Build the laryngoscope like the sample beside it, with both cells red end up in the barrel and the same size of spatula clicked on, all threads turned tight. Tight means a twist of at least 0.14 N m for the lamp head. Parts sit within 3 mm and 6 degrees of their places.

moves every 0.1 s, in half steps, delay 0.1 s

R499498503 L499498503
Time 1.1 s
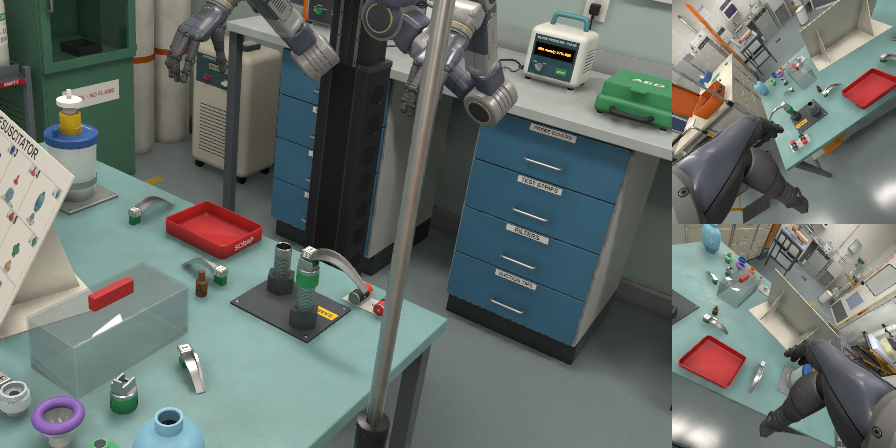C527 R442618640500600500440500420096t515488623i521606624m504606625r487607622l472604602e499619697 L554610602500600500560500580096t515512623i521394624m504394625r487393622l472396602e599621656

B502502499
B507509496
B514518492
B521527488
B527534485
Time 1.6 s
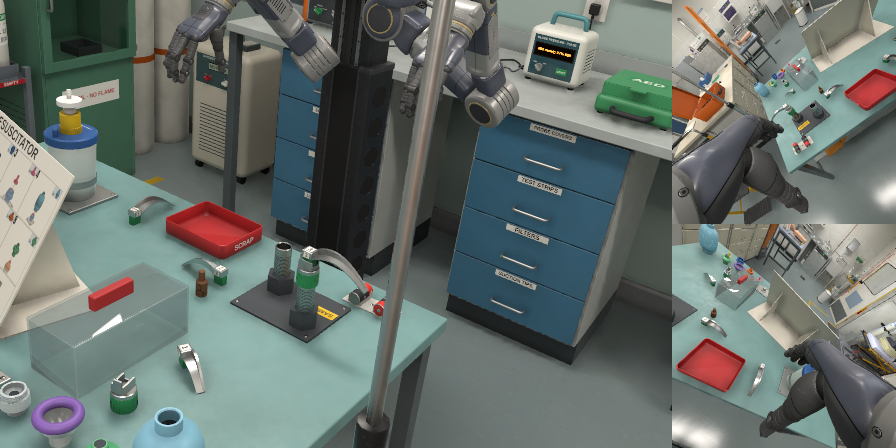C527 R441618636500600500439500421096t515488623i521606624m504606625r487607622l472604602e500619693 L553609596500600500561501579096t515512623i521394624m504394625r487393622l472396602e599621650

B532541482
B537546480
B540549479
B541551478
R498500504 L498498504 B541551477
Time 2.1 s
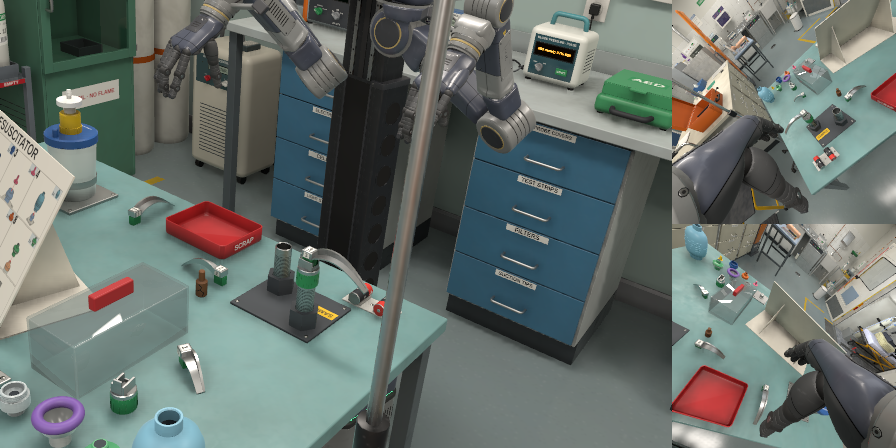C527 R442618610500600500433500426096t515488623i521606624m504606625r487607622l472604602e504619666 L551610562500600500567500574096t515512623i521394624m504394625r487393622l472396602e600621616

B540550477
B538548479
B535544481
B531538483
B525531486
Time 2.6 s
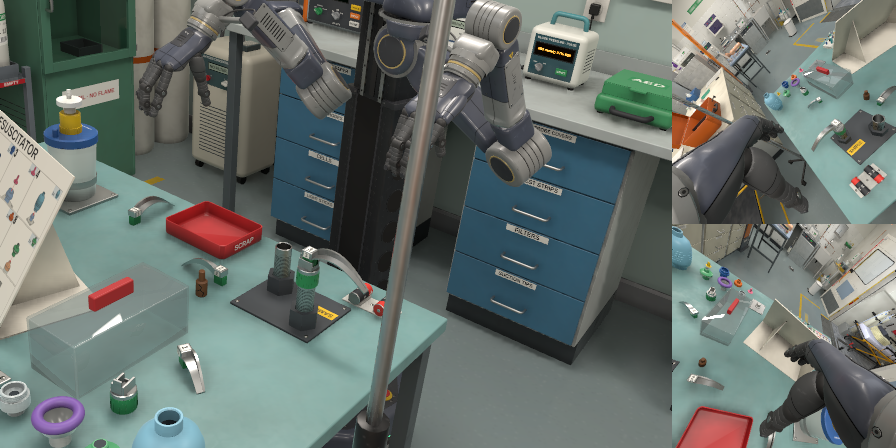C527 R440618583500600501427500431096t515488623i521606624m504606625r487607622l472604602e506619633 L544610527500600500573500569096t515512623i521394624m504394625r487393622l472396602e598621576

B519524489
B512515493
B505506497
hold
hold
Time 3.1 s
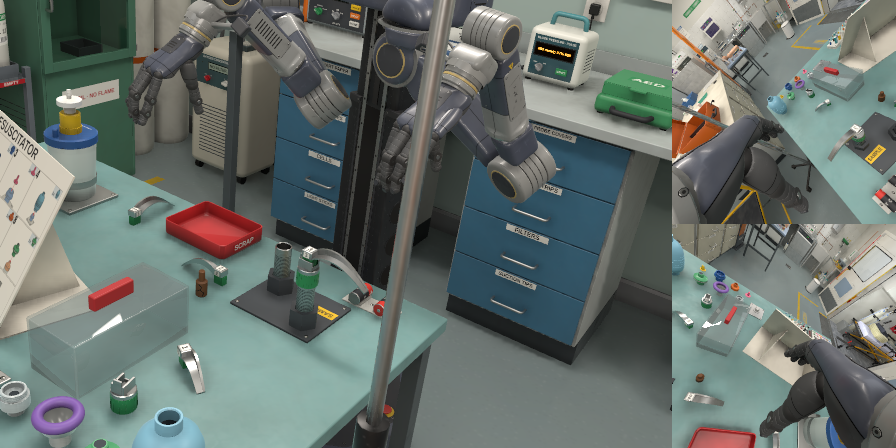C527 R438618574500600501425500433096t515488623i521606624m504606625r487607622l472604602e506619619 L541610515500600500575500567096t515512623i521394624m504394625r487393622l472396602e595621559

hold
hold
hold
hold
hold
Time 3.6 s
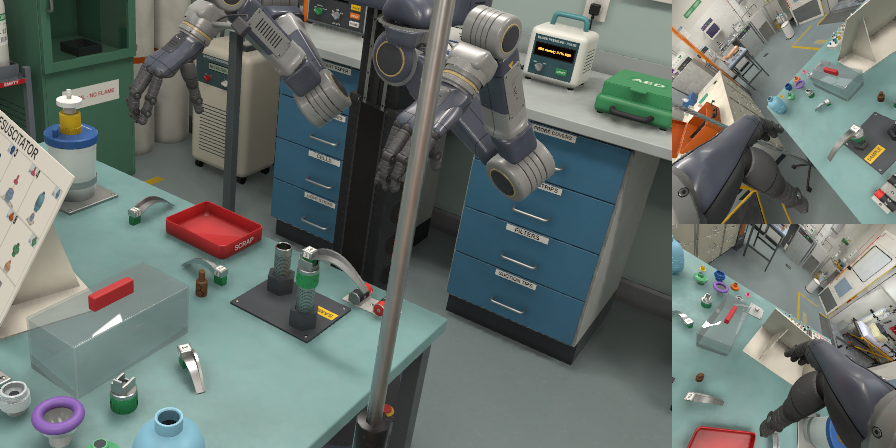C527 R438618574500600501425500433096t515488623i521606624m504606625r487607622l472604602e506619620 L541610515500600500575500567096t515512623i521394624m504394625r487393622l472396602e595621559

hold
L500498504
Li501500500r500507501l500501500
Li502500500m501500500r500533498l502518507
Lm502500500r502561474l505549500
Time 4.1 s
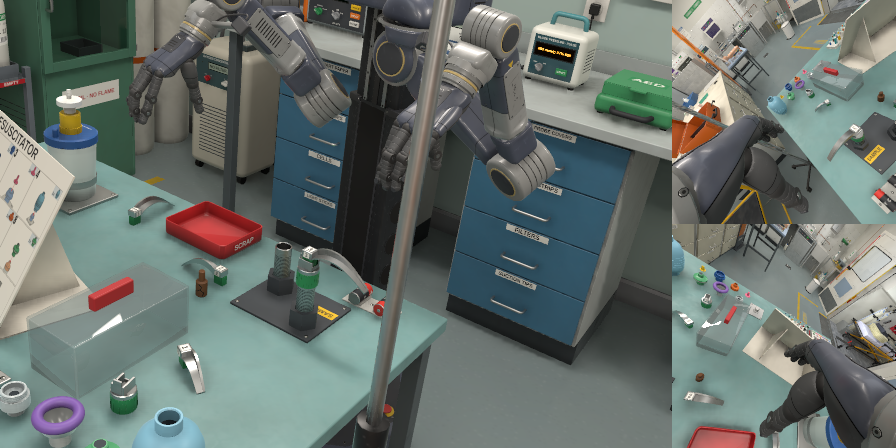C527 R438618575500600500425500433096t515488623i521606624m504606625r487607622l472604602e506619619 L541610515500600500575500567096t515512623i522395624m504394625r487399622l472397603e595621559

Li502500500r502553453l507562474
Lr504528453l505541454
Lr502506474l503514463
Lr500501492
Lr500500495l501499493
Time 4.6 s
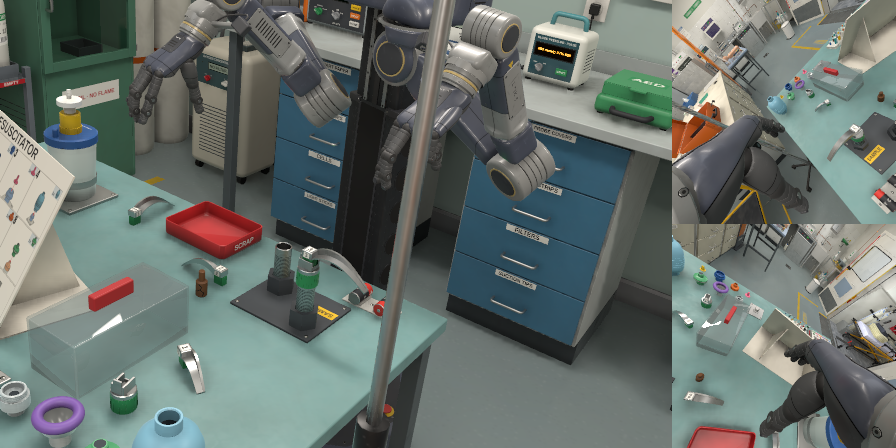C527 R438618575500600500425500433096t515488623i521606624m504606625r487607622l472604602e506619619 L541610515500600500575500567096t515512623i524395624m506394625r490460570l479462565e595621559

Rm500499500
Ri498500500m500488501r500494501l500499500 Lr500500498l500500498
Ri496500500m500457488r500467498l502482507 Lr500500499l500500499
Ri495500500m502443464r502439474l505451500
Rm502458455r502446453l507438474
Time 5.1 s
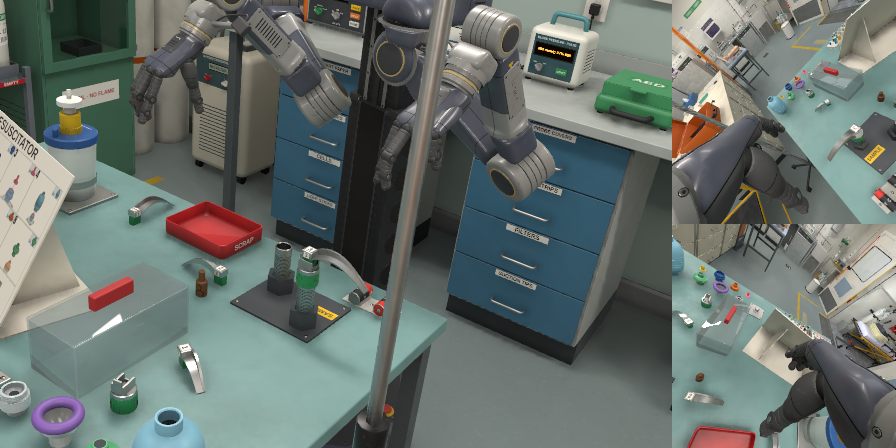C527 R438618575500600500425500433093t515488623i519605624m504587624r487594623l472599605e506619619 L541610515500600500575500567096t515512623i524395624m506394625r490460567l479461560e595621559

Ri498500500m502482467r504472453l505458452
Rl503486463
Rm500498493l500502483
Rm500500496l500501496
R497506506500502500500t500507501i500493501m500500497r500501496l501500497 L500506507500502500500t500493501i500510501m500508500
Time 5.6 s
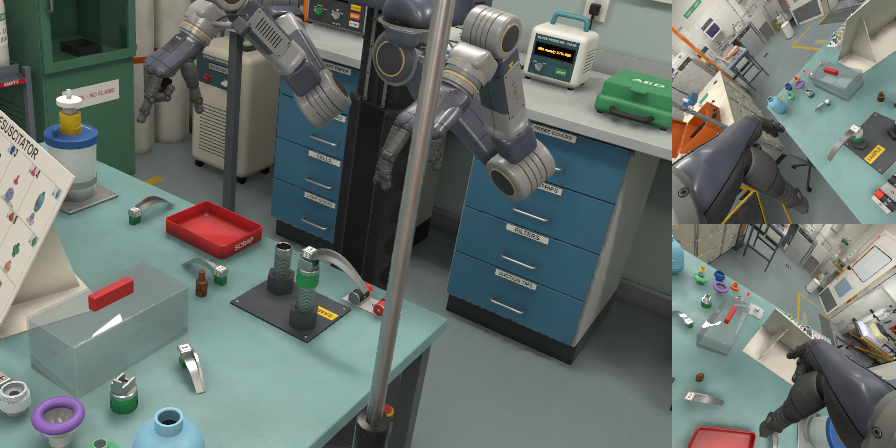C527 R438618575500600500425500433072t515488623i515605624m506543576r490539570l478539562e506619619 L541610515500600500575500567096t515512623i524395624m506394625r490460566l479461560e595621559

R490522518500504500500t500512501i500489501 L497524518500504500500t500488501i500515501m500512500e511514526
R481540530496514498500t500513501i500488501 L494546534500514500500t500488501i500513500m500512500e523522551
R474558543492530495500t500513500i500486500 L494568548500532500500t500488500i500511500m500512500e527530573
R469572553490546494500t500513500i500486500 L492584558500548500500t500487500i500512500m500512500e516542579
R463582559490556494500t500513500i500488500 L491594563500560500500t500488500i500512500m500512500e501552576
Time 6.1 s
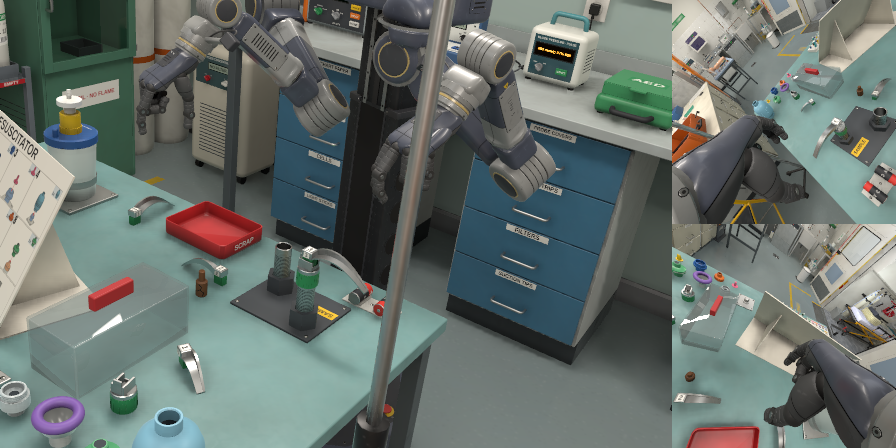C527 R434629581502600497416500446046t515505624i515587625m506543574r490540566l479539560e506625623 L540622523500600500585500553069t515496624i524414625m506411625r490460566l479461560e599625569

R461588560488562495500t500504500i500497500l500500499 L489600567500568500500t500489500i500505500m500510500e492550572
R461588560486564496500t500512499i500489499m500500498r500500498l500501498 L489602567501570502500t500496500i500503500m500505500e483548566
R462588562486564499500t500503500i500497500m501500500r500500499l500501500 L490602566501570502500t500497500m500503500e489532560
R462588562487566501500t500502500m500500501r500500501 L490600566500568500500i500502500e507506551
R464586561485566502500m500500501r500500501l500500501 L491600568498568501500t501490499i499506499m500506499r500499498l500500498e508500542
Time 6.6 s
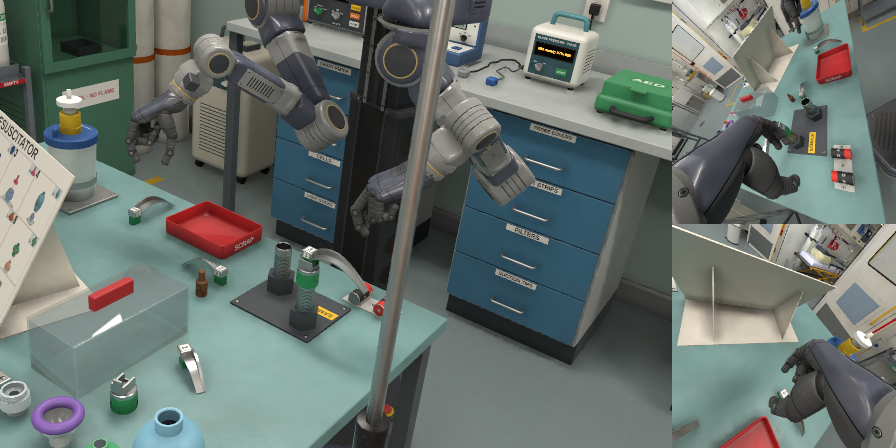C527 R423653596500599483400500502027t515518624i515575625m506543574r490540565l479540559e507641639 L537650540500600501600500493047t515484624i524423625m506422625r490460566l479461560e597638588

R466586560486564504500 L491602568498568501500t500497500i500502500m500502500r500499500l500501500e506500529
R468582556489554504500 L490596562500560500500t500501500i500498500m501499500l500500501e510492517
R472570547492538502500 L493582551500542500500r500500501l500500501e506494518
R480556533496522500500 L496564537500524500500i500498500
R490544518498510501500 L497546523500510500500
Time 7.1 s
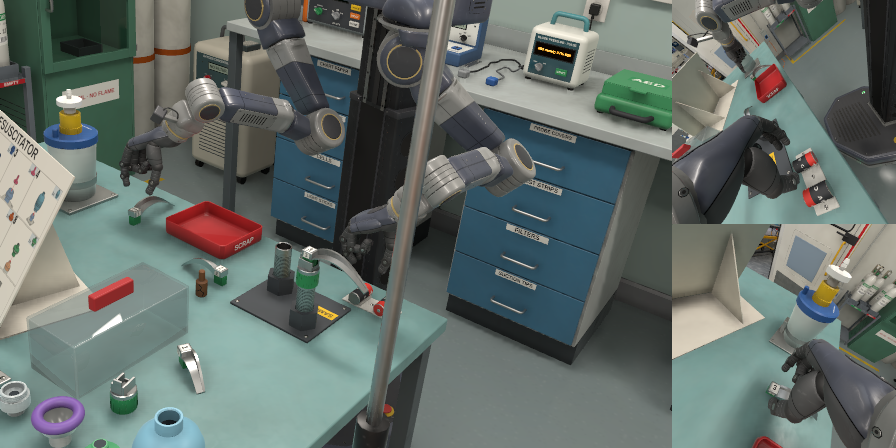C527 R414674610487596476412500547029t515517624i515577625m506543574r490540566l479539560e506650652 L534675555500600500584500445044t515482624i524423625m507423625r490459566l479461560e599637596

R498530508 L499530510
hold
R501502502 L501502502
hold
hold
hold
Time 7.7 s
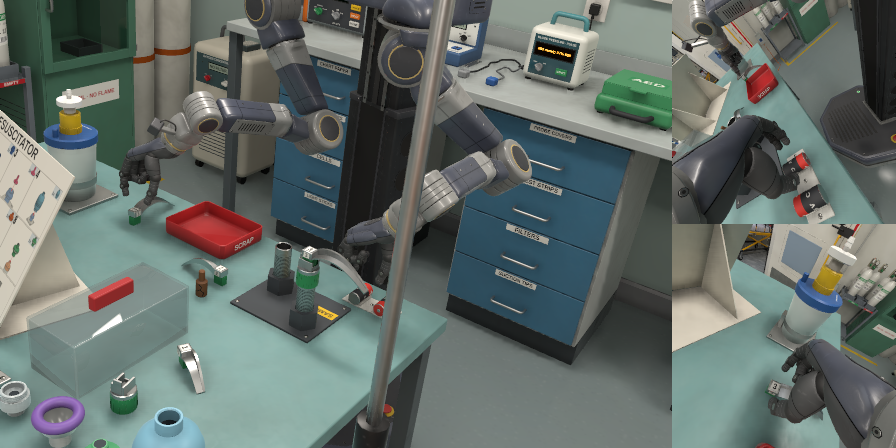C527 R413680611486596476413500550029t515517624i515577625m506543574r490540566l479539560e505651656 L534681557500600500582500443045t515483624i524423625m507423625r490460566l479461560e598638599

hold
R500498504 L500496504
hold
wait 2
R498516504t500505500i500496500 L499518503t500495500i500505500m500505500
R497532502 L499536503
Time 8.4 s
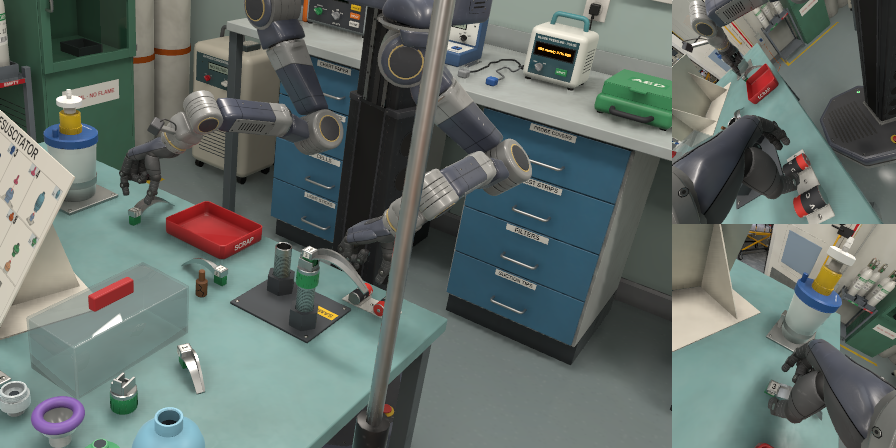C527 R413680612486596476413500550028t515517624i515576625m506543574r490540566l479539560e505651656 L534681557500600500582500443044t515483624i524423625m507423625r490460566l479461560e598638599

R497536499t500505500i500496500 L498542504t500495500i500505500m500505500
R497532499t500504500i500496500 L499538503t500496500i500505500m500505500
R498524501t500504500i500496500 L499526503t500496500i500505500m500505500
R501514502t500504500i500496500 L499516503t500496500i500505500m500505500
R501506502t500504500i500496500 Lt500496500i500505500m500505500
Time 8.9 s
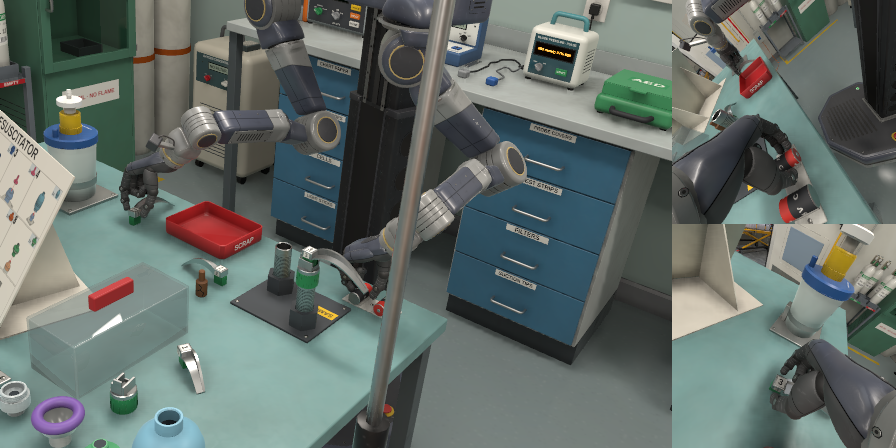C527 R412688611486596476413500550018t515524624i516570625m506543574r490540566l479539560e504653659 L534691557500600500582500443028t515475624i524432625m507432625r490460566l479461560e597640601

Rt499504500i499496500 L501500502t500496500i500505500m500505500
Rt499504500i499496500 Lt500496500i500501500m500502500
Rt500504500i500495500 Lt500495499i499503499m499503499
Rt500504500i500495500 Lt501484495i499508497m499508496r500500497l500499498
Rt500504500i500495500 Lt502475490i498513495m499513494l501500497
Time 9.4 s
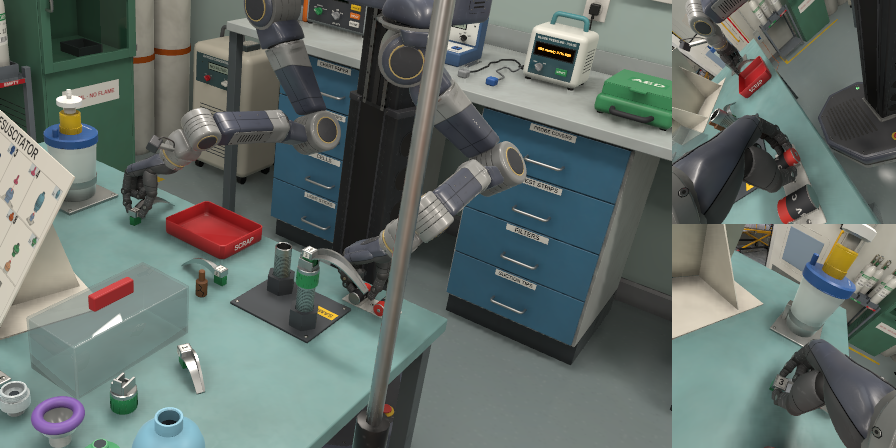C527 R412689611486596476413500550009t515530625i515564626m506543574r490540566l479539560e504653659 L534691557500600500582500443022t515472625i524435625m506435626r490460566l479461560e596640601

R499496503t501506498i501494498 L501496502t503473490i498514496m499513494r500500497l501499497
R499490503t502516494i503484494m500500497r500500497l500500498 L499488503i498514496m499514494r500500497l501499498
R501476502t503526490i505475489l501500497 L499474503r500500497l500500498
R504460500500498500500t503527489i505474489m500500497r500500497 L501456502503498501500r500500497l500500498
R512440493500484500500t503527489m500500497r500500497l501501497 L500430500513488502500r500500497l500500498
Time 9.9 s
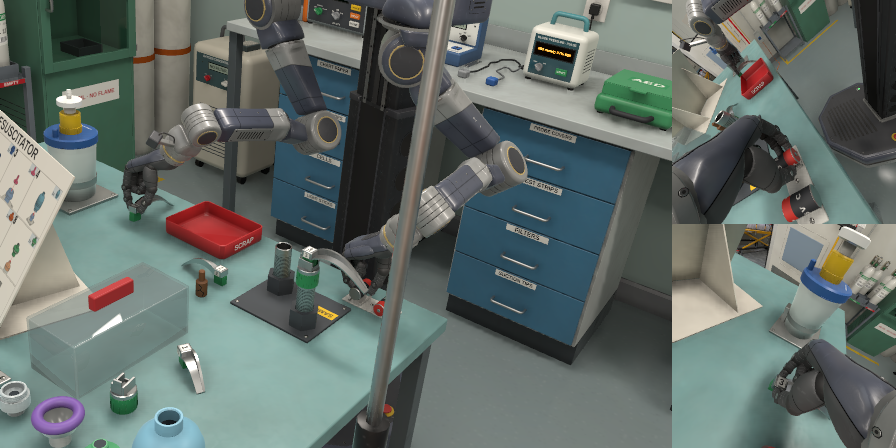C527 R413685611486596476413500549006t515532624i515562625m506543572r490540564l479539557e504653658 L534688557500600501582500443020t515471624i523436625m505436625r490460561l479460555e597640601

R523428484500468500500i505474489m500500497r500500497 L501412497525478506500
R535432472500450500500m500500497r500500497l500500498 L501416497537468511500t502473490i498514495r500499497l500499498e507492480
R542444466500438500500m500500497r500500497l500500498 L501428497546462515500e519478484
R546450464498432501500 L498434497548460518500e516480495
R548450463497432499500m500500497r500501497l500501498 L495436496545460522500m500512495r499499499l500499498e503496510
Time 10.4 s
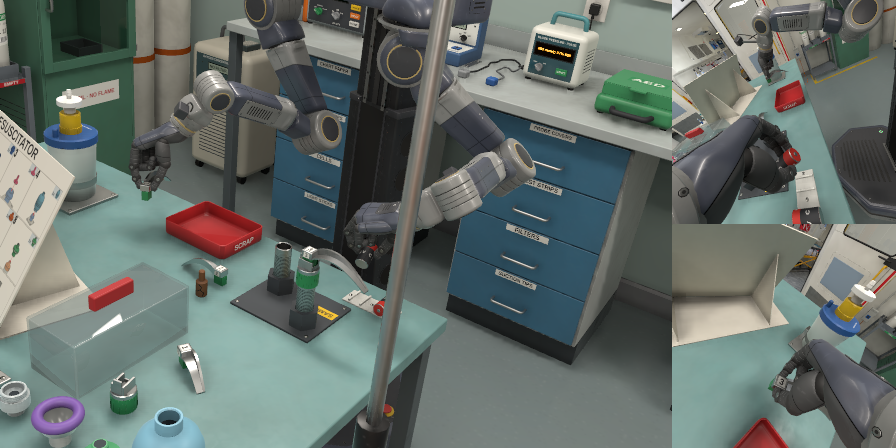C527 R421669604497596473401500511006t515532624i515562625m506544567r490540559l479540554e504653660 L534667557487595529593522470019t515471624i523436625m505437624r491459557l478459552e599637596

R546450464499432498500 L489436497542462524500
R546452464500432500500m500500497l500501498 L486436499541464522500
R545452462500432500500 L478438499538466521500
R547450461500434500500m500501498r500501499 L470440501537466520500
R547450461500434500500e491474431 L459446501536466518500
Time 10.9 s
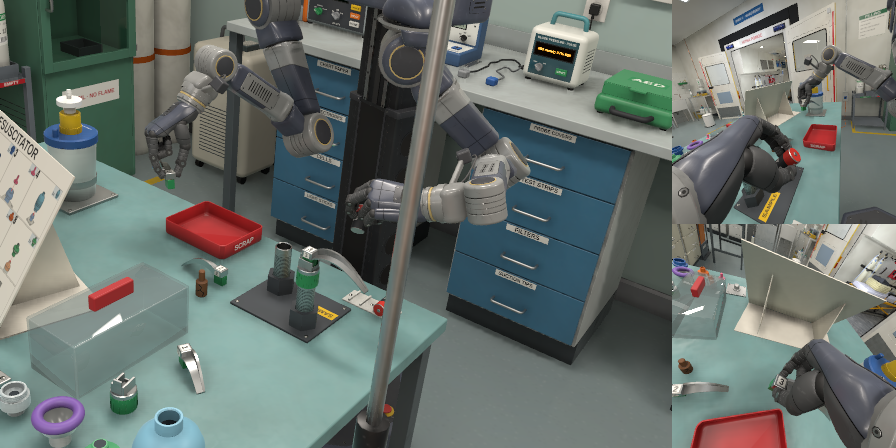C527 R435655593514596477414500449006t515532624i515562625m507544563r490541557l478542551e500654657 L528649557454572552588545515020t515471624i523436625m506437625r490458556l478458551e598639601

R546452464500436500500e492468428 L451454503536466514500
R542454466500452500500r499502499e497468439 L442466504538466510500
R538460470499472498500e502472457 L436478505540466509500
R523476484499488498500e505484476 L433488505541466511500
L436498505543464510500e458518559
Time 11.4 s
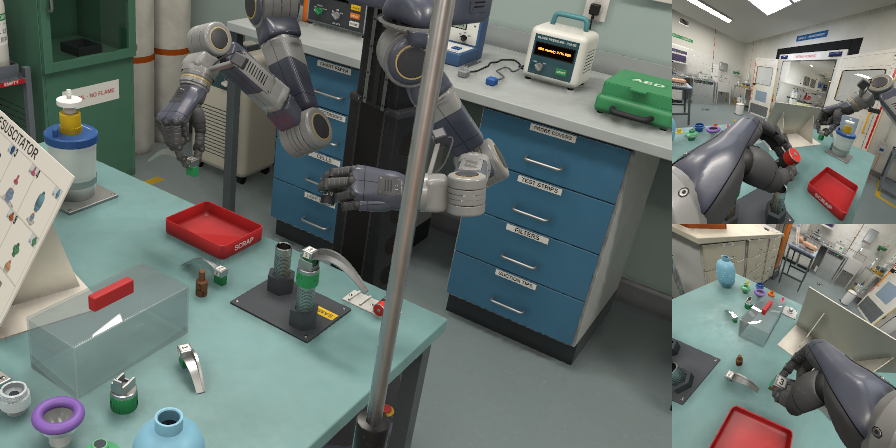C527 R447644584523596485443500418006t515532624i515562625m507545563r490543555l478542551e499646640 L512638557430546555571540557019t515471624i523436625m506437625r490458556l478458551e591644612

L440516505546462510500e466506569
R499498503 L446532507547462512500e480488572
L460550507548462514500e488476574
L475562508546462515500e486472574
L486572508537466515500t501473490m500511496r500499499e478478562
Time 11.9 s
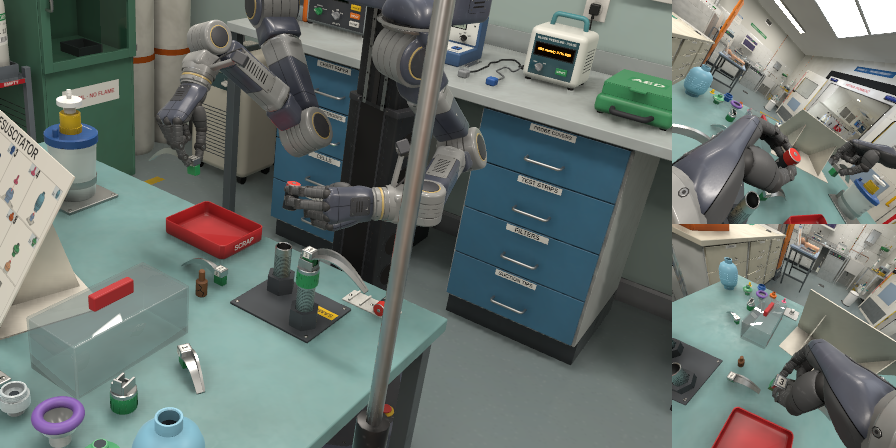C527 R447643583523596485443500418006t515532624i515562625m507545563r490543555l478542551e499645639 L497645557409514539541514590019t515471624i523436625m506437625r490458556l478458551e583644630

L493574509527474514500e473490544
L498562508516484507500e478500522
L500544504505494501500
L501522502
hold
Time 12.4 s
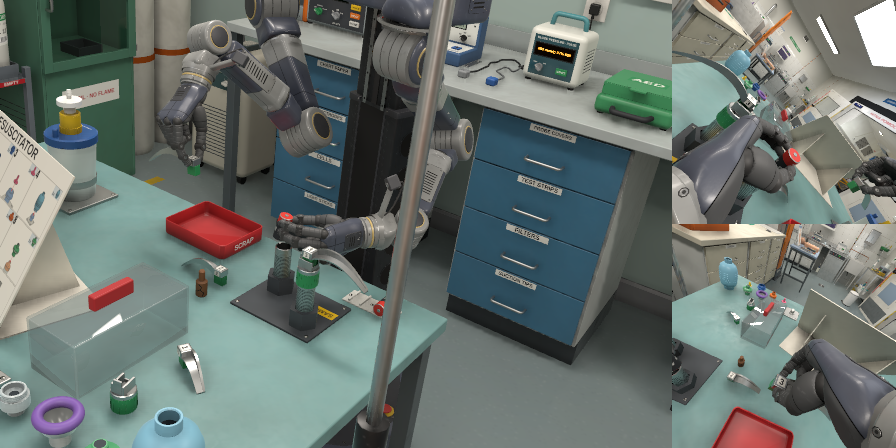C527 R447643583523596485443500418006t515532624i515562625m507545563r490543555l478542551e499646639 L496661557403500524524500597020t514471624i523436625m506436625r490457556l478458550e578642640

hold
L500498504
L500500504500500496500
L502504503497500476500
L502508503493500457500
L503510501495500468500
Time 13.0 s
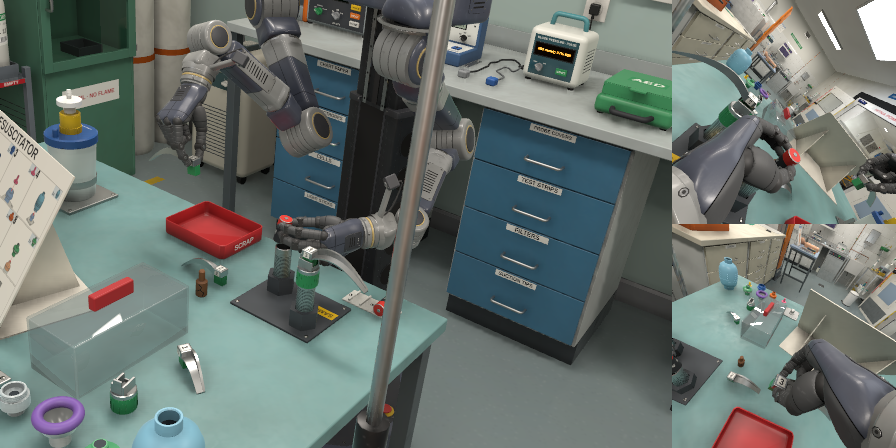C527 R447643583523596485443500418006t515532624i515562625m507545563r490543555l478542551e499646639 L496662557403508525524499597020t514471624i523436625m506436625r490457556l478458550e579641640

L503514501
L499516503
L499514503
hold
hold
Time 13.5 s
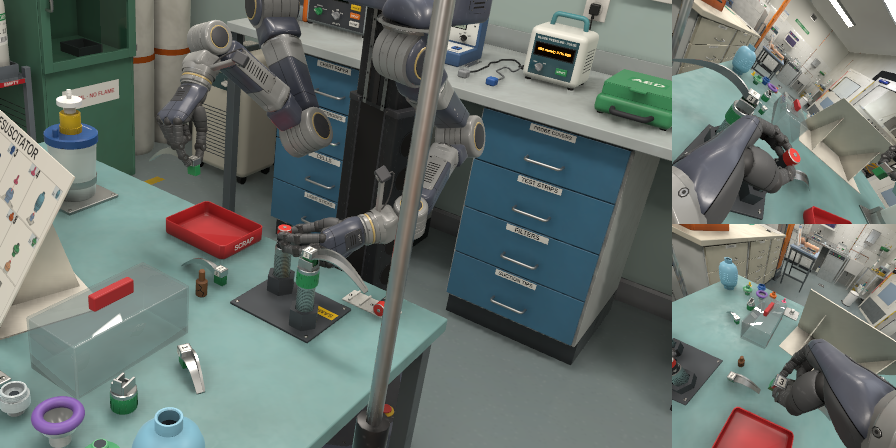C527 R447643583523596485443500418006t515532624i515562625m507545563r490543555l478542551e499646639 L496666557405522524524497597020t514471624i523436625m506436625r490457556l478458550e583639639

hold
R498478508 L499500503t504473490m500513495
R490456518t502526490i505473488
R465452546
R446460574
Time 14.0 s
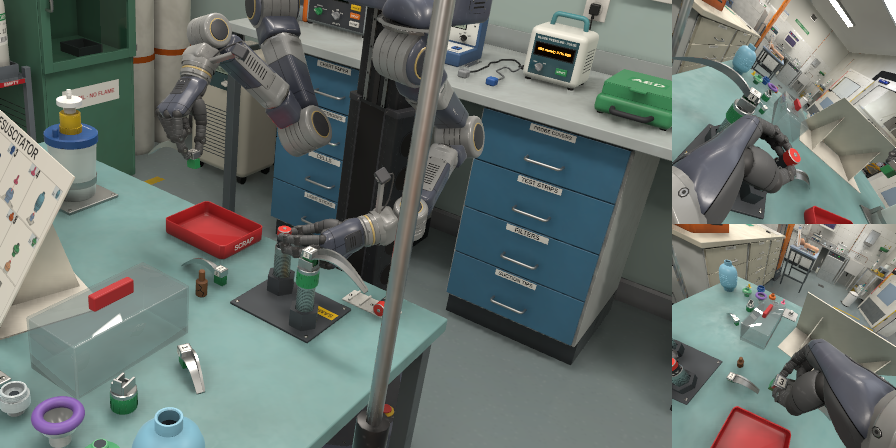C527 R446639585523596484443500418006t515532624i515562625m507545563r490543555l478542551e498643635 L496667557405522524524497597020t514471624i523436625m507436625r490457556l478458550e582639639

R442466579e463452438
R447470571e498402415
R453474565e505366406
R451474571e475344410
R442470583e438332423
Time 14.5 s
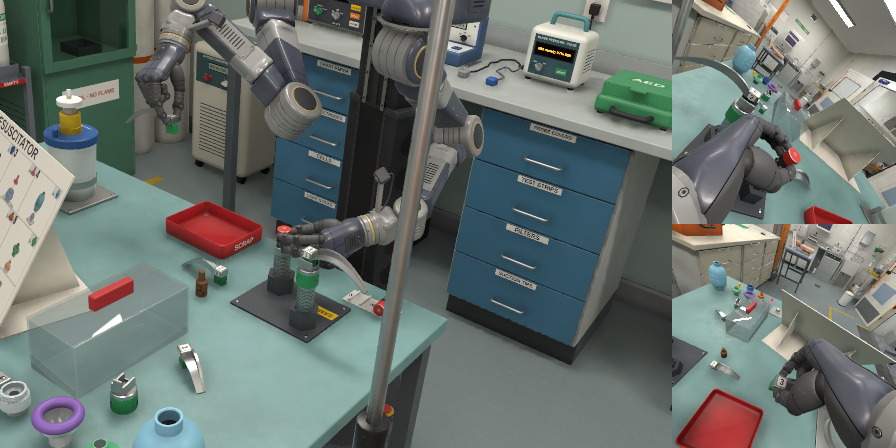C527 R431630603523596484443500418006t514532624i516562625m507545563r490543555l478542551e491623616 L496667557405522524524497597020t514471624i523436625m507437625r490457556l478458550e582639639

R434466593e401332447
R426464599e375342477 Le500500500
R428464598e369364503
R436466589t505526490e385380526
R449472572e414402535
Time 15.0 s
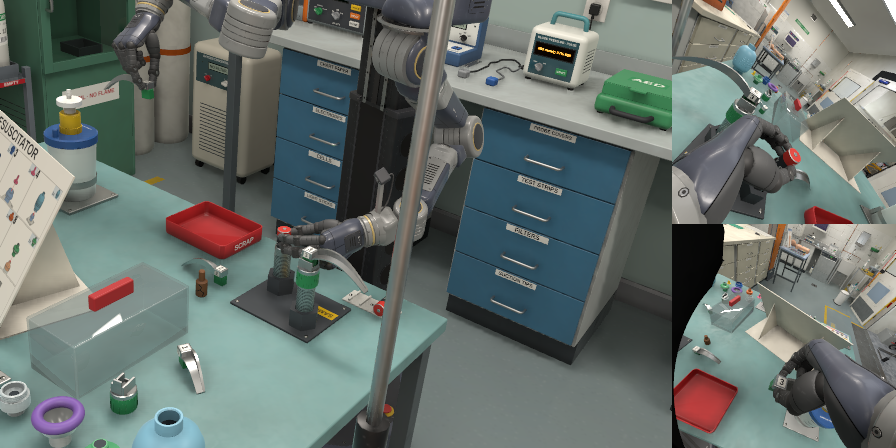C527 R414621627523596484443500418006t514532624i516562625m507545563r490543555l478542551e464581605 L496667557405522524524497597020t514471624i523436625m507437625r490457556l478458550e582639639

R465480551501498502500e444430531
R479488531e469456523
R492494514e489482509
Re498498501
hold
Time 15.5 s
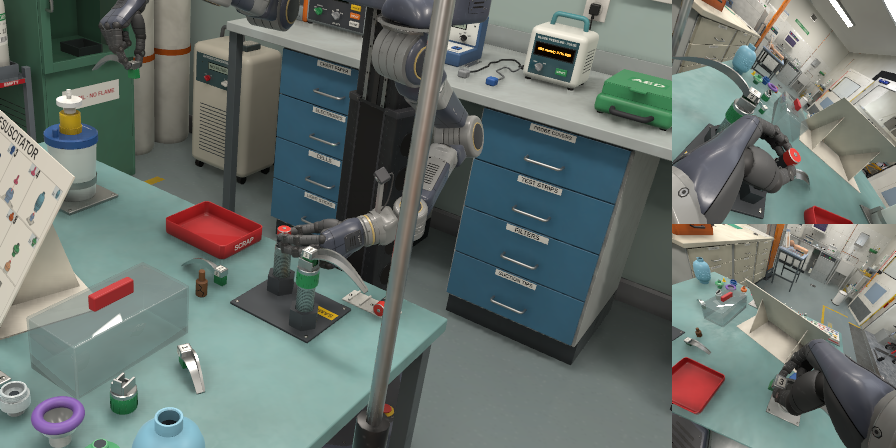C527 R405617639523596484444500417006t515532624i516562625m507545563r490543555l478542551e450564612 L496667558405522524524497597020t514471624i523436625m507437625r490457556l478458550e582639639

hold
hold
R506508487 L501498502500502500500t503478492i499511496m499510496
R514520469501500502500 Lt501491498i499504499m500504499
R522534447 Lt500501500i500499500m500499500
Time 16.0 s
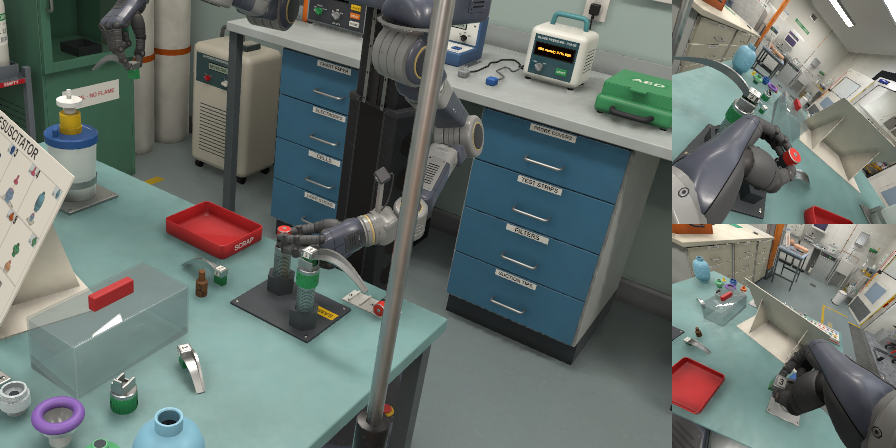C527 R405617638523596484444500417006t515532624i516562625m507545563r490543555l478542551e451565611 L496667558406522525525497597020t515471624i524436625m507436625r490457556l478458550e582639639

R529544432502500503500e586522477 Lt500502500i500498500m500498500
R534552420503502505500 Lt500503500i500497500m500497500
R537556413501502506500 L503496501t500503500i500496500m500496500
R537558413501500506500e609534496 L505478501499498498500t500510500i500490500m500490500r500501502l500501501
R535556414500500504500 L512462500503494494500m500491500r500502506l501502505
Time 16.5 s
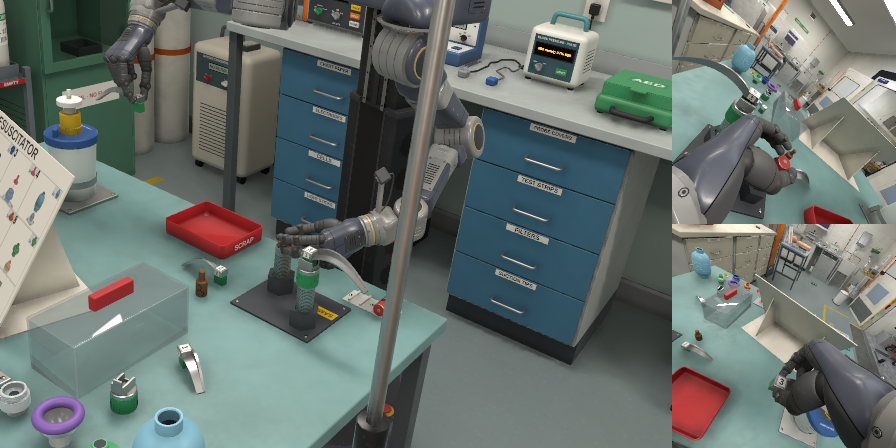C527 R413630618520597486443500418006t515532624i516562625m507545563r490543555l478542551e475573606 L496666557406522525525497597027t514475624i523432625m507432625r490457556l478458550e583639638

R531548426500502504500 L531476498516484479500t501506500i500494500r500501504l500502504e554450501
R525538444 L546498496524476465500r500501507l501501506e577428489
R517524462 L545504494525476464500e556442492
R509514476 L535502493525478467500r500501504l501501504e504482514
R504510486t505526490 L533506492527476468500r500500502l500500502e460520531
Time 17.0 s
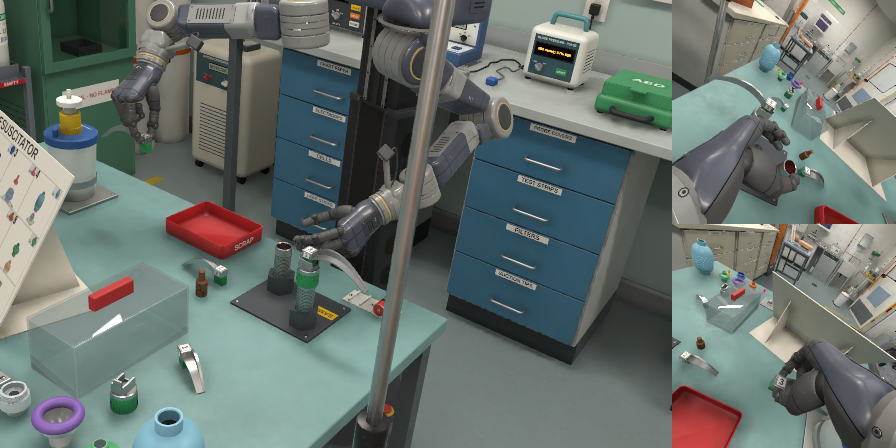C527 R420641601517598487443499418006t515532624i516562625m507545563r490543555l478542551e494579608 L504663556409537517511482598044t515483624i524424625m507424625r490459563l479461557e595626638

R501506495 L540512493529474462500l500500501e447538524
L549516489529472459500
R501498502 L556516488527472456500
L556518488523472456500
L554516489516472453500
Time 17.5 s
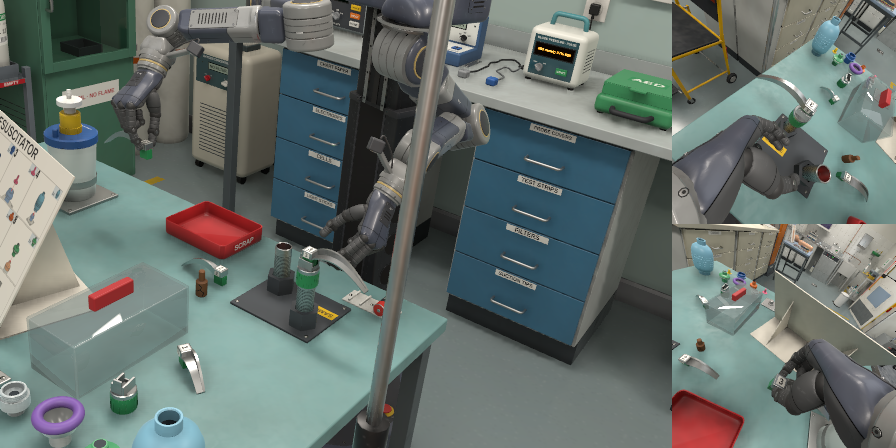C527 R421644598517598487443499418006t517532624i516562625m507545563r490543555l478542551e496580608 L517667553425565509474458587045t515483624i524424625m507424625r490460566l479461559e584636641

L550516491510474450500
L546516491506474448500
L543516491504474444500
L540516493503472442500
L537516492503470442500e460546424
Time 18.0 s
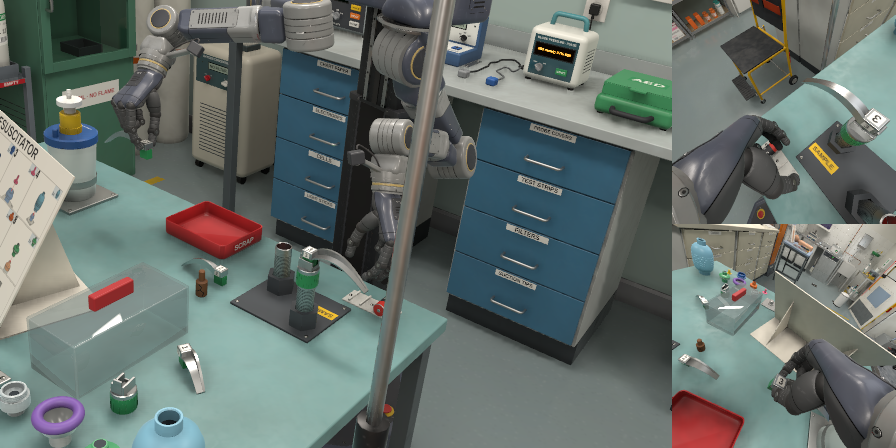C527 R421643598517598487443499418006t517532624i516562625m507545563r490543555l478542551e496580608 L532673549460592500436472571045t515483624i524424625m507424625r490460566l479461559e578649627

L537518492504472449500e457536439
L534522494507478461500e466524462
L524528497506488478500
L514528501503496489500
L508518502
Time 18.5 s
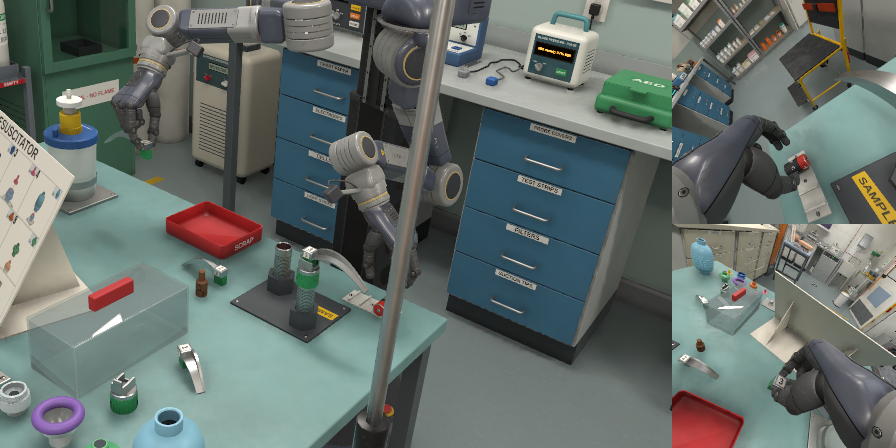C527 R421644597517598487443499418006t517532624i516562625m507545563r490543555l478542551e496580608 L543678546498600500416499554045t515483624i524424625m507424625r490460566l479461559e570656615

L501506502
hold
hold
Re502514499
Re506552499
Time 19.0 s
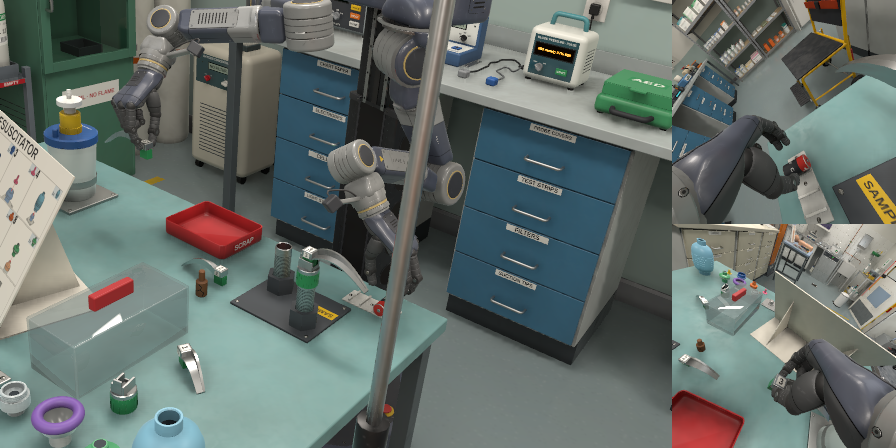C527 R421643597517598487443499418006t517532624i516562625m507545563r490543555l478542551e496580608 L544681546500600500416500553045t515483624i524424625m507424625r490460566l479461559e571656615

Re508584502
Re509598507
R499498503e500600512
Re494600517
Re488598523
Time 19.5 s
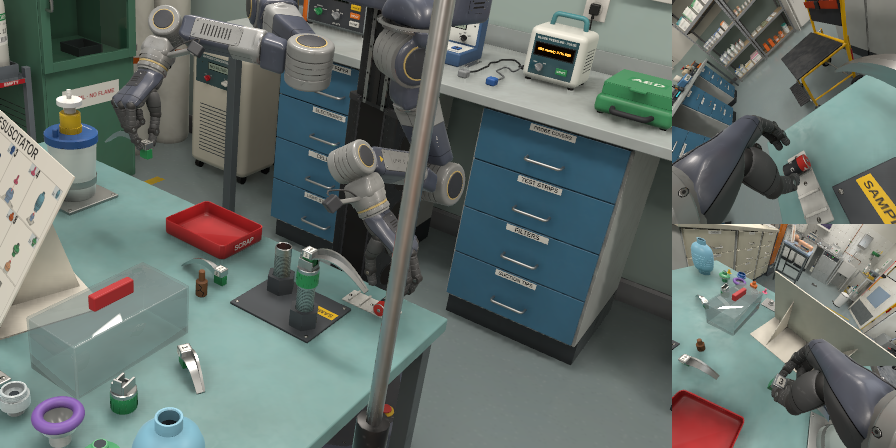C527 R421643597517598487443499418006t517532624i516562625m507545563r490543555l478542551e497601610 L544681546500600500416500554045t515483624i524424625m507424625r490460566l479461559e571656615

Re481590527
Re477586532
Re472582535
Re470578539
Re466572541
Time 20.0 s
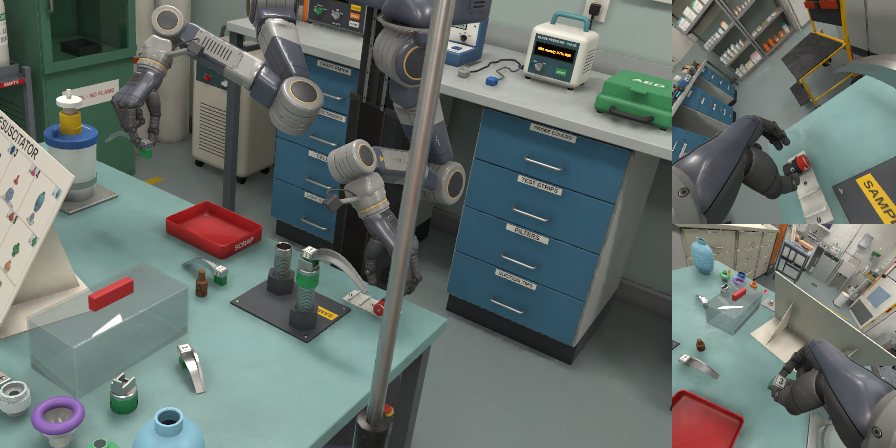C527 R421643598517598487443499418006t517532624i516562625m507545563r490543555l478542551e492626618 L544681546500600500416500554045t515483624i524424625m507424625r490460566l479461559e571656615

Rt502526490e463564543
Re461560544
Re459554545
Re458548546
Re459540545
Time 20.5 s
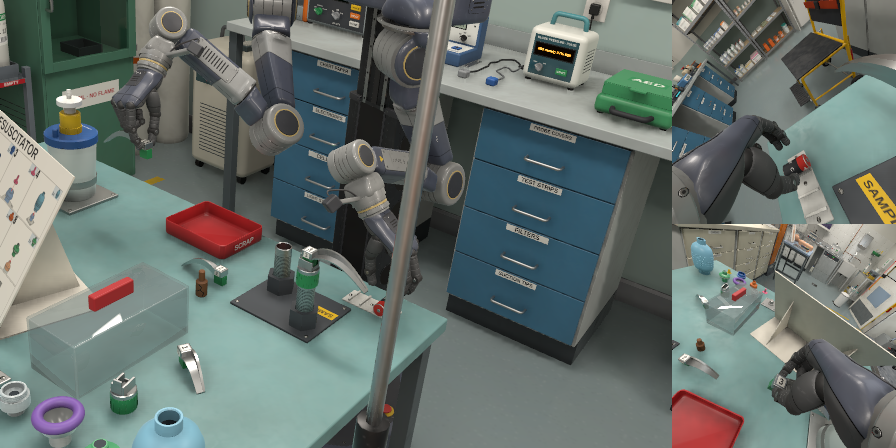C527 R421643598517598487443499418006t516532624i516562625m507545563r490543555l478542551e482643630 L544681546500600500416500554045t515483624i524424625m507424625r490460566l479461559e571656615

Re472524531
hold
hold
L499518503500504500500t500496500i500504500m500504500
L499536503500506500500t500495500i500505500m500505500
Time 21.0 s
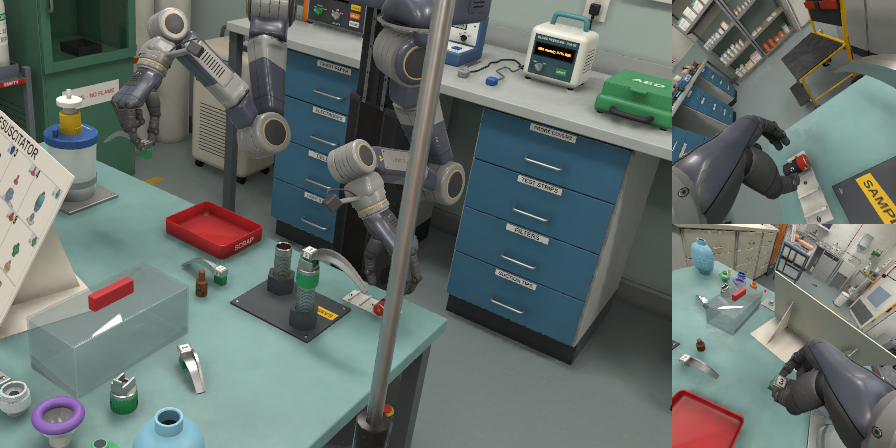C527 R421643598517598487443499418006t516532624i516562625m507545563r490543555l478542551e476649636 L544681546500600500416500554045t515483624i524424625m507424625r490460566l479461559e571656615

L499542503t500495500i500505500m500505500
L498538504498502501500t500496500i500505500m500505500
L498528504t500496500i500505500m500505500
L499516503t500496500i500505500m500505500
L501506502t500496500i500505500m500505500
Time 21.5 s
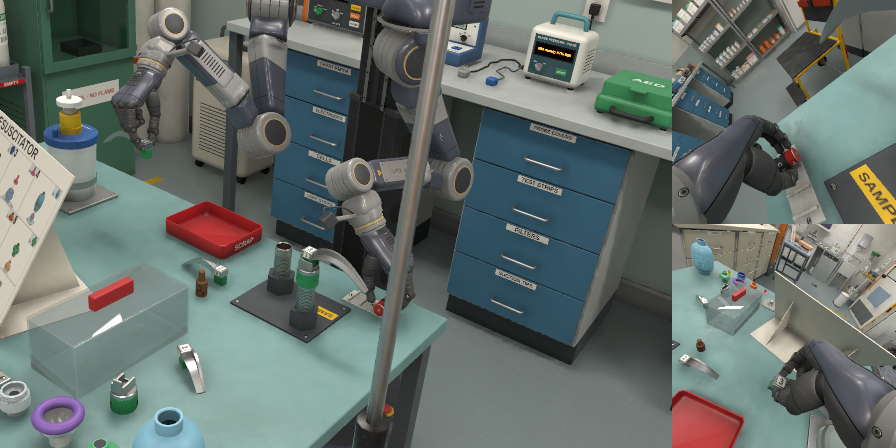C527 R421643598517598487443499418006t516532624i516562625m507545563r490543555l478542551e476649636 L543691547500600500417500556030t515477624i524432625m507431625r490460566l479461559e575653617

Lt500496500i500499500m500500499
Lt500496500i500499500m500499500
Lt500496500m500499500
Lt500496500
Lt500496499i500503499m500503499
L501496502t501486496i499509498m499508497r500500498l500500498
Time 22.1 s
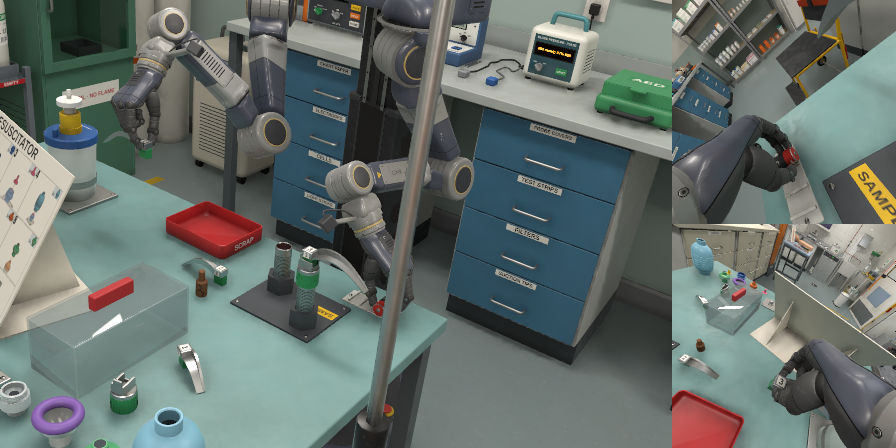C527 R421643598517598487443499418006t516532624i516562625m507545563r490543555l478542551e476649636 L543691547500600500417500556024t515471625i524432626m507432626r490460566l479461559e575653617

L501490502t502476491i498514496m499513495r500500497
L501474502t503473490i498514496m499514495r500500497l501500497
L497460502501502502500t503473489i498514496r500500497
L484444505509514511500r500500497l501499498
L471436506518526522500r500500497l501499498
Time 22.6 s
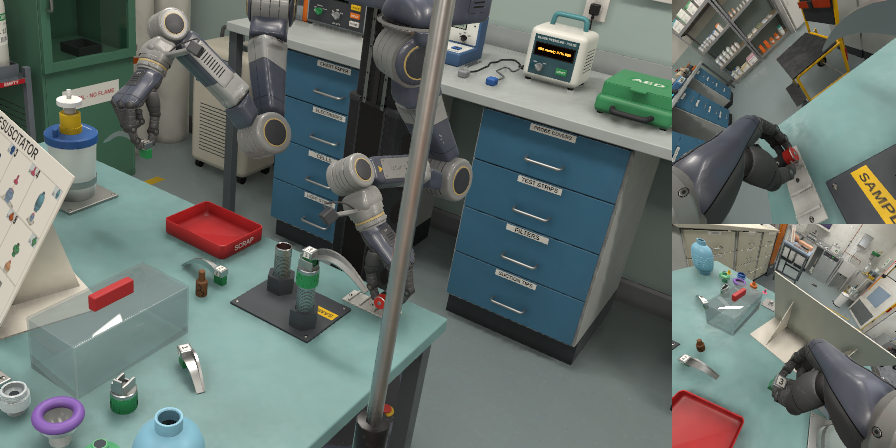C527 R421643598517598487443499418006t516532624i516562625m507545563r490543555l478542551e476649636 L543687547500600500418500557020t515469624i523434625m506434625r490460562l479461556e574654617

L458446508525536527500r500500497l500500498
L450464509530544531500i499515495m500514494l500500498
L446472511521542536500r500499497l500500498
L449474512510536541500
L459478513496524544500
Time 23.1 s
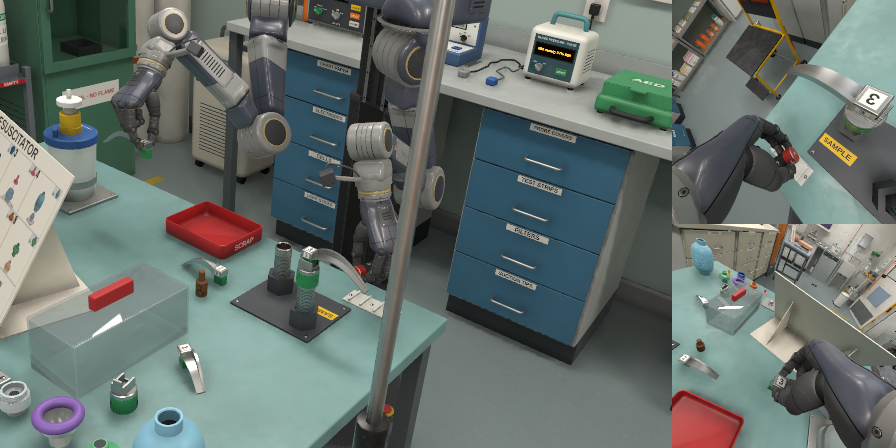C527 R421643598517598487443499418006t516532624i516562625m507545563r490543555l478542551e476649636 L530674549477594524445467576020t515469624i524434625m507434625r490460558l479460553e561659614

L466482513487514549500r500499499l500499499e559470560
L470484516482508552500e572452583
L470484516479508552500e562440596
L467484515479508552500r499499499l500499499e545430599
L464484514478508553500e533426592
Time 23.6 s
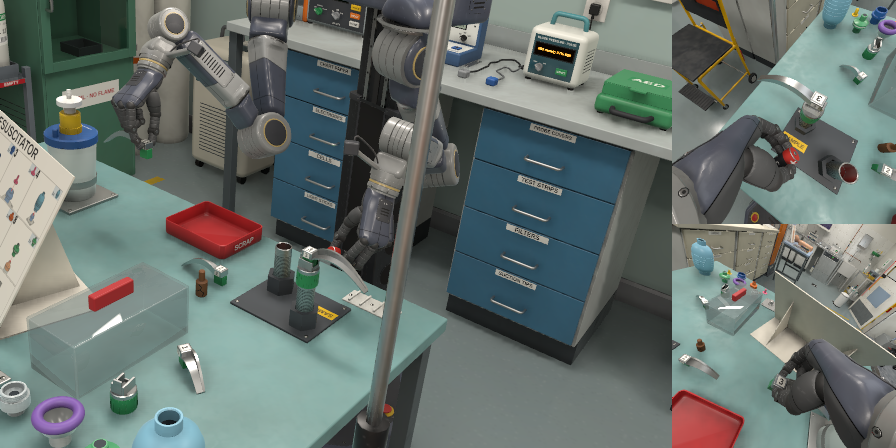C527 R421643598517598487443499418006t516532624i516562625m507545563r490543555l478542551e476649636 L520669552446581522472458587020t515469624i524434625m507434625r490458557l478459552e572651630

L464486514476508554500
L466488513473510553500
L469490511473512553500
L471492510476514554500e505482513
L473494509478516557500e475516501
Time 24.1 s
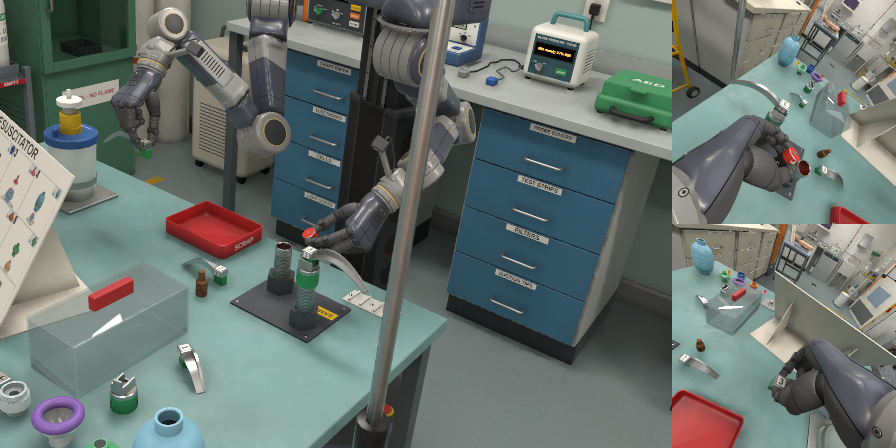C527 R421643598517598487443499418006t516532624i516562625m507545563r490543555l478542551e476649636 L509664554415551514499473596020t515469624i524434625m507434625r490458556l478458551e580634647

L468492509478518557500
L466488506482516552500
L466488506488512542500
L472498507495508526500
L480510509498504513500
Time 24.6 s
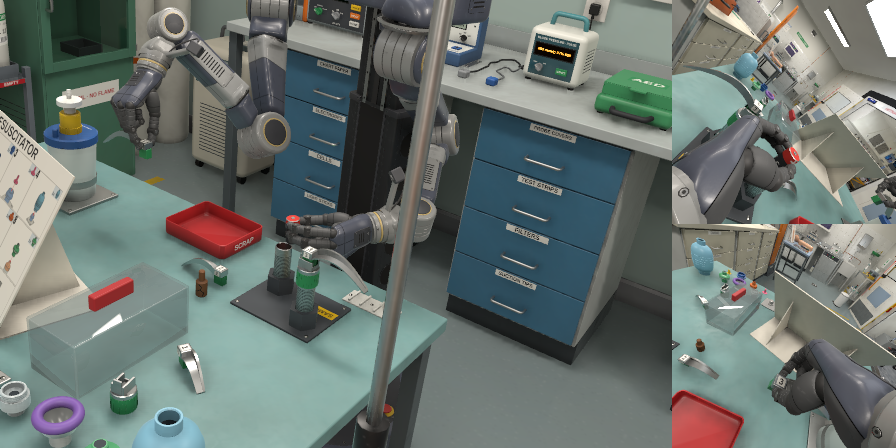C527 R421643598517598487443499418006t516532624i516562625m507545563r490543555l478542551e476649636 L499660556403505523522498597020t515469624i524434625m507434625r490458556l478458551e570642644

L490508506
L498502504
hold
hold
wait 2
L503500501
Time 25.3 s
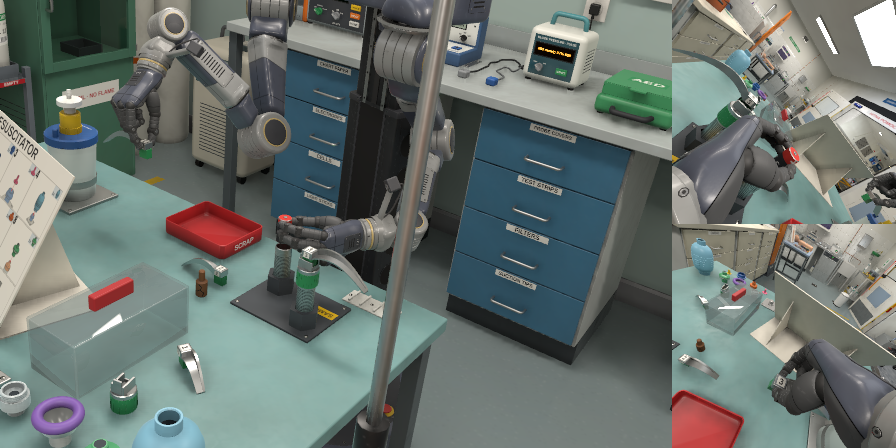C527 R421643598517598487443499418006t516532624i516562625m507545563r490543555l478542551e476649636 L496661557403500524524500597020t515469624i524435625m507434625r490458556l478458551e569644643

hold
hold
hold
L501508502
L499518503501500497500
L499520503
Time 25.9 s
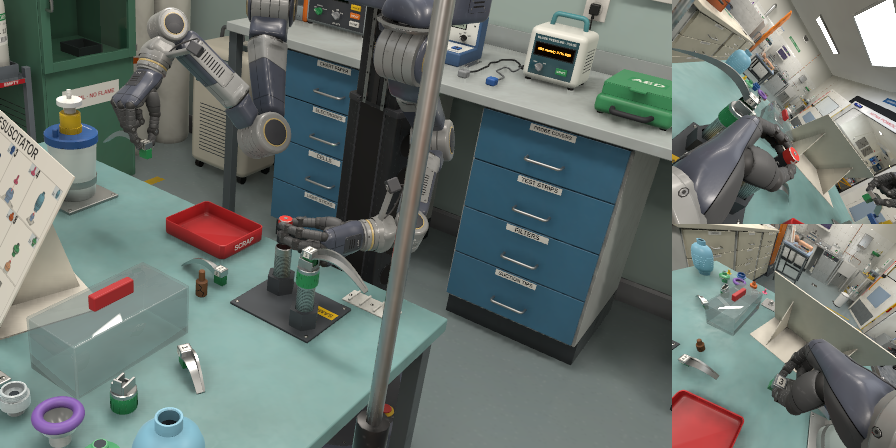C527 R421643598517598487443499418006t516532624i516562625m507545563r490543555l478542551e476649636 L496662557403500524524500597020t515469624i524435625m507434625r490458556l478458551e569644643

L501518502
L501518502
L501522502
hold
L501502502
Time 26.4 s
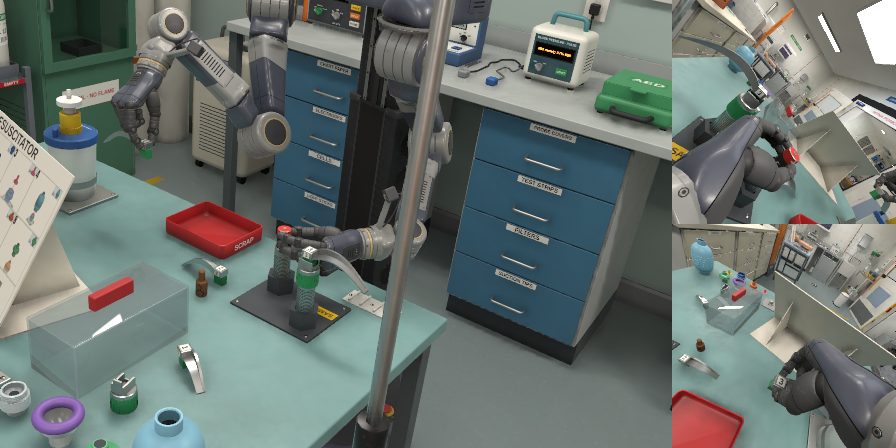C527 R421643598517598487443499418006t516532624i516562625m507545563r490543555l478542551e476649636 L496667557403501524524499597020t516469624i524435625m507434625r490458556l478458551e568645642

hold
hold
L501498502498502501500t503479493i498510497m499510496
Lt501493498i499504499m500504499
L501498502500502500500t500501500i500499500m500499500
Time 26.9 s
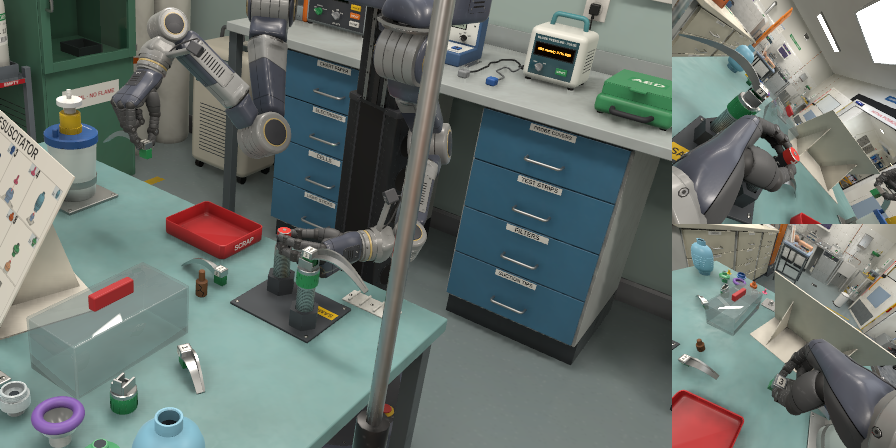C527 R421643598517598487443499418006t516532624i516562625m507545563r490543555l478542551e476649636 L496668557403501525525500597020t516469624i524434625m507434625r490458556l478458551e568646642

Lt500502500i500498500m500498500
Lt500502500i500497500m500496500
L501496502t500503500i500496500m500496500
L501476502t500513500i500488500m500489500r500500503l500502504
L501452502499498498500t500518500i500484500m500485500r500501504l500501503
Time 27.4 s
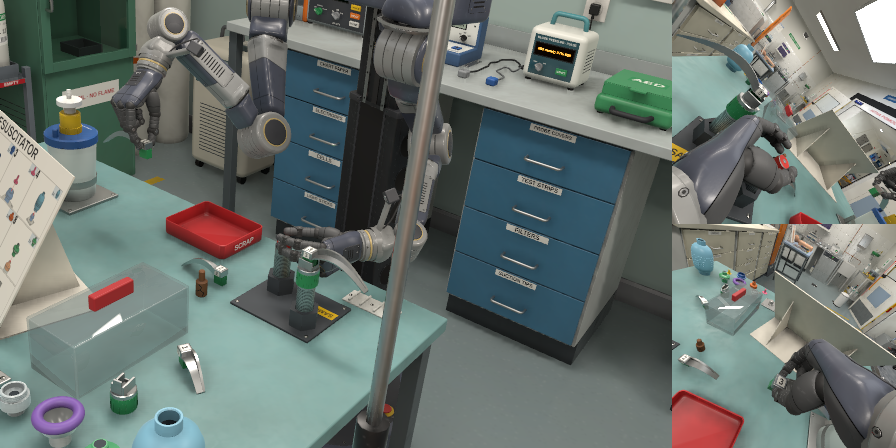C527 R421643598517598487443499418006t516532624i516562625m507545563r490543555l478542551e476649636 L496667557403501526526500597030t516474624i524430625m507429625r490458556l478458551e568646641

L498422497498498492500i500489500m499489500r500502507l501502505e527482510
L493400488495500484500r500500504l501500503e536486495
L477396465491504473500r500500503l500500503
L463406441488504463500t499500500r500500502l500500502
L458436432487502466500r500500502
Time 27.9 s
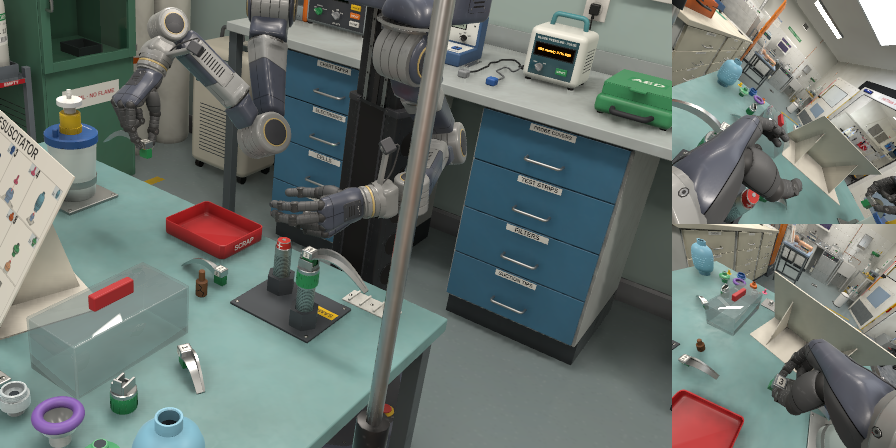C527 R421643598517598487443499418006t516532624i516562625m507545563r490543555l478542551e476649636 L492644552405518527527501596059t516491624i524417625m506417625r490459563l478460557e575644639

L460468433490500471500r500500502l501500501
L461482435491500473500l501500501
L461490437489500474500r500501501
L462500439491500473500r500501501l500501501
L461504442491500473500
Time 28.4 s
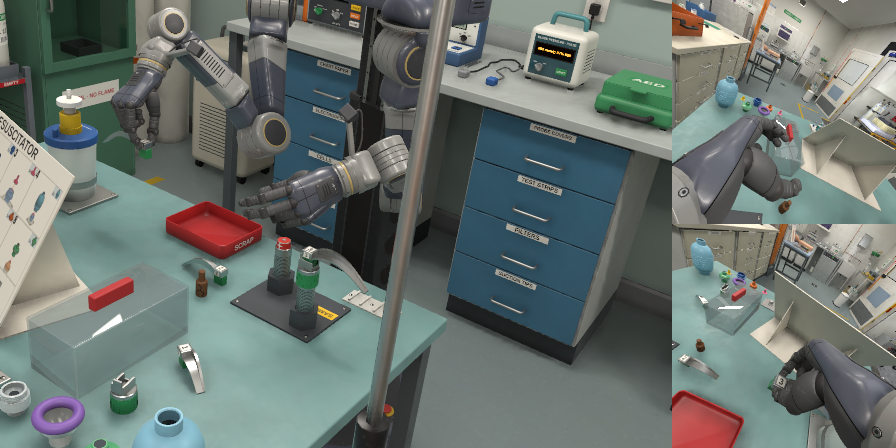C527 R421643598517598487443499418006t516532624i516562625m507545563r490543555l478542551e476649636 L482638533414545525529503596059t515490624i524417625m506417625r490459566l479460559e552662610

L457504435489500469500e367486425
L446504416485502463500e378468412
L438504399482502457500e388454406
L432508394480502454500e407446413
L431512395480500454500
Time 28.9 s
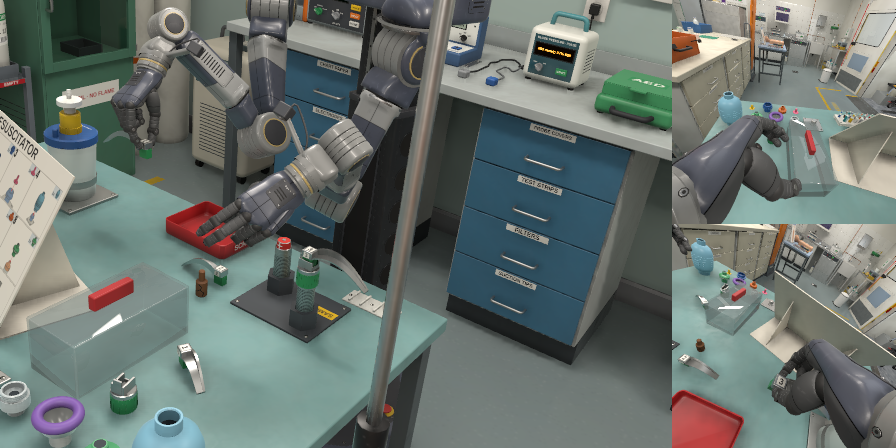C527 R421643598517598487443499418006t516532624i516562625m507545563r490543555l478542551e476649636 L468641511435573519532503595059t515490624i524417625m506417625r490460566l478461559e516656587

L430518397478500455500
L431526399478500455500
L433540403478500455500
L437558409476500456500
L445578423478500459500
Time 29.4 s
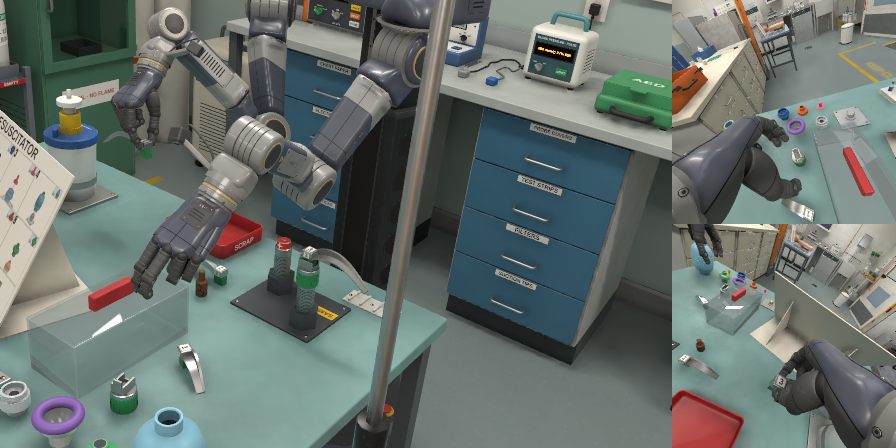C527 R421643598517598487443499418006t516532624i516562625m507545563r490543555l478542551e476649636 L451650482472596505535505593059t515490624i524416625m506416625r490460566l478461559e501641568

L454590439481500467500
L468592461485500479500
L482584481491500489500
L490564492495500496500
L496544498
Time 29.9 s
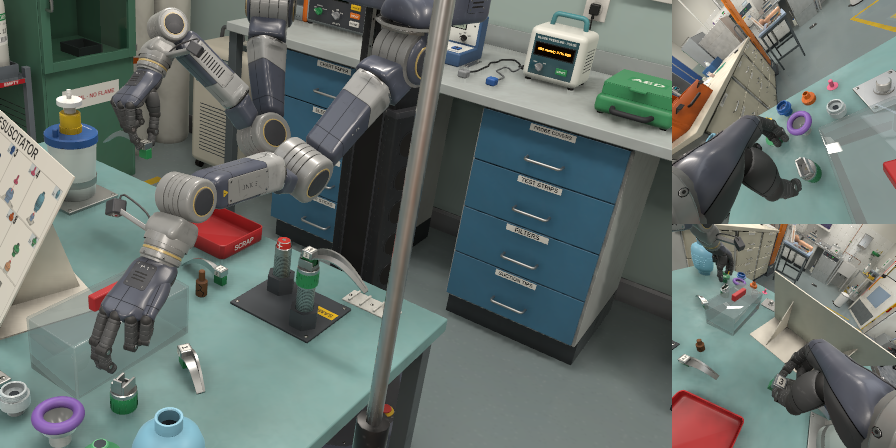C527 R421643598517598487443499418006t516532624i516562625m507545563r490543555l478542551e477649636 L443671469495600494537507592059t515490624i524416625m506416625r490460566l478461559e499633560

L498522501
hold
hold
hold
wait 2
L500496504
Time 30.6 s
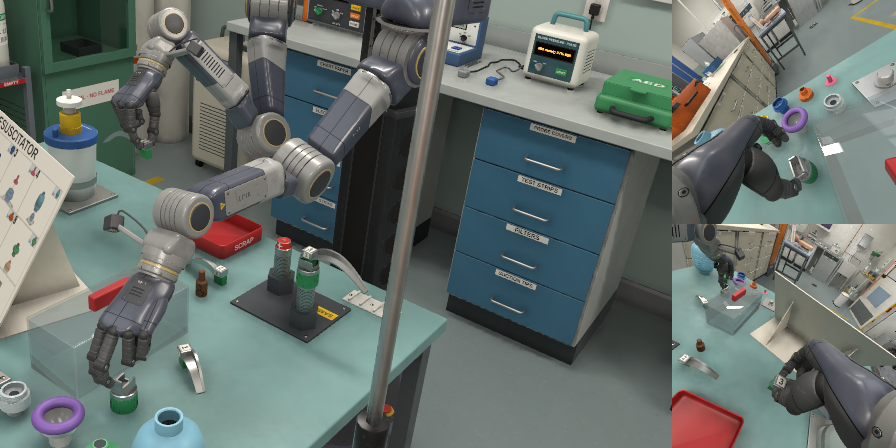C527 R421643598517598487443499418006t516532624i516562625m507545563r490543555l478542551e476649636 L442677468495600493537508592059t515490624i524416625m506416625r490460566l478461559e500634560

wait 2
L501498502
hold
L501504502t500495500i500505500m500505500
L503526505
L504548507t500495500i500505500m500505500
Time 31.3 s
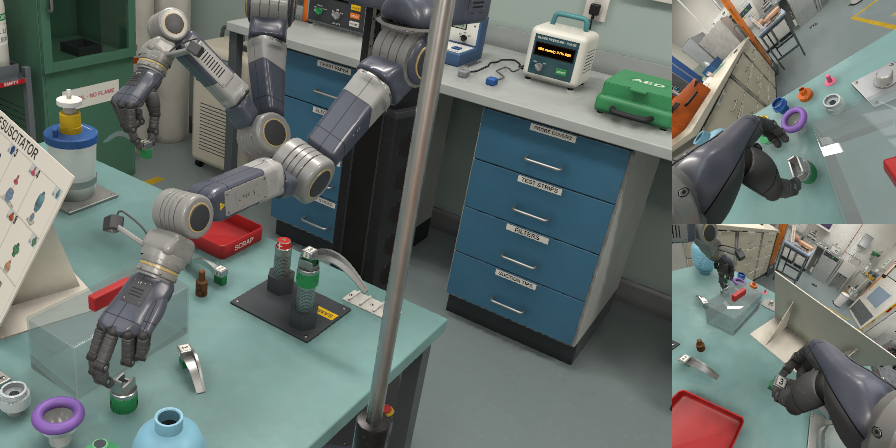C527 R421643598517598487443499418006t516532624i516562625m507545563r490543555l478542551e476649636 L442678468495600493537508592054t515488624i524419625m506419625r490460566l478461559e500634560

L504554507t500496500i500505500m500505500
L504546507t500496500i500505500m500505500
L503534505t500496500i500505500m500505500
L503518505t500496500i500505500m500505500
L502504503t500496500i500505500m500505500
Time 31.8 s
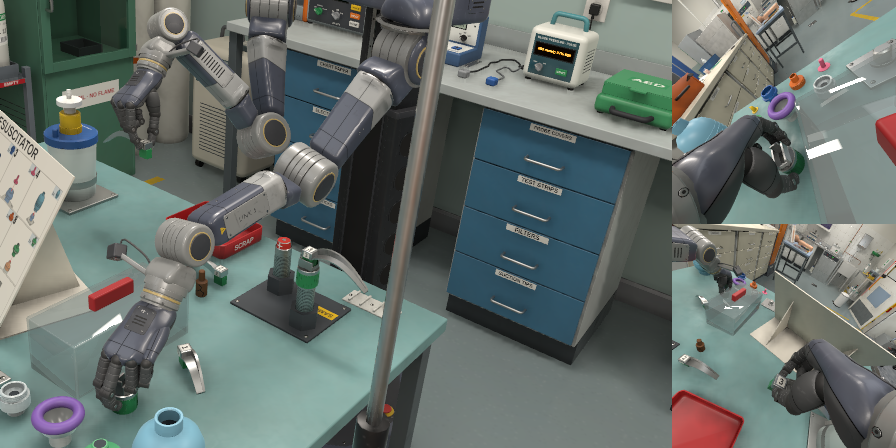C527 R421643598517598487443499418006t516532624i516562625m507545563r490543555l478542551e476649636 L443690469495600493537508592040t515481624i524427625m506427625r490460566l478461559e502635560

Lt500496500i500505500m500505500
Lt500501500i500505500m501500500
Lt501492498i499503499m500503499r500500499
Lt502480495i498507498m500508497r500500497l501499498
Lt503470491i498512496m499513495
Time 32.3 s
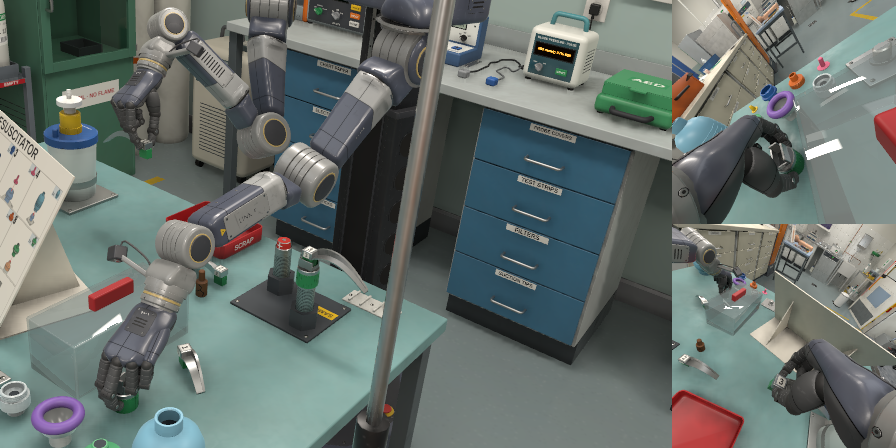C527 R421643598517598487443499418006t516532624i516562625m507545563r490543555l478542551e476649636 L443691469495600493537508592034t515479624i524431625m506430625r490460566l478461559e502636560

L501494502i498513496r500500497l501499497
L501484502t502472492i498515496m500514495r500500497
L500468504r500500497l500500498
L501448506500502500500r500500497l500500498
L502416508500510500500
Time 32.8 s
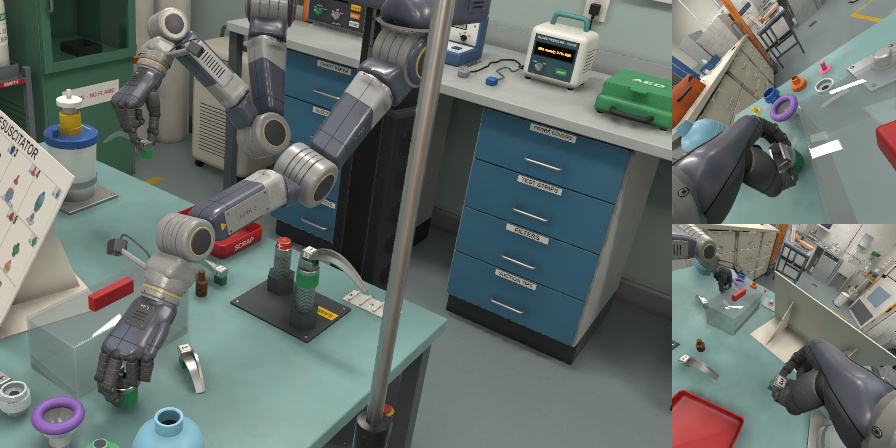C527 R421643598517598487443499418006t516532624i516562625m507545563r490543555l478542551e476649636 L443688469495600493537508592032t515478624i524431625m506431625r490460561l479460556e502636561

L507394517500522500500r500499497l500499498
L521388536500540500500
R507498500 L537398559500554500500t501472491r500499498l500499498
R524498490 L552420583502562499500
R547498477 L559446600502564499500
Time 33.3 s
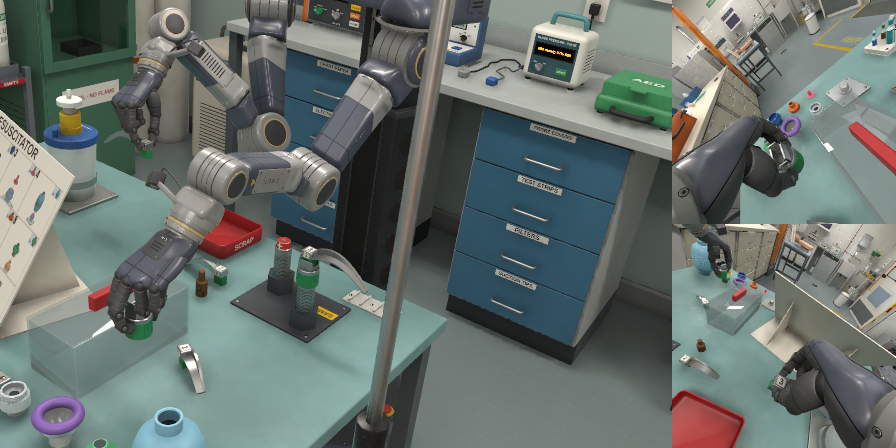C527 R421643597517598487443499418006t516532624i516562625m507545563r490543555l478542551e477649636 L447662477493600494561509579032t515478624i524431625m507431625r490459558l478459553e503639563

R569498464 L564470608503566501500r500499499l500499499
R584498457 L569488613503566501500e532534527
R582498458 L569496613502564499500
R569498464 L567500614502564499500r499499499
R550500475 L567502614503566498500
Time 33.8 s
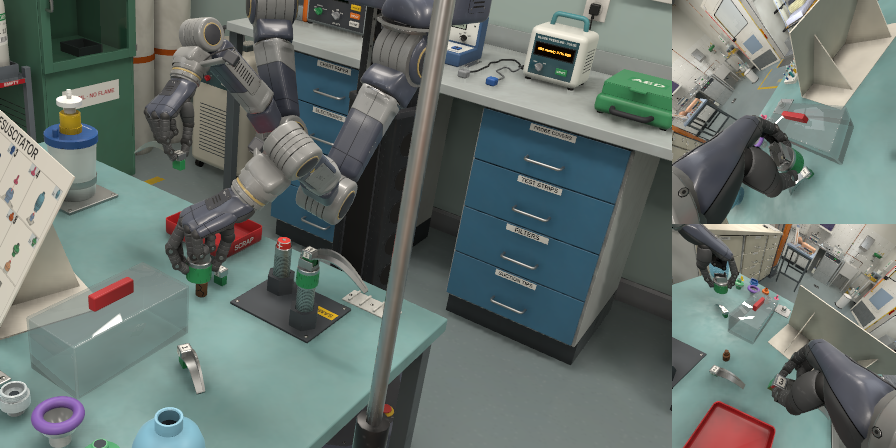C527 R439643588517598487443499418006t516532624i516562625m507545563r490543555l478542551e486652643 L464654505491600498595509531032t515478624i524431625m507431625r490458556l478458551e512649571

R534500482 L563500607503562498500
R517498493500498500500 L550500584502548499500e536518509
L538500564502536499500e561518494
L534500557503532498500e584516481
L535500559504532500500e591510481
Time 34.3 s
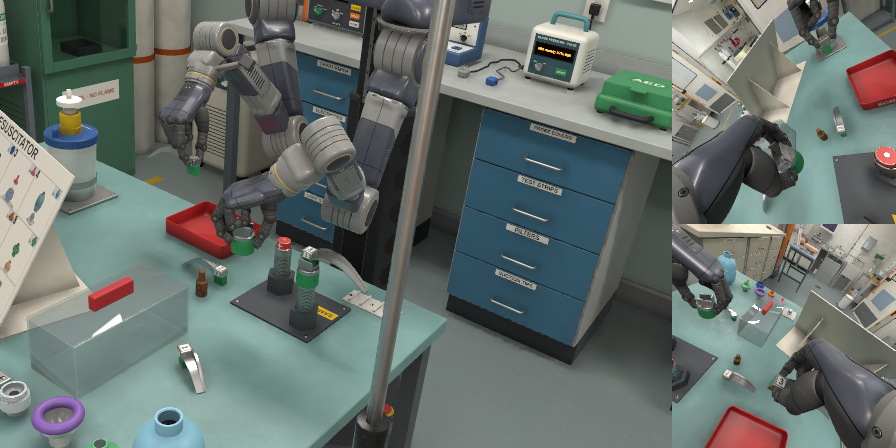C527 R447643583517598487443499418006t516532624i516562625m507545563r490543555l478542551e489652645 L479654531492600502597508479032t515478624i524431625m507431625r489457556l478458551e524655574

L538502564503534501500e590506486
L539502570503536501500e588500492
R500500504 L541502573503536498500e583496495
L542504575503528498500e572500511
L541510573503520501500e561506529
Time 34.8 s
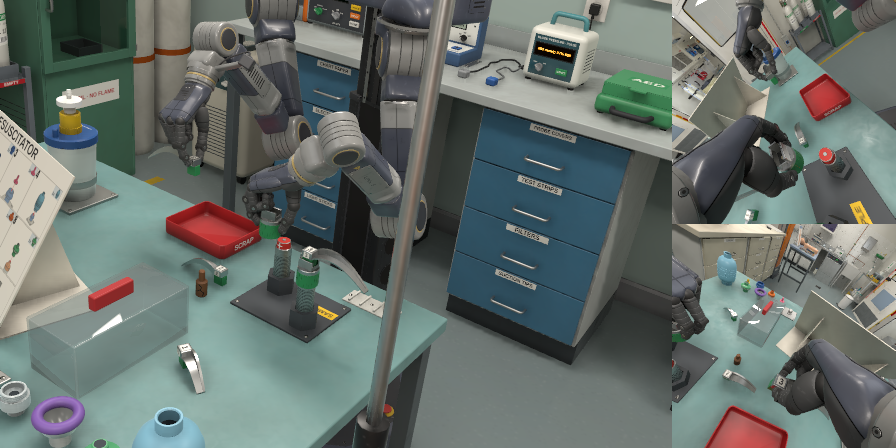C527 R447643583517598487443499418006t516532624i516562625m507545563r490543555l478542551e489652645 L489654549494600505586508449032t515478624i524431625m507431625r489457556l478458551e547656572

L529522553503512501500e544508535
L513530525e526506531
L504522507e510502517
L501508502e503500505
Le502500499
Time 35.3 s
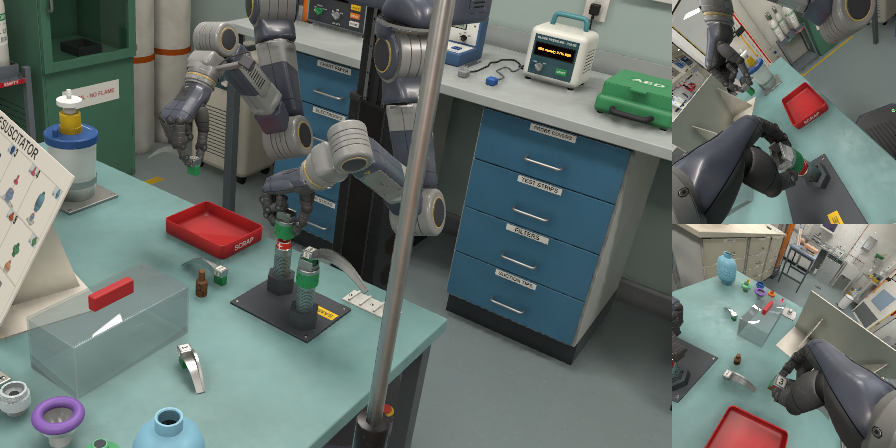C527 R447643583517598487443499418006t516532624i516562625m507545563r490543555l478542551e489652645 L494660558494600507582509443032t515477624i524431625m507431625r489457556l478458551e557658579

hold
L500500504
L499514503498502497500e506498499
L498530501497506495500e513496499
L500532500497504495500e513498502
L500526500e510500506
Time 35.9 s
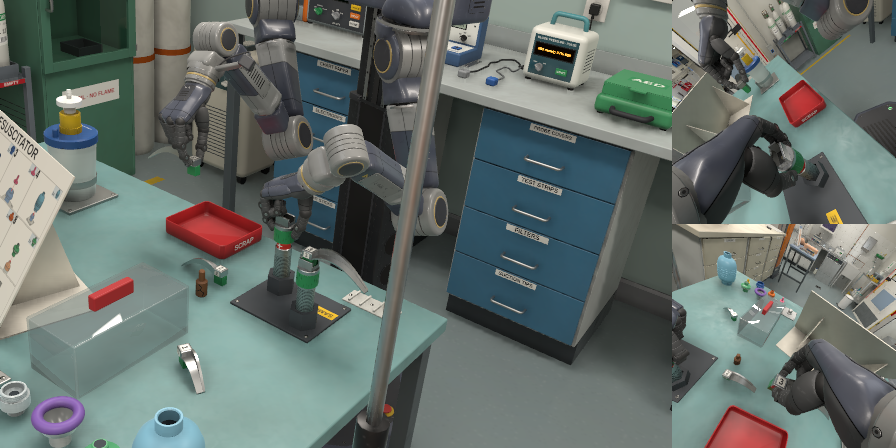C527 R447643583517598487443499418006t516532624i516562625m507545563r490543555l478542551e489652645 L494663558496600506581506441032t515477624i524431625m507431625r489457556l478458551e559658580

L499514503500500500500e509500504
L499506503500502500500e511496496
L501502502500516500500e524482465
L501502502500538500500e534464429
L499502503500564500500e523446398
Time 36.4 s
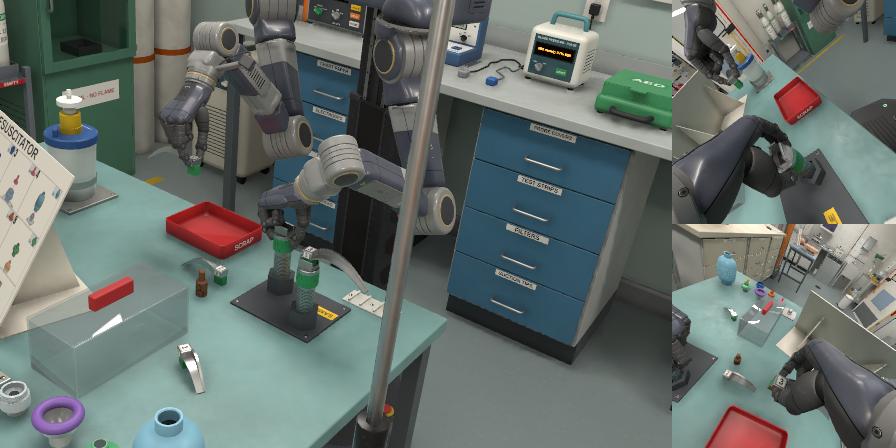C527 R447643583517598487443499418006t516532624i516562625m507545563r490543555l478542551e489652645 L494667558498600506578505437032t515477624i524431625m507431625r489457556l478458551e563656578

L499502503500588500500e501430381
L499502503500602500500e486400362
L498502504500610500500e469368353
L499502503500614500500e441350365
L500502504500614500500e412344391
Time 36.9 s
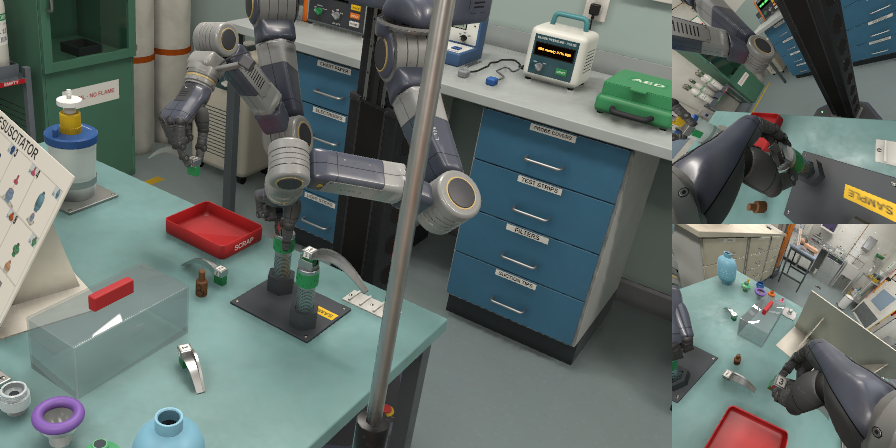C527 R447643583517598487443499418006t516532624i516562625m507545563r490543555l478542551e489652645 L494667558503600506508505400031t515477624i524431625m507431625r489457556l478458551e563633545

L500502504500614500500e391344423
L502502503500614500500e376352455
Rt503525490i504472487 L501500502500604500500e390394484
L501500502500588500500e412428501
L501502502502558499500
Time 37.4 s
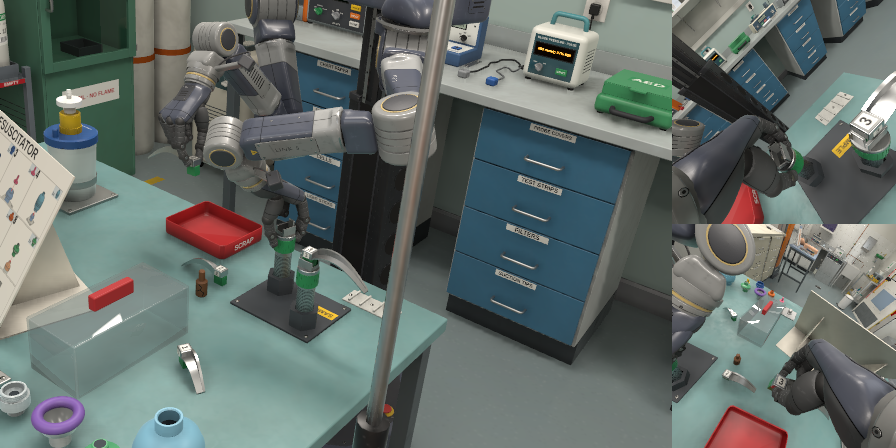C527 R447643583517598487443499418006t516532624i517562625m507545563r490543555l478542551e489652645 L494667558506600500419505442031t515477624i524431625m507431625r489457556l478458551e536595527

L501502502500526500500e474484504
hold
L501500502500502500500
Li499514496m499512496
Lt502473492i499513496
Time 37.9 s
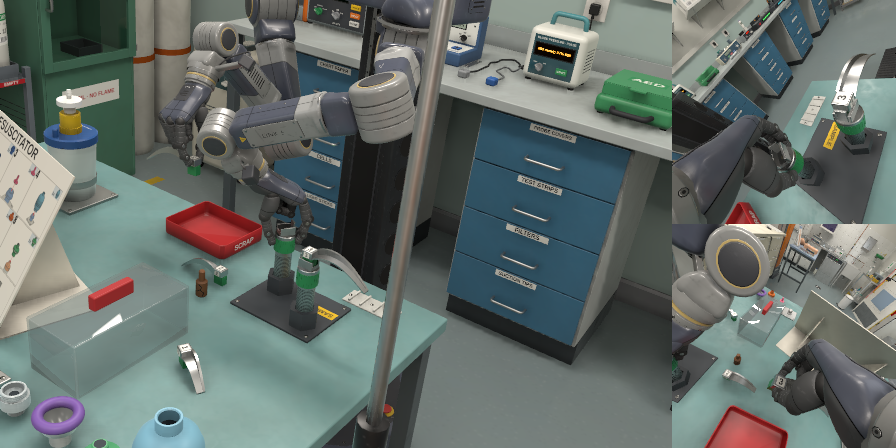C527 R447643583517598487443499418006t516532624i517562625m507545563r490543555l478542551e489652645 L495667558506600499406505465031t515477624i524431625m507431625r489457556l478458551e529590527

L500502504t501487497i499506498m500506498
L500502504500502500500t500501500i499500500m501500500
Lt500502500i499498500m501498500
Lt500502500i500497500m500497500
L501500502500490500500t500503500i500496500m500496500
L501500502500474500500t500505500i500494500m500494500r500501502l500501502
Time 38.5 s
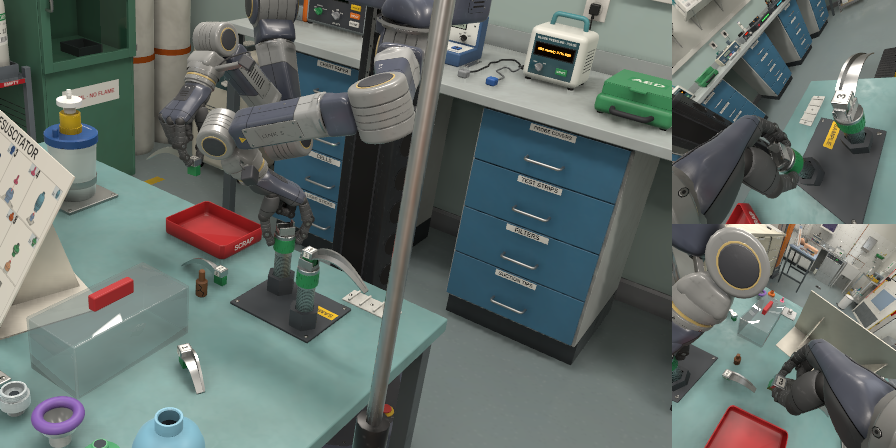C527 R447643583517598487443499418006t516532624i517562625m507545563r490543555l478542551e489652645 L495667558506600499406505466036t515480624i524430625m507429625r489457556l478458551e529590527

L499498503499446503500t500503500r500501504l500501503e543506493
L499498503499416505500r501503505l501502505
L501498502499398505500r500501506l501501503e593514496
L503500501499392505500l501502504
L502500503496392505500r500499503e614506512
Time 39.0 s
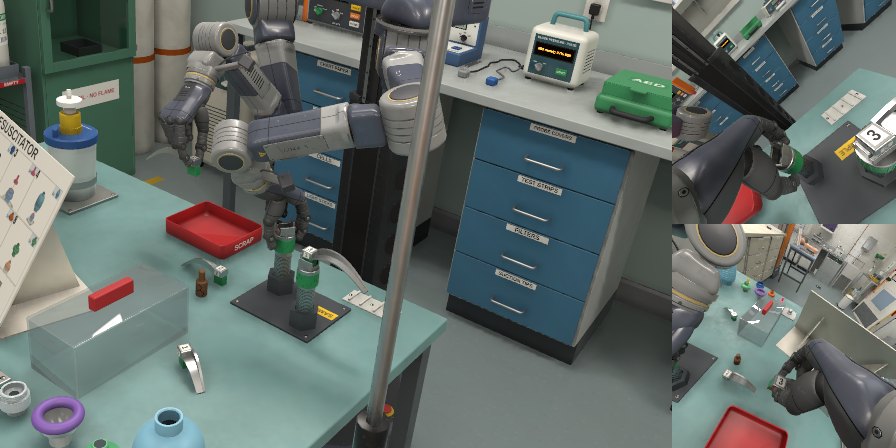C527 R447643583517598487443499418006t516532624i517562625m507545563r490543555l478542551e489652645 L494668558503600501442503419046t515484624i524423625m507423625r490460562l478460556e544593526

Rt504525490 L502498503496392505500r500500502l501501503
L502498503497394502500t500499500r500500502e611498530
L500498504498394501500
R499498503 L499498503500392500500e597484542
L499500503500392500500
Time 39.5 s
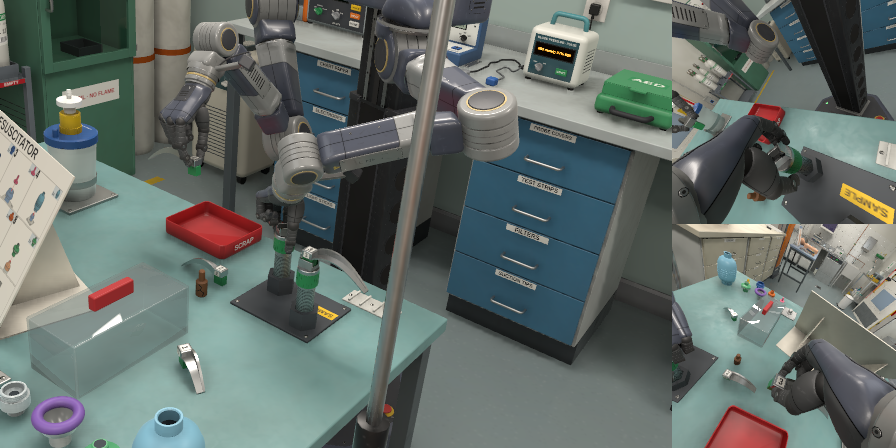C527 R447643583517598487443499418007t517532624i517562625m507545563r490543555l478542551e489652645 L495668558500600500538500408046t515484624i524423625m507423625r490460566l479461560e574593533

L499498503500408500500e557464534
L499498503498434501500
L499498503498448501500
L499500503500452500500e492436498
L501500502500454500500e483436494
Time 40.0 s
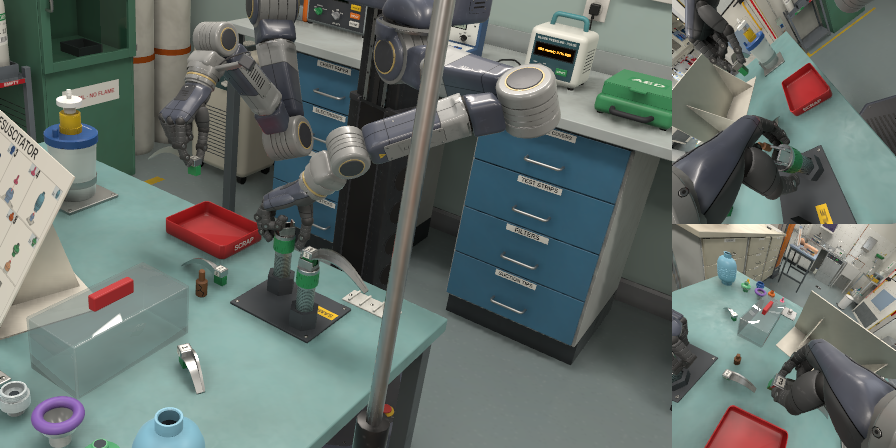C527 R447643583517598487443499418007t517532624i517562625m507545563r490543555l478542551e489652645 L495668558500600500592499460046t515484624i524423625m507423625r490460566l479461560e587584540

L500498504500456500500e499482503
L500498507501458502500e533550520
Re501498497 L499498503500458500500e554594533
L500498500498458501500
L500498500498456501500
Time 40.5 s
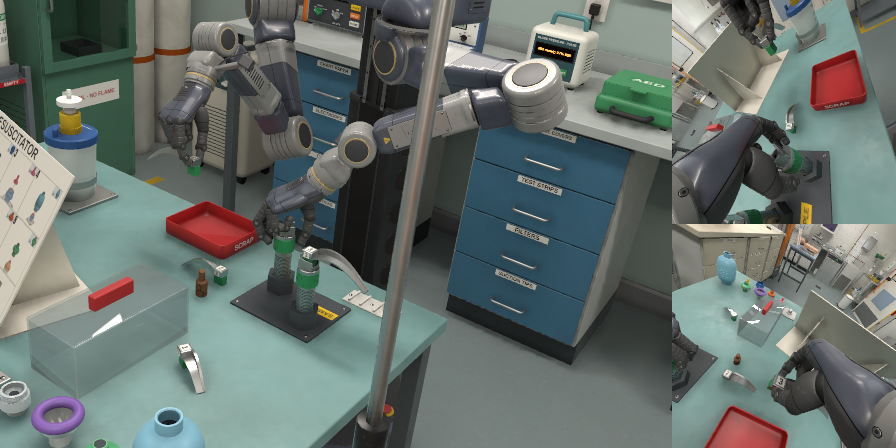C527 R447643583517598487443499418007t517532624i517562625m507545563r490543555l478542551e489652644 L495668558500600501600500499046t515484624i524423625m507423625r490460566l479461560e591586544

L498500501499442498500
L497500502499420498500
L498498501497404499500
L500496500497396499500
L498498501497394499500
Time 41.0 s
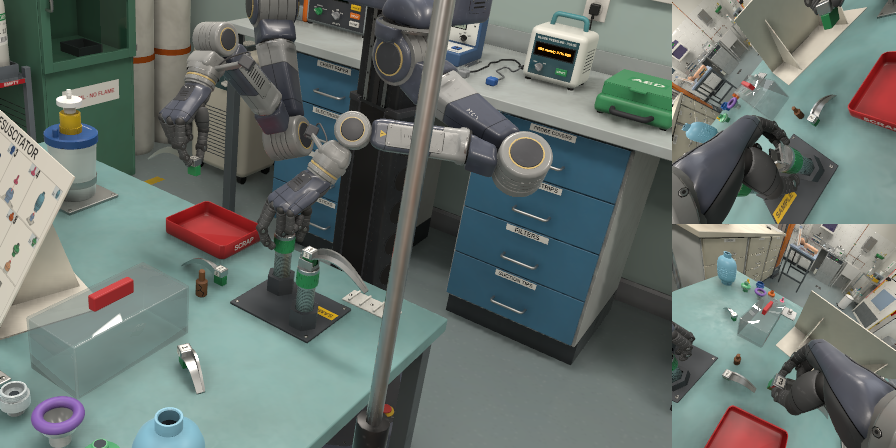C527 R447643583517598487443499418007t517532624i517562625m507545563r490543555l478542551e489652644 L494668558500600501581500559046t515484624i524423625m507423625r490460566l479461560e593623558

L498498501499392498500
L500500504499408498500
L502504508501438497500e413580596
L502504508501458497500e433568630
L503500505499466498500e437550633
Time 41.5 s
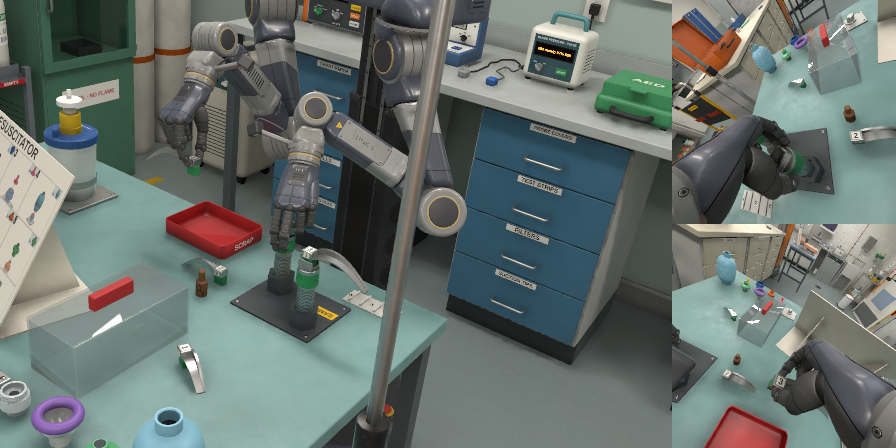C527 R447643583517598487443499418007t517532624i517562625m507545563r490543555l478542551e489652645 L494667557499600500512500599046t515484624i524423625m507423625r490460566l479461560e564655575

L500498504499478498500
L498500501499490498500
hold
hold
hold
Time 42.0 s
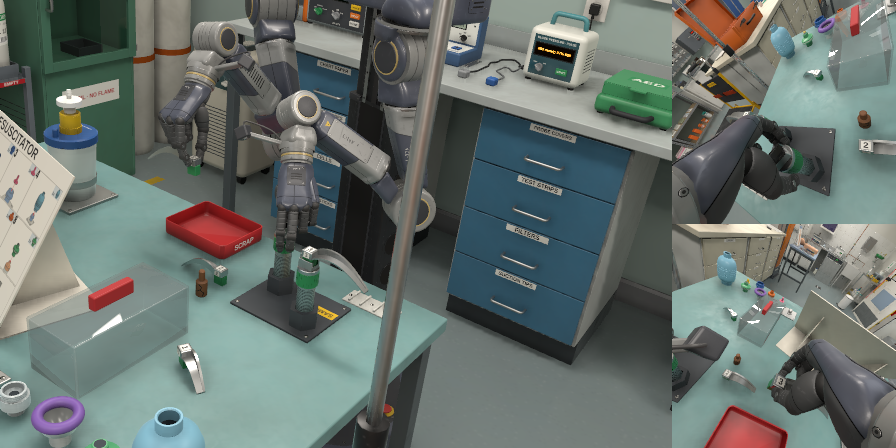C527 R447643583517598487443499418007t517532624i517562625m507545563r490543555l478542551e489652644 L494668558500600501489499599046t515484624i524423625m507423625r490460566l479461560e555661594

L500498504
Lt500495500i500504500m500504500
L499498503500502500500
Li500504500m500504500
L501500502500502500500t500496500i500504500m500504500
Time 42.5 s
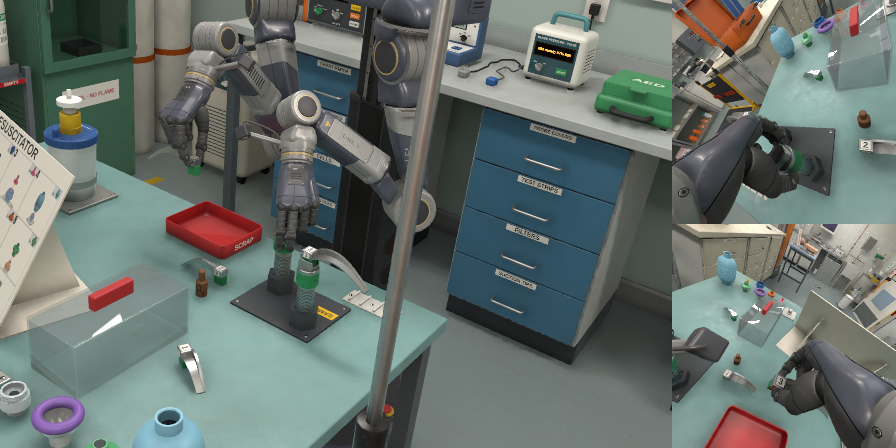C527 R447643583517598487443499418007t517532624i517562625m507545563r490543555l478542551e489652644 L494668558500600500490500600039t515480624i524426625m507426625r490460566l479461560e555661594

Li500504500m500504500
Lt500501500i500504500m500499500
L501498502498502501500t500498500i499500500m499500500
Rt504525490 L501498502498506501500t501486497i499504499m499506498r500500498l500499498
L501500502500514500500t502478494i499508498m499510497r500500497l500500497
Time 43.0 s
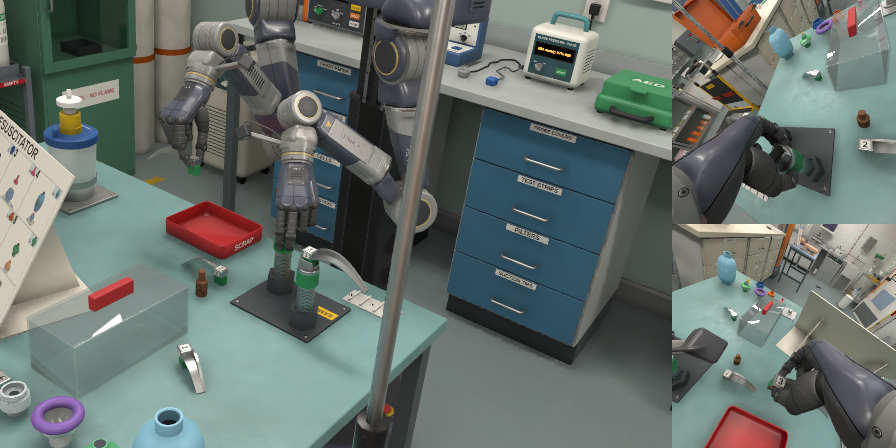C527 R447643583517598487443499418007t517532624i517562625m507545563r490543555l478542551e489652644 L494668558500600500492500600036t515479624i524430625m507428625r490460566l479461560e555661592

L501500502500530500500t501484496i500507498m500507498r500500497l501500497e543484463
L500498500500552500500t501483496i499509498m500508498r500500497l501499497
L502498499500578500500t501482496i499510498m500509498r500500497l501499498
L503500501500598500500t501480495m500510497r500500497l500500498e634410423
L502500503500606500500t501476493i499511497m500511496r500500497l500500498
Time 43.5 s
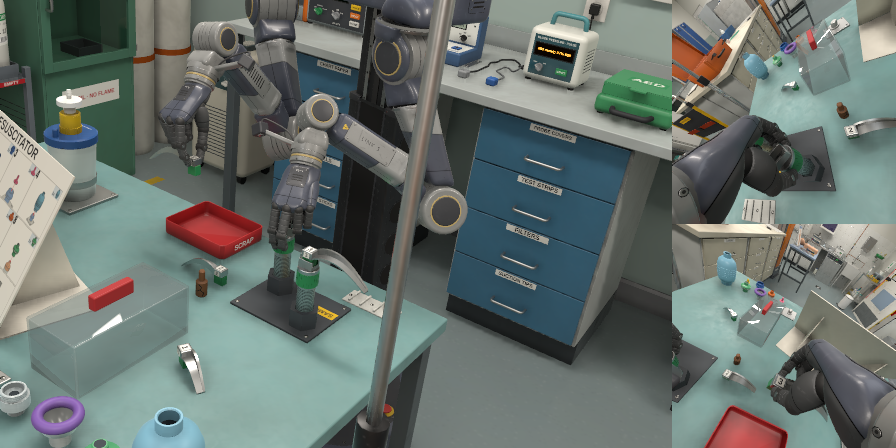C527 R447643583517598487443499418007t518532624i517561625m507545563r490543555l478542551e489652644 L494668558500600500531500595032t516477624i523430625m506429625r490460561l479460555e571653579

L501502506503606501500t501473492i499512497m500512496l500500498
L502502503503602501500r500499497l500499498
L501502502501598502500l500499498e556368434
L501502502501592502500i498512497
L503500501501586502500e498384429
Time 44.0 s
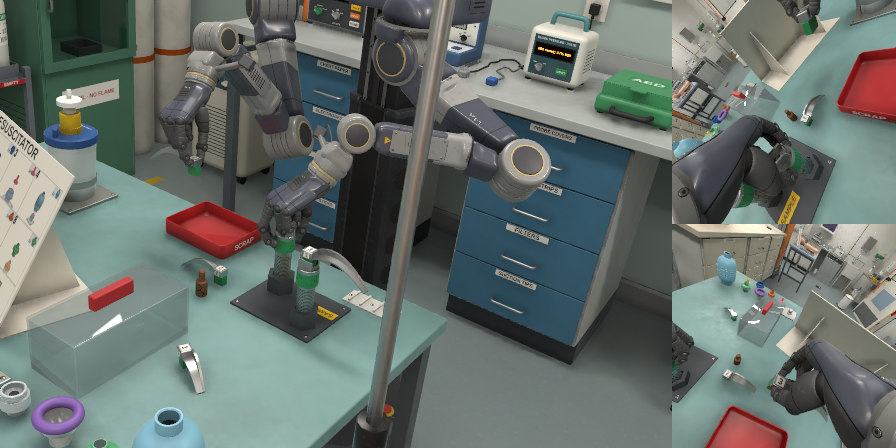C527 R447643583517598487443499418007t518532624i517561625m507545563r490543555l478542551e489652644 L495668558501600500596499529031t515476624i524430625m506430625r490459557l478459552e597621562

L502500499500582500500r500499499l500499499
L499502498498580501500
L497500499501582502500
L500500500501592502500
L498500501500602500500
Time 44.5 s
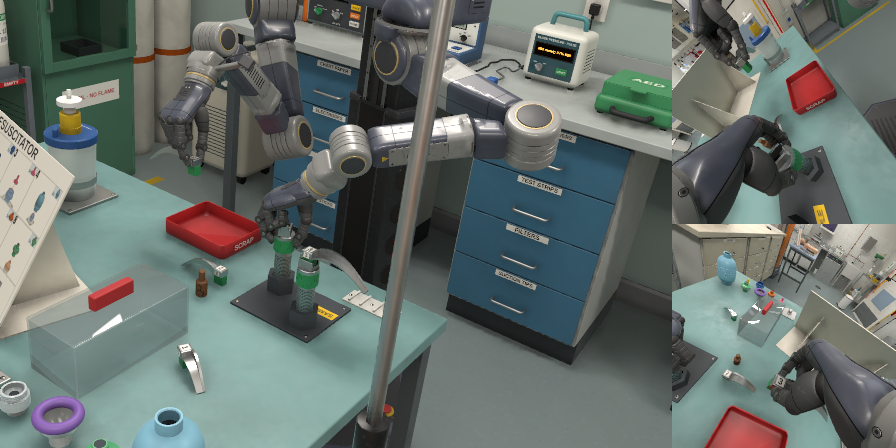C527 R447643583517598487443499418007t518532624i517561625m507545563r490543555l478542551e489652645 L495668558501600500589499454031t514476624i524430625m506430625r490458556l478458551e592602546

L498500501500606500500
L499500503500608500500e400500445
L499500503500608500500
L499500503500608500500e387486458
L499500503500606500500
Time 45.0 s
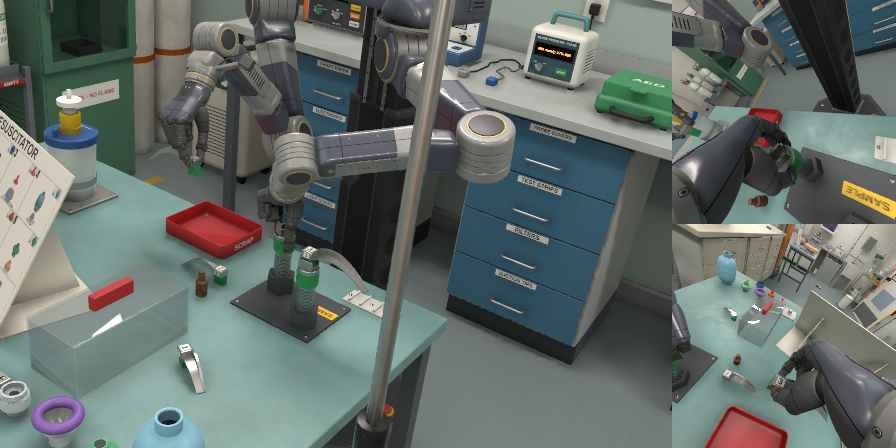C527 R447643583517598487443499418007t518532624i517561625m507545563r490543555l478542551e489652645 L495668558500600500512500401031t514476624i524430625m506430625r490458556l478458551e569604532

L501500502499606498500e393480477
L501500502499606498500
L499500503500606500500e407474492
L499500503500606500500e407452497
L501500502500604500500e418450502
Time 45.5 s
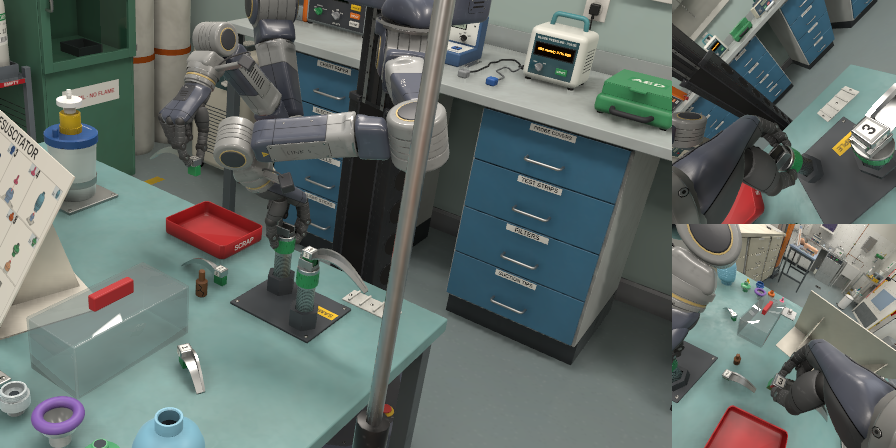C527 R447643583517598487443499418007t518532624i517561625m507545563r490543555l478542551e489652645 L494668558500600500423500437031t514476624i524430625m506430625r490458556l478458551e542598527

L501498502500592500500e432454507
L502498503500574500500e448456510
L501500502500544500500
L501500502500516500500
Lt503474492r499499500
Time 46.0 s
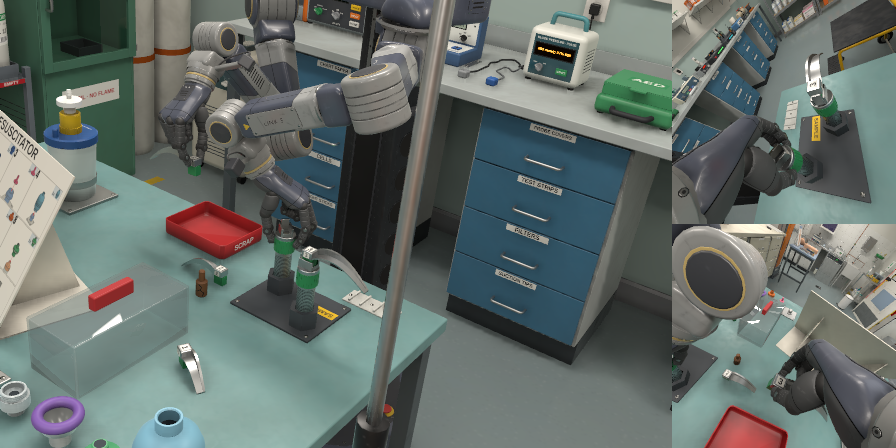C527 R447643583517598487443499418007t518532624i517561625m507545563r490543555l478542551e489652644 L494668558500600500400500507031t514476624i524430625m506430625r490458556l478458551e526587528

hold
Lt503478493i498511497m500510496
Lt501490498i499504499m500504499
L501498502500502500500t500501500i500499500m500499500r501501500
Lt500502500i500498500m500498500
Rt501525490 Lt500502500i500497500m500497500
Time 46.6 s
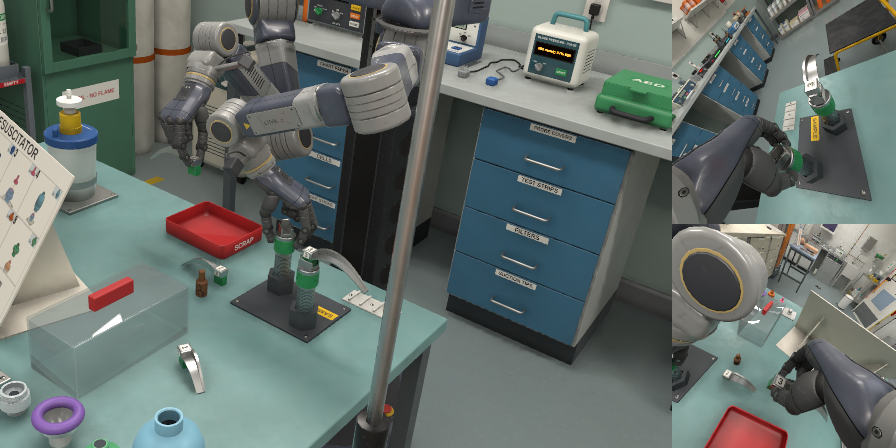C527 R447643583517598487443499418007t518532624i517561625m507545563r490543555l478542551e489652644 L494668558500600501400500509035t514478624i524429625m506428625r490458556l478458551e526587528

L500500504499486498500t500503500i500496500m500496500e502500499
L500500504499468498500t501506500i500496500m500496500r500500503l500501503
L501500502500438500500i500497500r500501503e528508493
L501500502498410501500t501502500r500501507l501502506
L501498502498396501500i500499500l500501503e571522490
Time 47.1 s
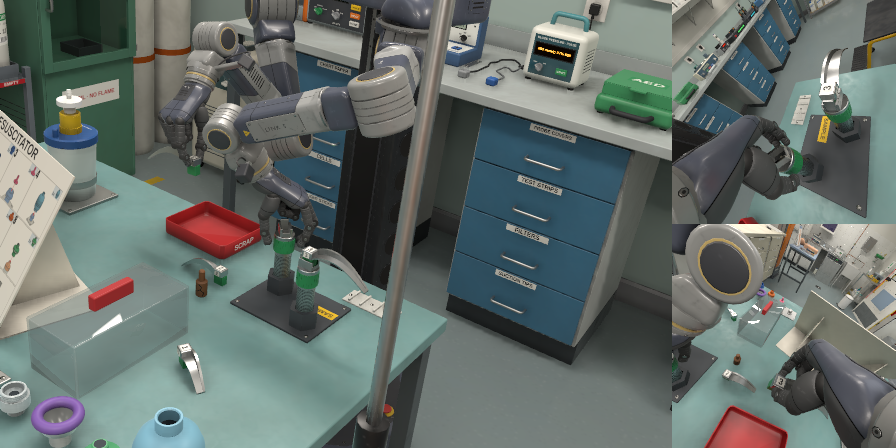C527 R447643583517598487443499418007t517532624i517562625m507545563r490543555l478542551e489652644 L494668558500600500403500474046t515484624i524424625m506423625r491459559l478459553e529587527

L502498503501392502500e580520494
L501500502501392502500r499500502l500500502
L499500503500392500500r499500502e594514505
L500498504500392500500
L502498503500392500500r500500501l501500501e606502521
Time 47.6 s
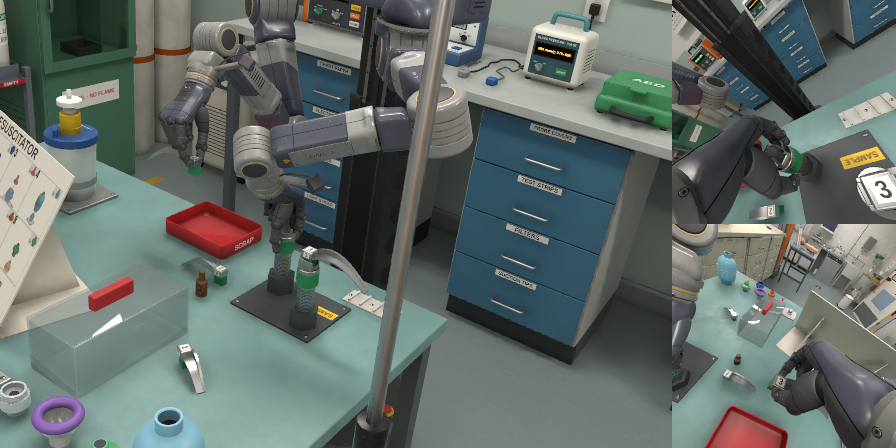C527 R447643583517598487443499418007t517532624i517562625m507545563r490543555l478542551e489652645 L494668558500600500462500408046t515484624i524423625m506423625r490459565l478460558e551592526

Rt503525490 L502498503500392500500l501500501
L502498503498394501500e601494538
L500500504498394501500l500501501
L499498503500394500500e578472542
L499498503500412500500
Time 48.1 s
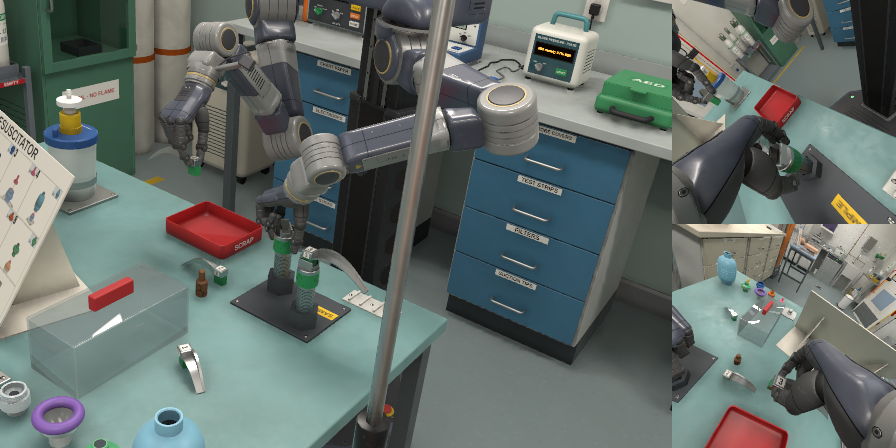C527 R447643583517598487443499418007t517532624i517562625m507545563r490543555l478542551e489652644 L495668558500600500566500425046t515484624i524423625m506423625r490459566l479461559e579591535

L499498503500436500500e524458516
L498500501498450501500
L498500501498452501500e478426494
L499498503500454500500
L500498504500462500500e473448493
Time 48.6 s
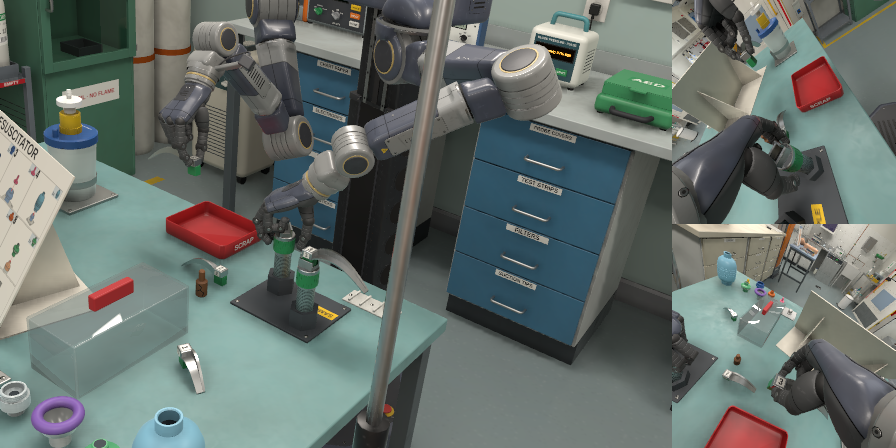C527 R447643583517598487443499418007t517532624i517562625m507545563r490543555l478542551e489652644 L495668557501600500596499473046t515484624i524423625m506423625r490459566l479461559e584577539

L500498507501468502500
L500498504501470502500
L500498500500468500500
L500498500498468501500
L498498501498470501500
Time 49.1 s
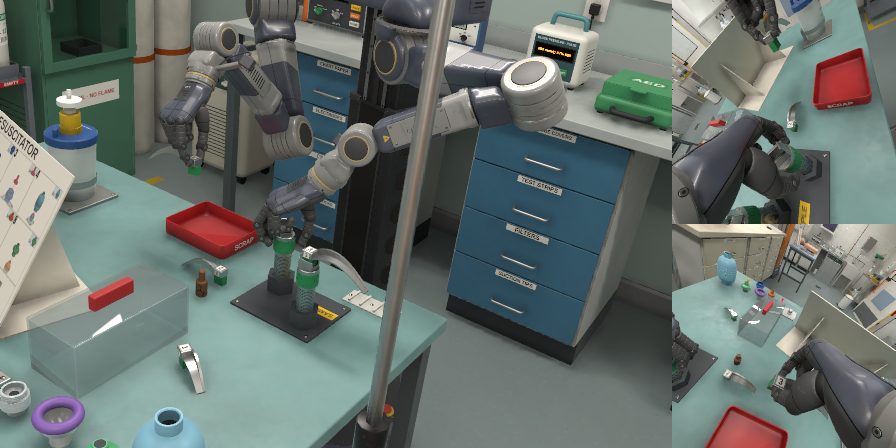C527 R447643583517598487443499418007t517532624i517562625m507545563r490543555l478542551e489652645 L495668558500600501600500503046t515484624i524423625m506423625r490459566l479461559e589582542

L498498504499464498500
L498500504499442498500
L499500503499420498500
L500498500497406499500
L500496500497396499500e419656536
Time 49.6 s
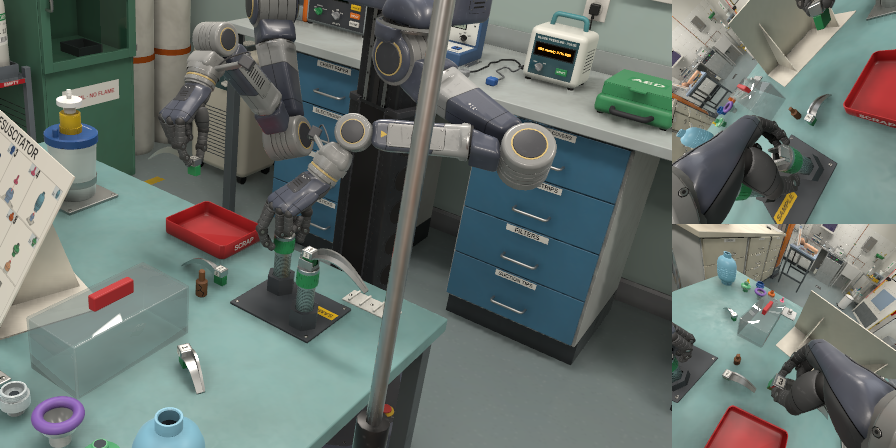C527 R447643583517598487443499418007t517532624i517562625m507545563r490543555l478542551e489652645 L495668558500600501584499554046t515484624i524423625m506423625r490459566l479461559e595614554

L498496501498392501500
L497500502499392498500
L499502505499414498500e383604565
L503504510501446497500e425578598
L504502507501466497500e447566627
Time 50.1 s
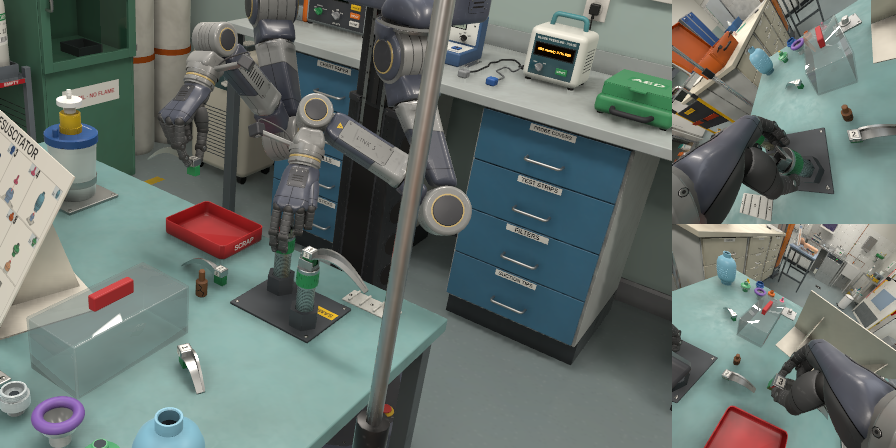C527 R447643583517598487443499418007t517532624i517562625m507545563r490543555l478542551e489652644 L494668557499600500510500599046t515484624i524423625m506423625r490459566l479461559e567650567

L503500505499472498500e446550625
L499498503499476498500e452530591
Rt504525490
hold
L501500502497500499500
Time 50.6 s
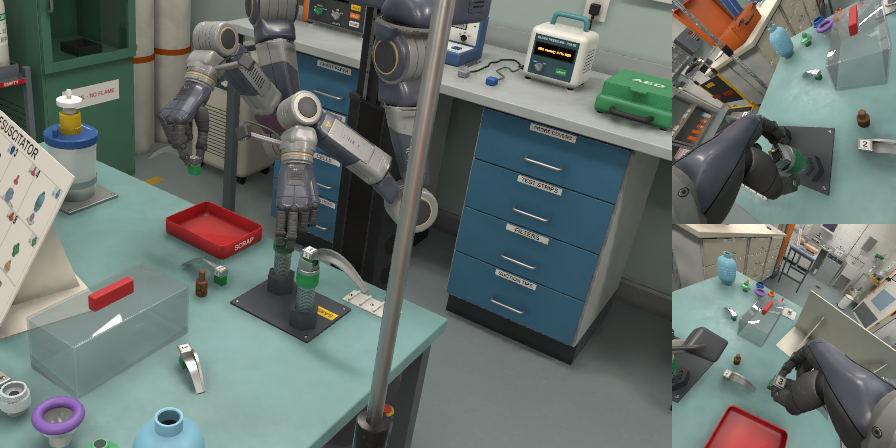C527 R447643583517598487443499418007t518532624i517561625m507545563r490543555l478542551e489652645 L494668558500600501490499600046t515484624i524423625m506423625r490459566l479461559e555661593

hold
hold
Lt500495500i500504500m500504500
L501500502500502500500
Lt500495500i500504500m500504500
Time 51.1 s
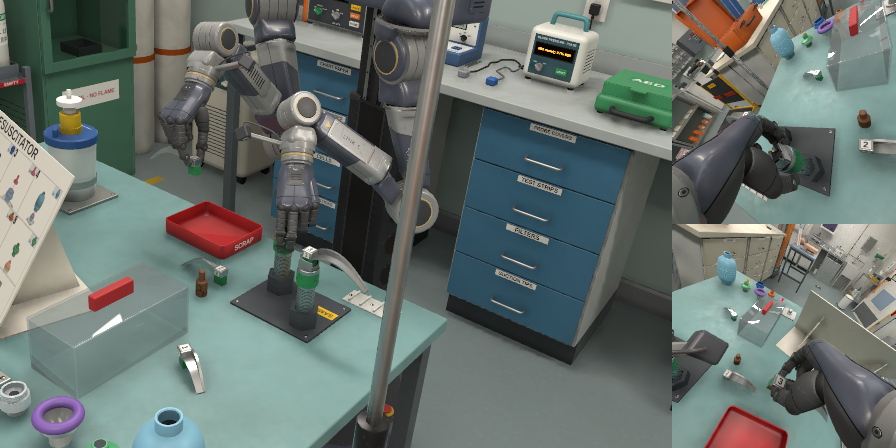C527 R447643583517598487443499418007t518532624i517561625m507545563r490543555l478542551e489652645 L494668558500600500490500600041t515482624i524425625m506425625r490459566l479461559e556661592

L501498502t500496500i500504500m500504500
Lt500496500i500504500m500504500
Lt500501500i500504500m500504500
L501500502500504500500t500496499i500501500m500501500
L501500502500512500500t501484497i499506499m500506498r500500498l500499498e516496488
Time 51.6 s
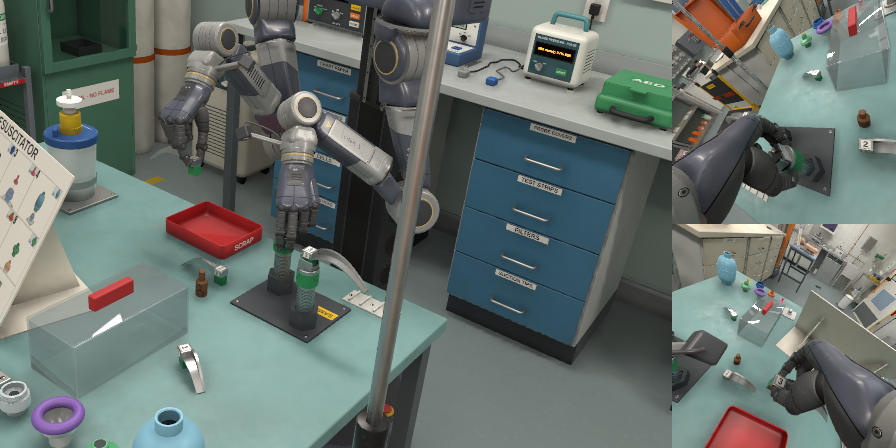C527 R447643583517598487443499418007t518532624i517561625m507545563r490543555l478542551e489652645 L494668558500600500491500600035t515480625i524430625m506430625r490459566l479461559e556661592

L499498503500528500500t502473492i499510497m500510496r500500497l501500497
L500498500500546500500t502472491i498513496m500512495r500500497l501499497
L500500500500574500500t502472491i498515496m500514495r500500497l501499498
L503500501501596502500r500500497l501499498e634412423
L502500503501606502500l500500498
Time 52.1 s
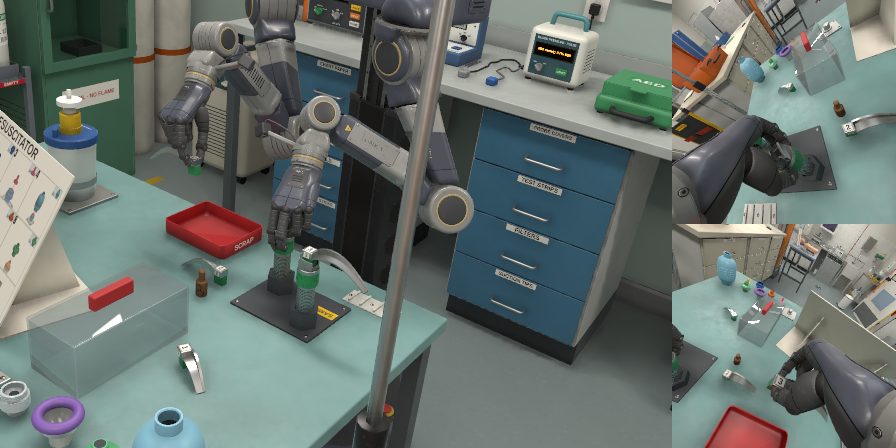C527 R447643583517598487443499418007t518532624i517561625m507545563r490543555l478542551e489652644 L494668558501600500536500593031t516476624i523430625m506431625r490459562l479460556e570654579

L502500503502610499500t501472491r500500497l500500498
L500502504502606499500
L500502504501598502500r500499497l500499498
L502500503502590503500e528364430
L503500501501584502500
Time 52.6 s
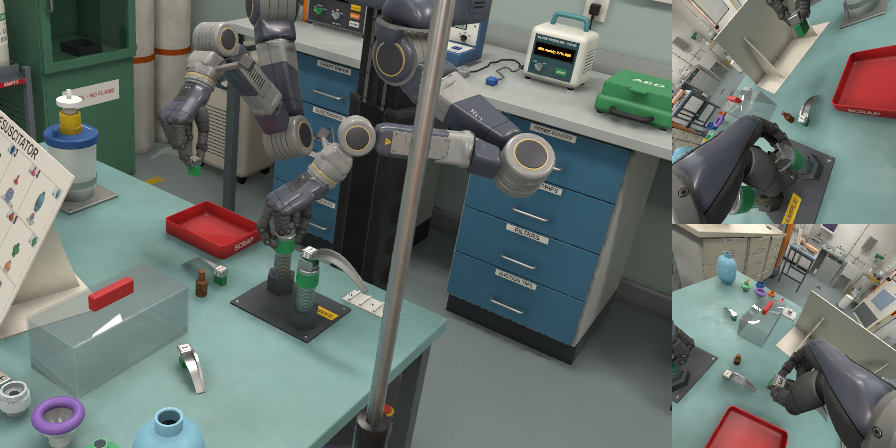C527 R447643583517598487443499418007t518532624i517561625m507545563r490543555l478542551e489652644 L494668558501600500595499531031t515476624i524430625m506431625r490459558l479460553e597621561

L500500500500580500500r500499499l500499499e477404434
L499500498500580500500
Rt501525490 L499500498501582502500
L500500500501586502500r499499499
L499500503500596500500
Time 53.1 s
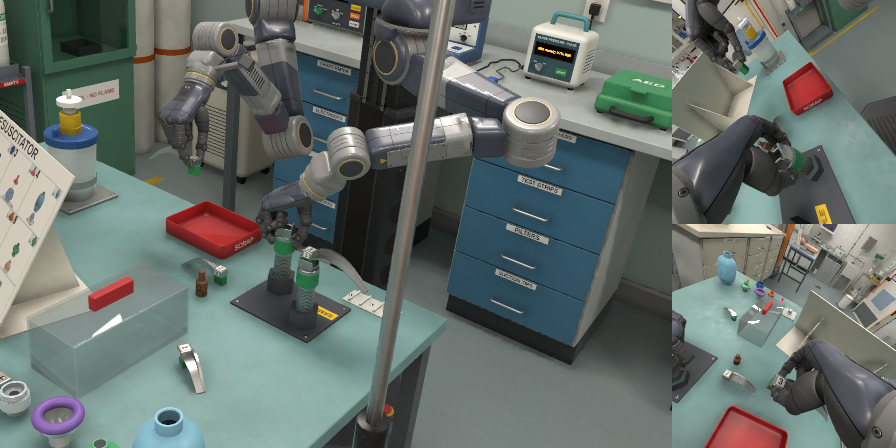C527 R447643583517598487443499418007t518532624i517561625m507545563r490543555l478542551e489652645 L495668558500600500590500457031t515476624i524430625m506431625r490458557l478458551e592600545

L499500503500606500500
L499500503500612500500e399502443
L499500503500612500500
L501500502500612500500e386486456
L501500502500612500500
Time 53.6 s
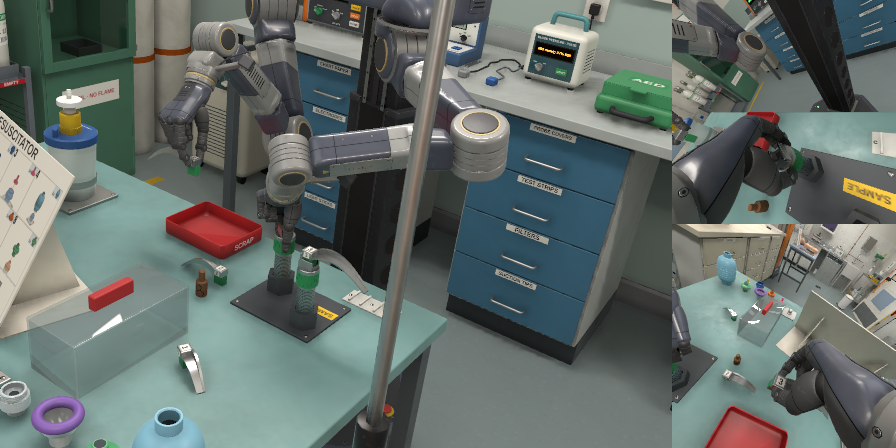C527 R447643583517598487443499418007t517532624i517562625m507545563r490543555l478542551e489652645 L494668558500600500515500401031t515476624i524430625m506431625r489457556l478458551e569603532

L501500502499612498500e391480476
L501500502499612498500
L501500502500610500500e404476494
L501498502500608500500e411462499
Rt503525490 L501498502500594500500e427450502
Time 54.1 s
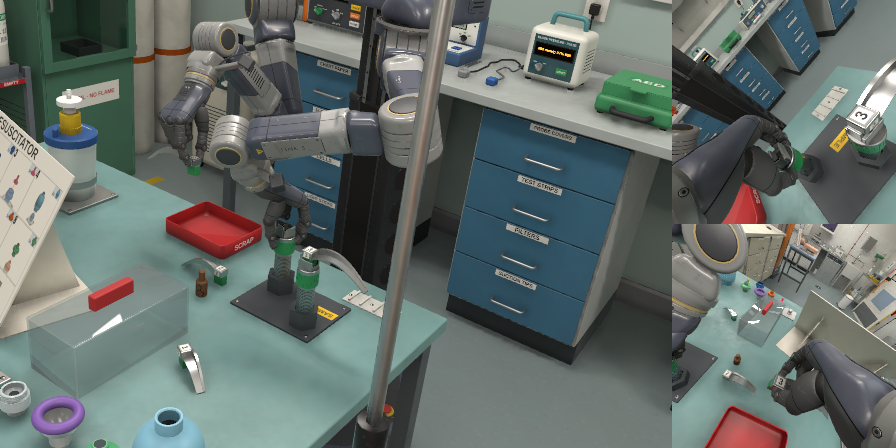C527 R447643583517598487443499418007t517532624i517562625m507545563r490543555l478542551e489652645 L494668558500600500416500446031t515476624i524430625m506431625r489457556l478458551e541597527

L501498502500572500500
L501498502500540500500
L502498503500514500500
hold
hold
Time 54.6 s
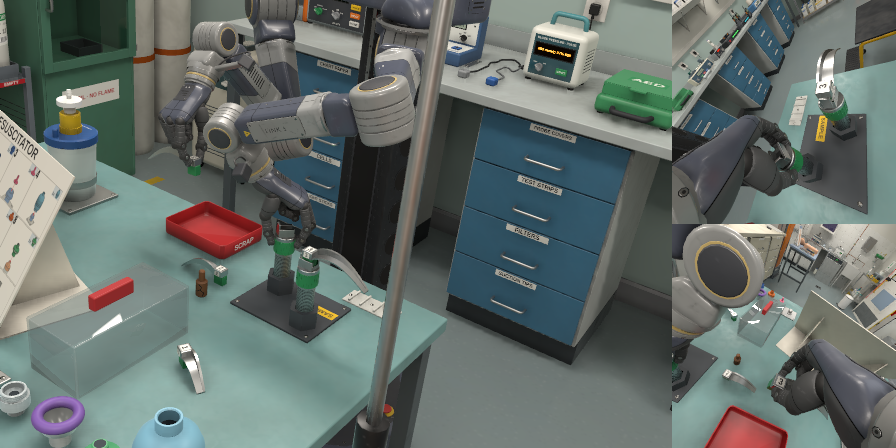C527 R447643583517598487443499418007t517532624i517562625m507545563r490543555l478542551e489652644 L494668558500600500401500489031t515476624i524430625m506431625r489457556l478458551e529591527

Lt501479494i499510498m500510497
L499500503500502500500t500493498i500504499m500504499
Lt500501500i500499500m500499500
L501498502500498500500t500502500i500498500m500498500
L501498502500482500500t500502500i500497500m500497500e506496499
L501500502498462501500t500503500i500496500m500496500
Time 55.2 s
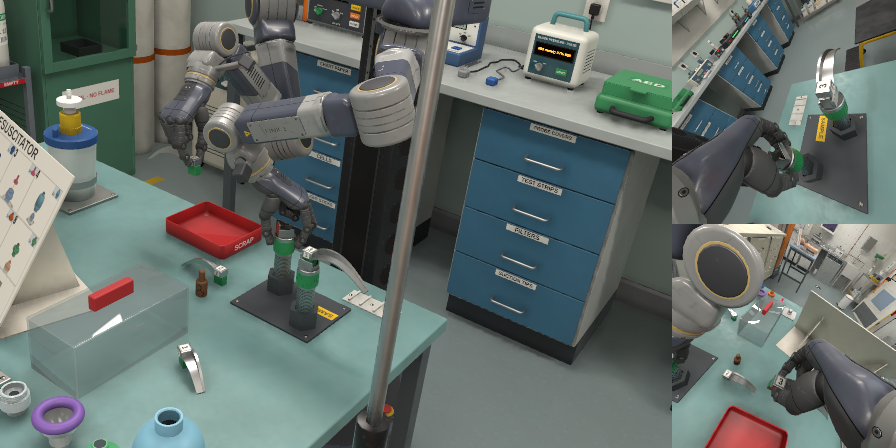C527 R447643583517598487443499418007t517532624i517562625m507545563r490543555l478542551e489652645 L494668558500600501401500487036t515479624i524428625m506429625r489457556l478458551e529591527

L501500502497432499500t500506500i500495500m500494500r500500503l501502503
L502500503500406500500t500504500m500496500r500501504l500501503e564522495
L501498502500394500500r501503505l500502505
L501498502500390500500r500502505l500501503e592516502
L502500503500390500500r500501505l500500503
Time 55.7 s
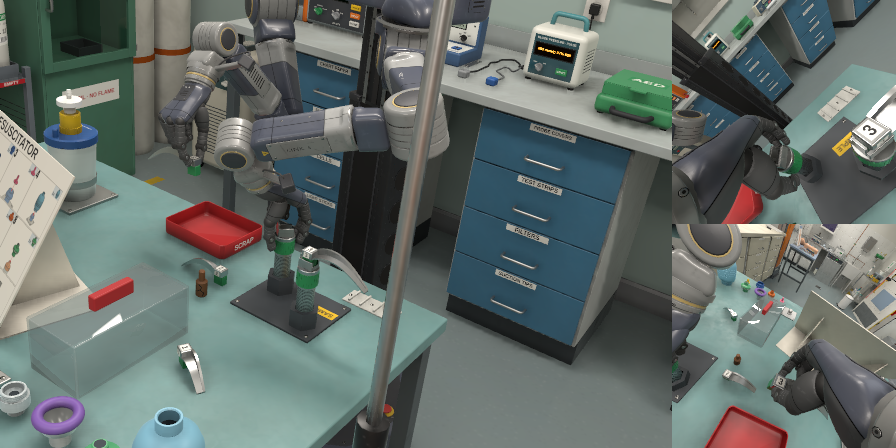C527 R447643583517598487443499418007t517532624i517562625m507545563r490543555l478542551e489652645 L494668558500600500438500422046t515484624i524423625m506423625r490460561l478460556e543595526

L500498504498390501500r500499503l501500502e605510517
L500498504498390501500r500500502
L501498502500392500500l501500501e609504535
L499498503501392502500r500500501l500500501e604498543
L500500504498392501500
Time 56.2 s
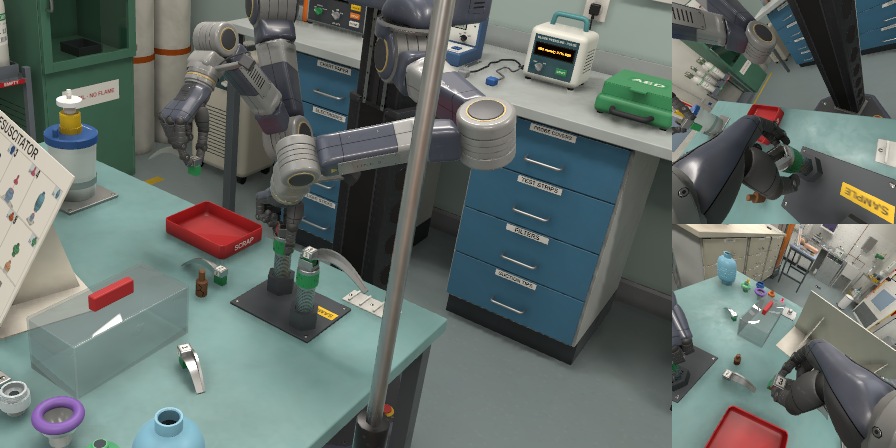C527 R447643583517598487443499418007t517532624i517562625m507545563r490543555l478542551e489652645 L494668558500600500536500407046t515484624i524423625m506423625r490460565l479460558e571597532

L500500504500398500500e579476544
L501498502500404500500l501501501
L501498502498416501500
Re500498500 L498498504498430501500e521468516
Re500498500 L499498505501438502500t500499500e524514521
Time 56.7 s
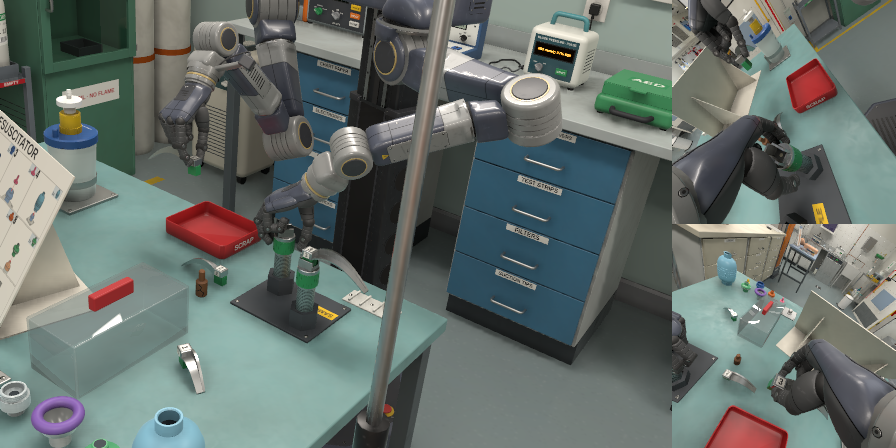C527 R447643583517598487443499418007t517532624i517562625m507545563r490543555l478542551e489652644 L495669558501600499595499468046t515484624i524423625m506423625r490460566l479461560e589589542

L499498505501438502500e534566538
L499500503500430500500
L500498500499424498500
L499498498497418499500
L497498499497404499500
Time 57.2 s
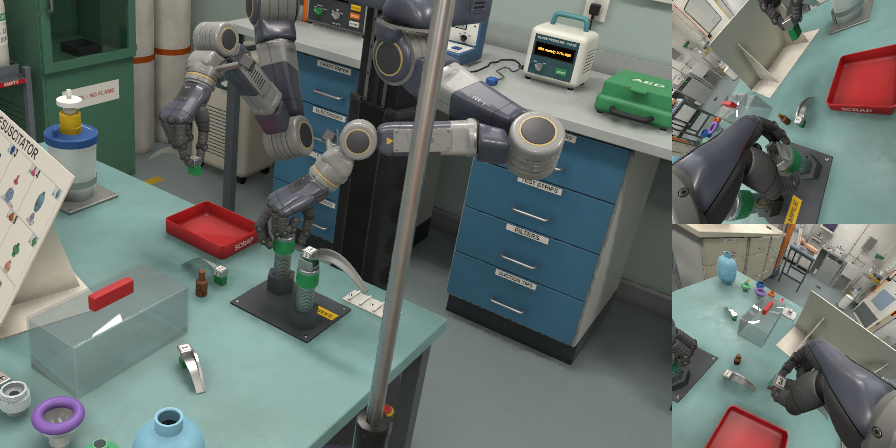C527 R447643583517598487443499418007t517532624i517562625m507545563r490543555l478542551e489652644 L495669558500600501595499531046t515483624i524423625m506423625r490460566l479461560e597608553

L497498499497392499500
L499498498497390499500
Rt504525490 L500498500499394498500
L502500503501410497500
L502502508500434496500
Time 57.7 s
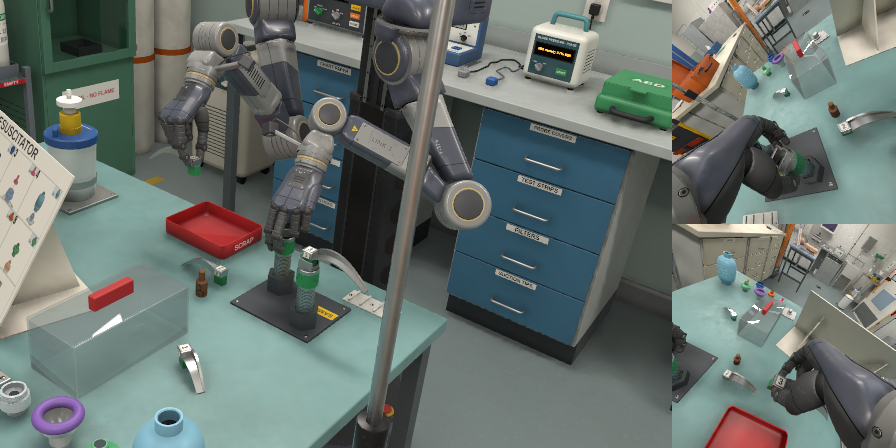C527 R447643583517598487443499418007t518532624i517561625m507545563r490543555l478542551e489652644 L494668557498600500528500596046t515483624i524423625m506423625r490460566l479461560e576647570

L504504507500466496500
hold
L501502502499498498500
hold
hold
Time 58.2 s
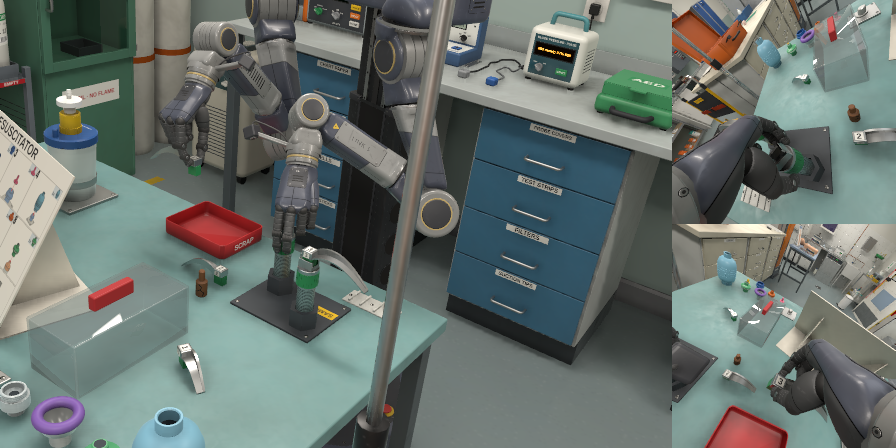C527 R447643583517598487443499418007t518532624i517561625m507545563r490543555l478542551e489652645 L495668558500600500505500600046t515483624i524423625m506423625r490460566l479461560e563656578

L501498502500502500500
Lt500499500i500502500m500501500
Lt500495500i500505500m500505500
L499500503500502500500
Lt500496500i500505500m500505500
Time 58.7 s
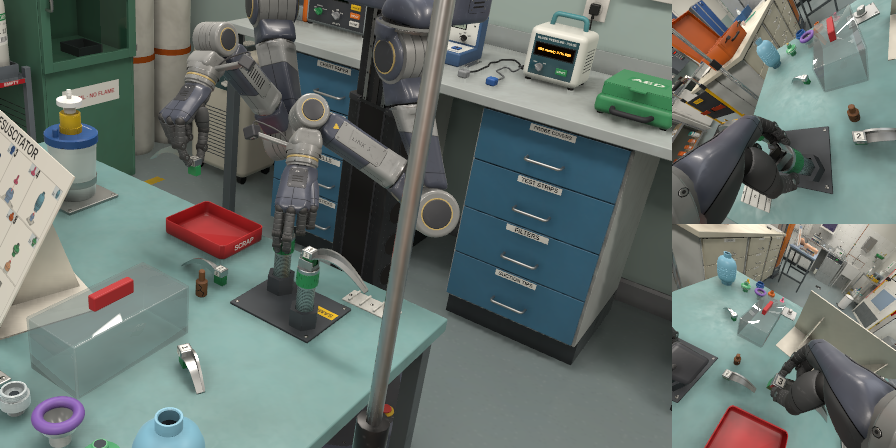C527 R447643583517598487443499418007t518532624i517561625m507545563r490543555l478542551e489652644 L494668558500600500506500600040t515481624i524426625m506426625r490460566l479461560e564656577

Lt500496500i500505500m500505500
Lt500501500i500505500m500505500
Lt500499500i500501500m500501500
L502498503500504500500t501487497i499505499m500505498r500500498l500499498
L502498503500508500500t502475493i498509497m500509496r500500497l500500497
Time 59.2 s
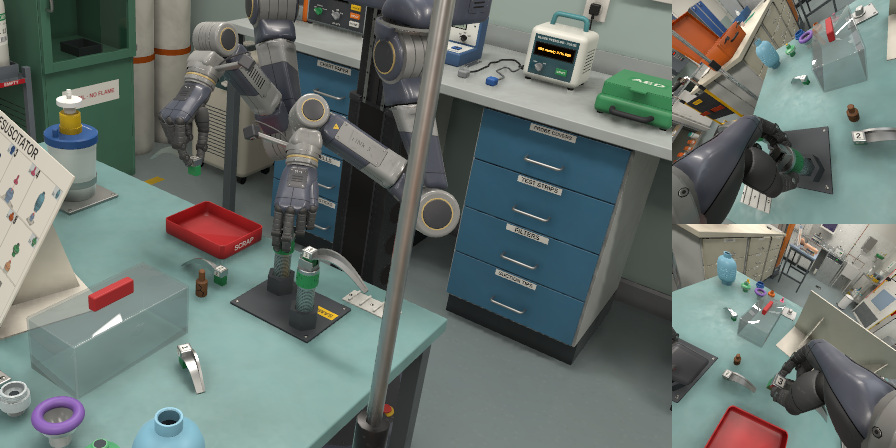C527 R447643583517598487443499418007t518532624i517561625m507545563r490543555l478542551e489652644 L494668558500600500507500600035t515480624i524431626m506430626r490460566l479461560e564656577

L501498502500522500500t502471491i498513496m500512495r500500497l501500497
L501498502500540500500t502473492r500500497l501500497
Rt501525490 L500498500498568501500t502473492i498515496m500513495r500500497
L501500502500594500500r500500497l500500498
L502500503502608499500i498514496r500500497l500500498e622368451
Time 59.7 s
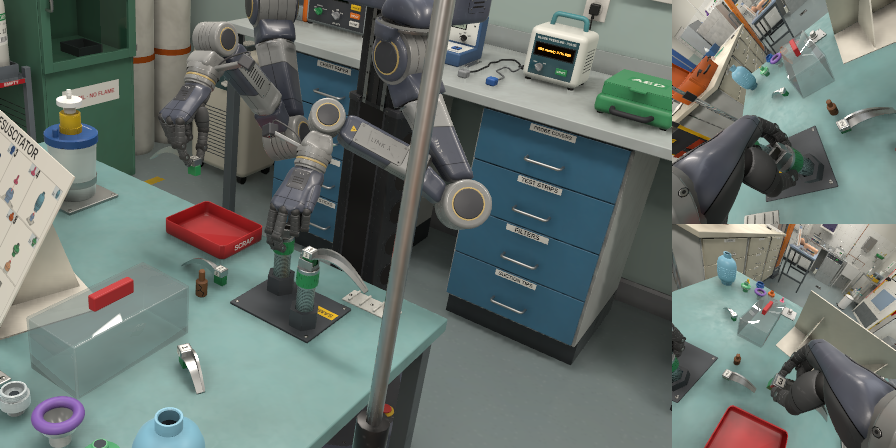C527 R447643583517598487443499418007t517532624i517561625m507545563r490543555l478542551e489652644 L494668558500600500546500589032t515477624i524431625m506431625r490460561l479461555e576647569

L503502505503610501500
L502502503501602502500m499513496r500499497l500499498
L502500503501590502500
L501500502501582502500
L500500500501570502500r500499499l500499499
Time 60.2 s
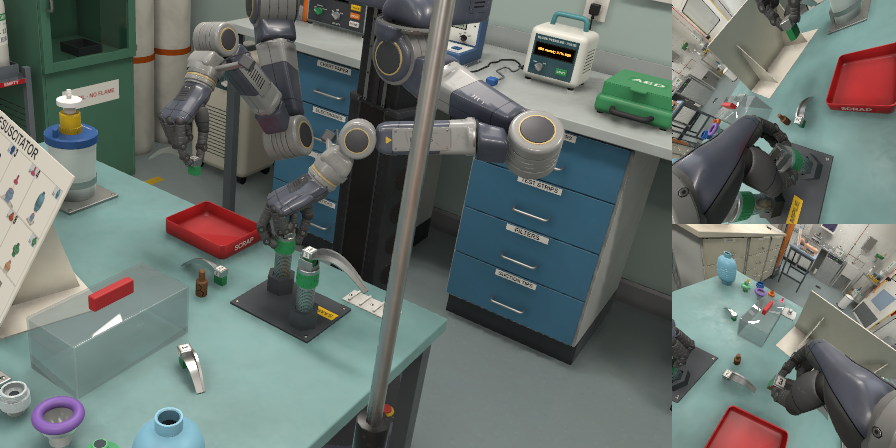C527 R447643583517598487443499418007t517532624i517562625m507545563r490543555l478542551e489652645 L495668558501600500599499515031t515477624i524431625m505431625r490459557l479460552e597608553

L502500499500558500500
L502500499500554500500e461442470
L500500500498556501500t502472491r499499499l500499499e487516489
L498500501500572500500e494580497
L501500502502590499500
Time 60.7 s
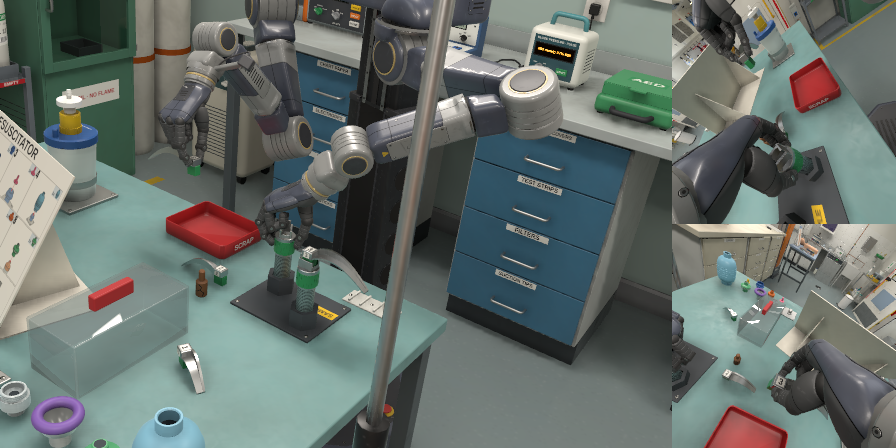C527 R447643583517598487443499418007t517532624i517562625m507545563r490543555l478542551e489652644 L495668558500600499592499460031t515477624i524431625m505431625r490458556l478458551e589586542

L499500503500602500500
L499500503500610500500
L499500503500612500500e396508450
L501500502500612500500
L501500502500612500500e385492463
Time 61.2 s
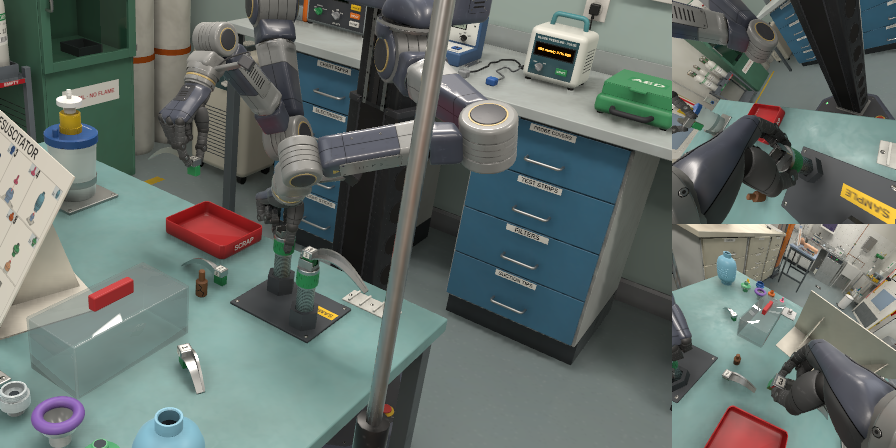C527 R447643583517598487443499418007t517532624i517562625m507545563r490543555l478542551e489652645 L494669558500600500528500404031t515477624i524431625m505431625r490458556l478458551e572599533

L501500502500612500500e386484472
Rt503525491 L501500502499612498500t501473491r500499500e388468480
L501500502497610499500e394470490
L499498503498610501500e407478499
L501498502500610500500e415482506
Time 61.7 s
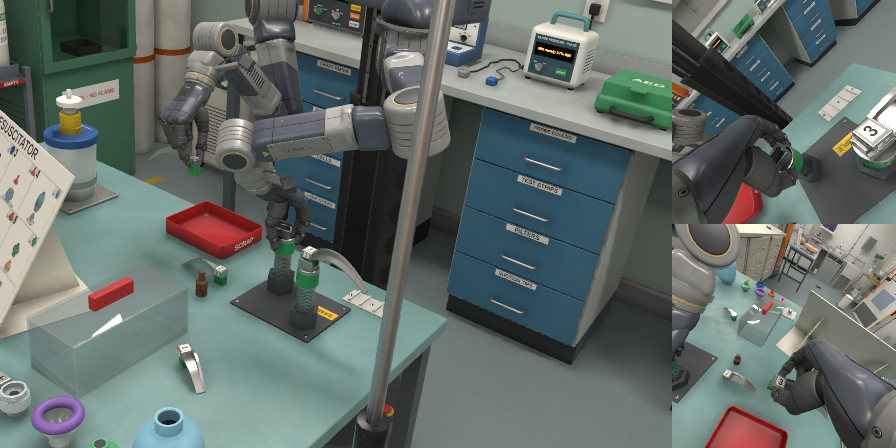C527 R447643583517598487443499418007t517531624i518561625m507545563r490543555l478542551e489652645 L494669558500600500424500435031t516477624i523431625m505431625r490457556l478458551e543594526

L501500502500600500500
Rt503526489 L501500502499584498500t495473492i499515496e449480507
L500498500499556498500
L501498497500524500500t489473492i499516496m502509497
Lt486474491m502509496
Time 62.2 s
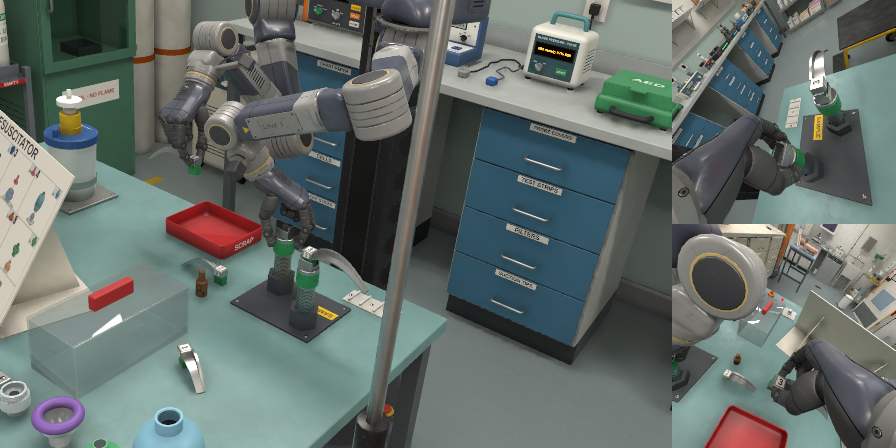C527 R447643584517598487443499418007t517531624i518561625m507545563r490543555l478542551e489652645 L494669559500600500400500502029t525476624i523429625m504434625r490457556l478458551e527589528

L501500497498502501500
Lt484474491
Lt486475491
Rt505535484i506465480 Lt493488497i500508498m501504498
Rt505537482i506463478 L501500497498504501500t501500500i500499500m500500501
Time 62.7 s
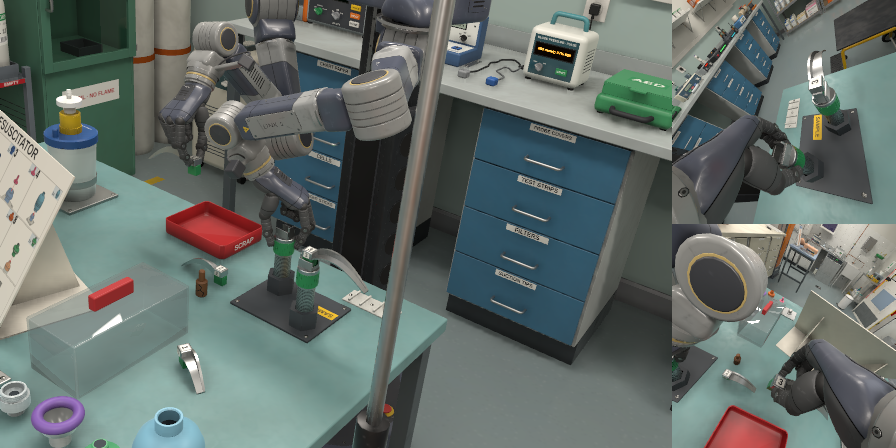C527 R447643583517598487443499418007t517531624i517561625m507545563r490543555l478542551e489652645 L494669559500600500400500503030t524476624i523429626m504434625r490457556l478458551e526589528

Rt505539481i507462478 Lt500501500i500498500m500498500
Ri508463479 Lt499503500i500497500m500497500
Lt499503500i500497500m500496500
Lt497508500i500492500m500491500r500501502l500501502
L502484503t494510500i500492500m501487500r500503504l500501503
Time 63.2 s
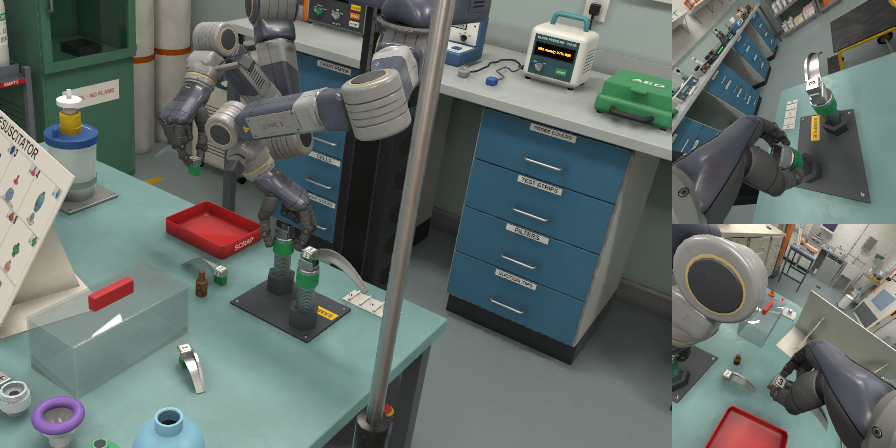C527 R447643583517598487443499418006t519532624i516561625m507545562r490543555l478542551e489652645 L494669558500600500400500505037t525479624i523426626m504430625r490457556l478458551e526589528

L502462503500498500500t493508500m502490500r500502506l501502506e504470500
R512500497t502538481i508462478 L507436500500492500500t494504500r500501503l501501504e513436499
R530500487 L519414496500484500500m501499500r500500502l500500503e531424501
R555502475500502500500 L542422489500466500500t498500500r500500502l500500502e568440497
R575504462 L570452482502446499500e606466495
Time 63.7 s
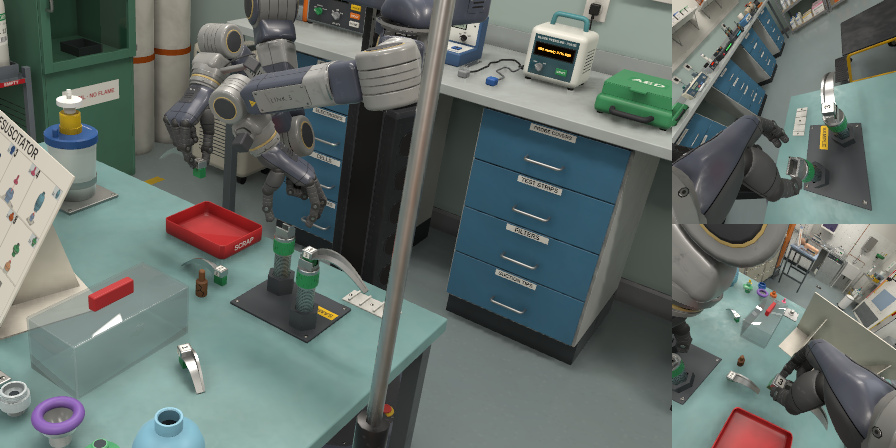C527 R450643582517598487443499418006t519532624i516561625m507545562r490543555l478542551e490652645 L496656557500600500400500499057t516489624i523418626m506417625r490460562l478460556e530577528

R593506452 L587478474502434499500t499500500r500500502e630490500
R603506446500502500500 L592494471500430500500r500500502l501500501e637502512
R606506447 L592500471500430500500r500500502
R604506448498502501500t501538481 L591500474500430500500r500500502e625482542
R593504452498502501500 L591500474499430498500l500501501e618478554
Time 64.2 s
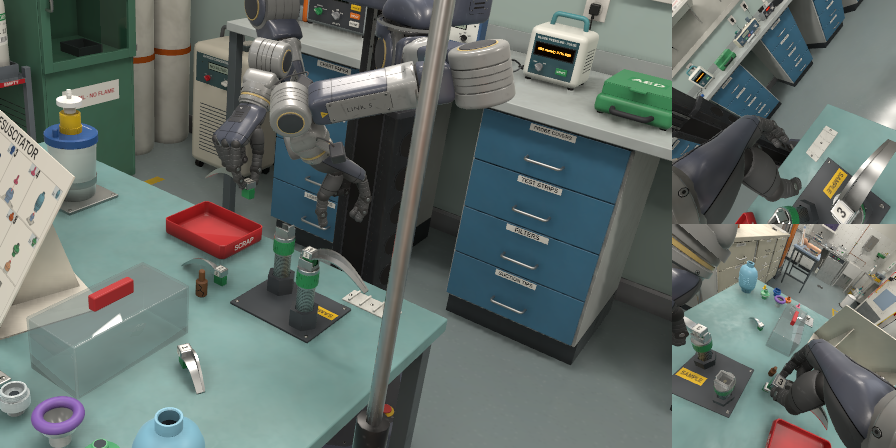C527 R477646567516598487442499419006t518532624i516561625m507545562r490543555l478542551e498651648 L521650549499600501422500438057t515489624i523418626m506417625r490460565l479460559e564573530

R577504461 L589500473499430498500e608484561
R555510475499502498500 L583500476500444500500e590490561
R531520486 L575500477500464500500e566492552
R513518495 L550500487500482500500
L520498495499492498500
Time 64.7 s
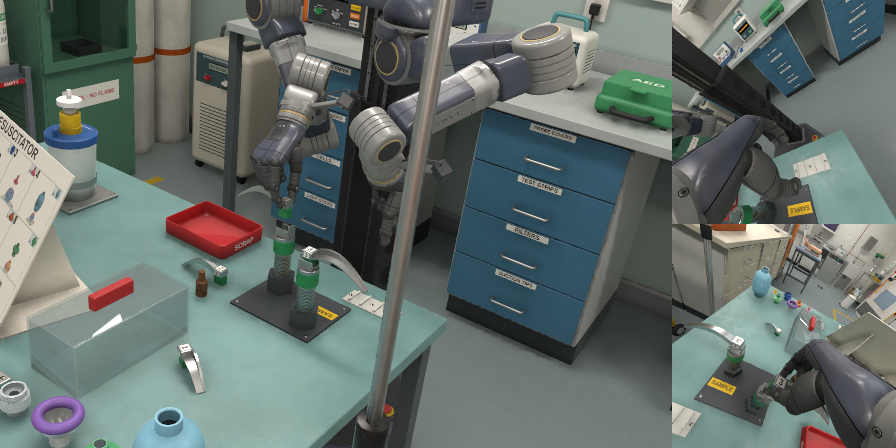C527 R493649559516598487440499420006t517532624i516561625m507545562r490543555l478542551e504648648 L542650542499600500460500409057t515489624i523418626m506417625r490460566l479461559e590569546

R498500504 L503498501
hold
hold
R502504503503496501500
R499514503506488503500
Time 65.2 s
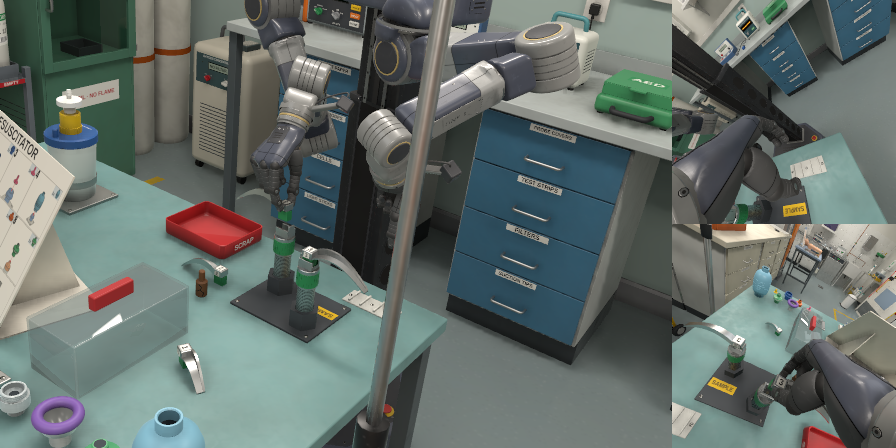C527 R493650559516598487441499419006t516532624i516561625m507545562r490543555l478542551e503649648 L544650541500600500463500407057t515489624i523418626m506417625r490460566l479461559e592569548

R498520504505488504500
R499522503
R501518502
R504512500500500500500
R505510501
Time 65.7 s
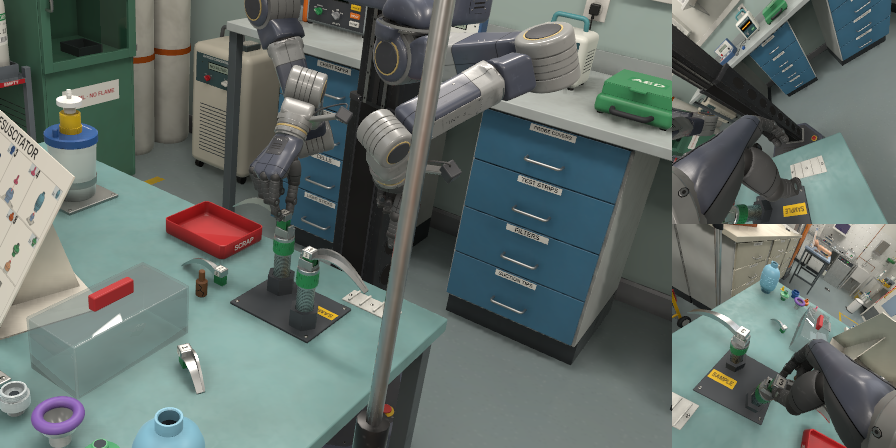C527 R493655559515598491446500416006t516532624i516561625m507545562r490543555l478542551e501650649 L544650541500600500463500407057t515489624i523418626m506417625r490460566l479461559e592569548

R503514501
R501512502
hold
hold
hold
R499506503t503539480i508461477
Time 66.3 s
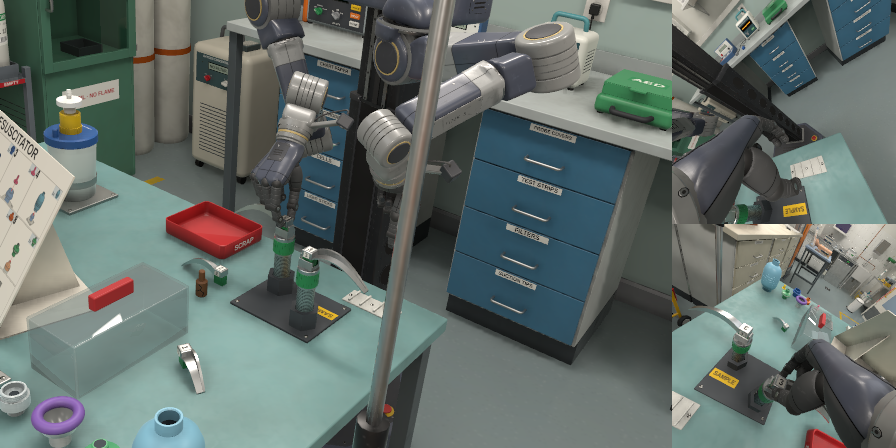C527 R494658558515598491446500416006t516532624i516561625m507545562r490543555l478542551e501651650 L544650541500600500463500407057t515489624i523418626m506417625r490460566l479461559e592569548

R499514503
R499518503
R499524503e502502508
R499526503
R499528503t505540479i508462478
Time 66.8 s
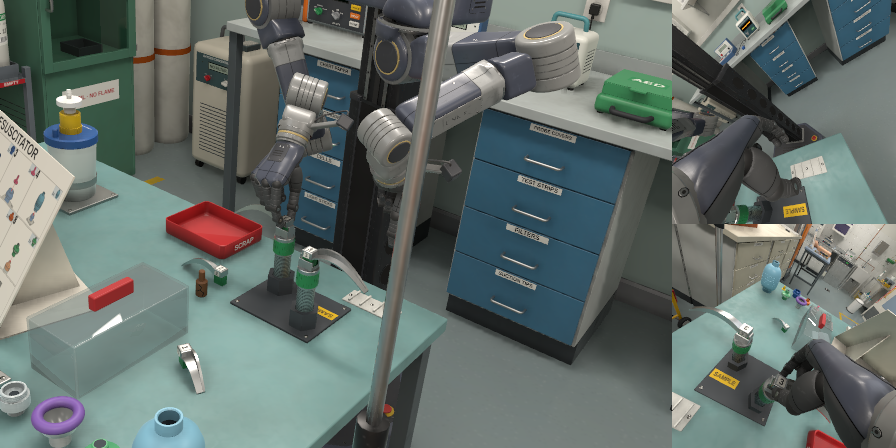C527 R494658558516598489446499416006t516532624i516561625m507545562r490543555l478542551e501651651 L544650542500600500463500407057t515489624i523418626m506417625r490460566l479461559e592569547

hold
R499526503
R499516503
R498504504
R497504502
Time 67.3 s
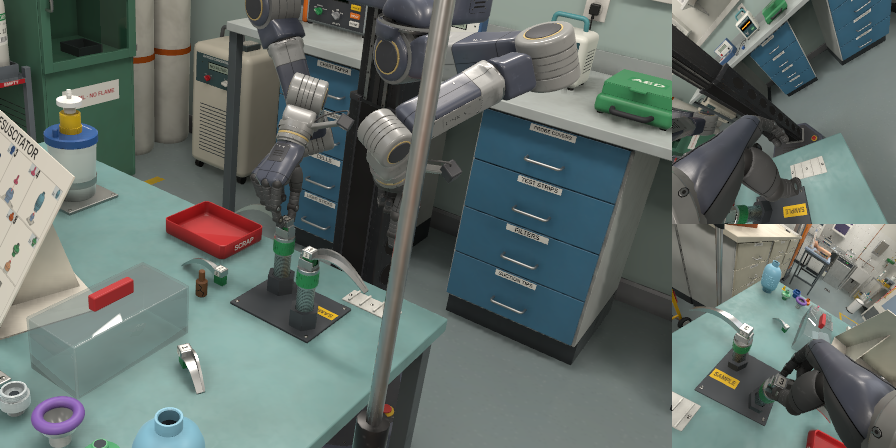C527 R494658558515598490446500416006t516533624i516561625m507545562r490543555l478542551e501651651 L544650542500600500463500407057t515489624i523418626m506417625r490460566l479461559e592569547

hold
hold
hold
hold
R499496503t504538481i508463480
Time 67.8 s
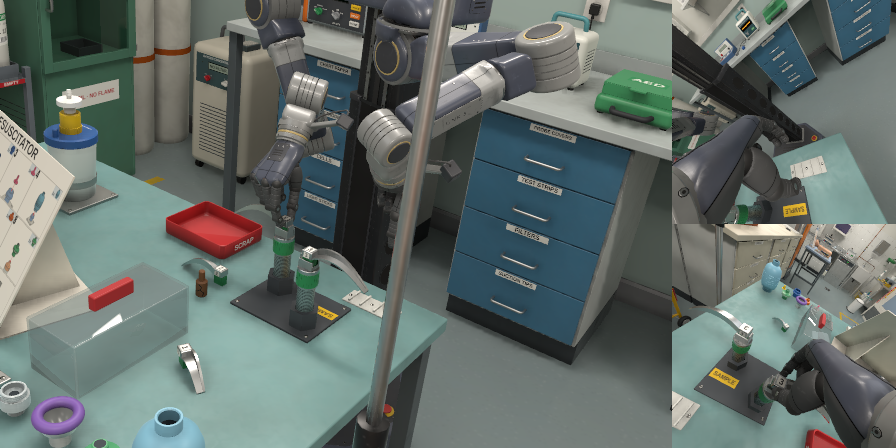C527 R494658558515598490446500416006t516532624i516561625m507545562r490543555l478542551e501651651 L544650541500600500463500407057t515489624i523418626m506417625r490460566l479461559e592569547

R499490503t503535483i507466482
R499490503t503533485i506468484
Rt503532486i506469485
Rt502530487i505470486
Ri505471487
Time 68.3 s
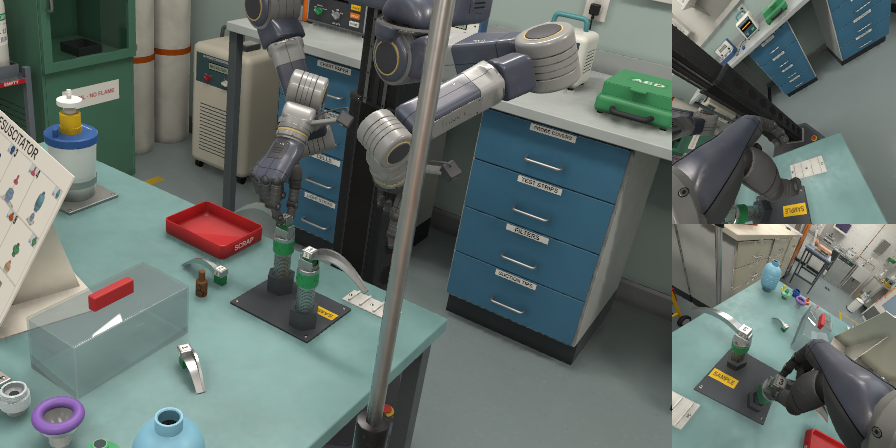C527 R494657558515598491446501416006t516532624i516561625m507545562r490543555l478542551e502650650 L544650541500600500463500407057t515489624i523418626m506417625r490460566l479461559e592569548

Rt503534485i506468484
R499492503t505538481i507463480
R499488503t505539480i508462479
R501498502
R501508502
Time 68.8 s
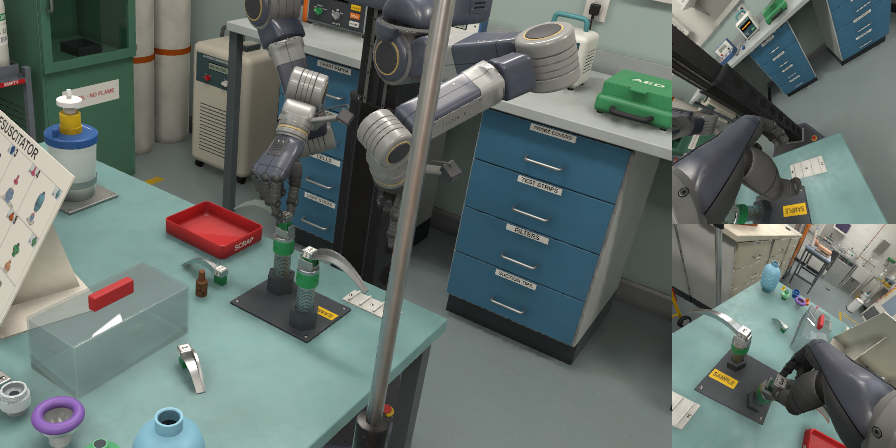C527 R494655558515598491446501416006t516533624i515562625m507545562r490543555l478542551e502650650 L544650541500600500463500407057t515489624i523418626m506417625r490460566l479461559e592569548

R499512503
R499512503
hold
hold
hold
Rt502521492i504479492
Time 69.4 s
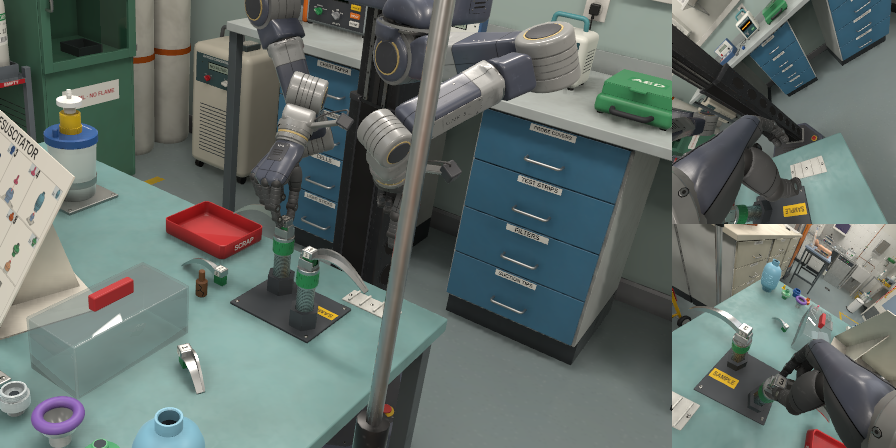C527 R494658558515598490446500416006t516533624i515562625m507545562r490543555l478542551e501651651 L544650541500600500463500407057t515489624i523418626m506417625r490460566l479461559e592569548

R499502503500502500500t499500500i500499500
Rt500499500i499501500
R502502503504502502500t500498500i499503500
R504492502510504513500t500498500i500504500
R506480499513504522500t500494500i500505500m500500502r500499502l500499501
R506472499512504521500t499495500m500499507r501496503l500499503
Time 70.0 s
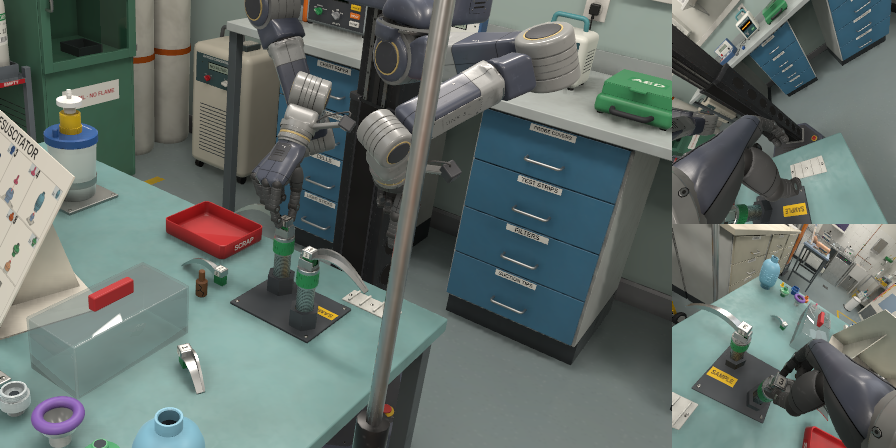C527 R494657558511599494444501417011t516529624i515565625m507545562r490543555l478542551e502650649 L544650541500600500463500407057t515489624i523418626m506417625r490460566l479461559e592569548

R505474501508504514500t499497500i500501500m500499509r500499505
R502482503504502507500t499500500m500499507r500499504l501499505
Rm500500505r500500506
R499498503l500500503
Rr500500504l500500502
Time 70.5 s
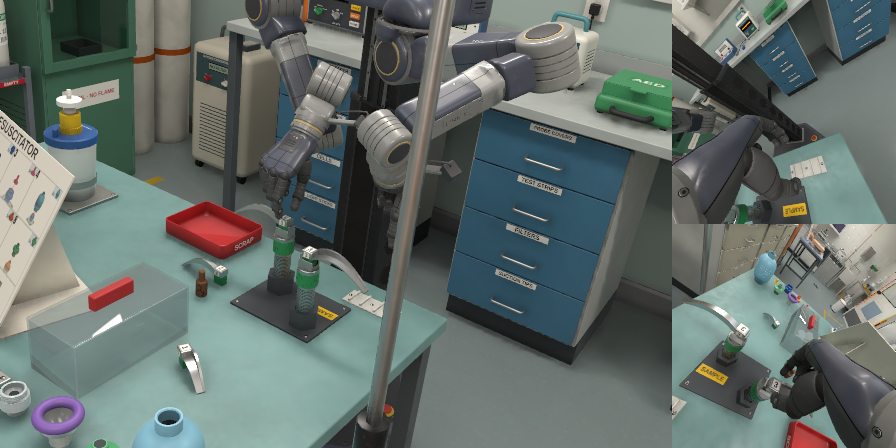C527 R494652558500600500442500419016t515525624i515568625m507543572r490541562l478540556e505646644 L544650541500600500463500407057t515489624i523418626m506417625r490460566l479461559e592569548

Rt500504500i500496500l501499502
Rt500512500i501489500l501499502
R501498502500502500500t501512497i501488497m500500499r500500499l501500500
Rt500502500i500497500m500500501r500499500l500500501
R500500504t500502501i500498501r500500501
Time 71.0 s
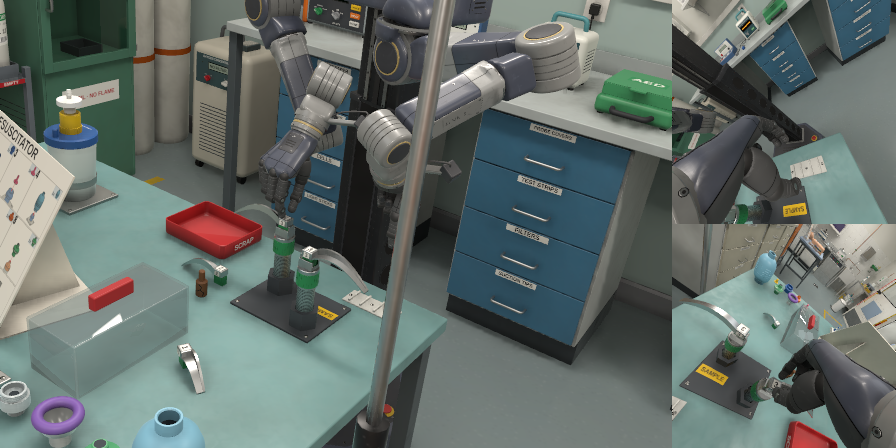C527 R495652558500600500441500419002t515535624i516558625m507543574r490540566l479539559e505645644 L544650541500600500463500407057t515489624i523418626m506417625r490460566l479461559e592569548

Rt500499501r500500501
Rt500503500i500498500
hold
hold
R499506503
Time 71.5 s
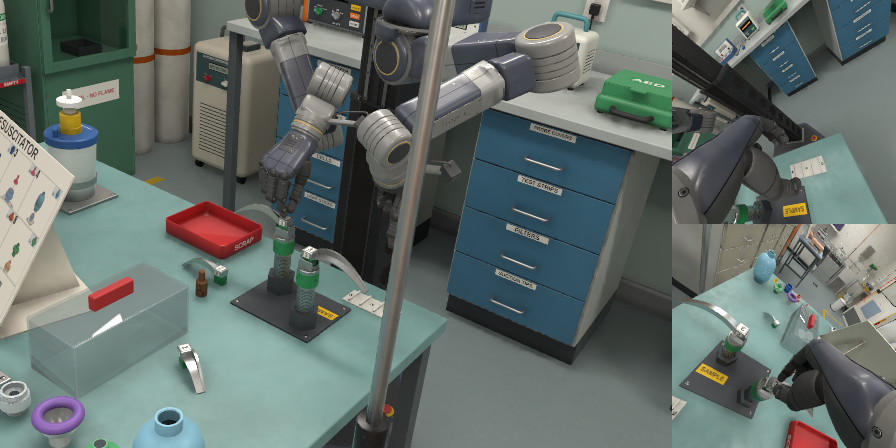C527 R495653558500600500441500419000t515537624i516557626m507543575r490540566l479539560e505645644 L544650541500600500463500407057t515489624i523418626m506417625r490460566l479461559e592569548

R499512503500498500500
R499516503
R499518503
R500524504
R500530504
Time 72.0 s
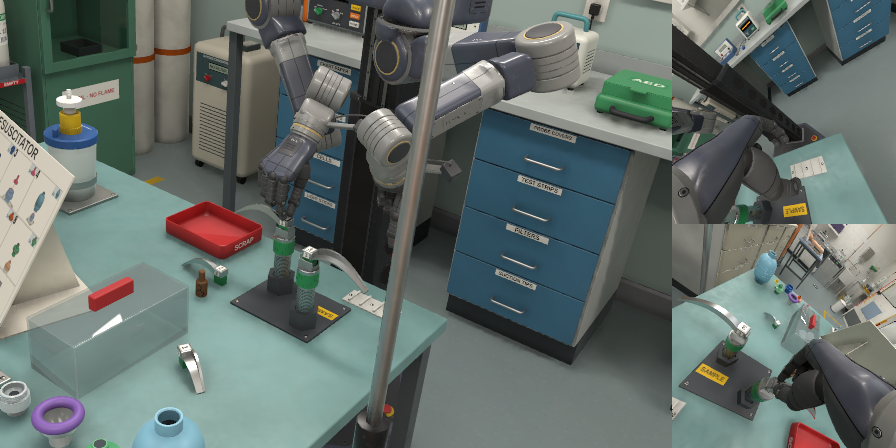C527 R494654558500600499442499419000t515537624i516556625m507543575r490540566l479539560e505646645 L544650542500600500463500407057t515489624i523418626m506417625r490460566l479461559e592569548

R500532504
R500530504
R500518504t500503499i500497499m500500499r500500499l500500499
R500508504t501508497i502491497m500500497r500500497l500500497
R500496504t501514495i502486495l501500497
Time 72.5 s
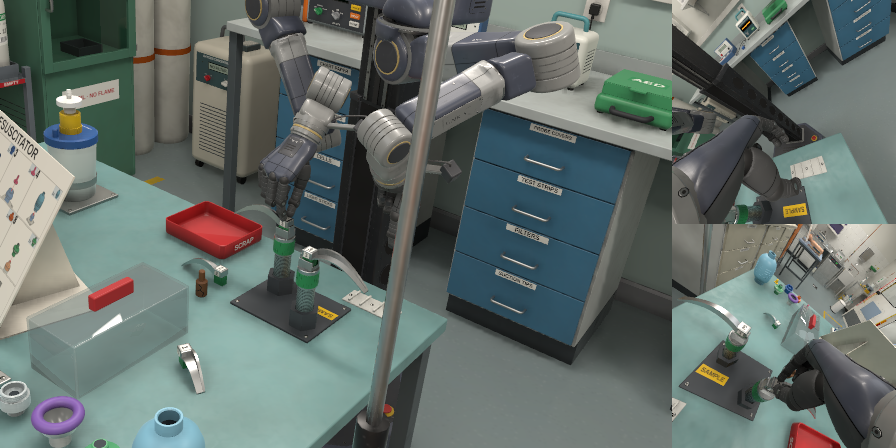C527 R494655558500600499442499419000t515537624i516556625m507543574r490540566l479539559e504647645 L544650542500600500463500407057t515489624i523418626m506417625r490460566l479461559e592569547

R500486504t501515495i502485494m500500497r500500497
R500484504m500500497r500500497l501501497
Rt500496502i499505502m499500503r500500502l500500502
Rm500499503r500500502
Rt500496501m500500502l500500503
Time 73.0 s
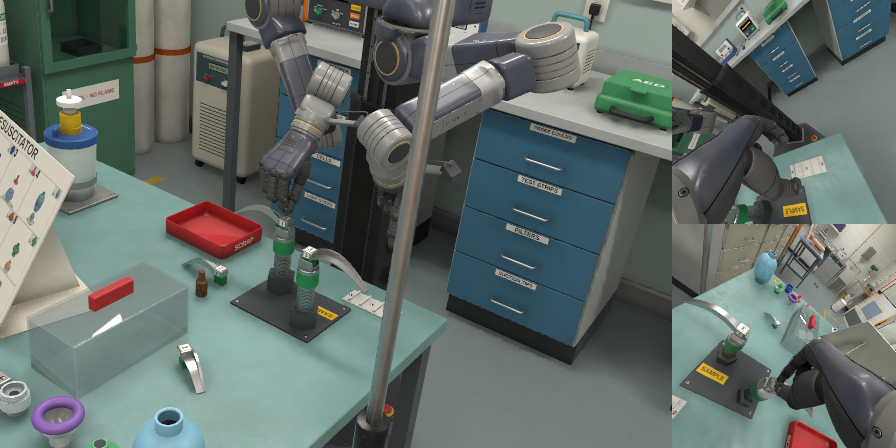C527 R495653558500600500442500419000t515540624i516554625m506543572r490540564l479539557e505646644 L544650541500600500463500407057t515489624i523418626m506417625r490460566l479461559e592569548

Rm500501501r500500502
Rt500494500i499505500l500500501
Rt500487500i499513499m500500501
R499498503500502500500t500488500
Ri500509500
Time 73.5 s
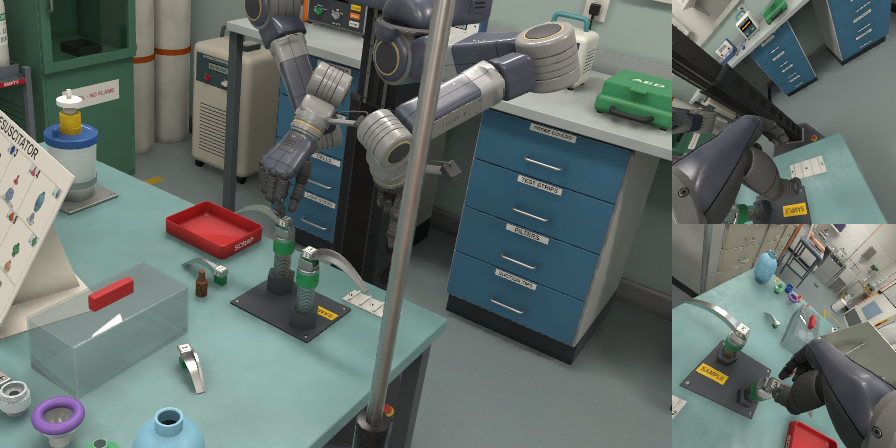C527 R494653558500600501442500419006t515532624i515561625m506544574r490540566l479539560e505646644 L544650541500600500463500407057t515489624i523418626m506417625r490460566l479461559e592569548

hold
hold
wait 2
R502504503
R499514503e503504510
R499522503498498501500
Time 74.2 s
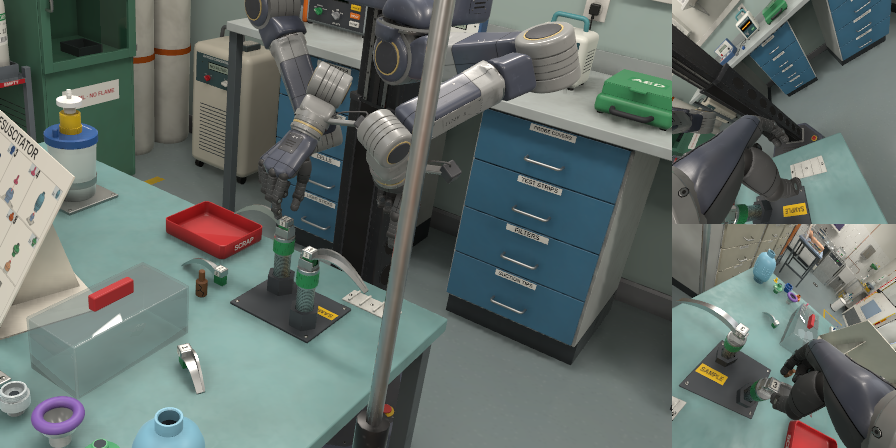C527 R494653558500600501441500419018t515524624i516570625m506543574r490540566l479539560e505646644 L544650541500600500463500407057t515489624i523418626m506417625r490460566l479461559e592569548

R499522503
R498516504
R499508503
hold
hold
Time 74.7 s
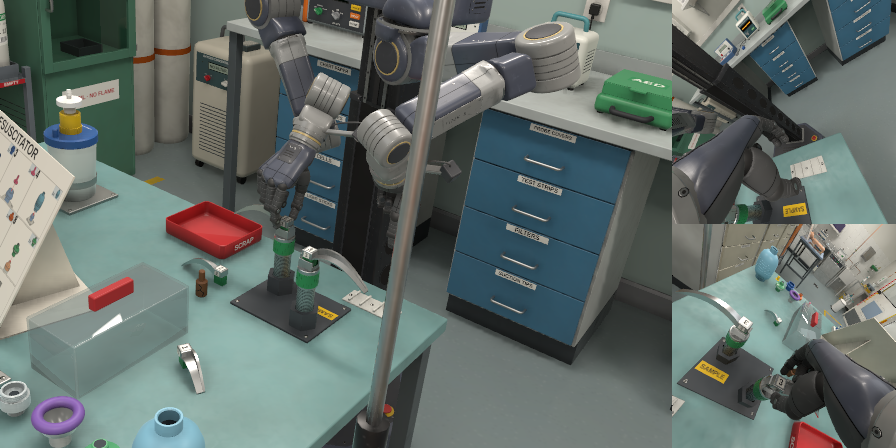C527 R494658558499600500442500419018t515524624i516570625m506543574r490540566l479539560e504647647 L544650541500600500463500407057t515489624i523418626m506417625r490460566l479461559e592569548

R499498503
Rt500505500i499495500
R499500503500502500500
Rt500505500i500495500
Rt500504500i501494500
Rt500504500i501494500
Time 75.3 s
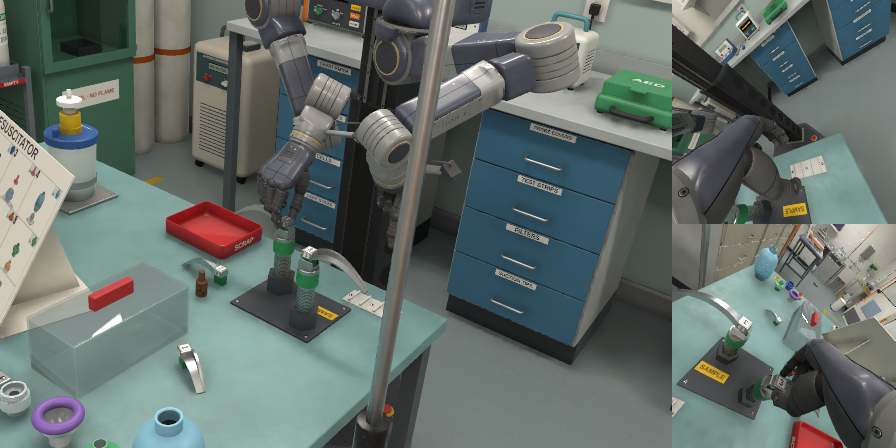C527 R494658558499600500441500419012t515528624i515566626m506543574r490540566l479539560e504647647 L544650541500600500463500407057t515489624i523418626m506417625r490460566l479461559e592569548

Rt500499500i500494500
R499498503t501507498i501492498m500500499r500500499l500500499
Rt502519494i503483493m500500497r500500497l500500497
Rt503529489i505475488l501500497
Rm500500497r500500497
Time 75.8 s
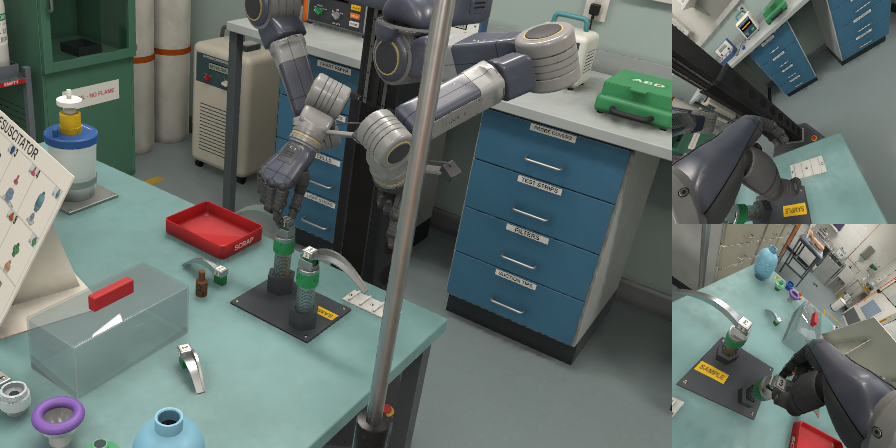C527 R494658558499600500441500419007t515530624i516561625m507544572r490540564l479539558e504647647 L544650541500600500463500407057t515489624i523418626m506417625r490460566l479461559e592569548

R502496503t503529489i505474489m500500497r500500497l501501497
R502490503i505474488m500500497r500500497
R499486503499498498500m500500497r500500497l500500498
Rt503528489m500500497r500500497l500500498
R499494503500500500500
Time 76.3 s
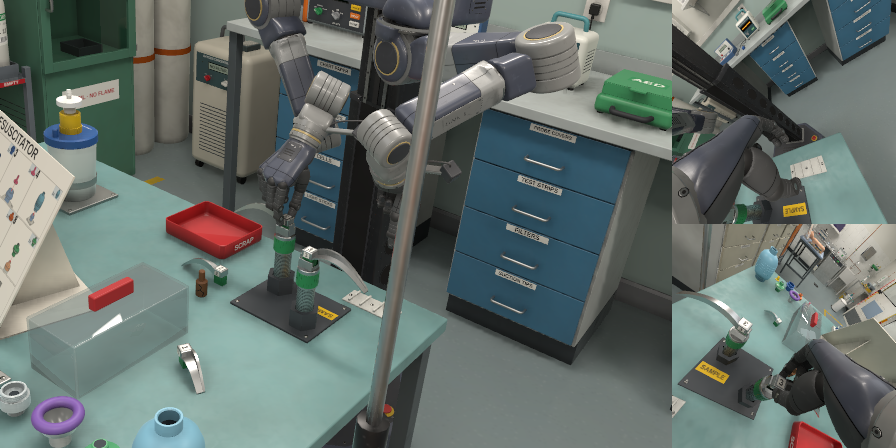C527 R494657558500600500442500419006t515531624i516561625m507544568r491540560l479540554e505647646 L544650541500600500463500407057t515489624i523418626m506417625r490460566l479461559e592569548

Rm500500497r500501498l500501498
hold
R501498502t502519494i503482493
R501506502t500504499i500496499m500500501r500499501l500499501
R500510504t500499500i500501500m500500502
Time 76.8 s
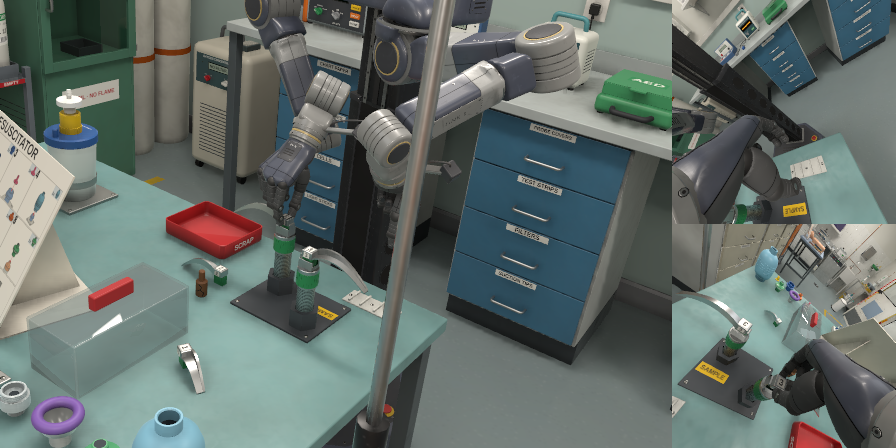C527 R494657558500600500442500419007t515531624i516561625m507544565r491541557l479541552e505647646 L544650541500600500463500407057t515489624i523418626m506417625r490460566l479461559e592569548

R500506504t500498500i500502500
Rt500497500i500503500
Rt500495500i500505500m500500501r500500501l500500501
Rt500488500i500513500m500500502r500500502l500500503
Rm500501504r499501504
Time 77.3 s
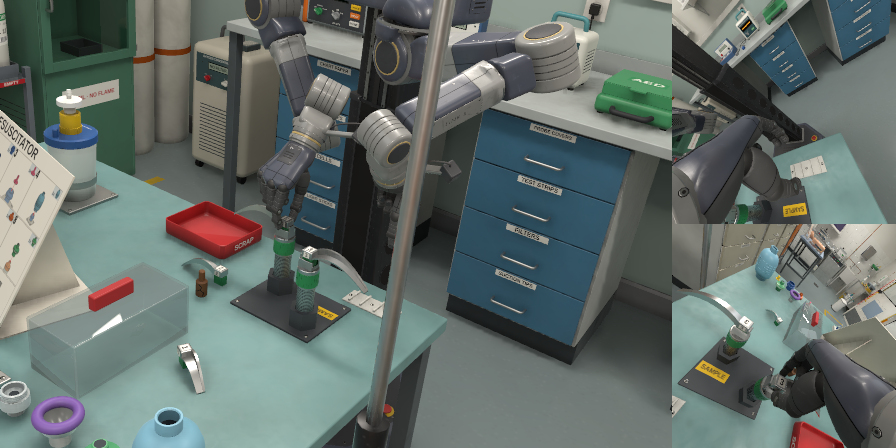C527 R494658558500600500442500419015t515525624i516567626m507544567r491539559l478540554e504648647 L544650541500600500463500407057t515489624i523418626m506417625r490460566l479461559e592569548

R499494503m499500506r499501504l500500503
R499476503t500498500r500500503l500500503
R500454507m500499503r500500502
R502432520r500500502
R502418534m500500501r500500502l501500501
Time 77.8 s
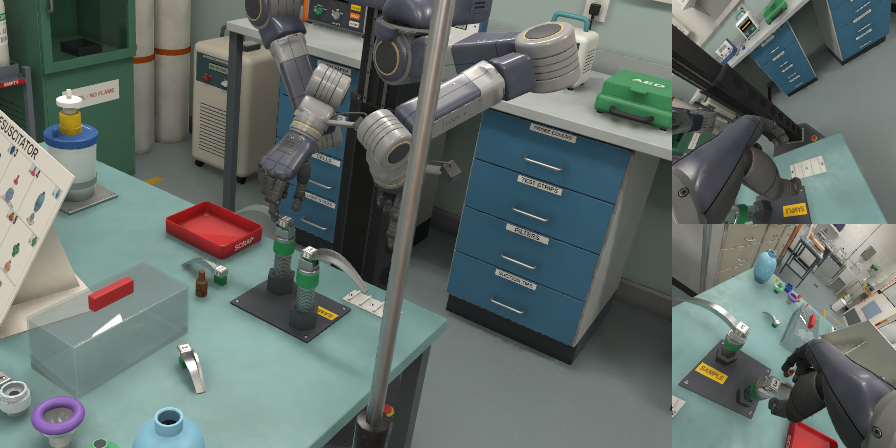C527 R494652559500600500442500419029t515517624i516577626m506543574r490540564l478540558e505646645 L544650541500600500463500407057t515489624i523418626m506417625r490460566l479461559e592569548

R503412549
R504416558e526476489
R505430551
R504450537
R501474521
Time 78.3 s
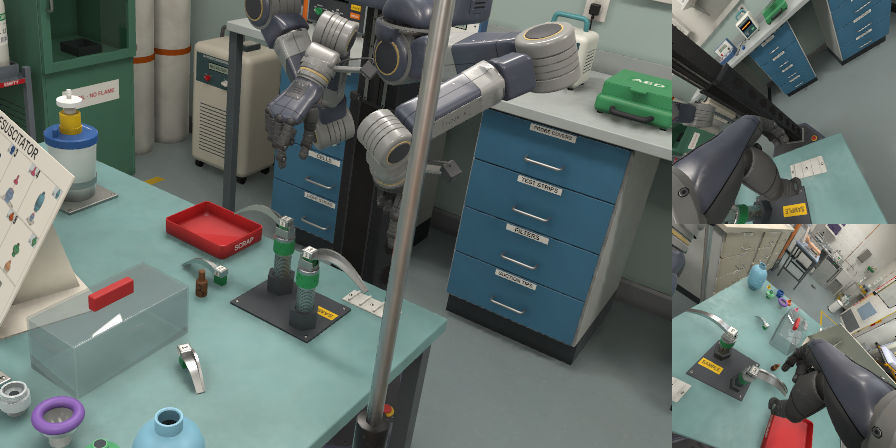C527 R495631571500600500442500419029t515517624i516577626m506544574r490540566l479540559e511640641 L544650541500600500463500407057t515489624i523418626m506417625r490460566l479461559e592569548

hold
hold
hold
hold
hold
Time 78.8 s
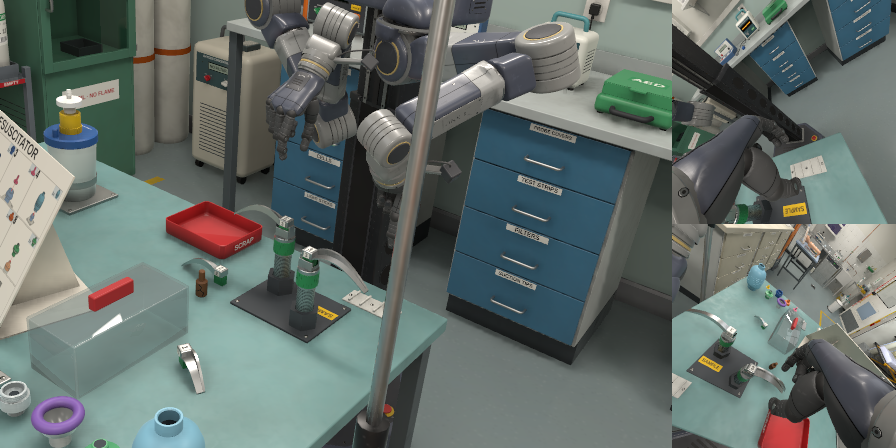C527 R495629572500600500442500419029t515517624i516577626m506544574r490540566l479540559e511639640 L544650541500600500463500407057t515489624i523418626m506417625r490460566l479461559e592569548

hold
hold
hold
hold
hold
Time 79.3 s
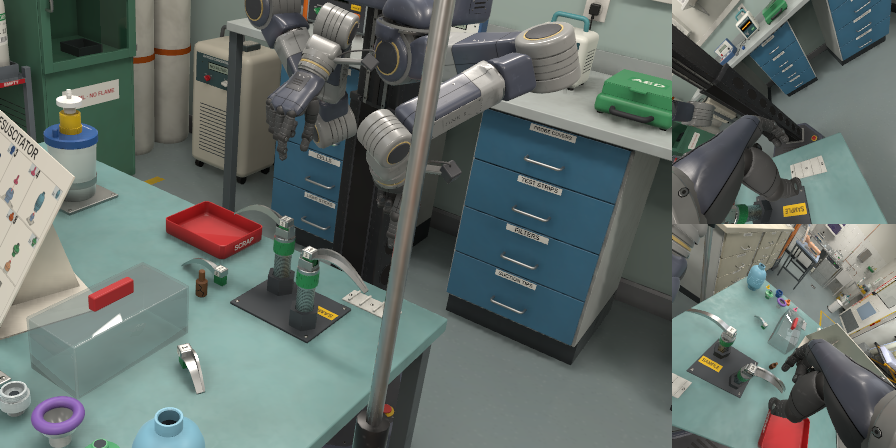C527 R495629572500600500442500419029t515517624i516577626m506544574r490540566l479540559e511639640 L544650541500600500463500407057t515489624i523418626m506417625r490460566l479461559e592569548

done
